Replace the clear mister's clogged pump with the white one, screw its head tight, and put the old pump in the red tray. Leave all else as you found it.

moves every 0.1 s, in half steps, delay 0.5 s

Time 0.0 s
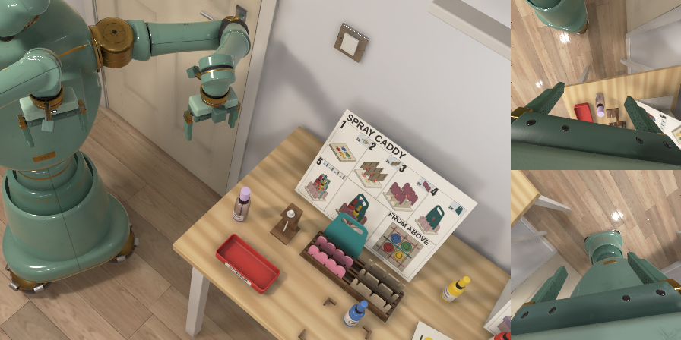C555 R421756441500600500411500455110e366703393 L509766464500600500589500546110e518741529

hold
B500499502
B501497506
L498498500 B502495511
B504492516
B505489522
R498498500 B506487528
B507484533
B508481539
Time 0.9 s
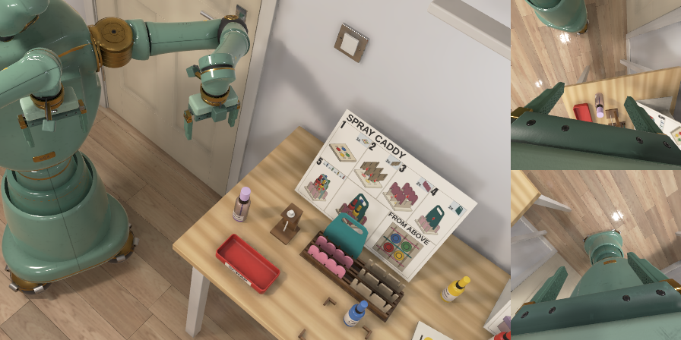C555 R421756441500600500411500454110e366703393 L509766465500600500588500547110e518741530

B509479544
B511477548
L500500500 B512475553
B513473558
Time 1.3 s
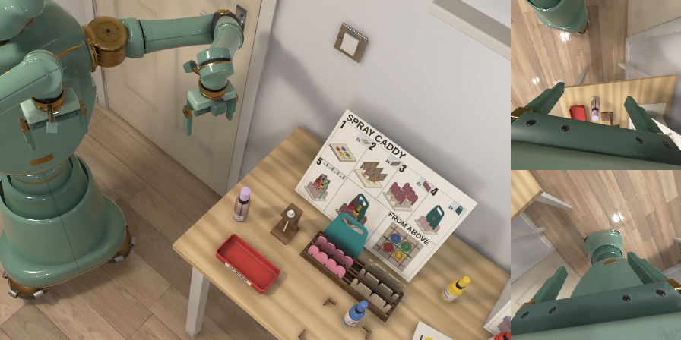C555 R422756439500600500415500447110e370703388 L507766470500600500585500553110e512741535

B514471561
B515469565
B516467569
B516466572
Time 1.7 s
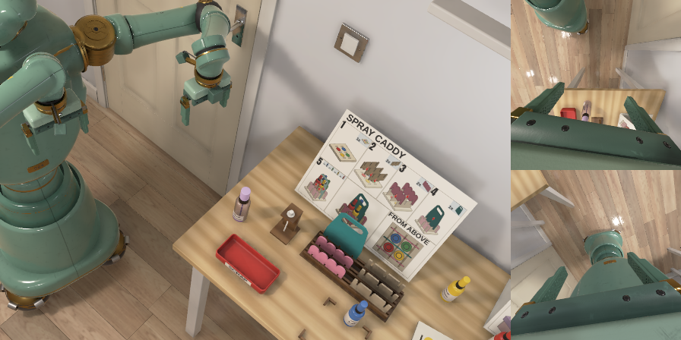C555 R423756437500600500423500436110e379703380 L504766480500600500577500564110e501741544

B517465575
B518464578
B519462580
B519461582
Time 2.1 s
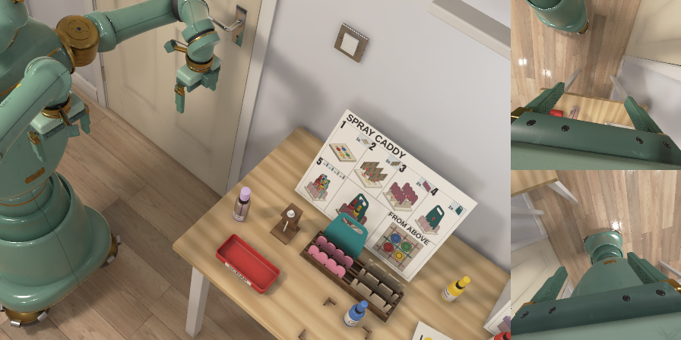C555 R426756435500600500437500423110e393703371 L497766492500600500563500578110e482741554

B520461584
B520461585
B520460585
B520459586
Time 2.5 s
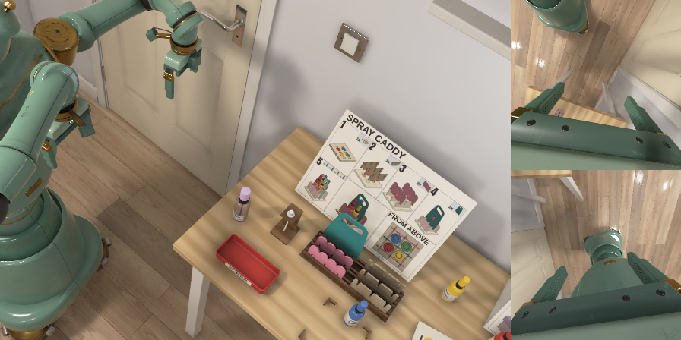C555 R430756433500600500456500410110e412703363 L486766505500600500544500590110e458741562

B520460586
B520460586
B520460585
B520461584
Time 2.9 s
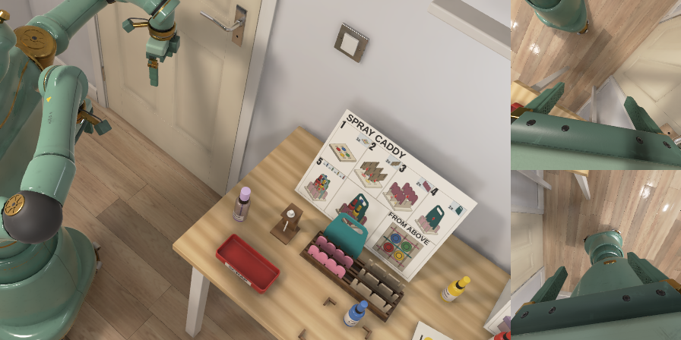C555 R434756432500600500480500402110e435703360 L471766516500600500519500598110e429741564

R500500498 B520461582
B519462580
B518463578
B517464576
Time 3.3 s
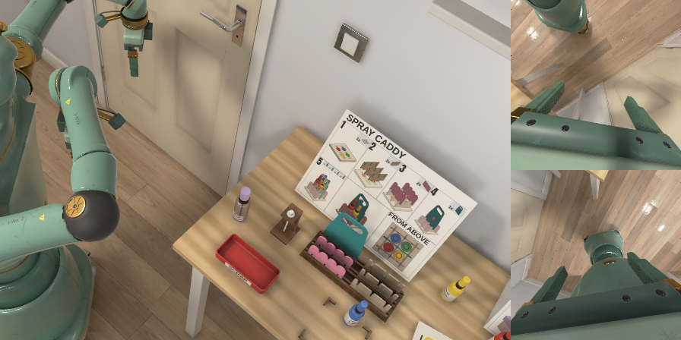C555 R439756432500600500506500400110e458703362 L452766523500600500493500600110e400741558

B517466573
B516468570
B515469566
B514470562
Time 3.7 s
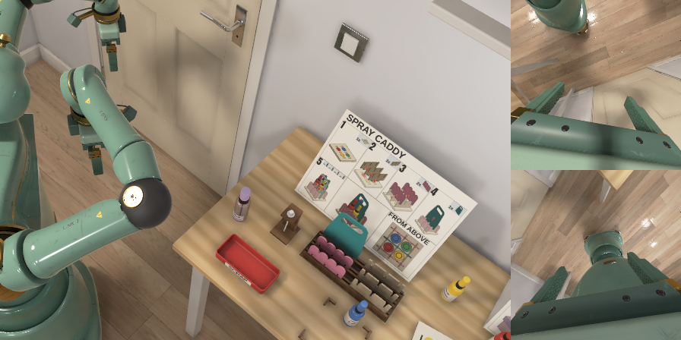C555 R444756433500600500531500405110e479703370 L434766524500600500469500595110e374741546

B513472559
B512474554
B511476549
B510479545
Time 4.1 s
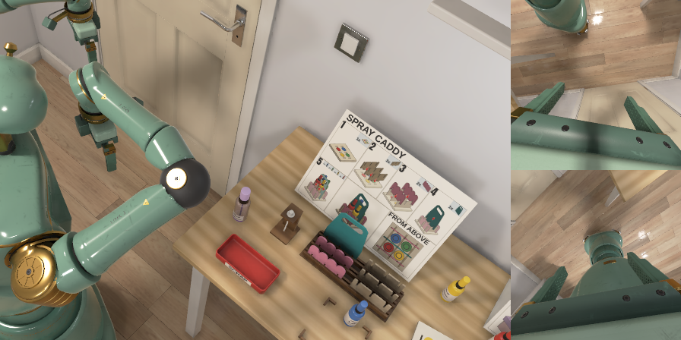C555 R447756435500600500551500414110e496703382 L418766522500600500449500586110e355741530

B509481540
B508484535
B506486529
B505488523
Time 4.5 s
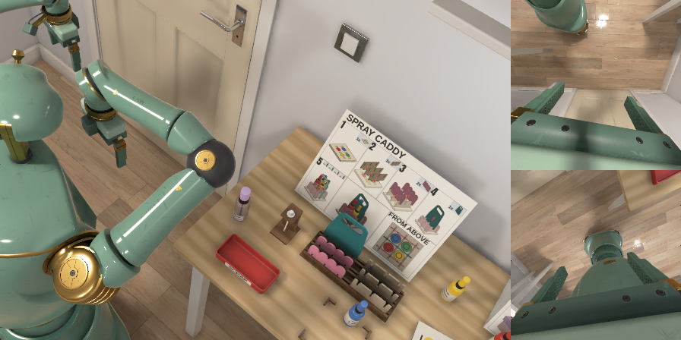C555 R450756437500600500565500424110e507703394 L406766518500600500435500576110e342741514

B504491518
B502494513
B501497507
hold
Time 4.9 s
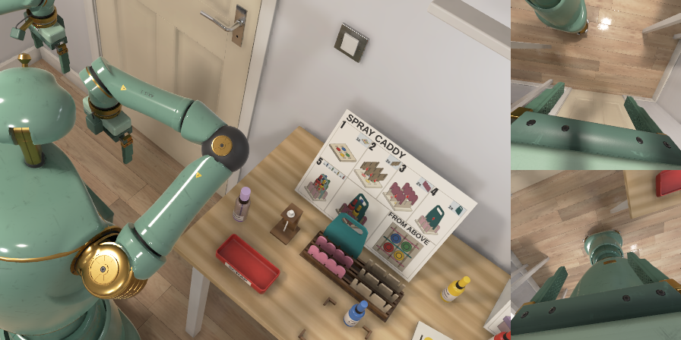C555 R451756439500600500573500432110e514703403 L399766514500600500427500568110e335741502

hold
hold
hold
R508502498500514500460 L516506489497494496465
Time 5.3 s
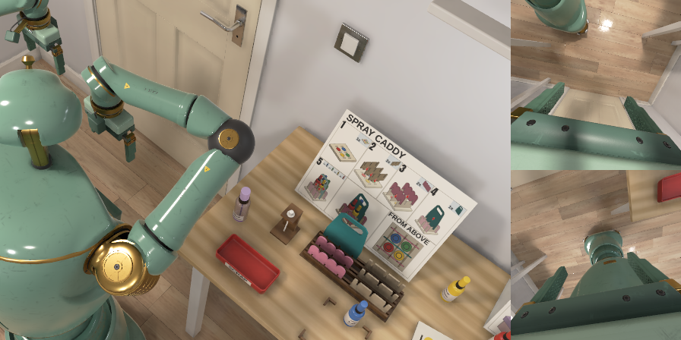C555 R452756440500600500576500435110e516703408 L396766512500600500423500564110e332741495

R518506499500534500460 L541514478492484491500
R531512500500558500460 L572524462485472485500e526510519
R543516500500578500500 L596532451480464479500
R549516499500590500500 L609536444477458476500
R549516501500594498500 L615536439475456474500
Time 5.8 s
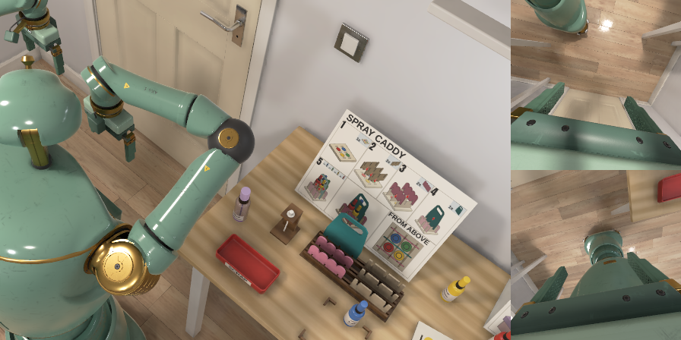C555 R452756440500600500576500435110e517703408 L396766512500600500423500564110e332741495

R549518501500594498476 L617536439471456475500
R551518500500596498500 L617538439467458478500
R553520500500600500500 L621538438465458478500e562562517
R555520498500602500500 L624538435461456479500
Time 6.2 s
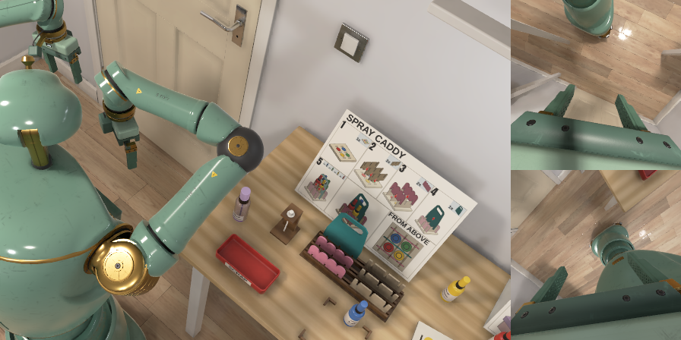C555 R459759440499600500536500407096e522705405 L413773503513599490412516544075e338744499

R553518498500600498500 L622536436459458479500
R551518498500598498500 L619534439460462481500
R549518501500596498500e530530476 L615534441458464484500
R551520500500596500500 L615534441455466486500
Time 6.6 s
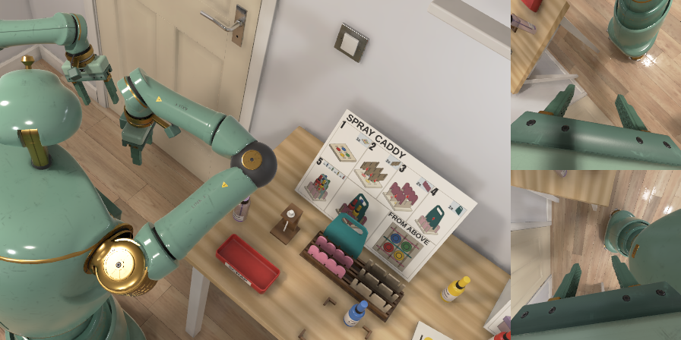C555 R470763440500600500465500406056e529709400 L438781490534591476407536508075e349752505

R551518500500596500500 L615534441453468487500e573586466
R551518498500594498500 L615534443453470487500e573588454
R549518499500594498500 L613532444451472489500e573582445
R549518501500596498500 L611532444449476491500e573574437
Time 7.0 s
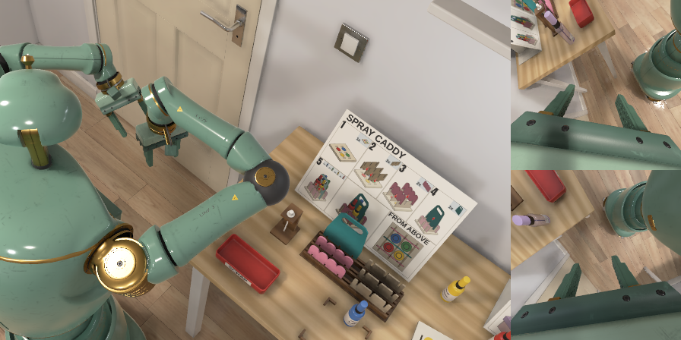C555 R482768440500600499410499456056e536714393 L464789477553576464416544469075e364767506

R549518501500596500500 L611532444449478491500e574570429
R551518498500596500500 L608532447449480491500e572560421
R551518498500594498500 L591528454456482494500e561546427
R551518500500596498500 L569520466467486496500
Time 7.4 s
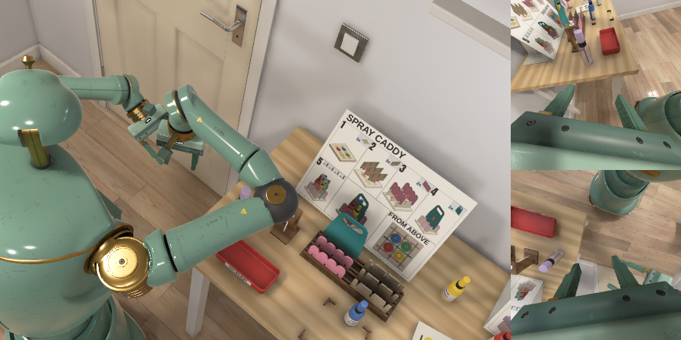C555 R493772440499600499403500526056e541721387 L489797464568557454430533437075e381784499

R551520500500600498500 L537512483481492497500
R553520500500602500500 L515506493493496497500
R551520500500600500500
R551518500500596498500
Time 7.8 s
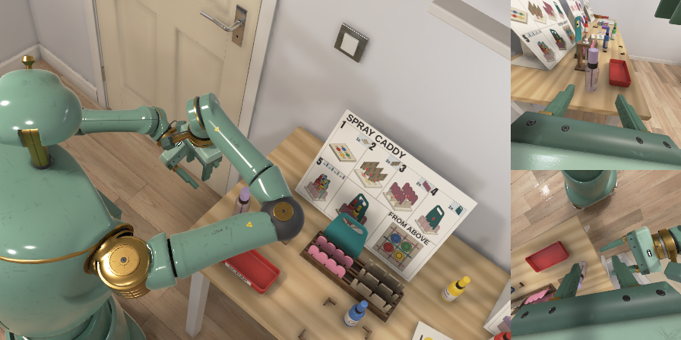C555 R506777440499600500453500588056e546729380 L515805451578532447442506419075e400800481

R551518500500596498500
R549518501500596500500
R549518499500592500500
R545516500500586500500
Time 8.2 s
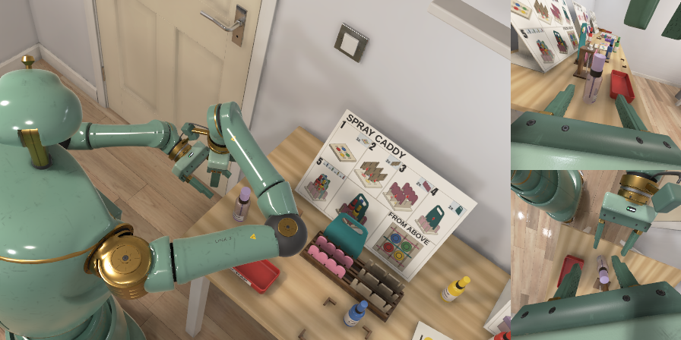C555 R516781440499600500517500598056e548733375 L520806448581526447445500416075e404802476

R535512499500566498500
R522508500500542498500
R510504500500520500500
R502500500500506500500
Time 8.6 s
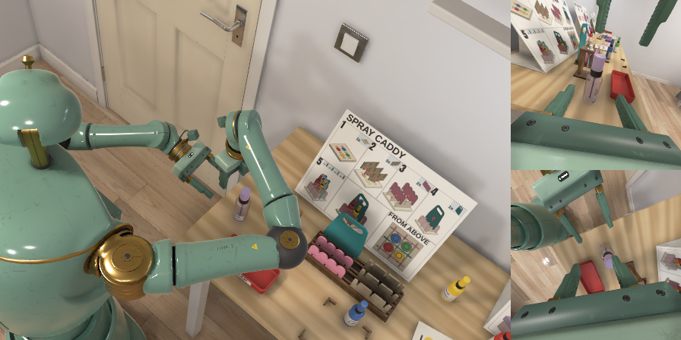C555 R527785440499600501578500562056e549739371 L520806448581526447445500416075e404803476

hold
hold
hold
hold
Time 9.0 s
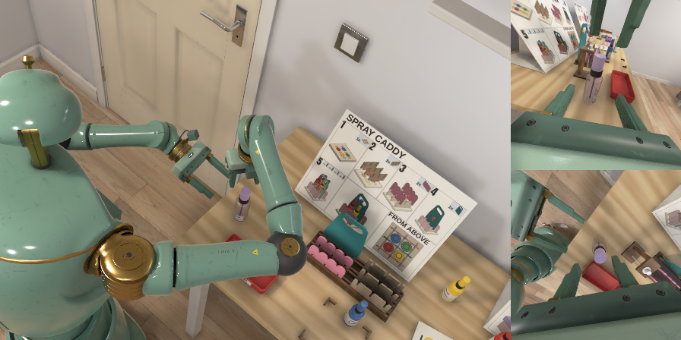C555 R534788439500600500597500523056e550743369 L520806448581526447445500416075e404803476

hold
R498498498
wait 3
R504506499500500500496 L509506494500498500497
R507516497 L524514485
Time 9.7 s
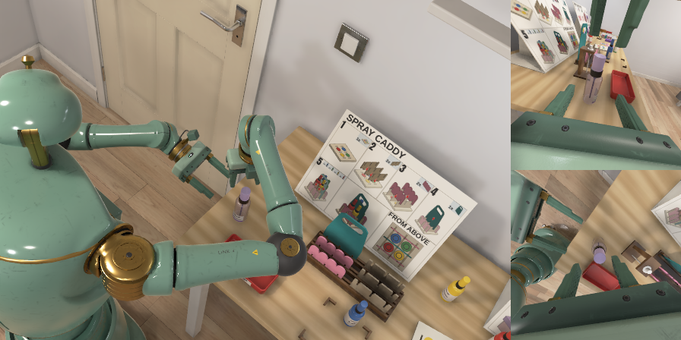C555 R534788440500600500597500523056e550743369 L520806448581526447445500416075e404803476

R511534496 L542526476
R511550496 L555536469
R506562497 L559540466
R502566498 L556536465
R500552498 L549530468
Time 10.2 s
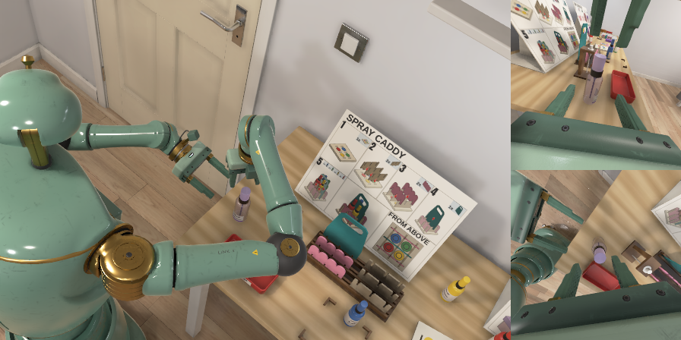C555 R534789439500600500597500523053e550744369 L521807448581526448446500416072e406803474

R500532500502502500500 L540526474
R498516500 L527520483
L518512488
L509504494
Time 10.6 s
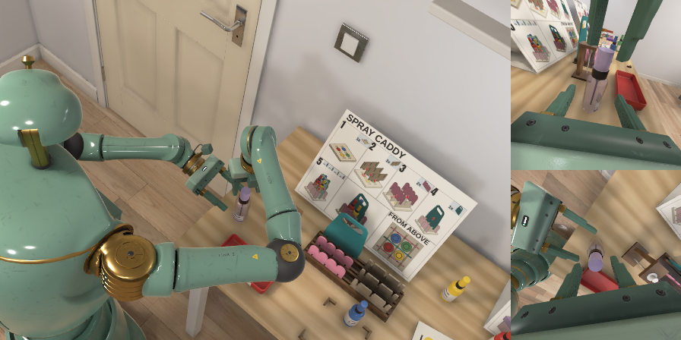C555 R536798439500600500597500523052e550749368 L531814442581526447446500416072e415803468

L502500498
hold
R500500500500500500460 L498500500500500500460
R500500500500500500460 L500500500500500500460
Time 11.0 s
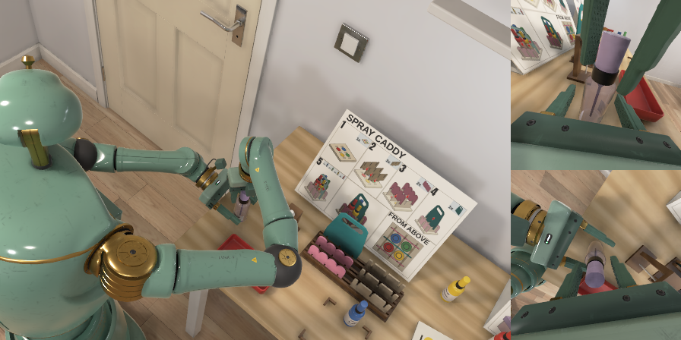C555 R536807439500600501598500522052e549753367 L540820436581526448446500416072e424801460

R500498498500500500465 L500500500500500500460
L500498498500500500460
hold
R498498500
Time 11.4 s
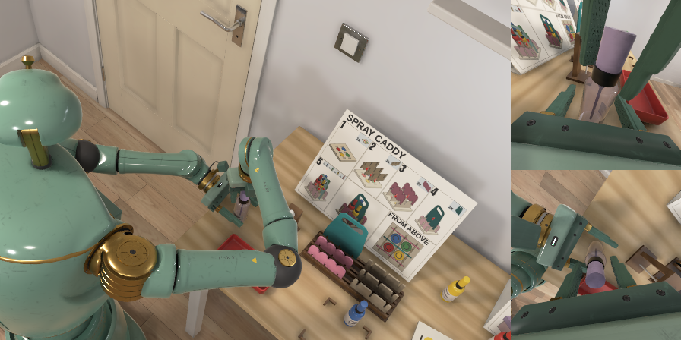C555 R536807439500600501598500522052e549753367 L541821435581526448446500416072e425800459

hold
hold
hold
R498500500500450500500
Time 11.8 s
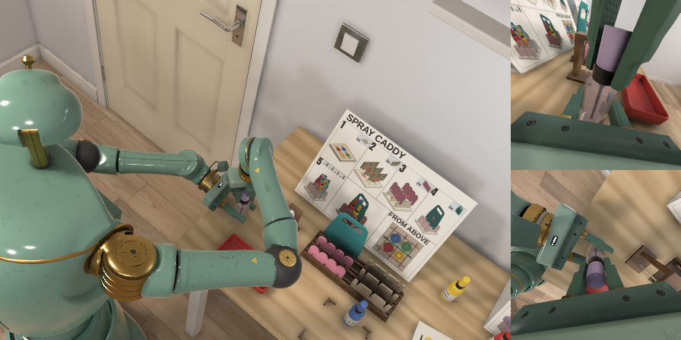C555 R536807439500600501598500522029e549753367 L542821435581526448446500416040e425800459

R498498500502400500500
R498498500502382500500
R498498500502380498500
R498498500502380498500
R500498498502382500500
R500498500502382500500
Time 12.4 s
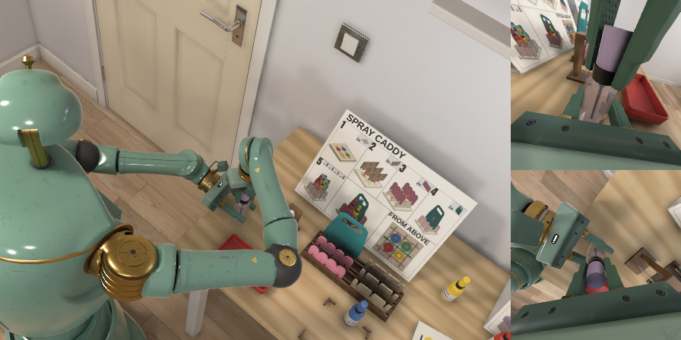C555 R536807439500600501589500546029e549751367 L541821436581526448446500416040e425800459

R500498500502380498500
R498498500502380498500
R498498500502382500500
R500500500502382500500
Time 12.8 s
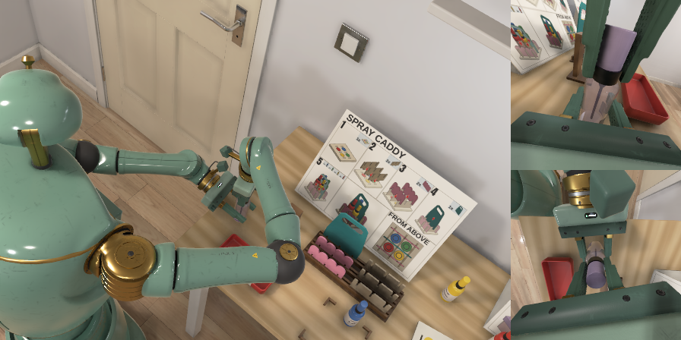C555 R536807439499600501530500595029e550748367 L541821436581526448446500416040e425800459

R500500500502380500500
R500498500502380500500
R498498500502382500500
R498500500502382500500
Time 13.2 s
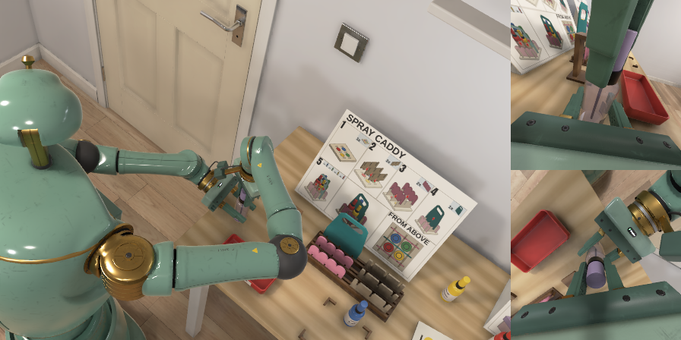C555 R536807438499600499445500583029e550743368 L541821435581526448446500416040e425800459

R498498500502380500500
R500498500502380500500
R500500500502382500500
R498500500502382500500
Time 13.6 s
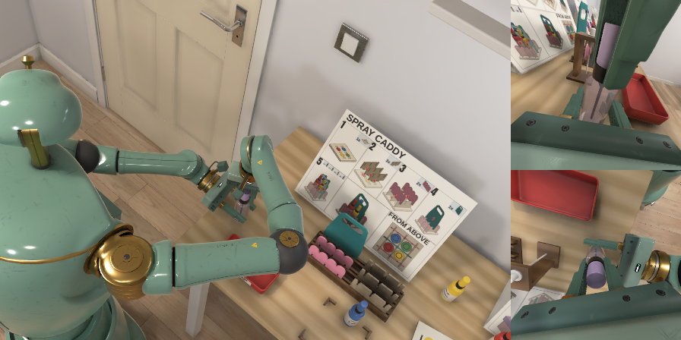C555 R536807438499600498400499508029e550739369 L542821435581526448446500416040e425800459

R498498500502380500500
R498498500502380500500
R498500500502382502500
R498500500502382502500
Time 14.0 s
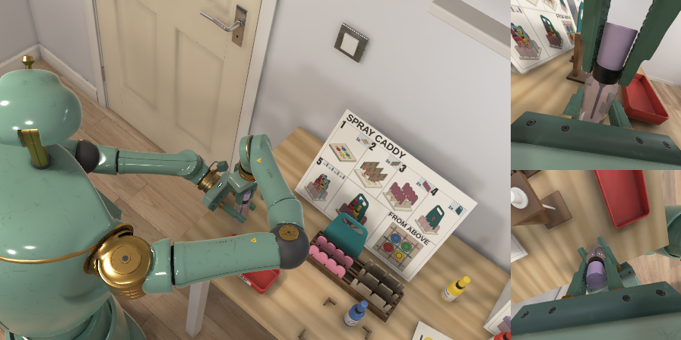C555 R536806438500600498431499427029e549735370 L541821435581526448446500416040e425800459

R498500500502386500500e496480503
R498500500500412500500
R498500500500442500515
R498500500500472500511
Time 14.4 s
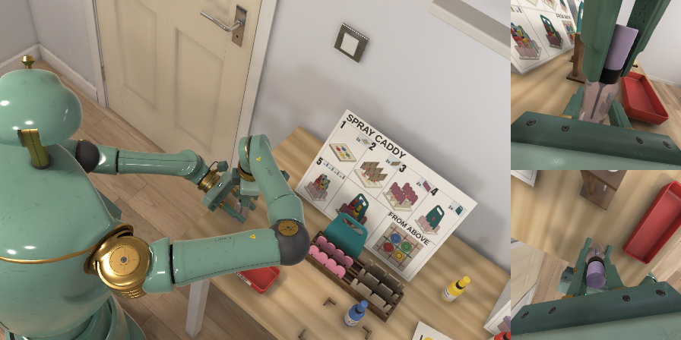C555 R536806438501600499514499401029e549732370 L541821435581526448446501416040e425800459

R500498500500492500500
hold
hold
R500500498
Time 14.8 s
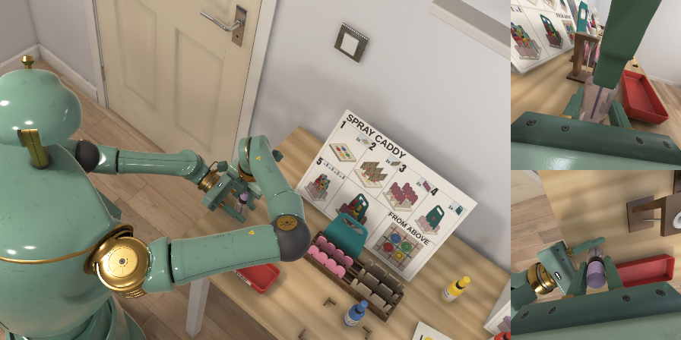C555 R536806438501600500580499441029e548728371 L541821435581526448446500416040e425800459

hold
hold
hold
R500498498500550500500
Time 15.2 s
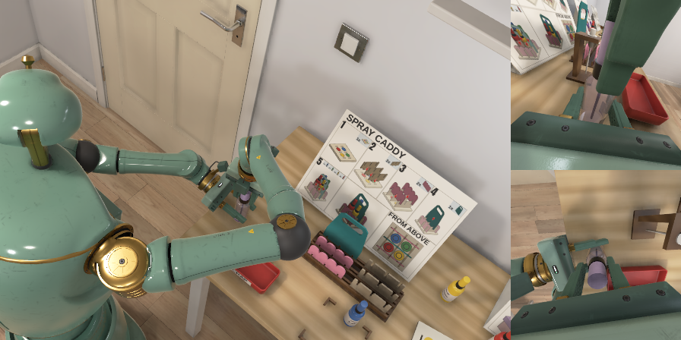C555 R536806439501600500587499451040e548728371 L542821435581526448446500416040e425800459

R500498498500600500500
R498498500500618500500
R498500500500618500500
R500500500500618500500
R500498498500620500500
R498498498500620500500
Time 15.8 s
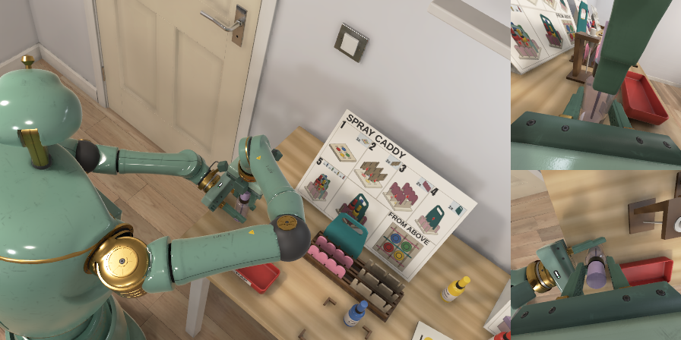C555 R536806438501600500572499431040e548729371 L542821435581526448446500416040e425800459

R498498498500618500500
R500500498500618500500
R500500498500618500500
R500500500500618498500
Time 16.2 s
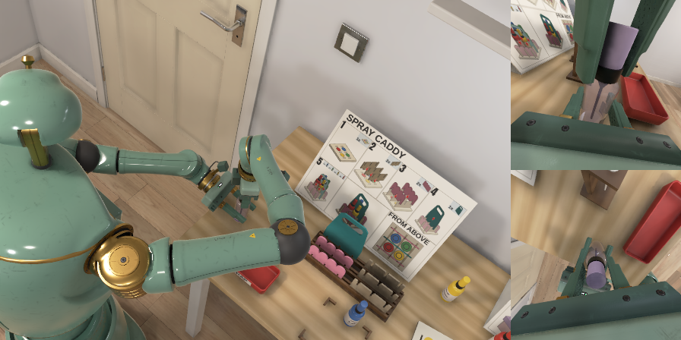C555 R536806439500600499491499400040e549732370 L542821435581526448446500416040e425800459

R498498500500618500500
R498498500500620500500
R500500498500620500500
R500500498500618500500
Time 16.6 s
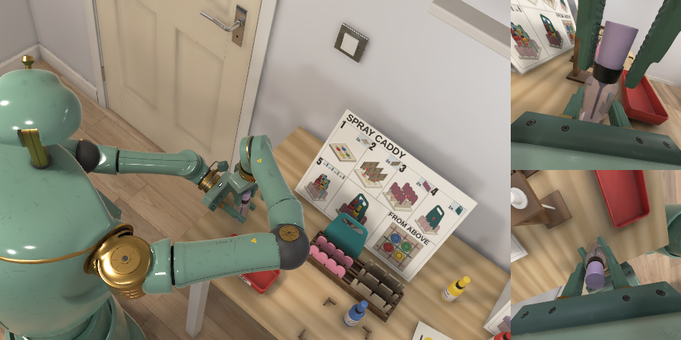C555 R536806438500600499417499445040e549735369 L542821435581526448446500416040e425800459

R500498500498618500500
R498498500498620500500
R498500500500620500500
R500500498500618500500
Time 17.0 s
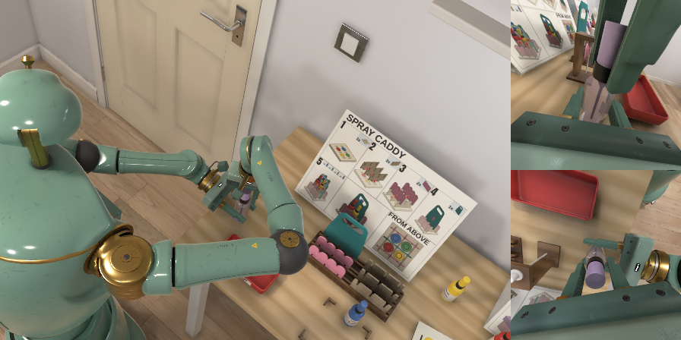C555 R536806438499600500405499531040e550739368 L542821435581526448446500416040e425800459

R500498498500618500500
R498498498498618500500
R498500500498618500500
R500500500500618500500e498516500
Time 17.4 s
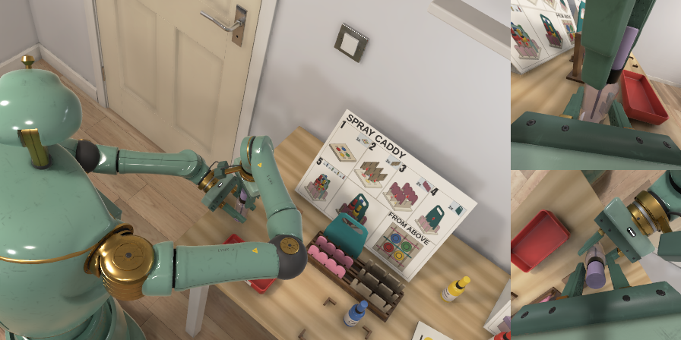C555 R536806439499600500465500594040e550744368 L542821435581526448446500416040e425800459

R500500500500614500500
R500498498500588500500
R500498500500558500460
R500500500500528500500
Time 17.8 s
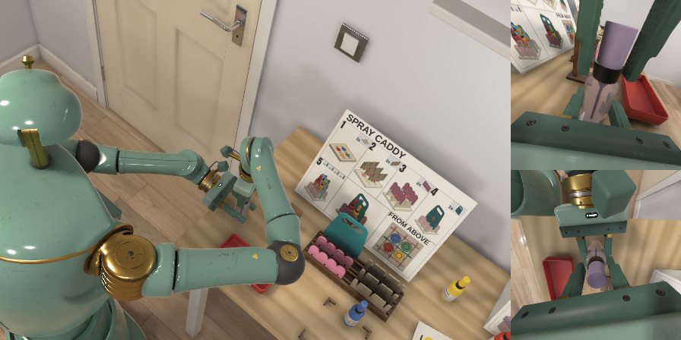C555 R536806438499600501551500586040e550748367 L542821435581526448446500416040e425800459

R498500500500508500500
hold
R500498498500490500500
R500498498500450500500
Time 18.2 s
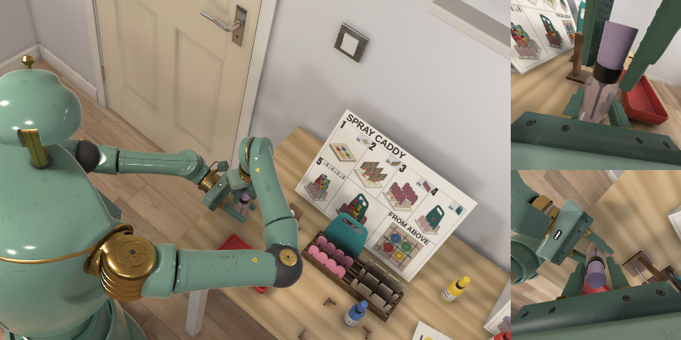C555 R536806438500600501596499530040e549752367 L542821435581526448446500416040e425800459

R498498500500406500500
R498498500500384500500
R498498500500382498500
R498500498500382498500
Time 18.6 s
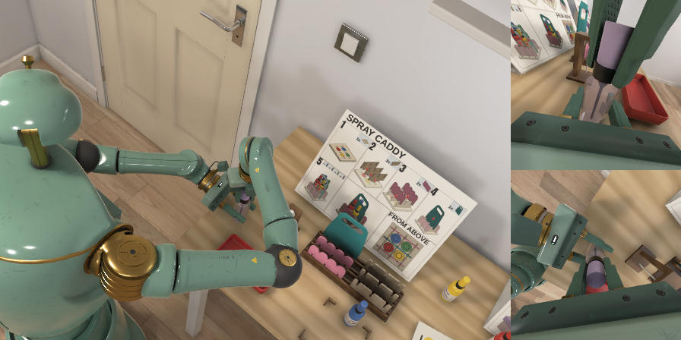C555 R536806438500600501597500523029e549753367 L541821435581526448446500416040e425800459

R498500498500380500500
R500498498500380500500
R498498498502380498500
R498498498502382498500
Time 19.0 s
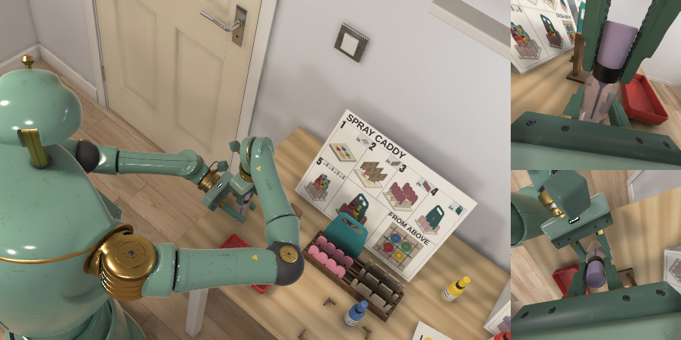C555 R536806438499600501560500580029e550750367 L541821435581526448446500416040e425800459

R498500498500382498500
R500500498500382500500
R500500498500380500500
R500498498502380500500
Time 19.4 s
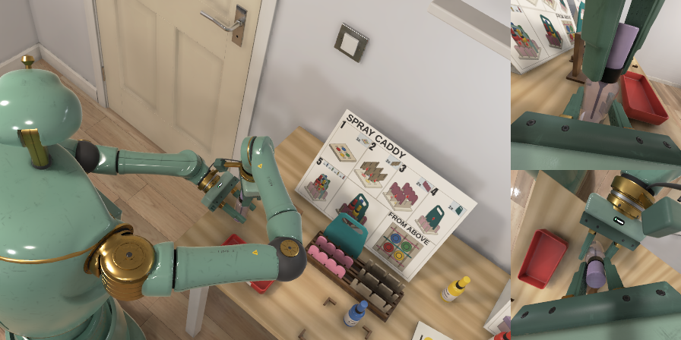C555 R536806438499600500475499597029e550745367 L542821435581526448446500416040e425800459

R500498498502382498500
R500500500502382498500
R500500500502380500500
R500498500502380500500 L498498500
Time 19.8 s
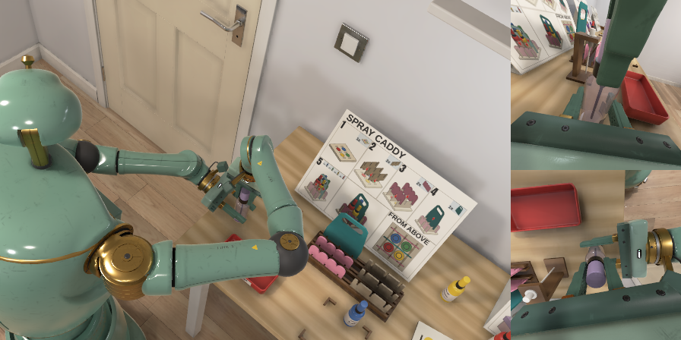C555 R536806438499600499409499541029e550741368 L542821435581526448446501416040e425800459

R500500498502382500500
R500500500502382500500
R500500500502380500500
R500500500502380500500
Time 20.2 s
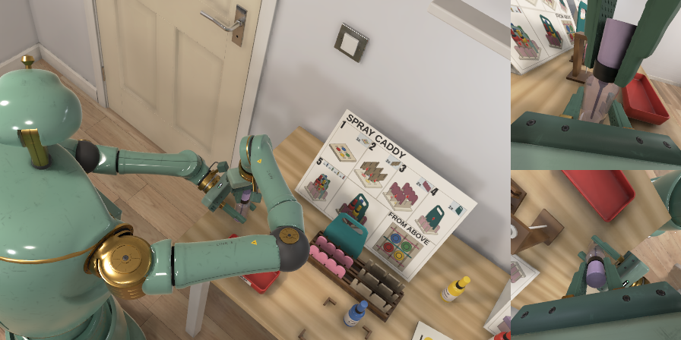C555 R536806438500600499411499455029e550737369 L542821435581526448446501416040e425800459

R500500500502382500500
R500500500502382500500e496478503
R500500500502386500500
R500500500502412500500
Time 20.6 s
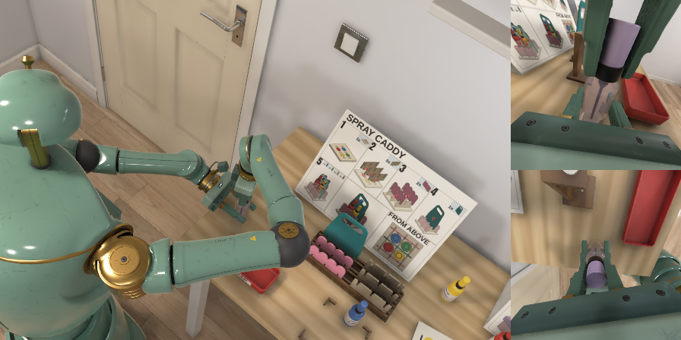C555 R536806438500600499480499402029e549733370 L542821435581527448446501416040e425800459

R500500500500442500514
R498500500500472500511
hold
R500498500
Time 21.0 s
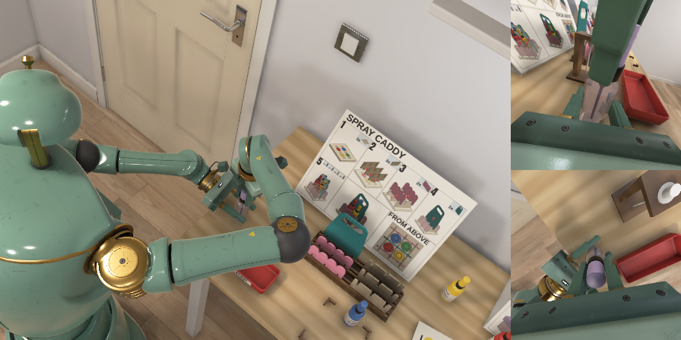C555 R536806438501600500564499423029e549729370 L542821435581527448446500416040e425800459

hold
hold
hold
R498498498500548500500
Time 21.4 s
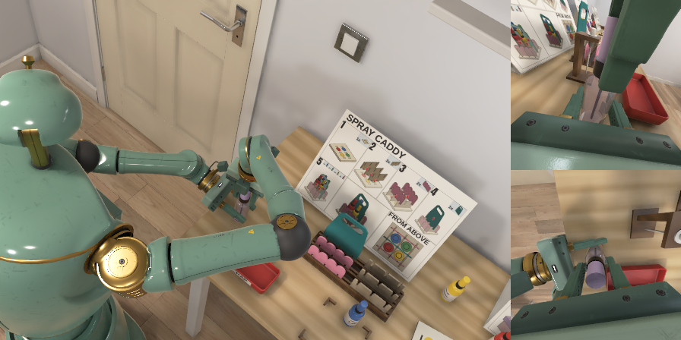C555 R536806438501600500587499451040e548728371 L541821435581526448446500416040e425800459

R498498498500598500500
R500500500500618500500
R500500500500620500500
R500498500500620500500
R498498498500618500500
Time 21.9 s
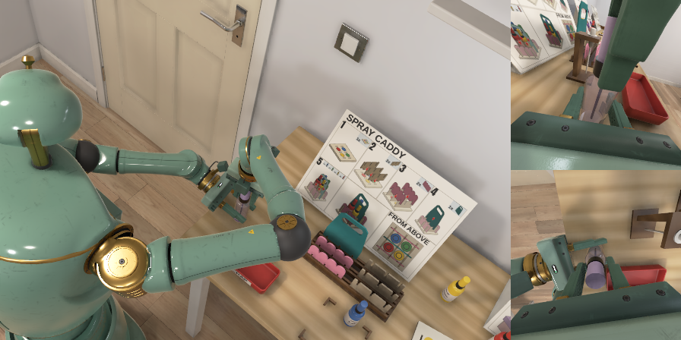C555 R536806438501600500585499447040e548728370 L541821435581526448446500416040e425800459

R498498498500618500500
R498500498500620500500
R500500500500620500500
R500498500500618500500
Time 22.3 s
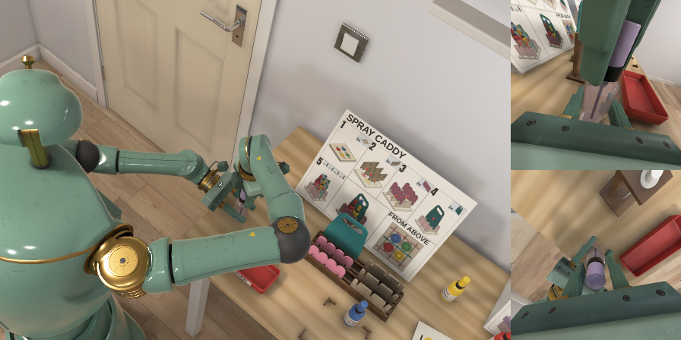C555 R536806438501600499525499403040e549730370 L541821435581526448446500416040e425800459

R500498498500618500500
R498500498500618500500
R498500498500618500500
R498498500500618498500
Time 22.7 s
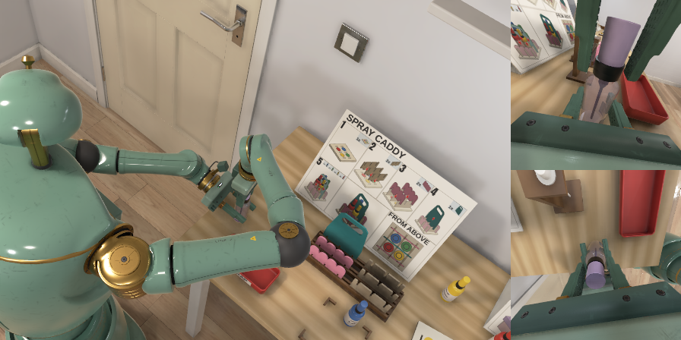C555 R536806438500600499439499420040e549734370 L541821435581526448446500416040e425800459

R500498500498620498500
R500500500500620500500
R500500500500618500500
R498498498500618500500
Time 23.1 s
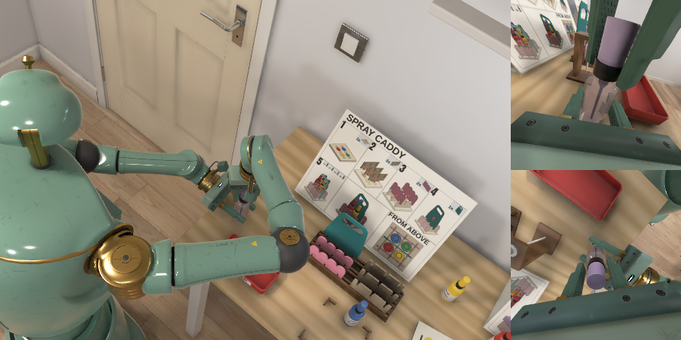C555 R536806438499600499400499497040e550738368 L541821435581526448446500416040e425800459

R498498500500618500500
R498500500500618500500
R500500500500620500500
R500498500500620500500
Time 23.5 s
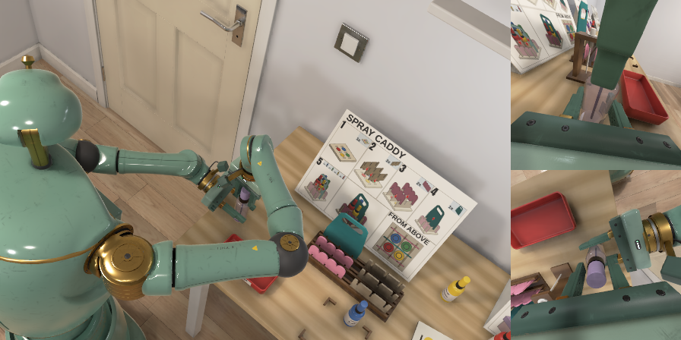C555 R536806438499600500445500583040e550743367 L541821435581526448446500416040e425800459

R500498500500618500500e498514500
R498500500498612500500
R498500498500588500500
R500500498500558500460
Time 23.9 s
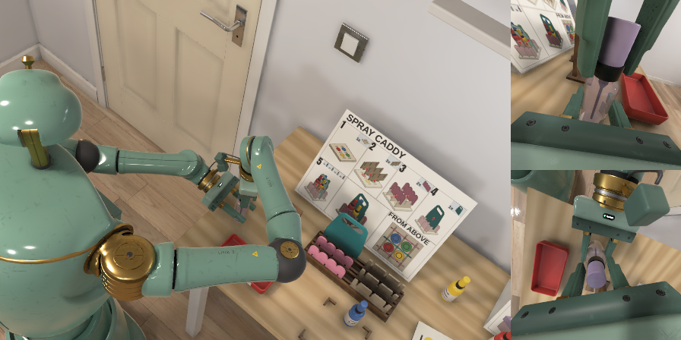C555 R536806438499600501519499598040e550747367 L541821435581526448446500416040e425800459

R500498498500528500500
hold
hold
R500498500500492500500
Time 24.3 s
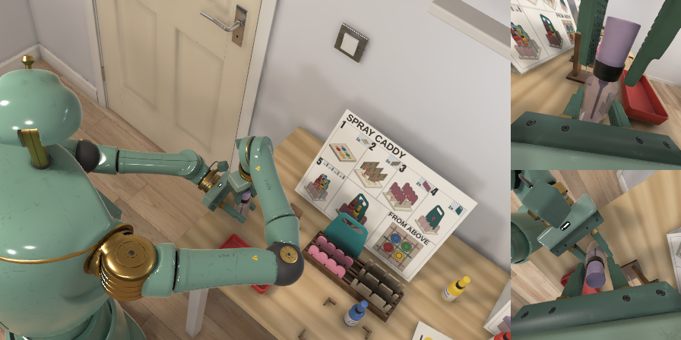C555 R536806438500600501588499547040e549750367 L541821435581526448446500416040e425800459

R500498500500450500500
R500498500500404500500
R498498500500386500500
R498498498500382500500
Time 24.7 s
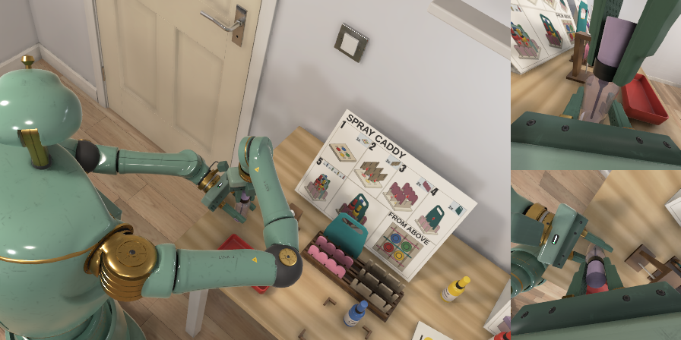C555 R536806438501600501598499522028e549752367 L541821435581526448446500416040e425800459

R498498498500380500500
R498498498500380500500
R498498498500382500500
R498498498500382500500
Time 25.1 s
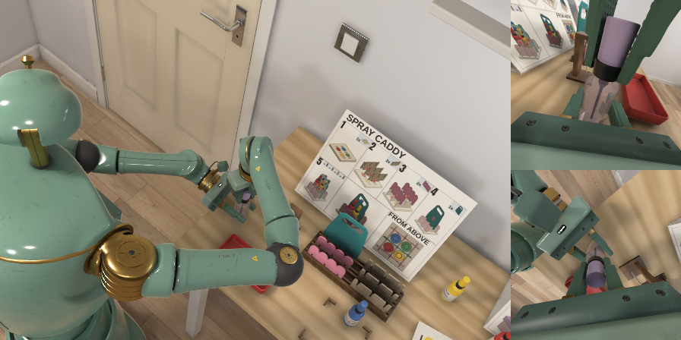C555 R536806438500600501583500556028e550750367 L542821435581526448446500416040e425800459

R498498498500380498500
R500500498502380498500
R500500498500382500500
R500498498500382500500
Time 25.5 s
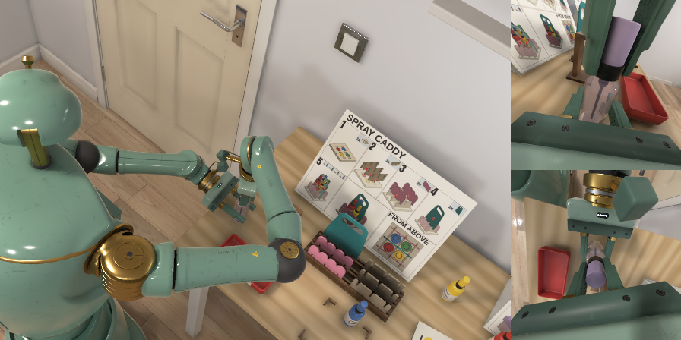C555 R536805438499600501508500600028e550745367 L541821435581526448446500416040e425800459

R500498498502380498500
R500498498502380498500
R500498498500382500500
R500500500500382500500
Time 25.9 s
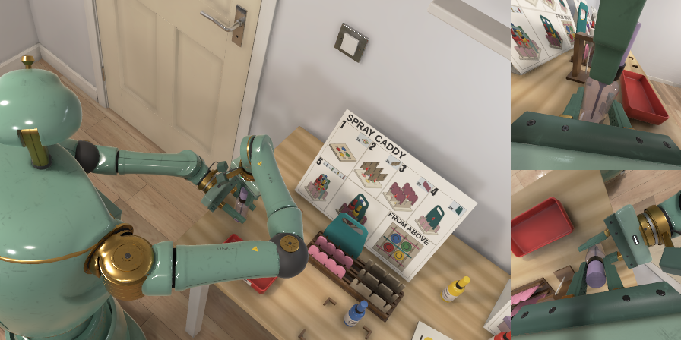C555 R536805438499600500427499569028e550741368 L541821435581526448446501416040e425800459

R500500500502380500500
R500500498502380500500
R500500498502382500500
R500500500502382500500
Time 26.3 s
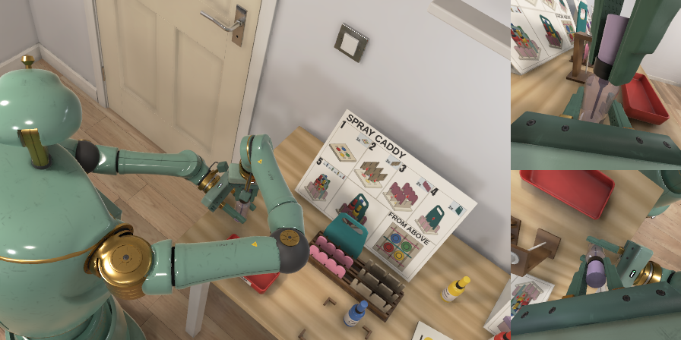C555 R536805438499600499401499486028e550737369 L542821435581526448446501416040e425800459

R500500500502380500500
R500498500502380500500
R500498500502382500500e496480503
R500496500502386500500
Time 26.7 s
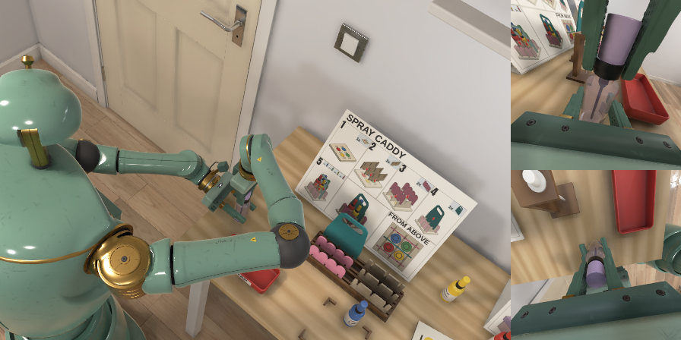C555 R536805438500600499449499414028e549734370 L542821435581527448446501416040e425800459

R500494500500412500500
R500492500500444500500
R498496500500472500500
R498498500
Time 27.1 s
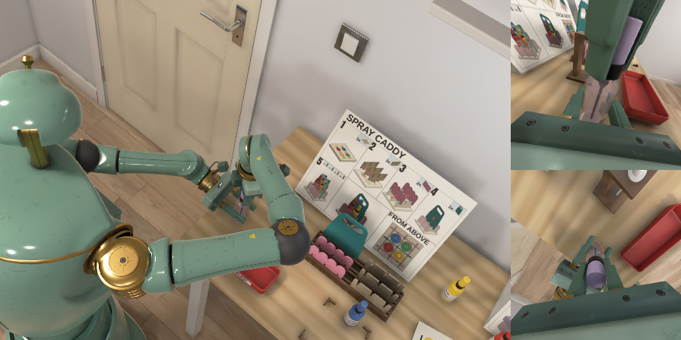C555 R536805438501600499536499407028e549730370 L542821435581527448446500416040e425800459

hold
hold
R500488498
R500476500
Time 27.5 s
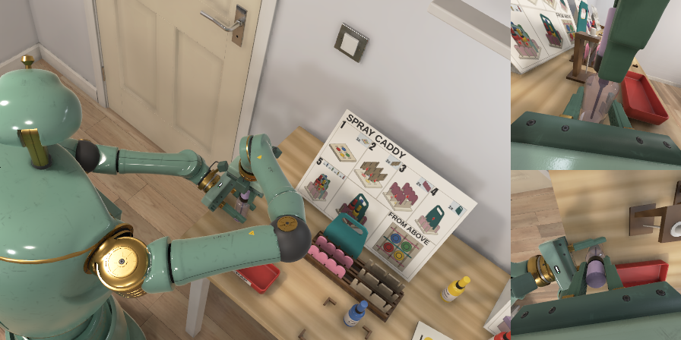C555 R536804438500600501585500448028e548727370 L542821435581526448446500416040e425800459

R500462502500502500500
R503456506500508500500
R519460517500526500500
R536472530500548500500
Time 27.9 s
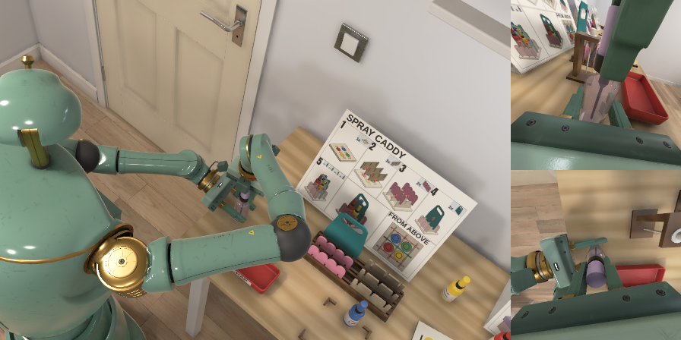C555 R536804438500600501587500451028e548727370 L541821435581526448446500416040e425800459

R553486541500566500500
R560498548500576500500
R560512548500584500500
R555528544500588498500
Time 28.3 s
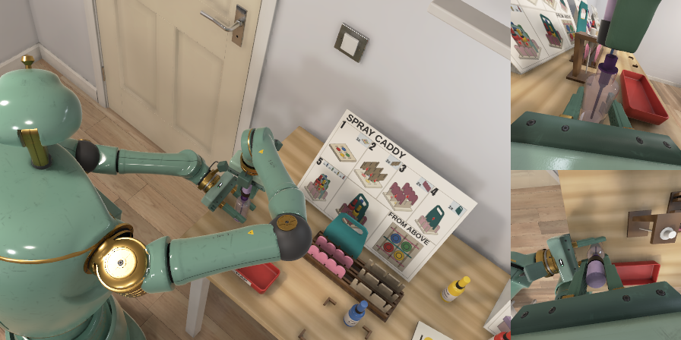C555 R537796439501600501585500447028e547723370 L541821435581526448446500416040e425800459

R543556533500592498500
R531578523500592498500
R523588516502590498500
R519588515502584500500
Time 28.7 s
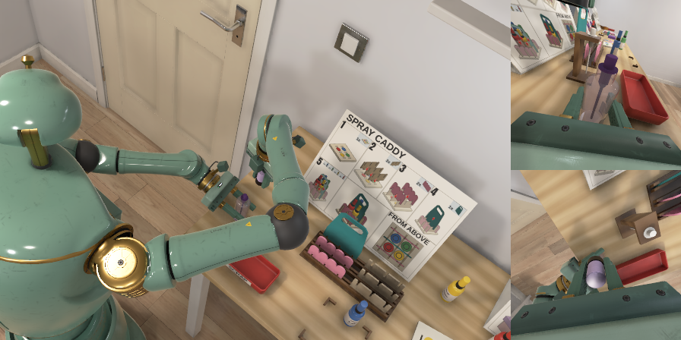C555 R548794447500600500555500416028e546724376 L541821435581526448446500416040e425800459

R514586511500570500500
R510578508500552498500
R505562505502530498500
R500544500
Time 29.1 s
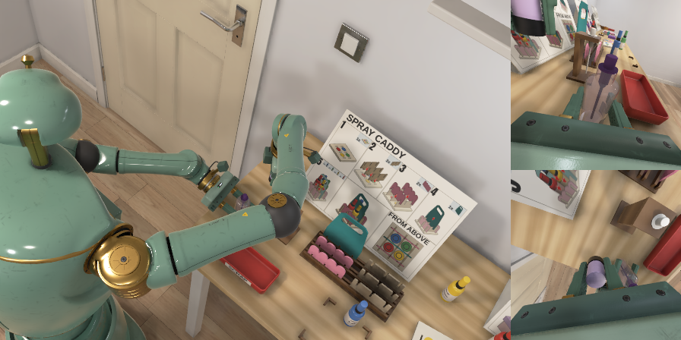C555 R557805454500600499490499401028e544733386 L541821435581526448446500416040e425800459

R498528498
R500516500500500500520
hold
hold
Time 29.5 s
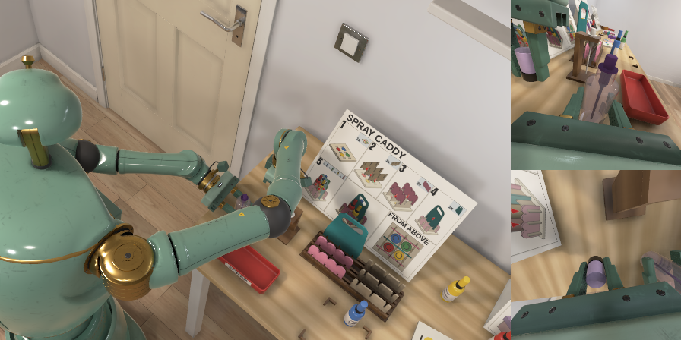C555 R561823457500600498441499419028e542745392 L542821435581526448446500416040e425800459

hold
hold
hold
R498484498
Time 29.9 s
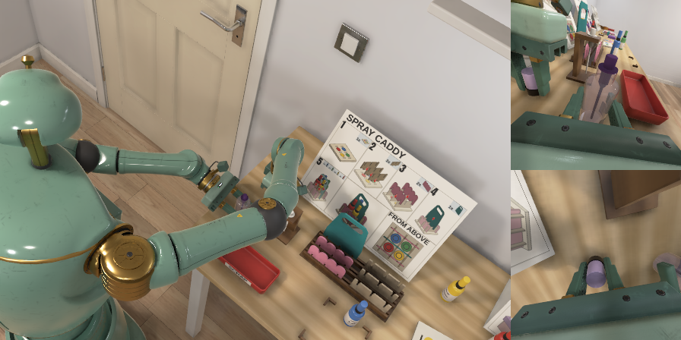C555 R561830457500600499437499422043e541750393 L541821435581526448446500416040e425800459

R498462498500500500497
R495432497500494500500
R491408494500484500497
R483392485500468500500
R473390479500456500497
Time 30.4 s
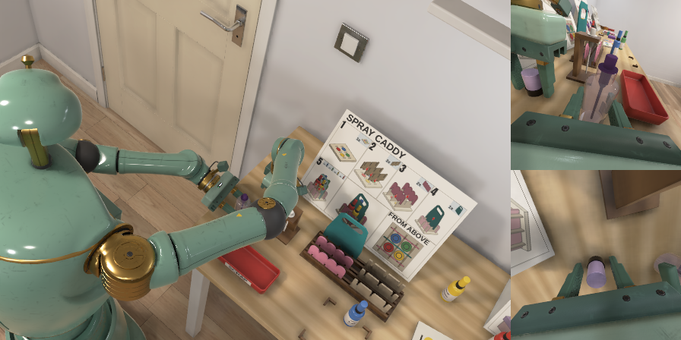C555 R561829457500600499437499422048e541749392 L542821435581526448446500416040e425800459

R461402469500450500500
R449422459500448500497
R437454447500448500500
R425482439498450500500
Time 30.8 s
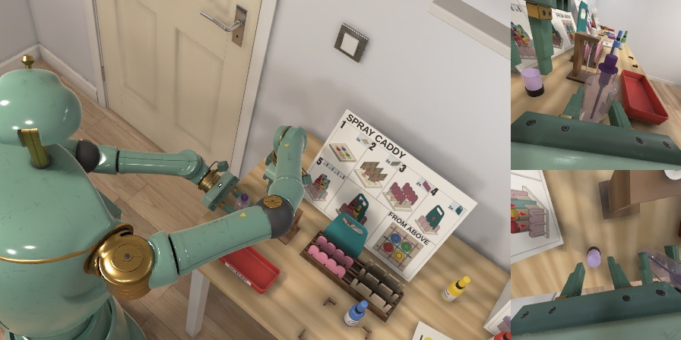C555 R560814457500600500444500417042e543741389 L541821435581526448446500416040e425800459

R430508442498458502500
R444526454498468502500
R468538473498480502500
R486542489498492502497
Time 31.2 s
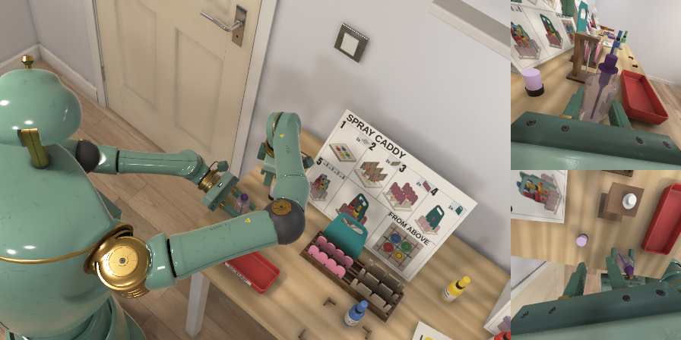C555 R551795449501600501478501402036e546728379 L541821435581526448446500416040e425800459

R495532497500498500500
R498518498500500500497
hold
R500502500500500500497
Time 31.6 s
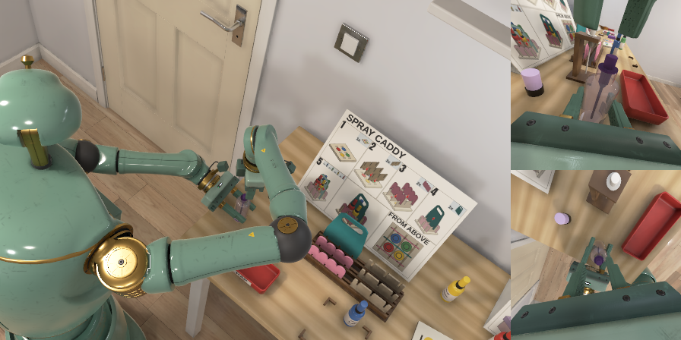C555 R537798439501600501506501400036e548726369 L541821435581526448446500416040e425800459

R500500500
R498500498500500500497
R498498498
R500498500500500500497
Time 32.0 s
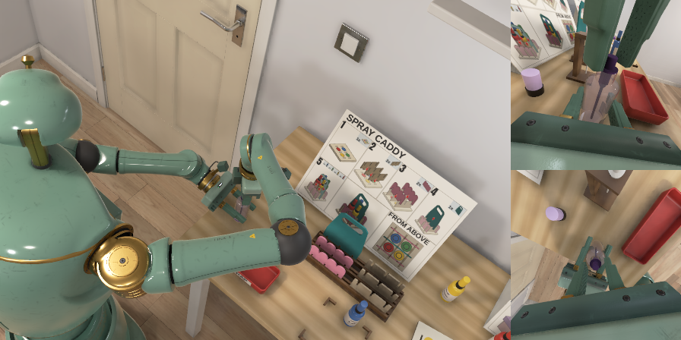C555 R536804438500600500508500400030e549729369 L541821435581526448446500416040e425800459

R500498500
R498498500500500500497
hold
R500498500500500500497
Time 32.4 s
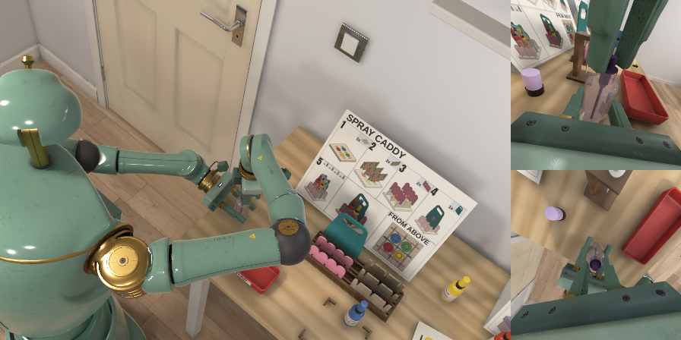C555 R536804438500600500508500400024e549730369 L541821435581526448446500416040e425800459

hold
R500500498500500500497
hold
R498500498500500500497
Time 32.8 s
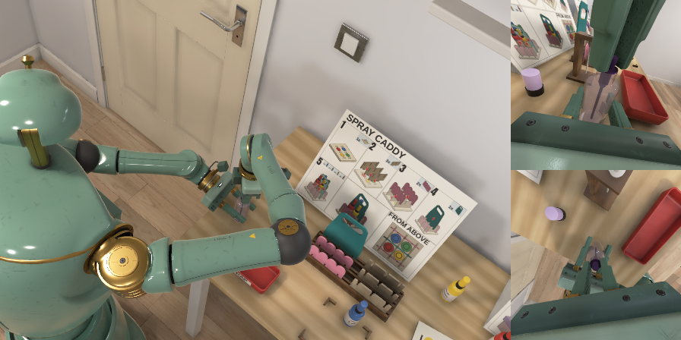C555 R536804438500600500508500400018e549730369 L541821435581526448446500416040e425800459

hold
hold
R500498500
hold
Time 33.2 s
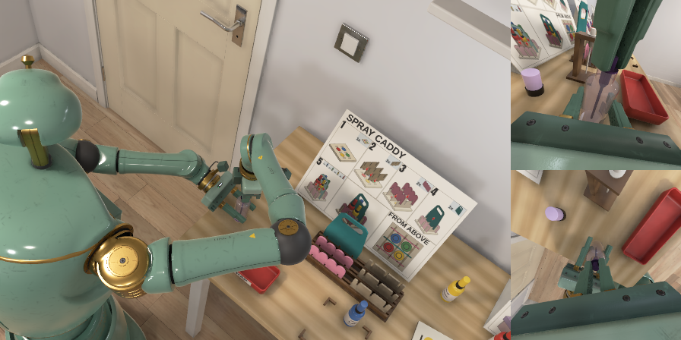C555 R537804438500600500508500400012e549730369 L541821435581526448446500416040e425800459

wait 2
R498484498
R498464498
R498442500
R498424500
R498410498
R499406496
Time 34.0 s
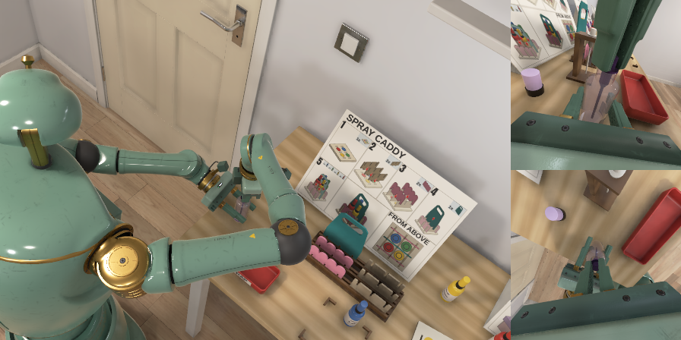C555 R537804438500600500508500400011e549730369 L541821435581526448446500416040e425800459

R503416483505504505500
R505434464510510510500
R512460437518518517500
R517482417523524522500
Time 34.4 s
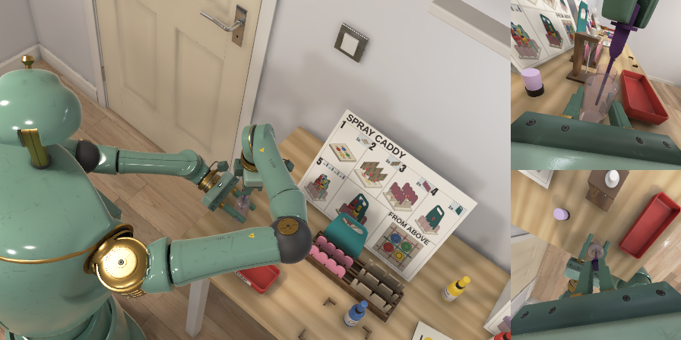C555 R536792438500600500508500400011e548724368 L541821435581526448446500416040e425800459

R520494402524526528500
R519500397525528534500
R516518405526528538500
R515540420524528538500
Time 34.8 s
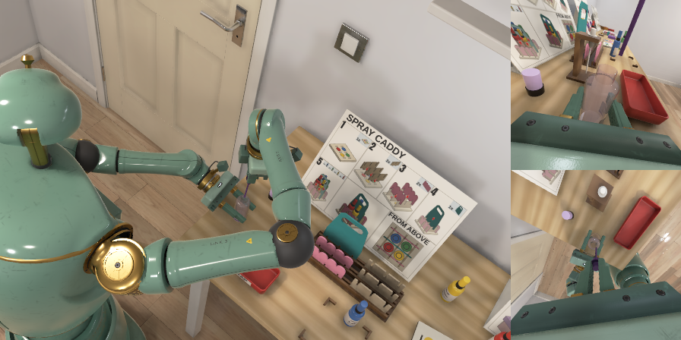C555 R537775435497600505504505400011e547718360 L541821435581526448446500416040e425800459

R511568439522528541500
R506590456520526541500
R506596466518522541500
R505588471517520537500e477522474
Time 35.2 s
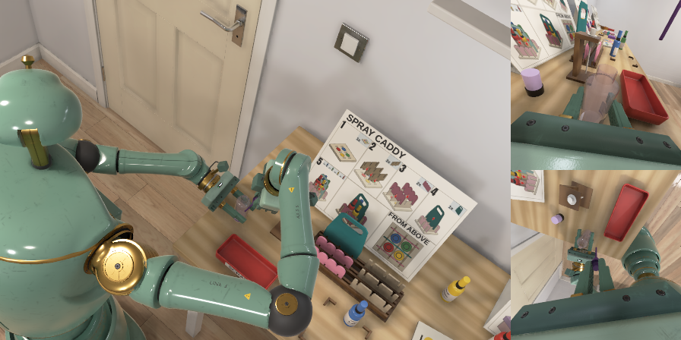C555 R541772415480595525482522404011e545729329 L541821435581526448446500416040e425800459

R504568477514516528500e485516485
R503546485508512519500e495510495
R503524493504506509500
hold
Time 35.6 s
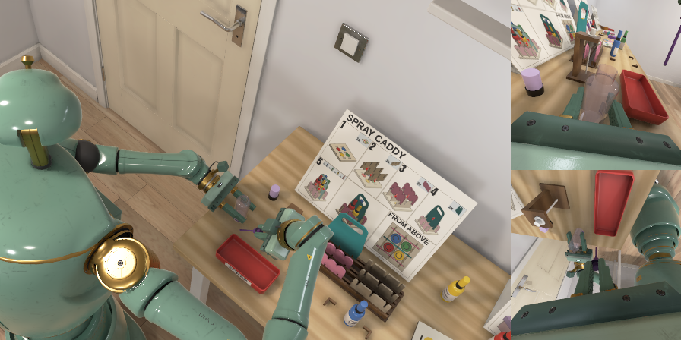C555 R543786401461579547456528415011e535742309 L541821435581526448446500416040e425800459

R498500498500500500500
hold
R498500500
R496510501
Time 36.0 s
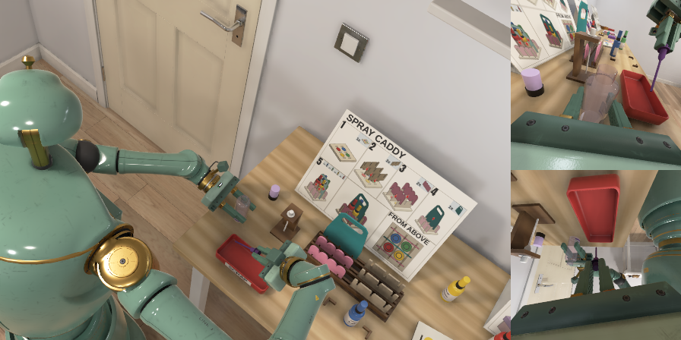C555 R544801396452564560440525424011e532745305 L541821435581526448446500416040e425800459

R494522499
R495536497500502502500
R497546496
R505546495
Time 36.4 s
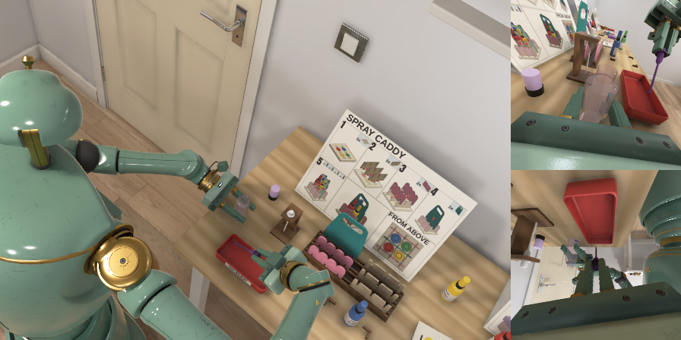C555 R544803395451563561439525425011e532745305 L541821435581526448446500416040e425801459

R511542496
R517534493
R521530492
R519530494
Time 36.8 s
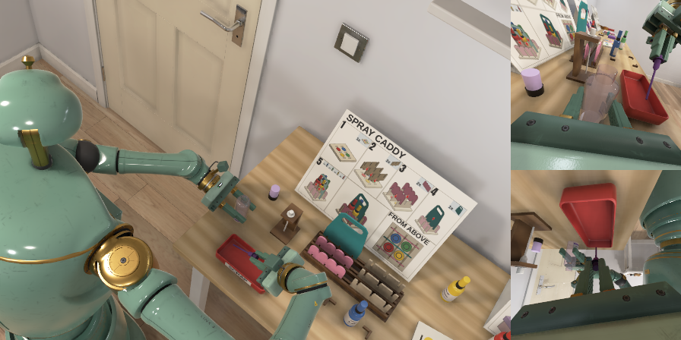C555 R543807395451563561438524425011e533745306 L541821435581526448446500416040e425801459

R518530497
R512526498
R508518498500500498509
R504510499
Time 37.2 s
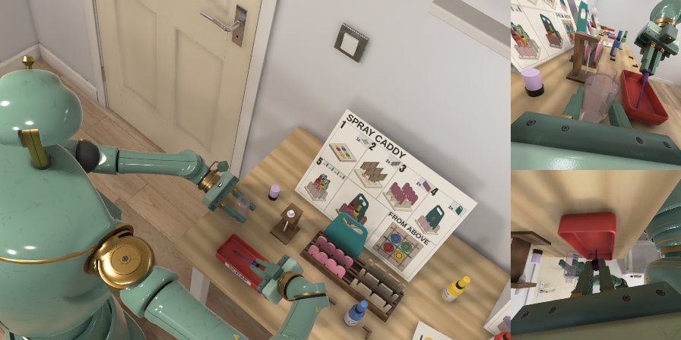C555 R545817394451562561438524425012e536745310 L541821435581526448446500416040e425801459

hold
hold
hold
hold
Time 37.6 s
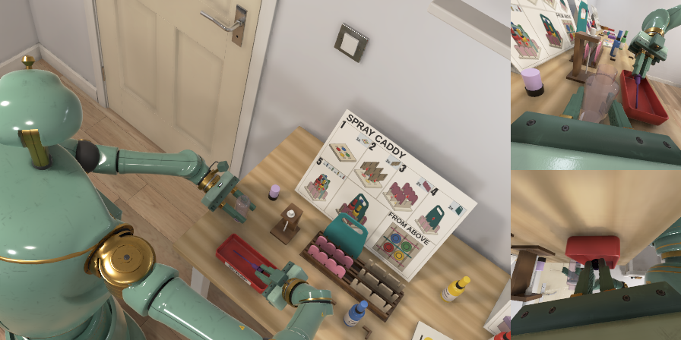C555 R549823393451562561438524425012e539745315 L542821435581526448446500416040e425801459

R500484500
R500468500500500500513
R500446502497498496500
R503426506492496489500
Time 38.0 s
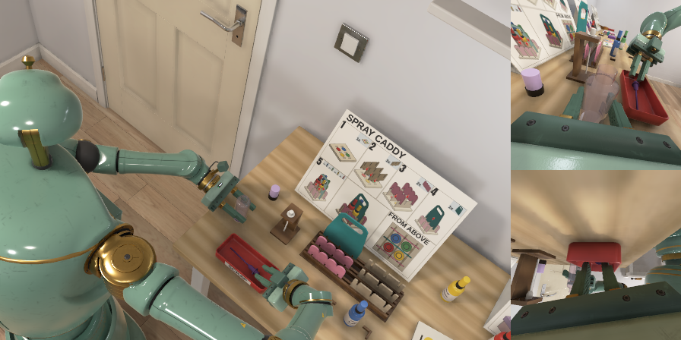C555 R550824393451562561438524425021e540745316 L541821435581526448446500416040e425801459

R507412517482494479500
R514408530472490469500
R522414543466488462500
R527428554463486458500
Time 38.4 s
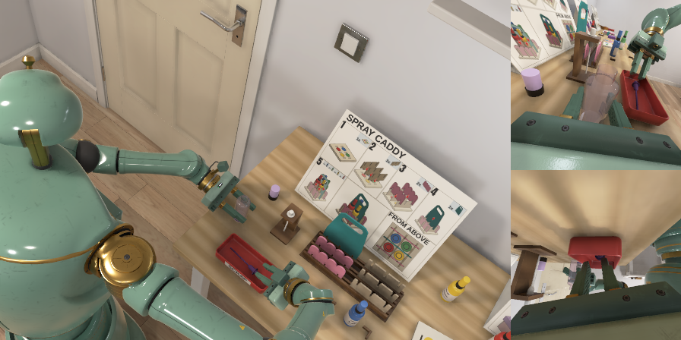C555 R550821393451563561438524425025e539745314 L542821435581526448446500416040e425801459

R532454571463486458500
R537480587464484460500
R541496596463484464500
R540500594463486466500
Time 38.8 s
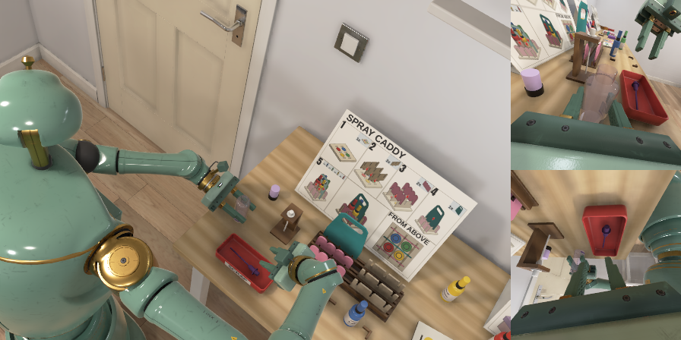C555 R552803397459576550445523420034e537743311 L541821435581526448446500416040e425801459

R528500574472488473500
R517500548482492481500
R510500520492496491500
R503500506497498496500
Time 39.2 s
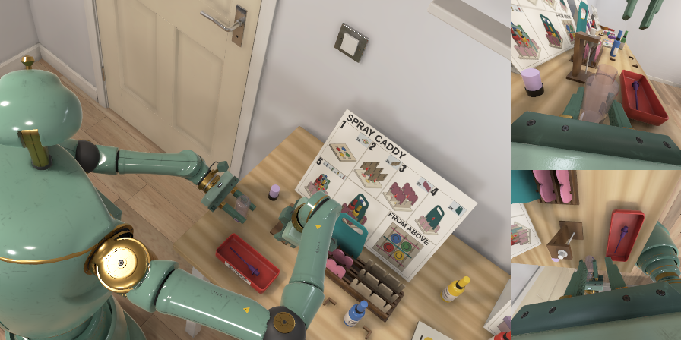C555 R560793411481595523460514409034e546735330 L541821435581526448446500416040e425801459

hold
hold
R500508498500500500496
R501518496
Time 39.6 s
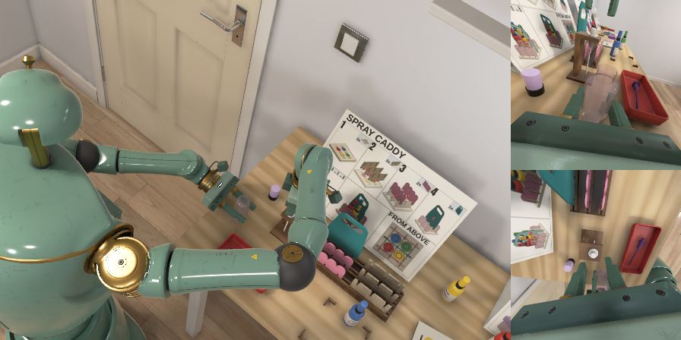C555 R567793427499600501469501405034e550728357 L541821435581526448446500416040e425801459

R501532496500500500496
R499540496
R500534498
R500520498502500500500
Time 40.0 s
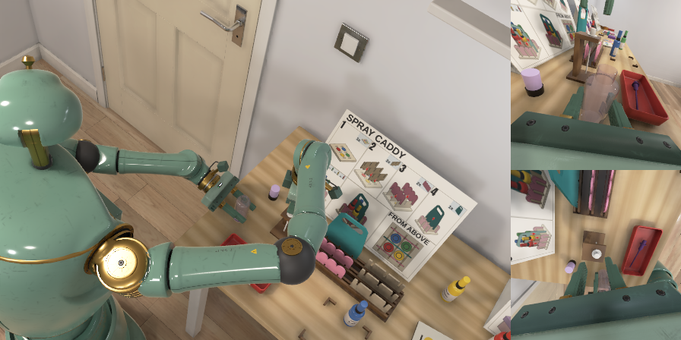C555 R567793428500600500470500405034e550728358 L541821435581526448446500416040e425801459

R500508500
hold
hold
R498498498500500500496
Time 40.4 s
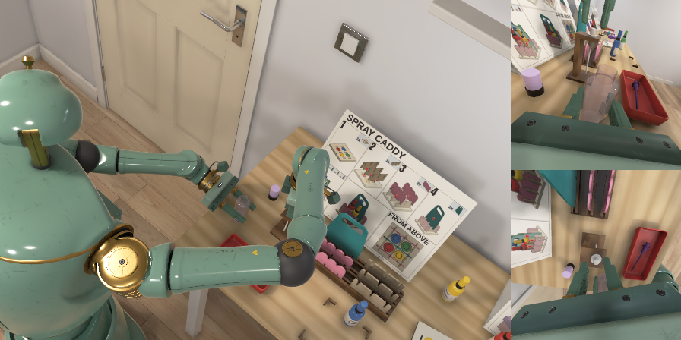C555 R567799427500600500470500405028e550730358 L541821435581526448446500416040e425801459

hold
R500498498500500500496
hold
R498500500500500500496
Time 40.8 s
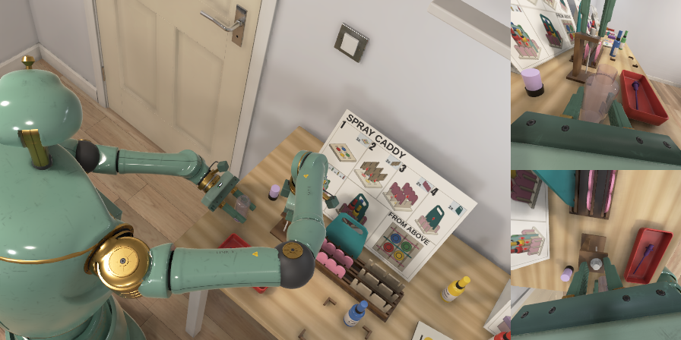C555 R568802427500600500470500405028e550732358 L541821435581526448446500416040e425801459

hold
R498498500500500500496
hold
R500498500500500500497
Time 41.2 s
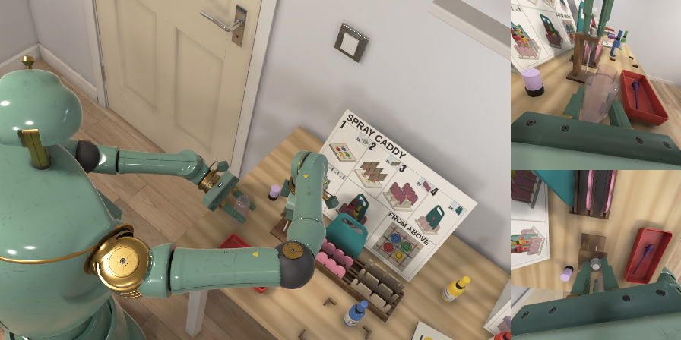C555 R568802427500600500470500405020e550732358 L541821435581526448446500416040e425801459

hold
hold
hold
R498484498500500500497
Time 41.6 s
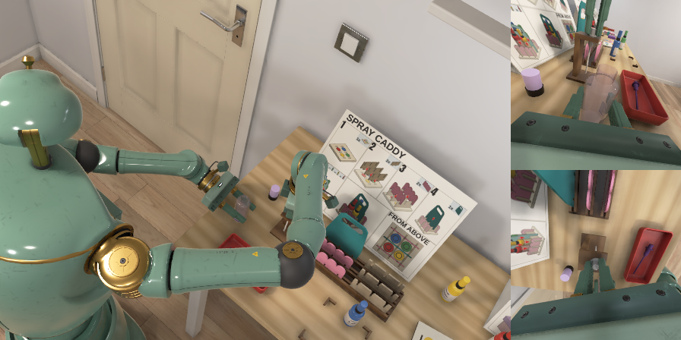C555 R567802427500600500470500405012e550732358 L541821435581526448446500416040e425801459

R498464498
R500438498
R500418500
R498404500
R492404502
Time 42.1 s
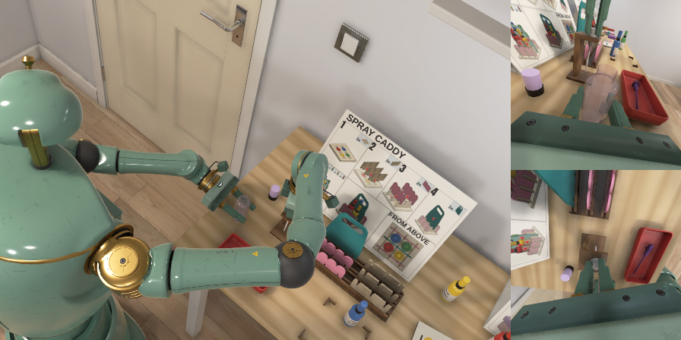C555 R568802427500600500470500405011e550731358 L541821435581526448446500416040e425801459

R473418507500496498500
R450438516500492498500
R425466525498490500500
R406488532498490500500e492482524
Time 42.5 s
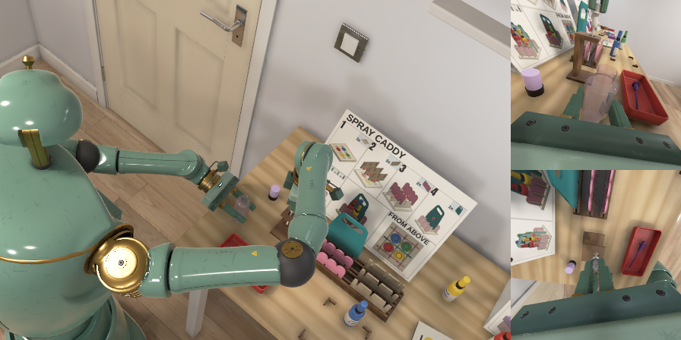C555 R568790427500600500470500405011e549726357 L541821435581526448446500416040e425801459

R402508533500488500500e493488530
R408518530500488500500e496498533
R431522521500490500500
R456520513500494502500
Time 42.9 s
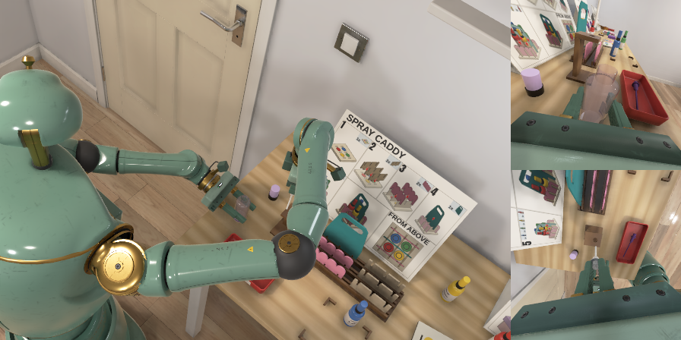C555 R562772429501600501473501404011e547718358 L541821435581526448446500416040e425801459

R479512506
hold
hold
hold
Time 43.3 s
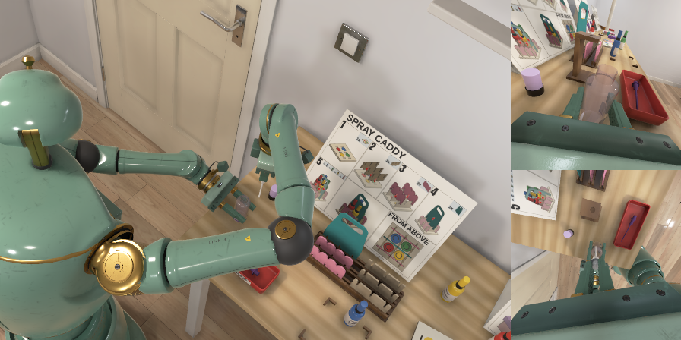C555 R542773436501600500481500402011e546716364 L541821435581526448446500416040e425801459

R500508498
R500518500
R500536500
R498554500
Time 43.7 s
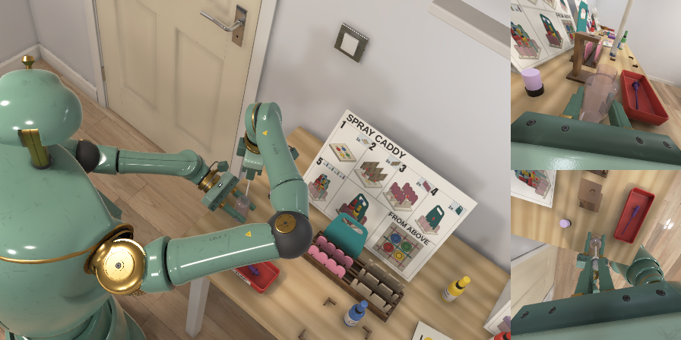C555 R536776438501600500484500401011e546717367 L542821435581526448446500416040e425800459

R498566500
R500568498
R500562498
R498552498
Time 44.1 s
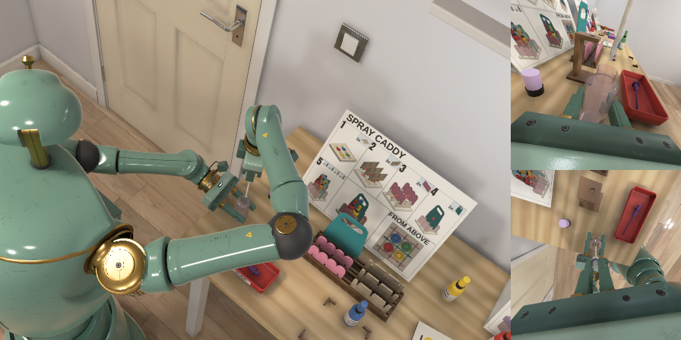C555 R537779438500600500484500401011e547718367 L541821435581526448446500416040e425800459

R498542500
R500534500
R500524500
R500514500
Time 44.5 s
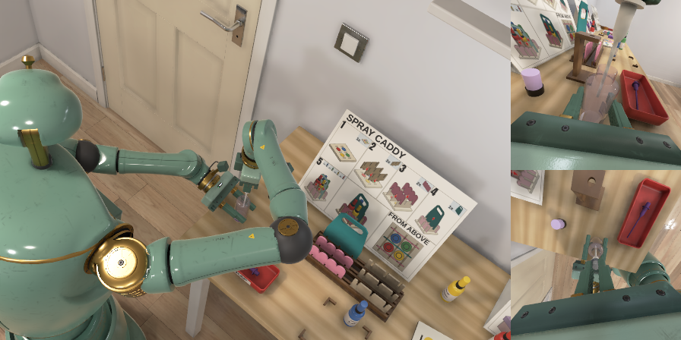C555 R537793438500600500484500401011e548724368 L541821435581526448446500416040e425800459

R500506500
hold
hold
hold
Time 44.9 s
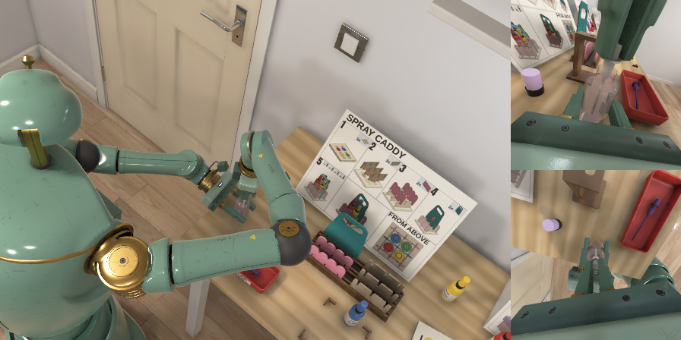C555 R536802438500600500484500401011e549730369 L541821435581526448446500416040e425800459

R498498498500500500495
R496500499
hold
R498500500500500500514
R498500500
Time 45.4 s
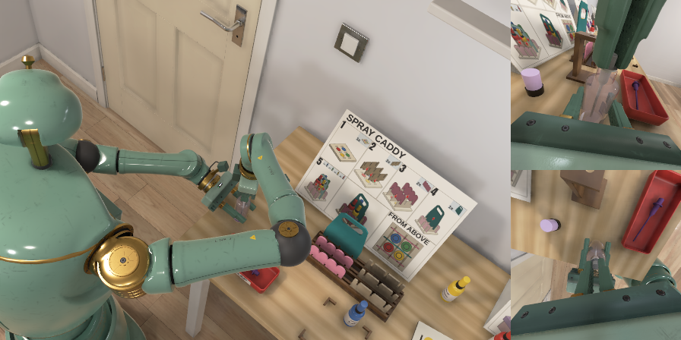C555 R536803438500600500484500401011e549731369 L542821435581526448446500416040e425800459

hold
hold
R500496498500500500506
R500488500
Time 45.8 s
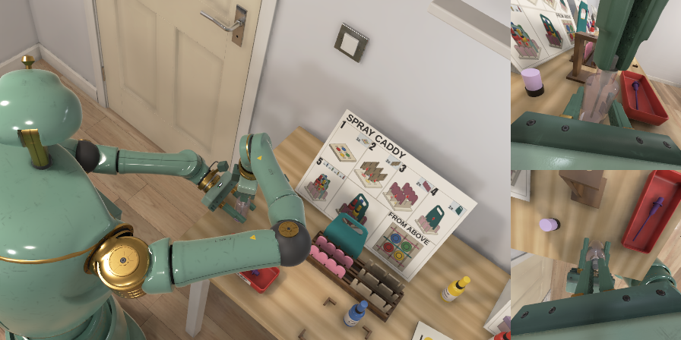C555 R536804438500600500484500401011e549731369 L541821435581526448446500416040e425800459

R500478502502502500520
R512468512502506500500
R529464523500514500500
R551474541498524500500
R567490554500530500500
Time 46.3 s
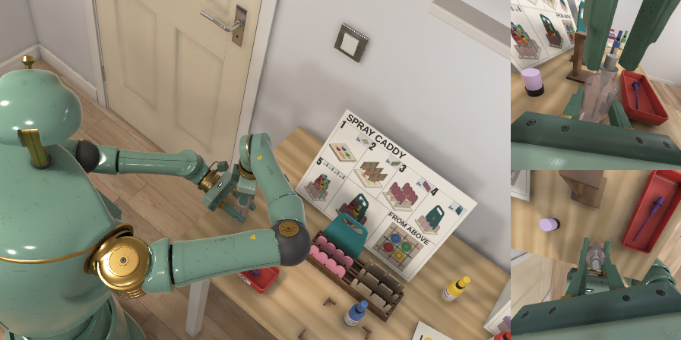C555 R536804438500600500484500401030e549731369 L541821435581526448446500416040e425800459

R570514556500534500500
R565534551500538500500
R553556541502538498500
R539570531502534498500
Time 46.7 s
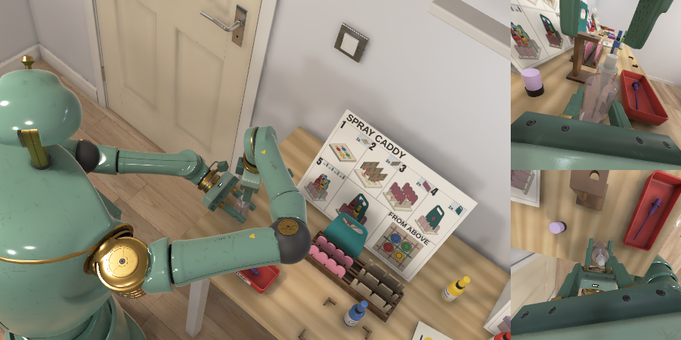C555 R539798441500600501478501402050e548728370 L541821435581526448446500416040e425800459

R526560519502526498500
R515540513502516498500
R505520505
R500506502500502500500
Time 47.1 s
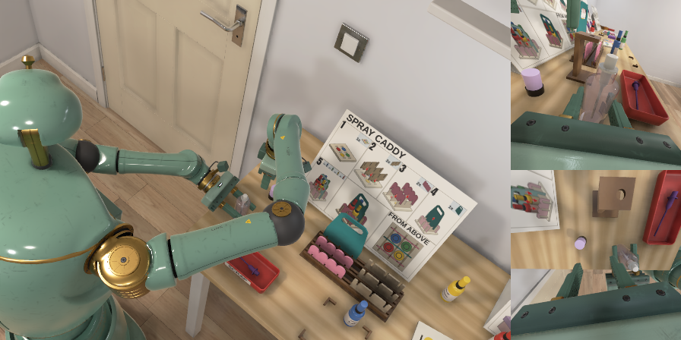C555 R554800452499600500455499411050e546731382 L541821435581526448446500416040e425800459

hold
R500500498
hold
hold
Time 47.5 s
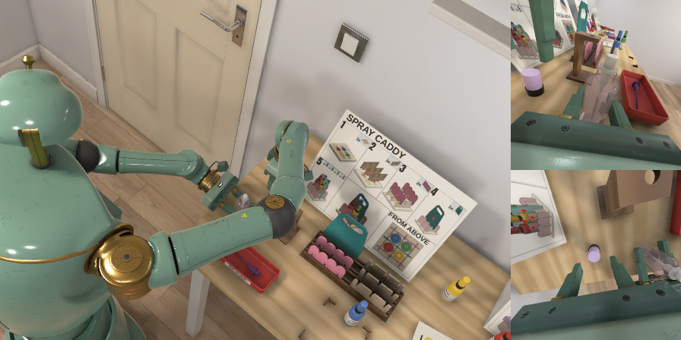C555 R561812457500600500438500421050e544740389 L542821435581526448446500416040e425800459

R500508500500500500496
R500518500
R500536500
R502552500502500500500
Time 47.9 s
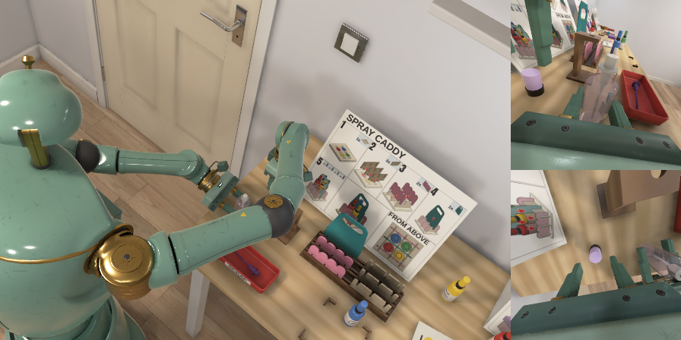C555 R561813457500600500437500422050e543740389 L541821435581526448446500416040e425800459

R500562498
R500558498
R500542500
R500522500
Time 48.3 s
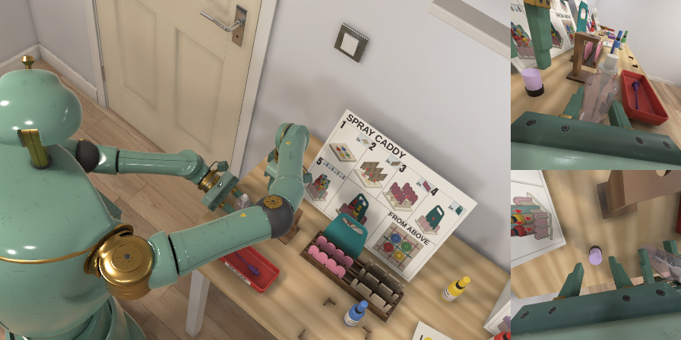C555 R561815457500600500437500422046e543742390 L541821435581526448446500416040e425800459

R498508500
hold
hold
R500498498500500500460
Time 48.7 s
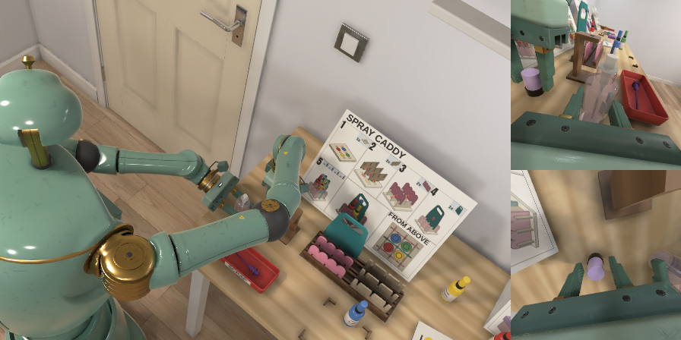C555 R561827457500600500438500422046e542749391 L542821435581526448446500416040e425800459

R500498498500500500460
R500498500500500500460
hold
hold
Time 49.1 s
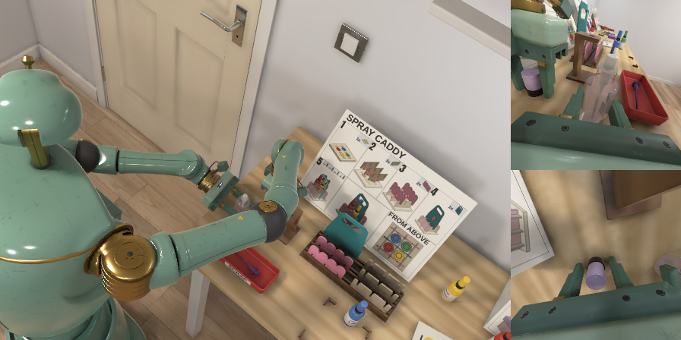C555 R561831457500600500438500422046e541751392 L541821435581526448446500416040e425800459

R498498498500500498472
hold
R500498500500500500500
hold
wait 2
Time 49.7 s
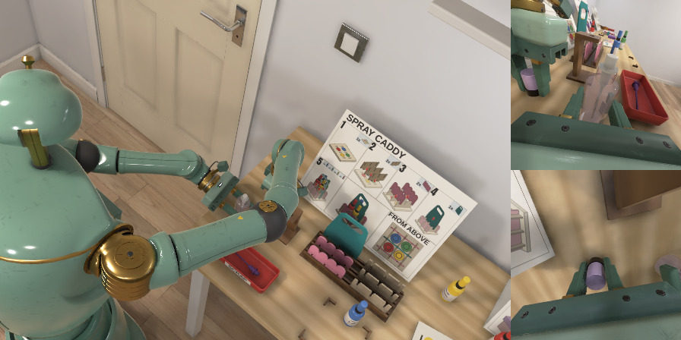C555 R561831457500600500438500422028e541751392 L541821435581526448446500416040e425800459

hold
hold
R500486498
R498468498500496500500
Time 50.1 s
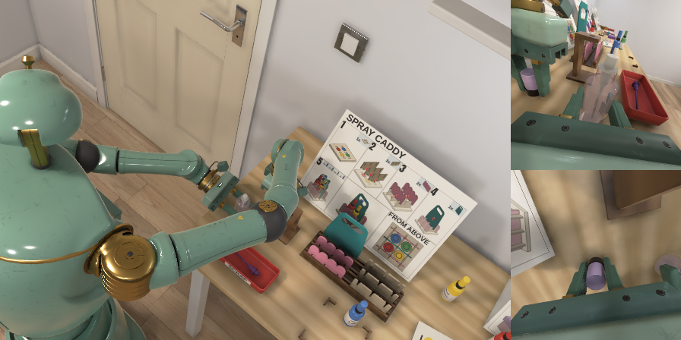C555 R561831457500600500438500422028e541751392 L541821435581526448446500416040e425800459

R495442495500478500500
R490424492500458500500
R486414489500438500500
R481412485500424500500
R478410482498414500500
R473414477498408500500
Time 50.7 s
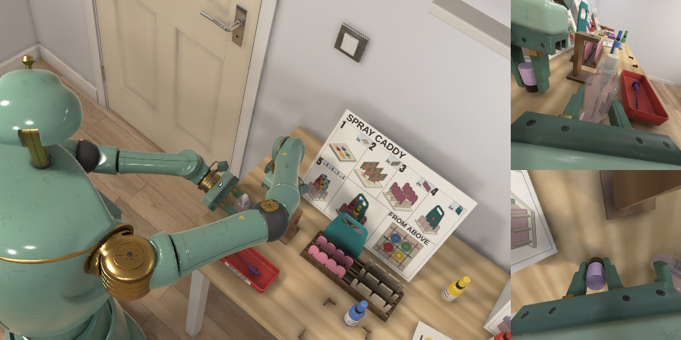C555 R561826457501600500440501420028e542749391 L542821435581526448446500416040e425800459

R461432469498406500500
R449456459498408500500
R438480451498410500500
R431494446498412500500
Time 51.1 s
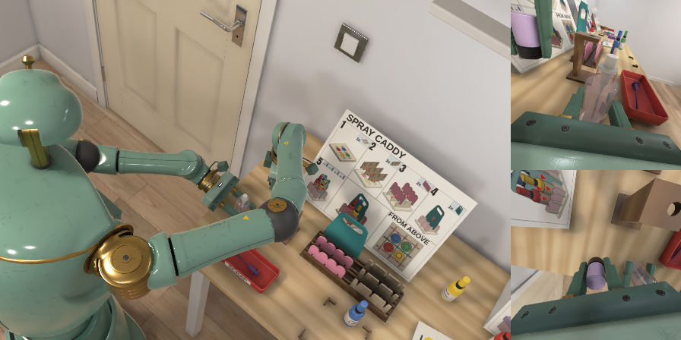C555 R558808455501600501485501401028e545737385 L541821435581526448446500416040e425800459

R440506452498426502500
R454514462498446502500
R473520479500468502500
R488520492500486500500
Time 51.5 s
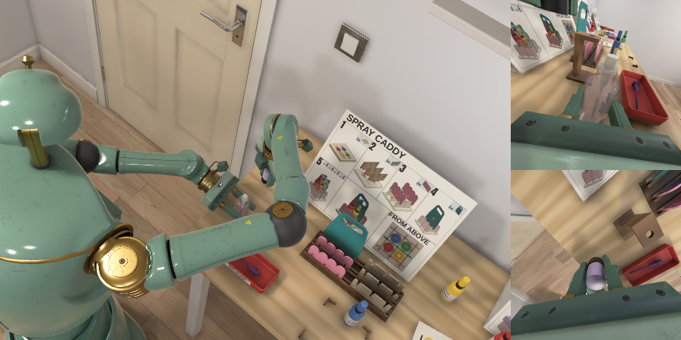C555 R547795446501600501558500419028e547726375 L541821435581526448446500416040e425800459

R495514497
R498508498
R500502500
hold
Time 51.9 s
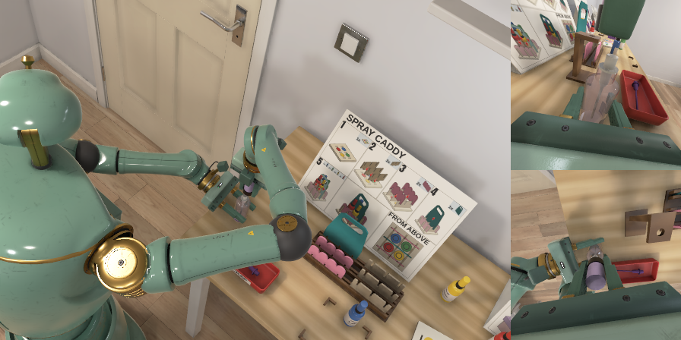C555 R537797439500600500585500448028e548725369 L541821435581526448446500416040e425800459

hold
hold
R498500500
R498506498
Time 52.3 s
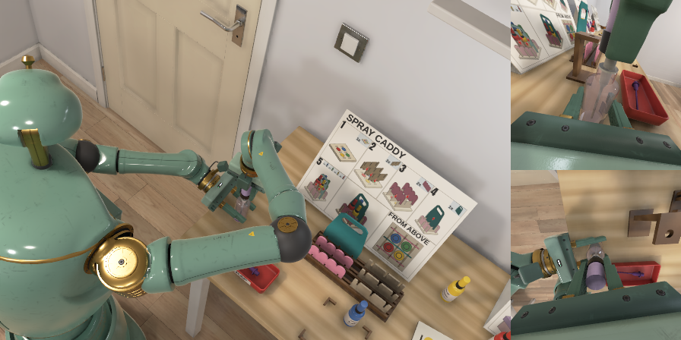C555 R536800438500600500587500451028e548726369 L541821435581526448446500416040e425800459

R498510498
R500510500
R498510500
R498510498
R498508498
hold
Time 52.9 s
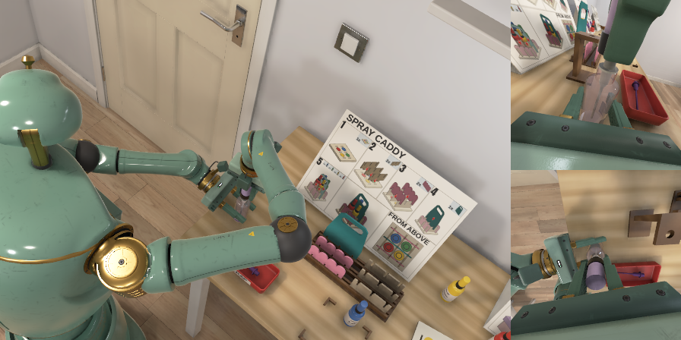C555 R536801438500600500587500451028e548727369 L541821435581526448446500416040e425800459

hold
R498500500
R498502500
R500504500
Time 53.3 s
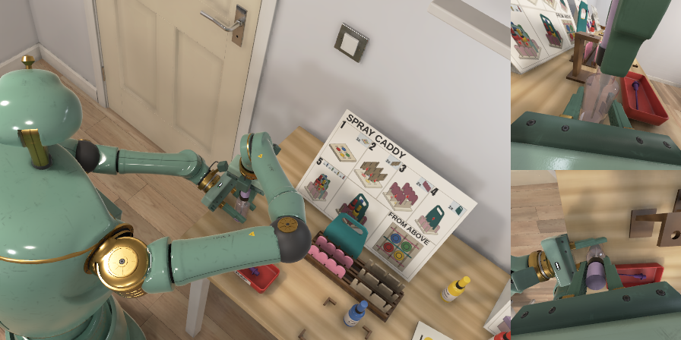C555 R536803438500600500587500451028e549728370 L541821435581526448446500416040e425800459

R500506500
R500506500
hold
hold
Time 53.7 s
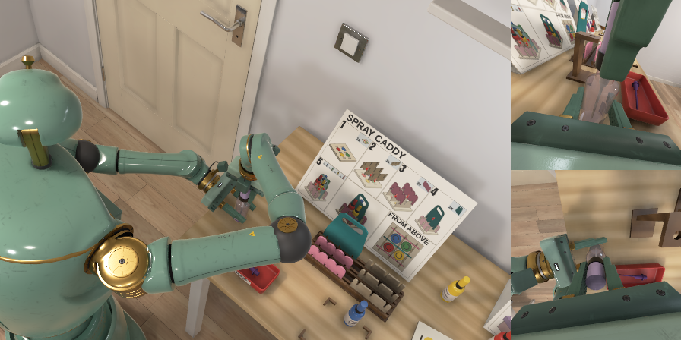C555 R536804438500600500587500451028e549729370 L541821435581526448446500416040e425800459

R500500498500550500500
R500500498500600500500
R500500500500618500500
R500500500500618500500
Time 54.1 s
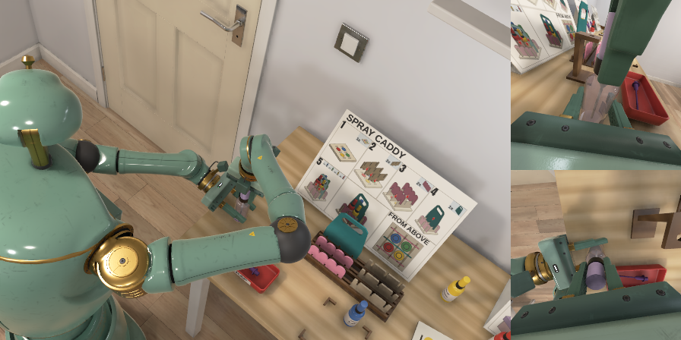C555 R536805439500600500587500451028e549729370 L542821435581526448446500416040e425800459

R498500500500618500500
R500500498500620500500
R500500500500620500500
R500500500500618500500
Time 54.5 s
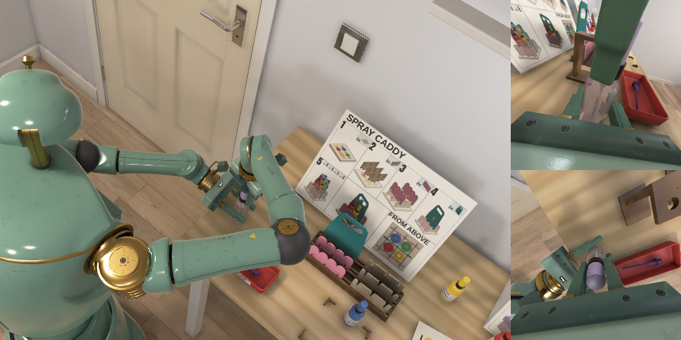C555 R536805438500600500555500416028e549731370 L541821435581526448446500416040e425800459

R498500500500618500500
R498500500500620500500
R500500500500620500500e502510498
R500500500500618500500
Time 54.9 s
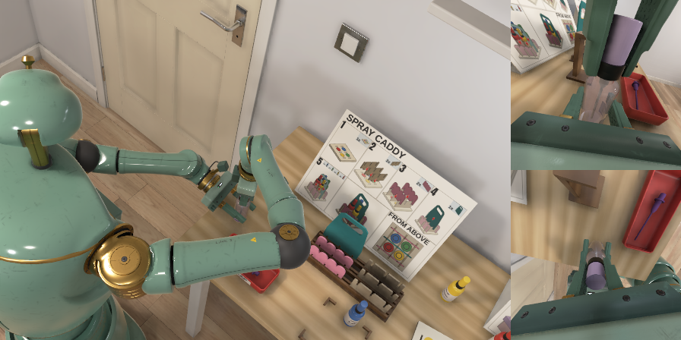C555 R536806438500600500458500409028e549735369 L541821435581526448446500416040e425800459

R500500500500618500500
R500500500502620500500
R500500500502620500500
R500500500500618500500
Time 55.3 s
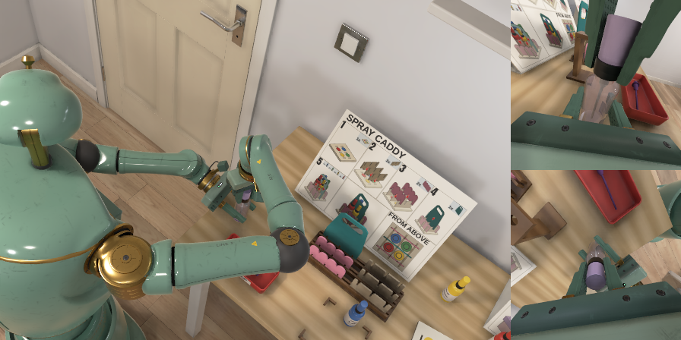C555 R536806438500600499406500465028e550737369 L541821436581526448446499416040e425800459

R500500500500618500500
R500500500502620500500
R500500500502620500500
R500498500500620500500
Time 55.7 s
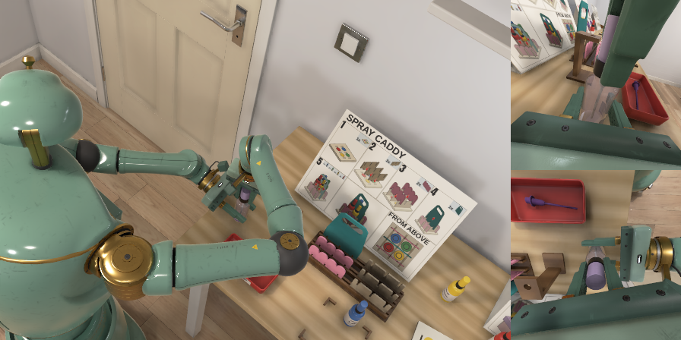C555 R536806438500600499414500551028e550741368 L542821435581527448446500416040e425800459

R500500502500618500500
R500500502500618500500
R500500500500620500500
R500498500502614500500
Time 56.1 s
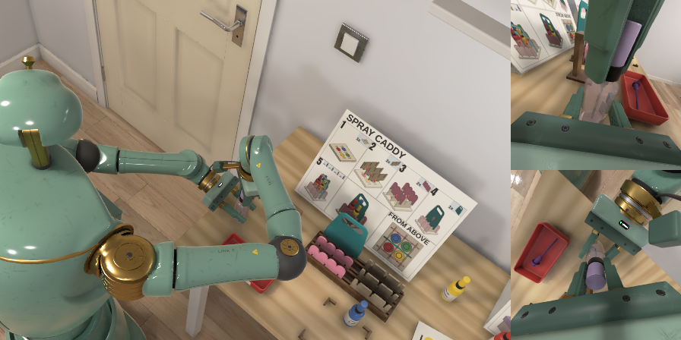C555 R536806438500600500487500599028e550745368 L542821435581527448446500416040e425800459

R500500500502588498500
R500500500500556500514
R500500500500528500512
hold
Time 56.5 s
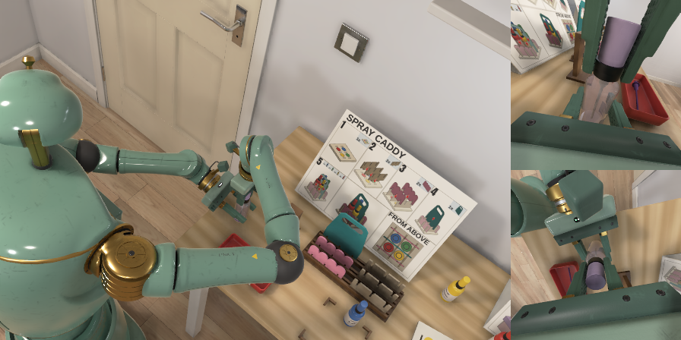C555 R536806439499600499569501572028e550750368 L542821435581527448446500416040e425801459

hold
R500498498500492500500
R500498498500450500500
R500498500502404500500
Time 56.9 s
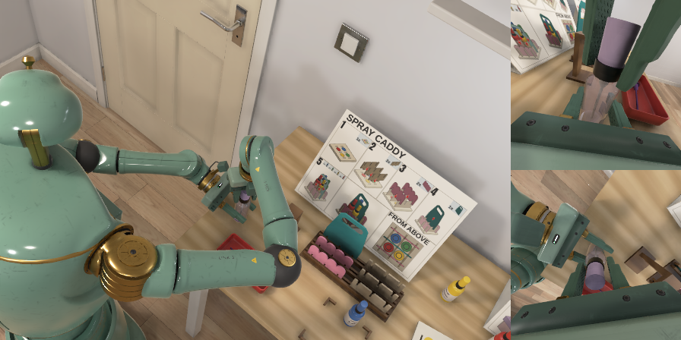C555 R536806439499600500597501523042e549754367 L542821435581526448446500416040e425801459

R498498500502384500500
R498498498500382500500
R500498498500382498500
R500498500502382500500
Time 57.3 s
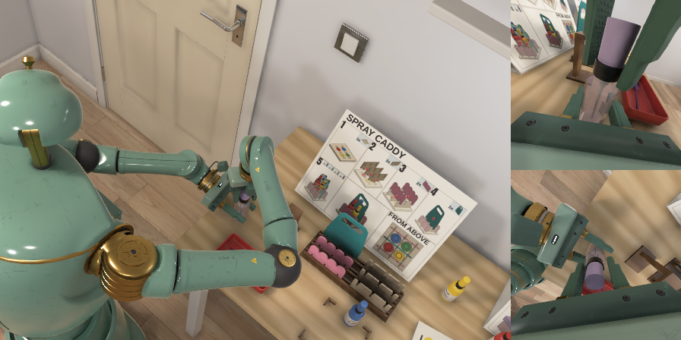C555 R536806438499600500596501528040e549754367 L541821435581526448446500416040e425801459

R498498500502380500500
R498500500500380500500
R498498500500382500500
R500498500502382500500
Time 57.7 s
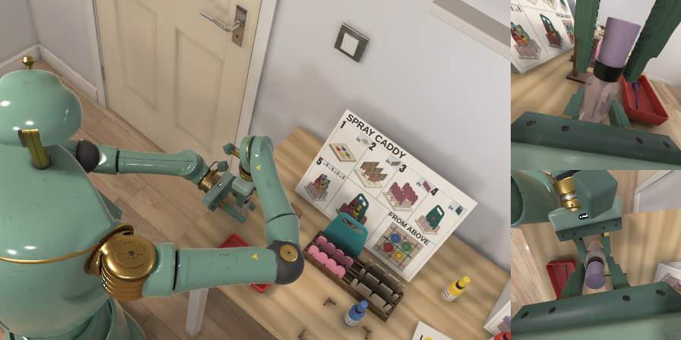C555 R536806438500600500531501595040e550748368 L541821435581526448446500416040e425801459

R500498498502382500500
R500498498500382500500
R498498500500380500500
R498500500502380500500
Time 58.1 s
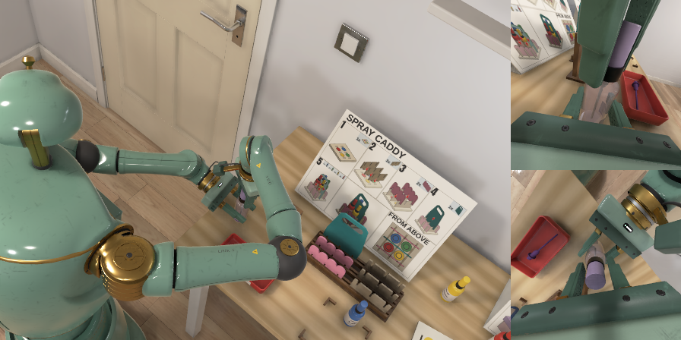C555 R536806439500600499455500589040e550745368 L541821435581526448446500416040e425801459

R500500498502382500500e498476502
R500498498500382500500
R500498500500382500500
R498498500500382500500
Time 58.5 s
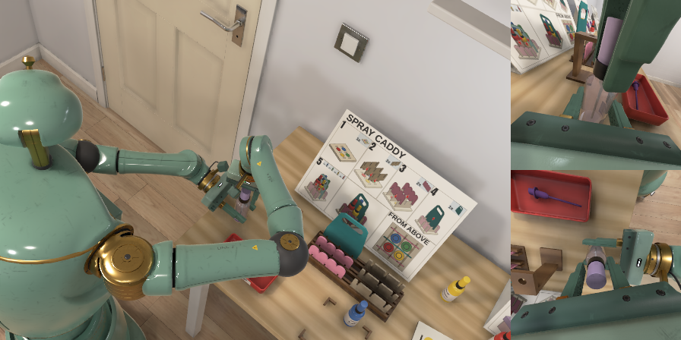C555 R536806438500600500402500520040e550741368 L541821435581526448446500416040e425801459

R498498500500380500500
R498498500500380500500
R500498500500382500500
R500500498500382500500
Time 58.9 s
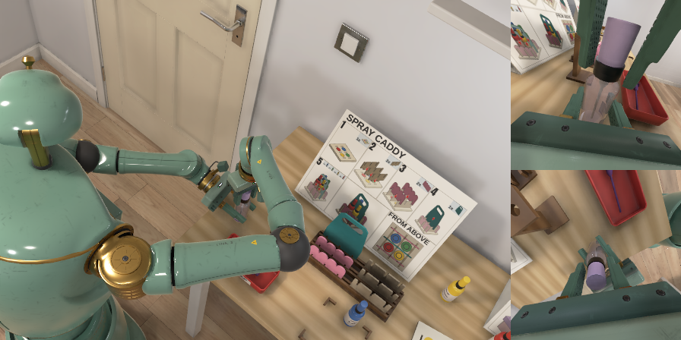C555 R536806438500600500423500436040e550736369 L541821435581526448446500416040e425801459

R500498498502382500500
R498498498500386500500
R498498500500412500500
R500500500500442500500
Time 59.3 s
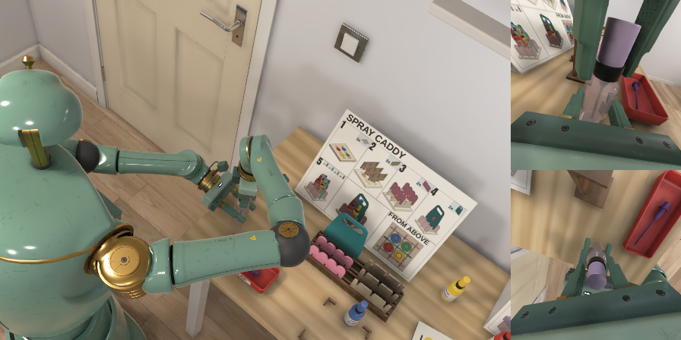C555 R536806439500600500502500400040e549733370 L541821435581526448446500416040e425801459

R500500498500472500500
hold
hold
hold
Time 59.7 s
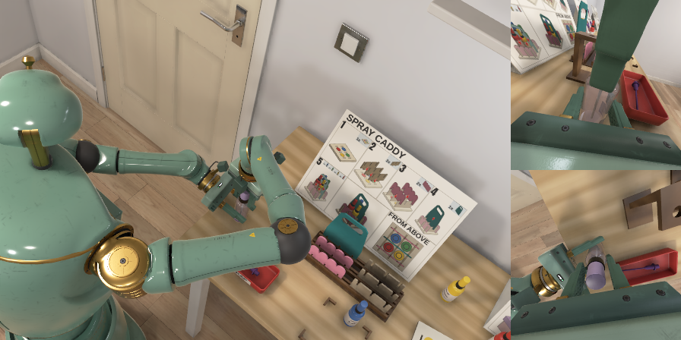C555 R536806438500600500576500436040e549730370 L541821435581526448446500416040e425801459

R500498500500500500460
hold
hold
hold
R498500500500528500500
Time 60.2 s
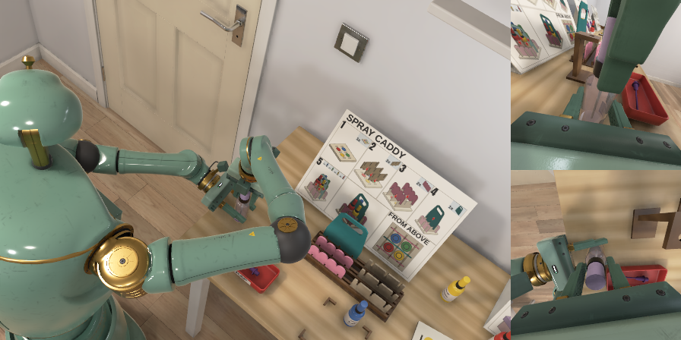C555 R536806438500600500587500451040e549729370 L541821435581526448446500416040e425801459

R498500500500574500500
R500500498500606500500
R500500498500618500500
R500498500500620500500
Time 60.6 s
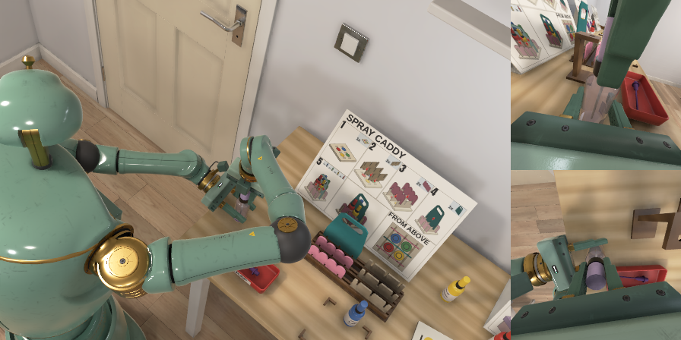C555 R536806438500600500587500451028e549729370 L541821435581526448446500416040e425801459

R498500500500618500500
R498500500500618500500
R500500500500620500500
R500498500500620500500
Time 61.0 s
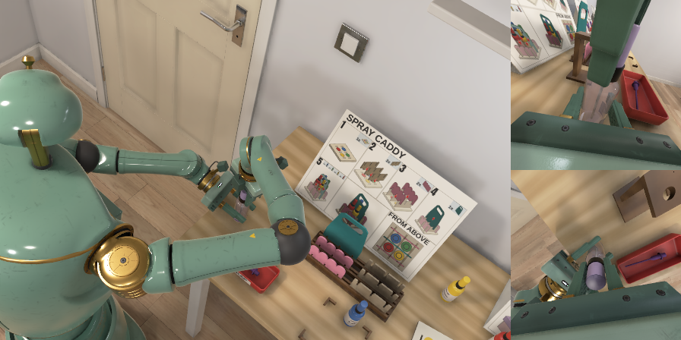C555 R536806438500600500535500406028e549732370 L541821435581526448446500416040e425801459

R500498500500618500500
R498500500502618500500
R498500500502620498500
R500498500500620498500e500510500
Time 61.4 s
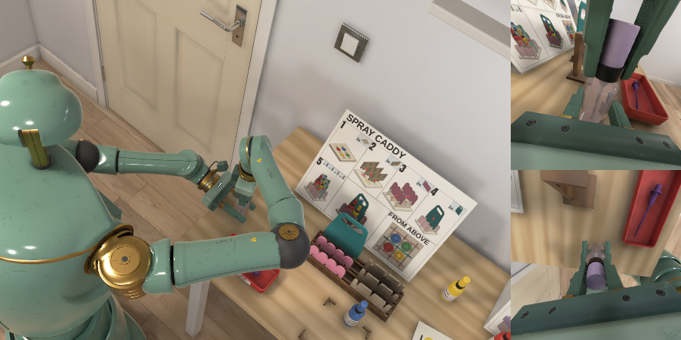C555 R536806438500600500459500409028e549734369 L541821435581526448446500416040e425801459

R500498500500618500500
R500500500500618500500
R500500500500620498500
R500500502500620498500
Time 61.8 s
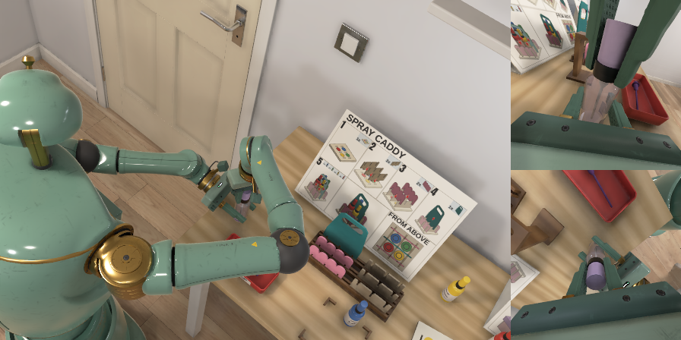C555 R536806438500600500403500476028e550738369 L541821436581526448446500416040e425801459

R500500500500618498500
R500498500500618498500
R500498500500620498500
R500500500500620500500
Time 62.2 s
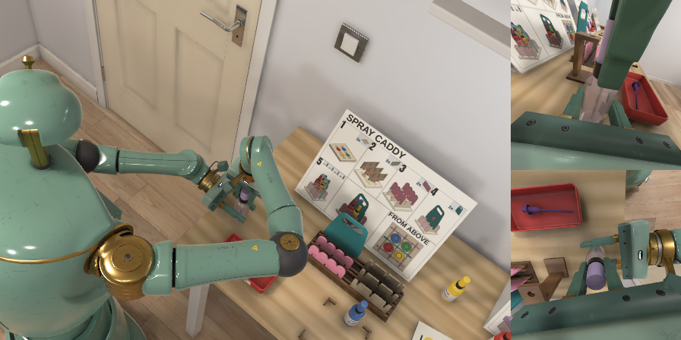C555 R536806438499600499420500561028e550741368 L542821435581526448446500416040e425800459

R500500500500618500500
R502498500500618498500
R500498500500620498500
R500500500500602500500
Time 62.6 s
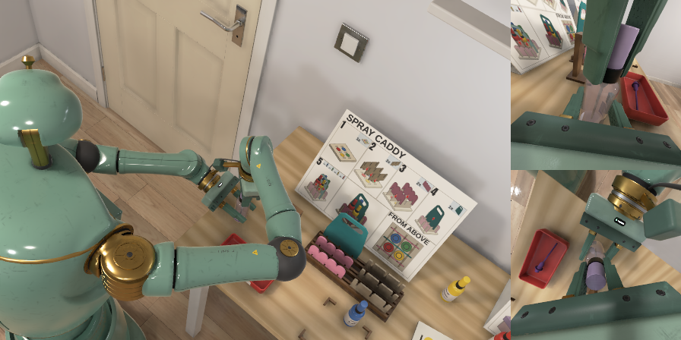C555 R536806438499600499498501600028e550746368 L542821435581526448446500416040e425800459

R500500500500572500500
R500498500500542500515
R500498500500518500512
hold
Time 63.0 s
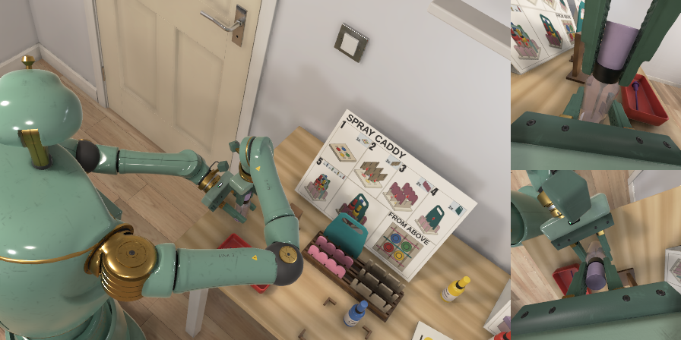C555 R536807438499600500577500564028e549751367 L542821435581526448446500416040e425800459

hold
R498500498500472498500
R498498498500424498500
R500498500500392500500
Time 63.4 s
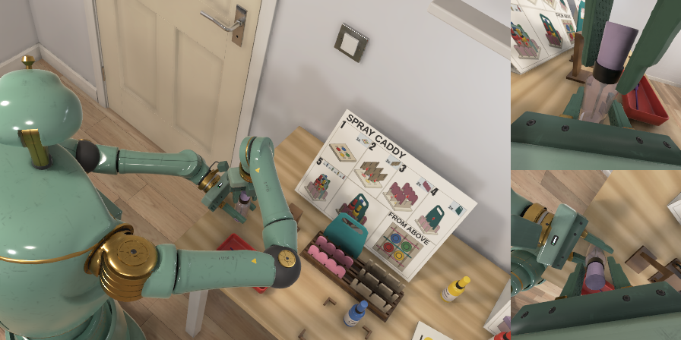C555 R536807439499600500598501522042e549755367 L541821435581526448446500416040e425800459

R500500500500382500500
R500500498502380500500
R498498498502380500500
R498498500500382500500
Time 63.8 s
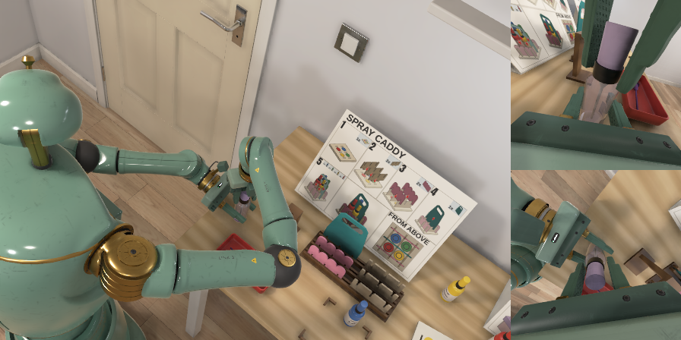C555 R536807438500600500593500536040e549754367 L541821435581526448446500416040e425800459

R498498500500382500500
R500498500500382500500
R500498498502382500500
R500498498502382500500
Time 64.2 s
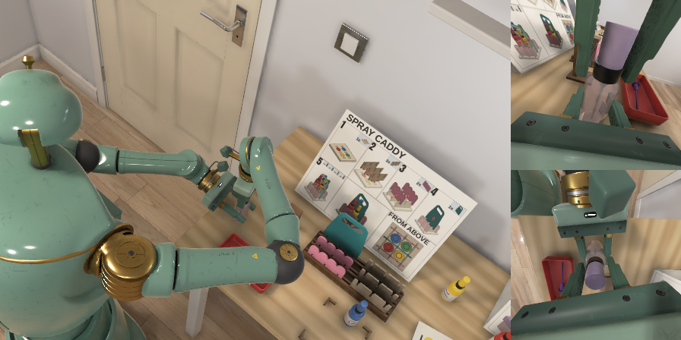C555 R536807438500600500531500595040e550749367 L541821435581526448446500416040e425800459

R498498498500380500500
R498498500500380500500
R500498500500382500500
R500500500500382500500e499476504
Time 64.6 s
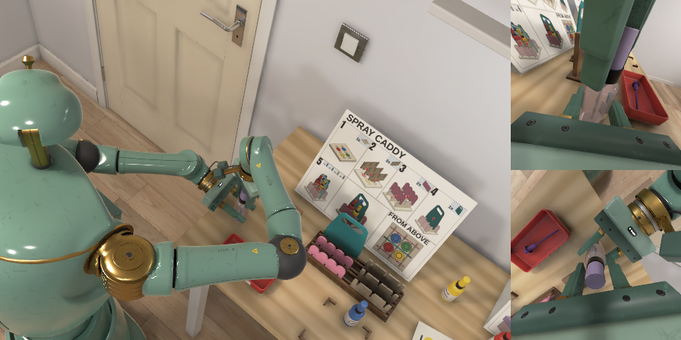C555 R536807439500600500445500584040e550745368 L541821435581526448446500416040e425800459

R500500500502382500500
R498498500502380500500
R498498498500380500500
R498498500500382500500
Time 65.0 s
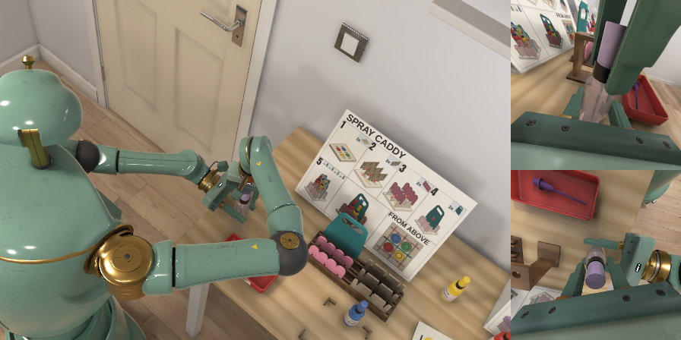C555 R536807438500600500400500509040e550740368 L541821435581526448446500416040e425800459

R500498500500382500500
R500498498500382500500
R500498500500382500500
R498500500500380500500
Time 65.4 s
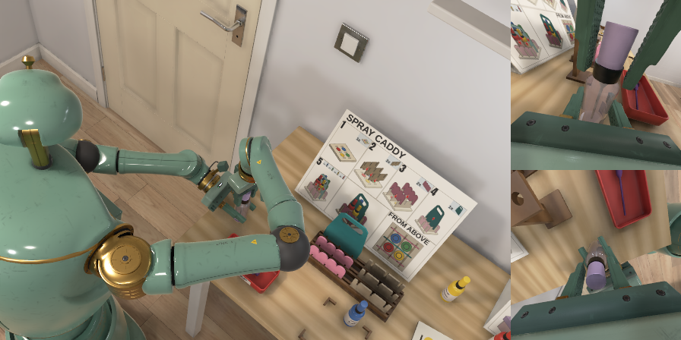C555 R536807438500600500431500428040e550736369 L541821435581526448446500416040e425801459

R498500500500380500500
R498498498500398500500
R500498498500428500500
R500498500500458500500
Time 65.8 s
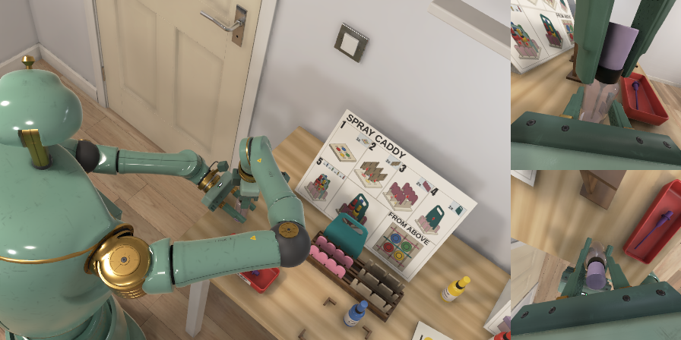C555 R536807438500600500513500401040e549733370 L541821435581526448446500416040e425801459

hold
hold
hold
R497498496500500500496
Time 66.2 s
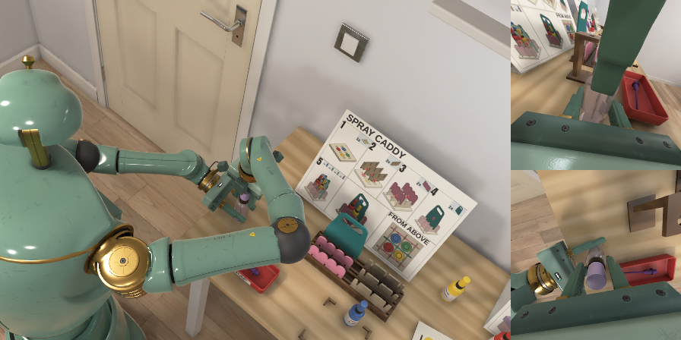C555 R536807439500600500580500441040e549730370 L541821435581526448446500416040e425801459

R497498496500500500460
hold
hold
hold
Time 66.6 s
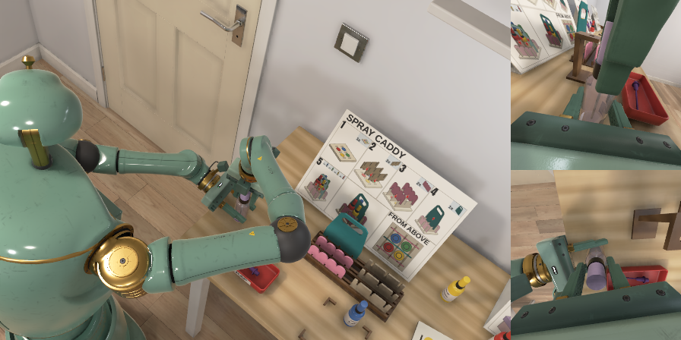C555 R536807439500600500587500451040e549730371 L541821435581526448446500416040e425801459

R500498498500508500500
R500498498500550500500
R500498498500594500500
R500500500500612500500
R500500500500616500500
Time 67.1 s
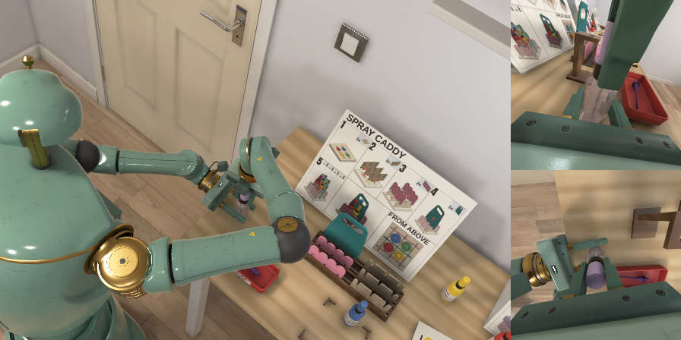C555 R536807438500600500587500451028e549730370 L541821435581526448446500416040e425801459

R500498498500618500500
R500498498500618500500
R500498498500618500500
R500500500500618500500e500510502
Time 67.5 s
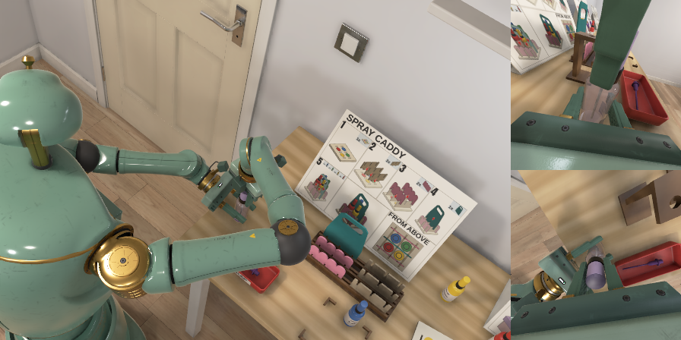C555 R536807438500600500546500411028e549732370 L542821435581526448446500416040e425800459

R500500500500616500500
R500498498500616500500
R500498498500618500500
R500498498500618500500
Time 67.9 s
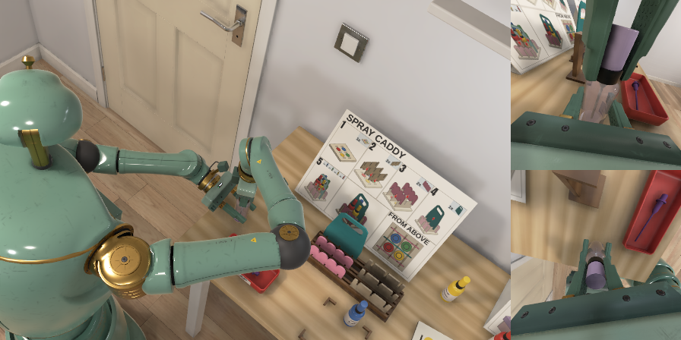C555 R536807438500600500471500404028e549734369 L542821435581527448446500416040e425800459

R500498498500618500500
R500500498500618500500
R498498498500618500500
R500498498498618500500
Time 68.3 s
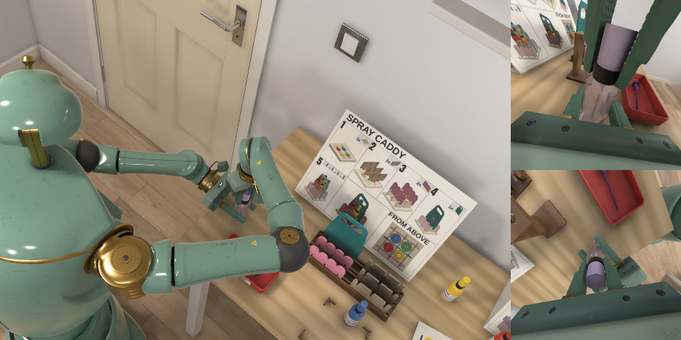C555 R536807438500600500408500462028e550737368 L542821435581527448446500416040e425800459

R500498500500616500500
R500498500500616500500
R500498498500618500500
R500498498500618500500
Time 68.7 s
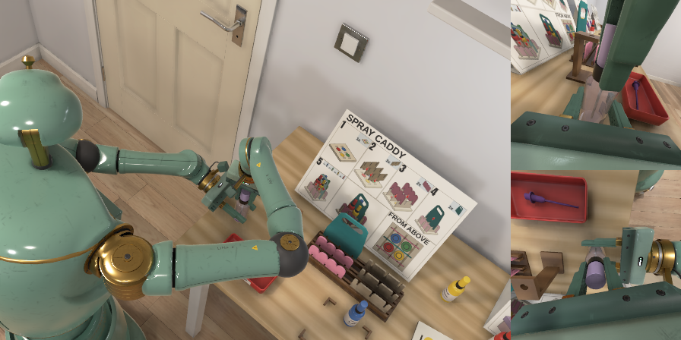C555 R536807438500600500412500548028e550741368 L542821435581527448446500416040e425800459

R498498498500618500500
R498498500500614500500
R500498500500596500500e498512500
R500498500500574500500
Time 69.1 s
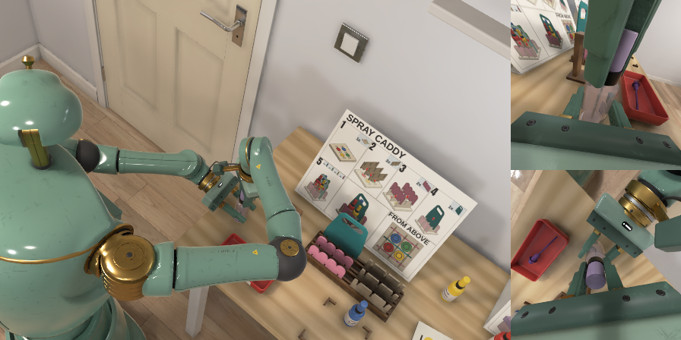C555 R536807438500600500481500598028e550745368 L542821435581527448446500416040e425800459

R500498500500546500500
hold
hold
hold
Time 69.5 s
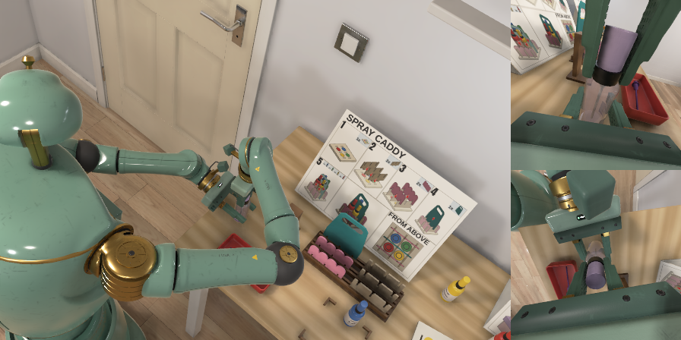C555 R536807438500600500561500579028e550750367 L541821435581527448446500416040e425800459

R500498498500506500517 L502500500502494500522
hold
hold
L498500502
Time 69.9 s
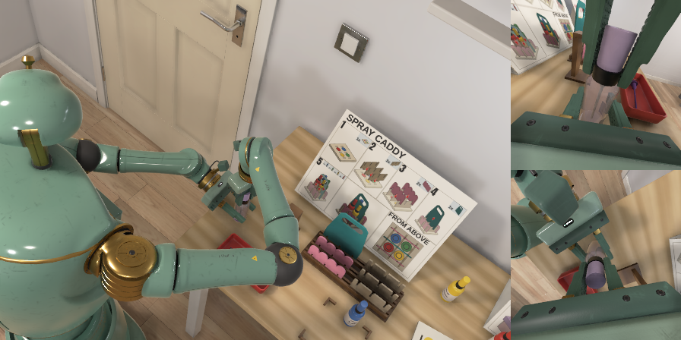C555 R536807438500600500579500561029e549751367 L541821435580526446444500417040e425800459

R498488500500500500514 L493496505500498500518
R498470500 L482490512
R497442496 L468480522
R495412493 L449470532
R492402481 L444456535
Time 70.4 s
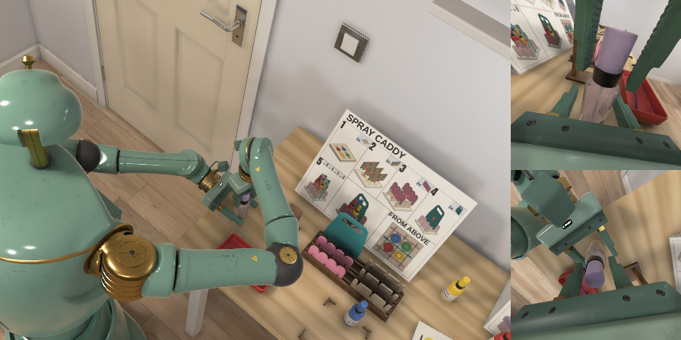C555 R536807438500600500580500560046e549751367 L542821435581527447445500416062e425800459

R489414461 L449442530
R491436455 L462438524
R492458461 L474446515
R495478474 L485464509
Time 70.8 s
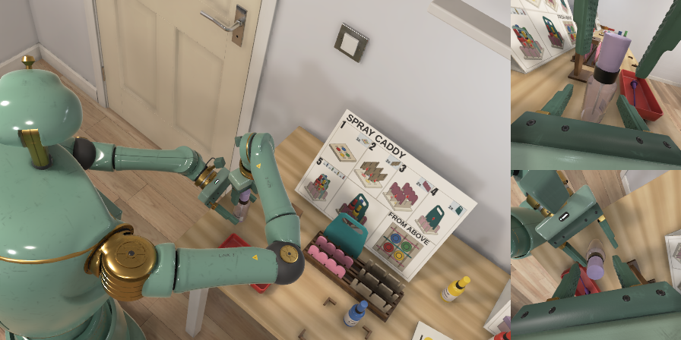C555 R536801438500600500580500560060e550748367 L538819438581527448446500416080e421802463

R496490489 L494484503
hold
R500500500
L500498500
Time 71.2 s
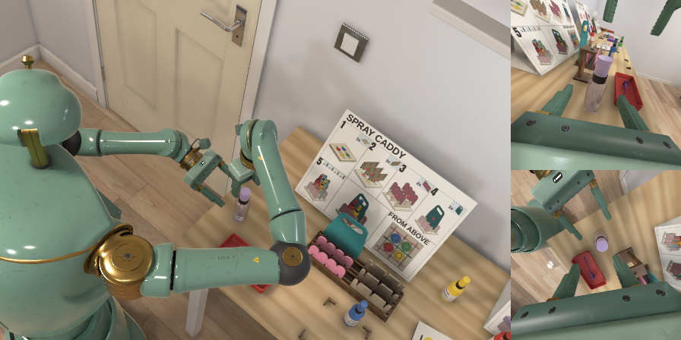C555 R534782431500600500580500560060e551739362 L527807445581527449446500416080e411802473

hold
hold
hold
L500498500
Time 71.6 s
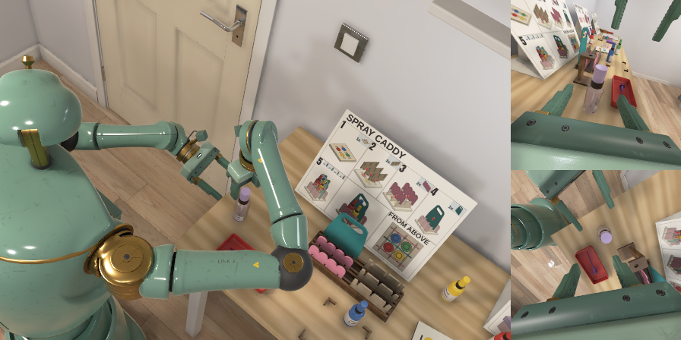C555 R534779428500600500580500560060e551737359 L525803446581527448446500416080e410801475

hold
hold
hold
hold
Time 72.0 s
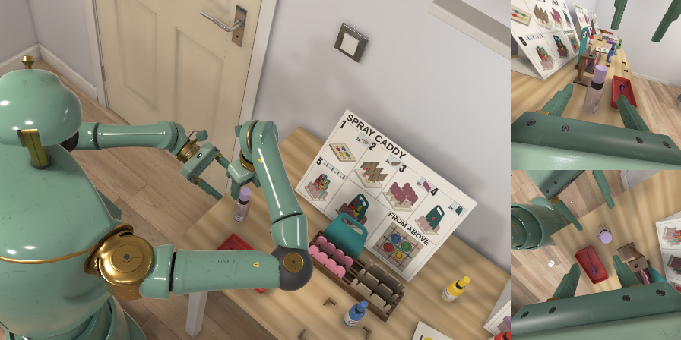C555 R534779428500600500580500560060e551737359 L526803446581527448446500416080e410800475

hold
hold
hold
hold
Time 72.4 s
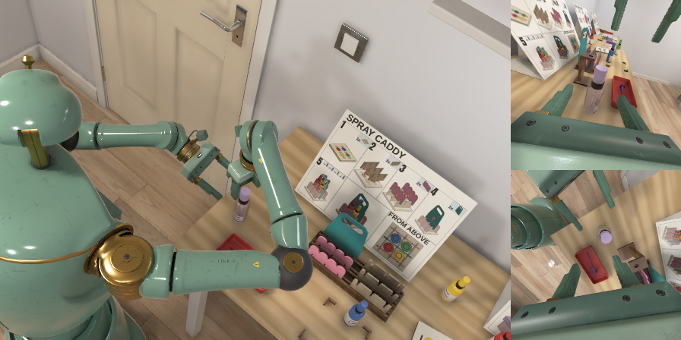C555 R534779428500600500580501560060e551737359 L526803446581527448446500416080e410800476

done
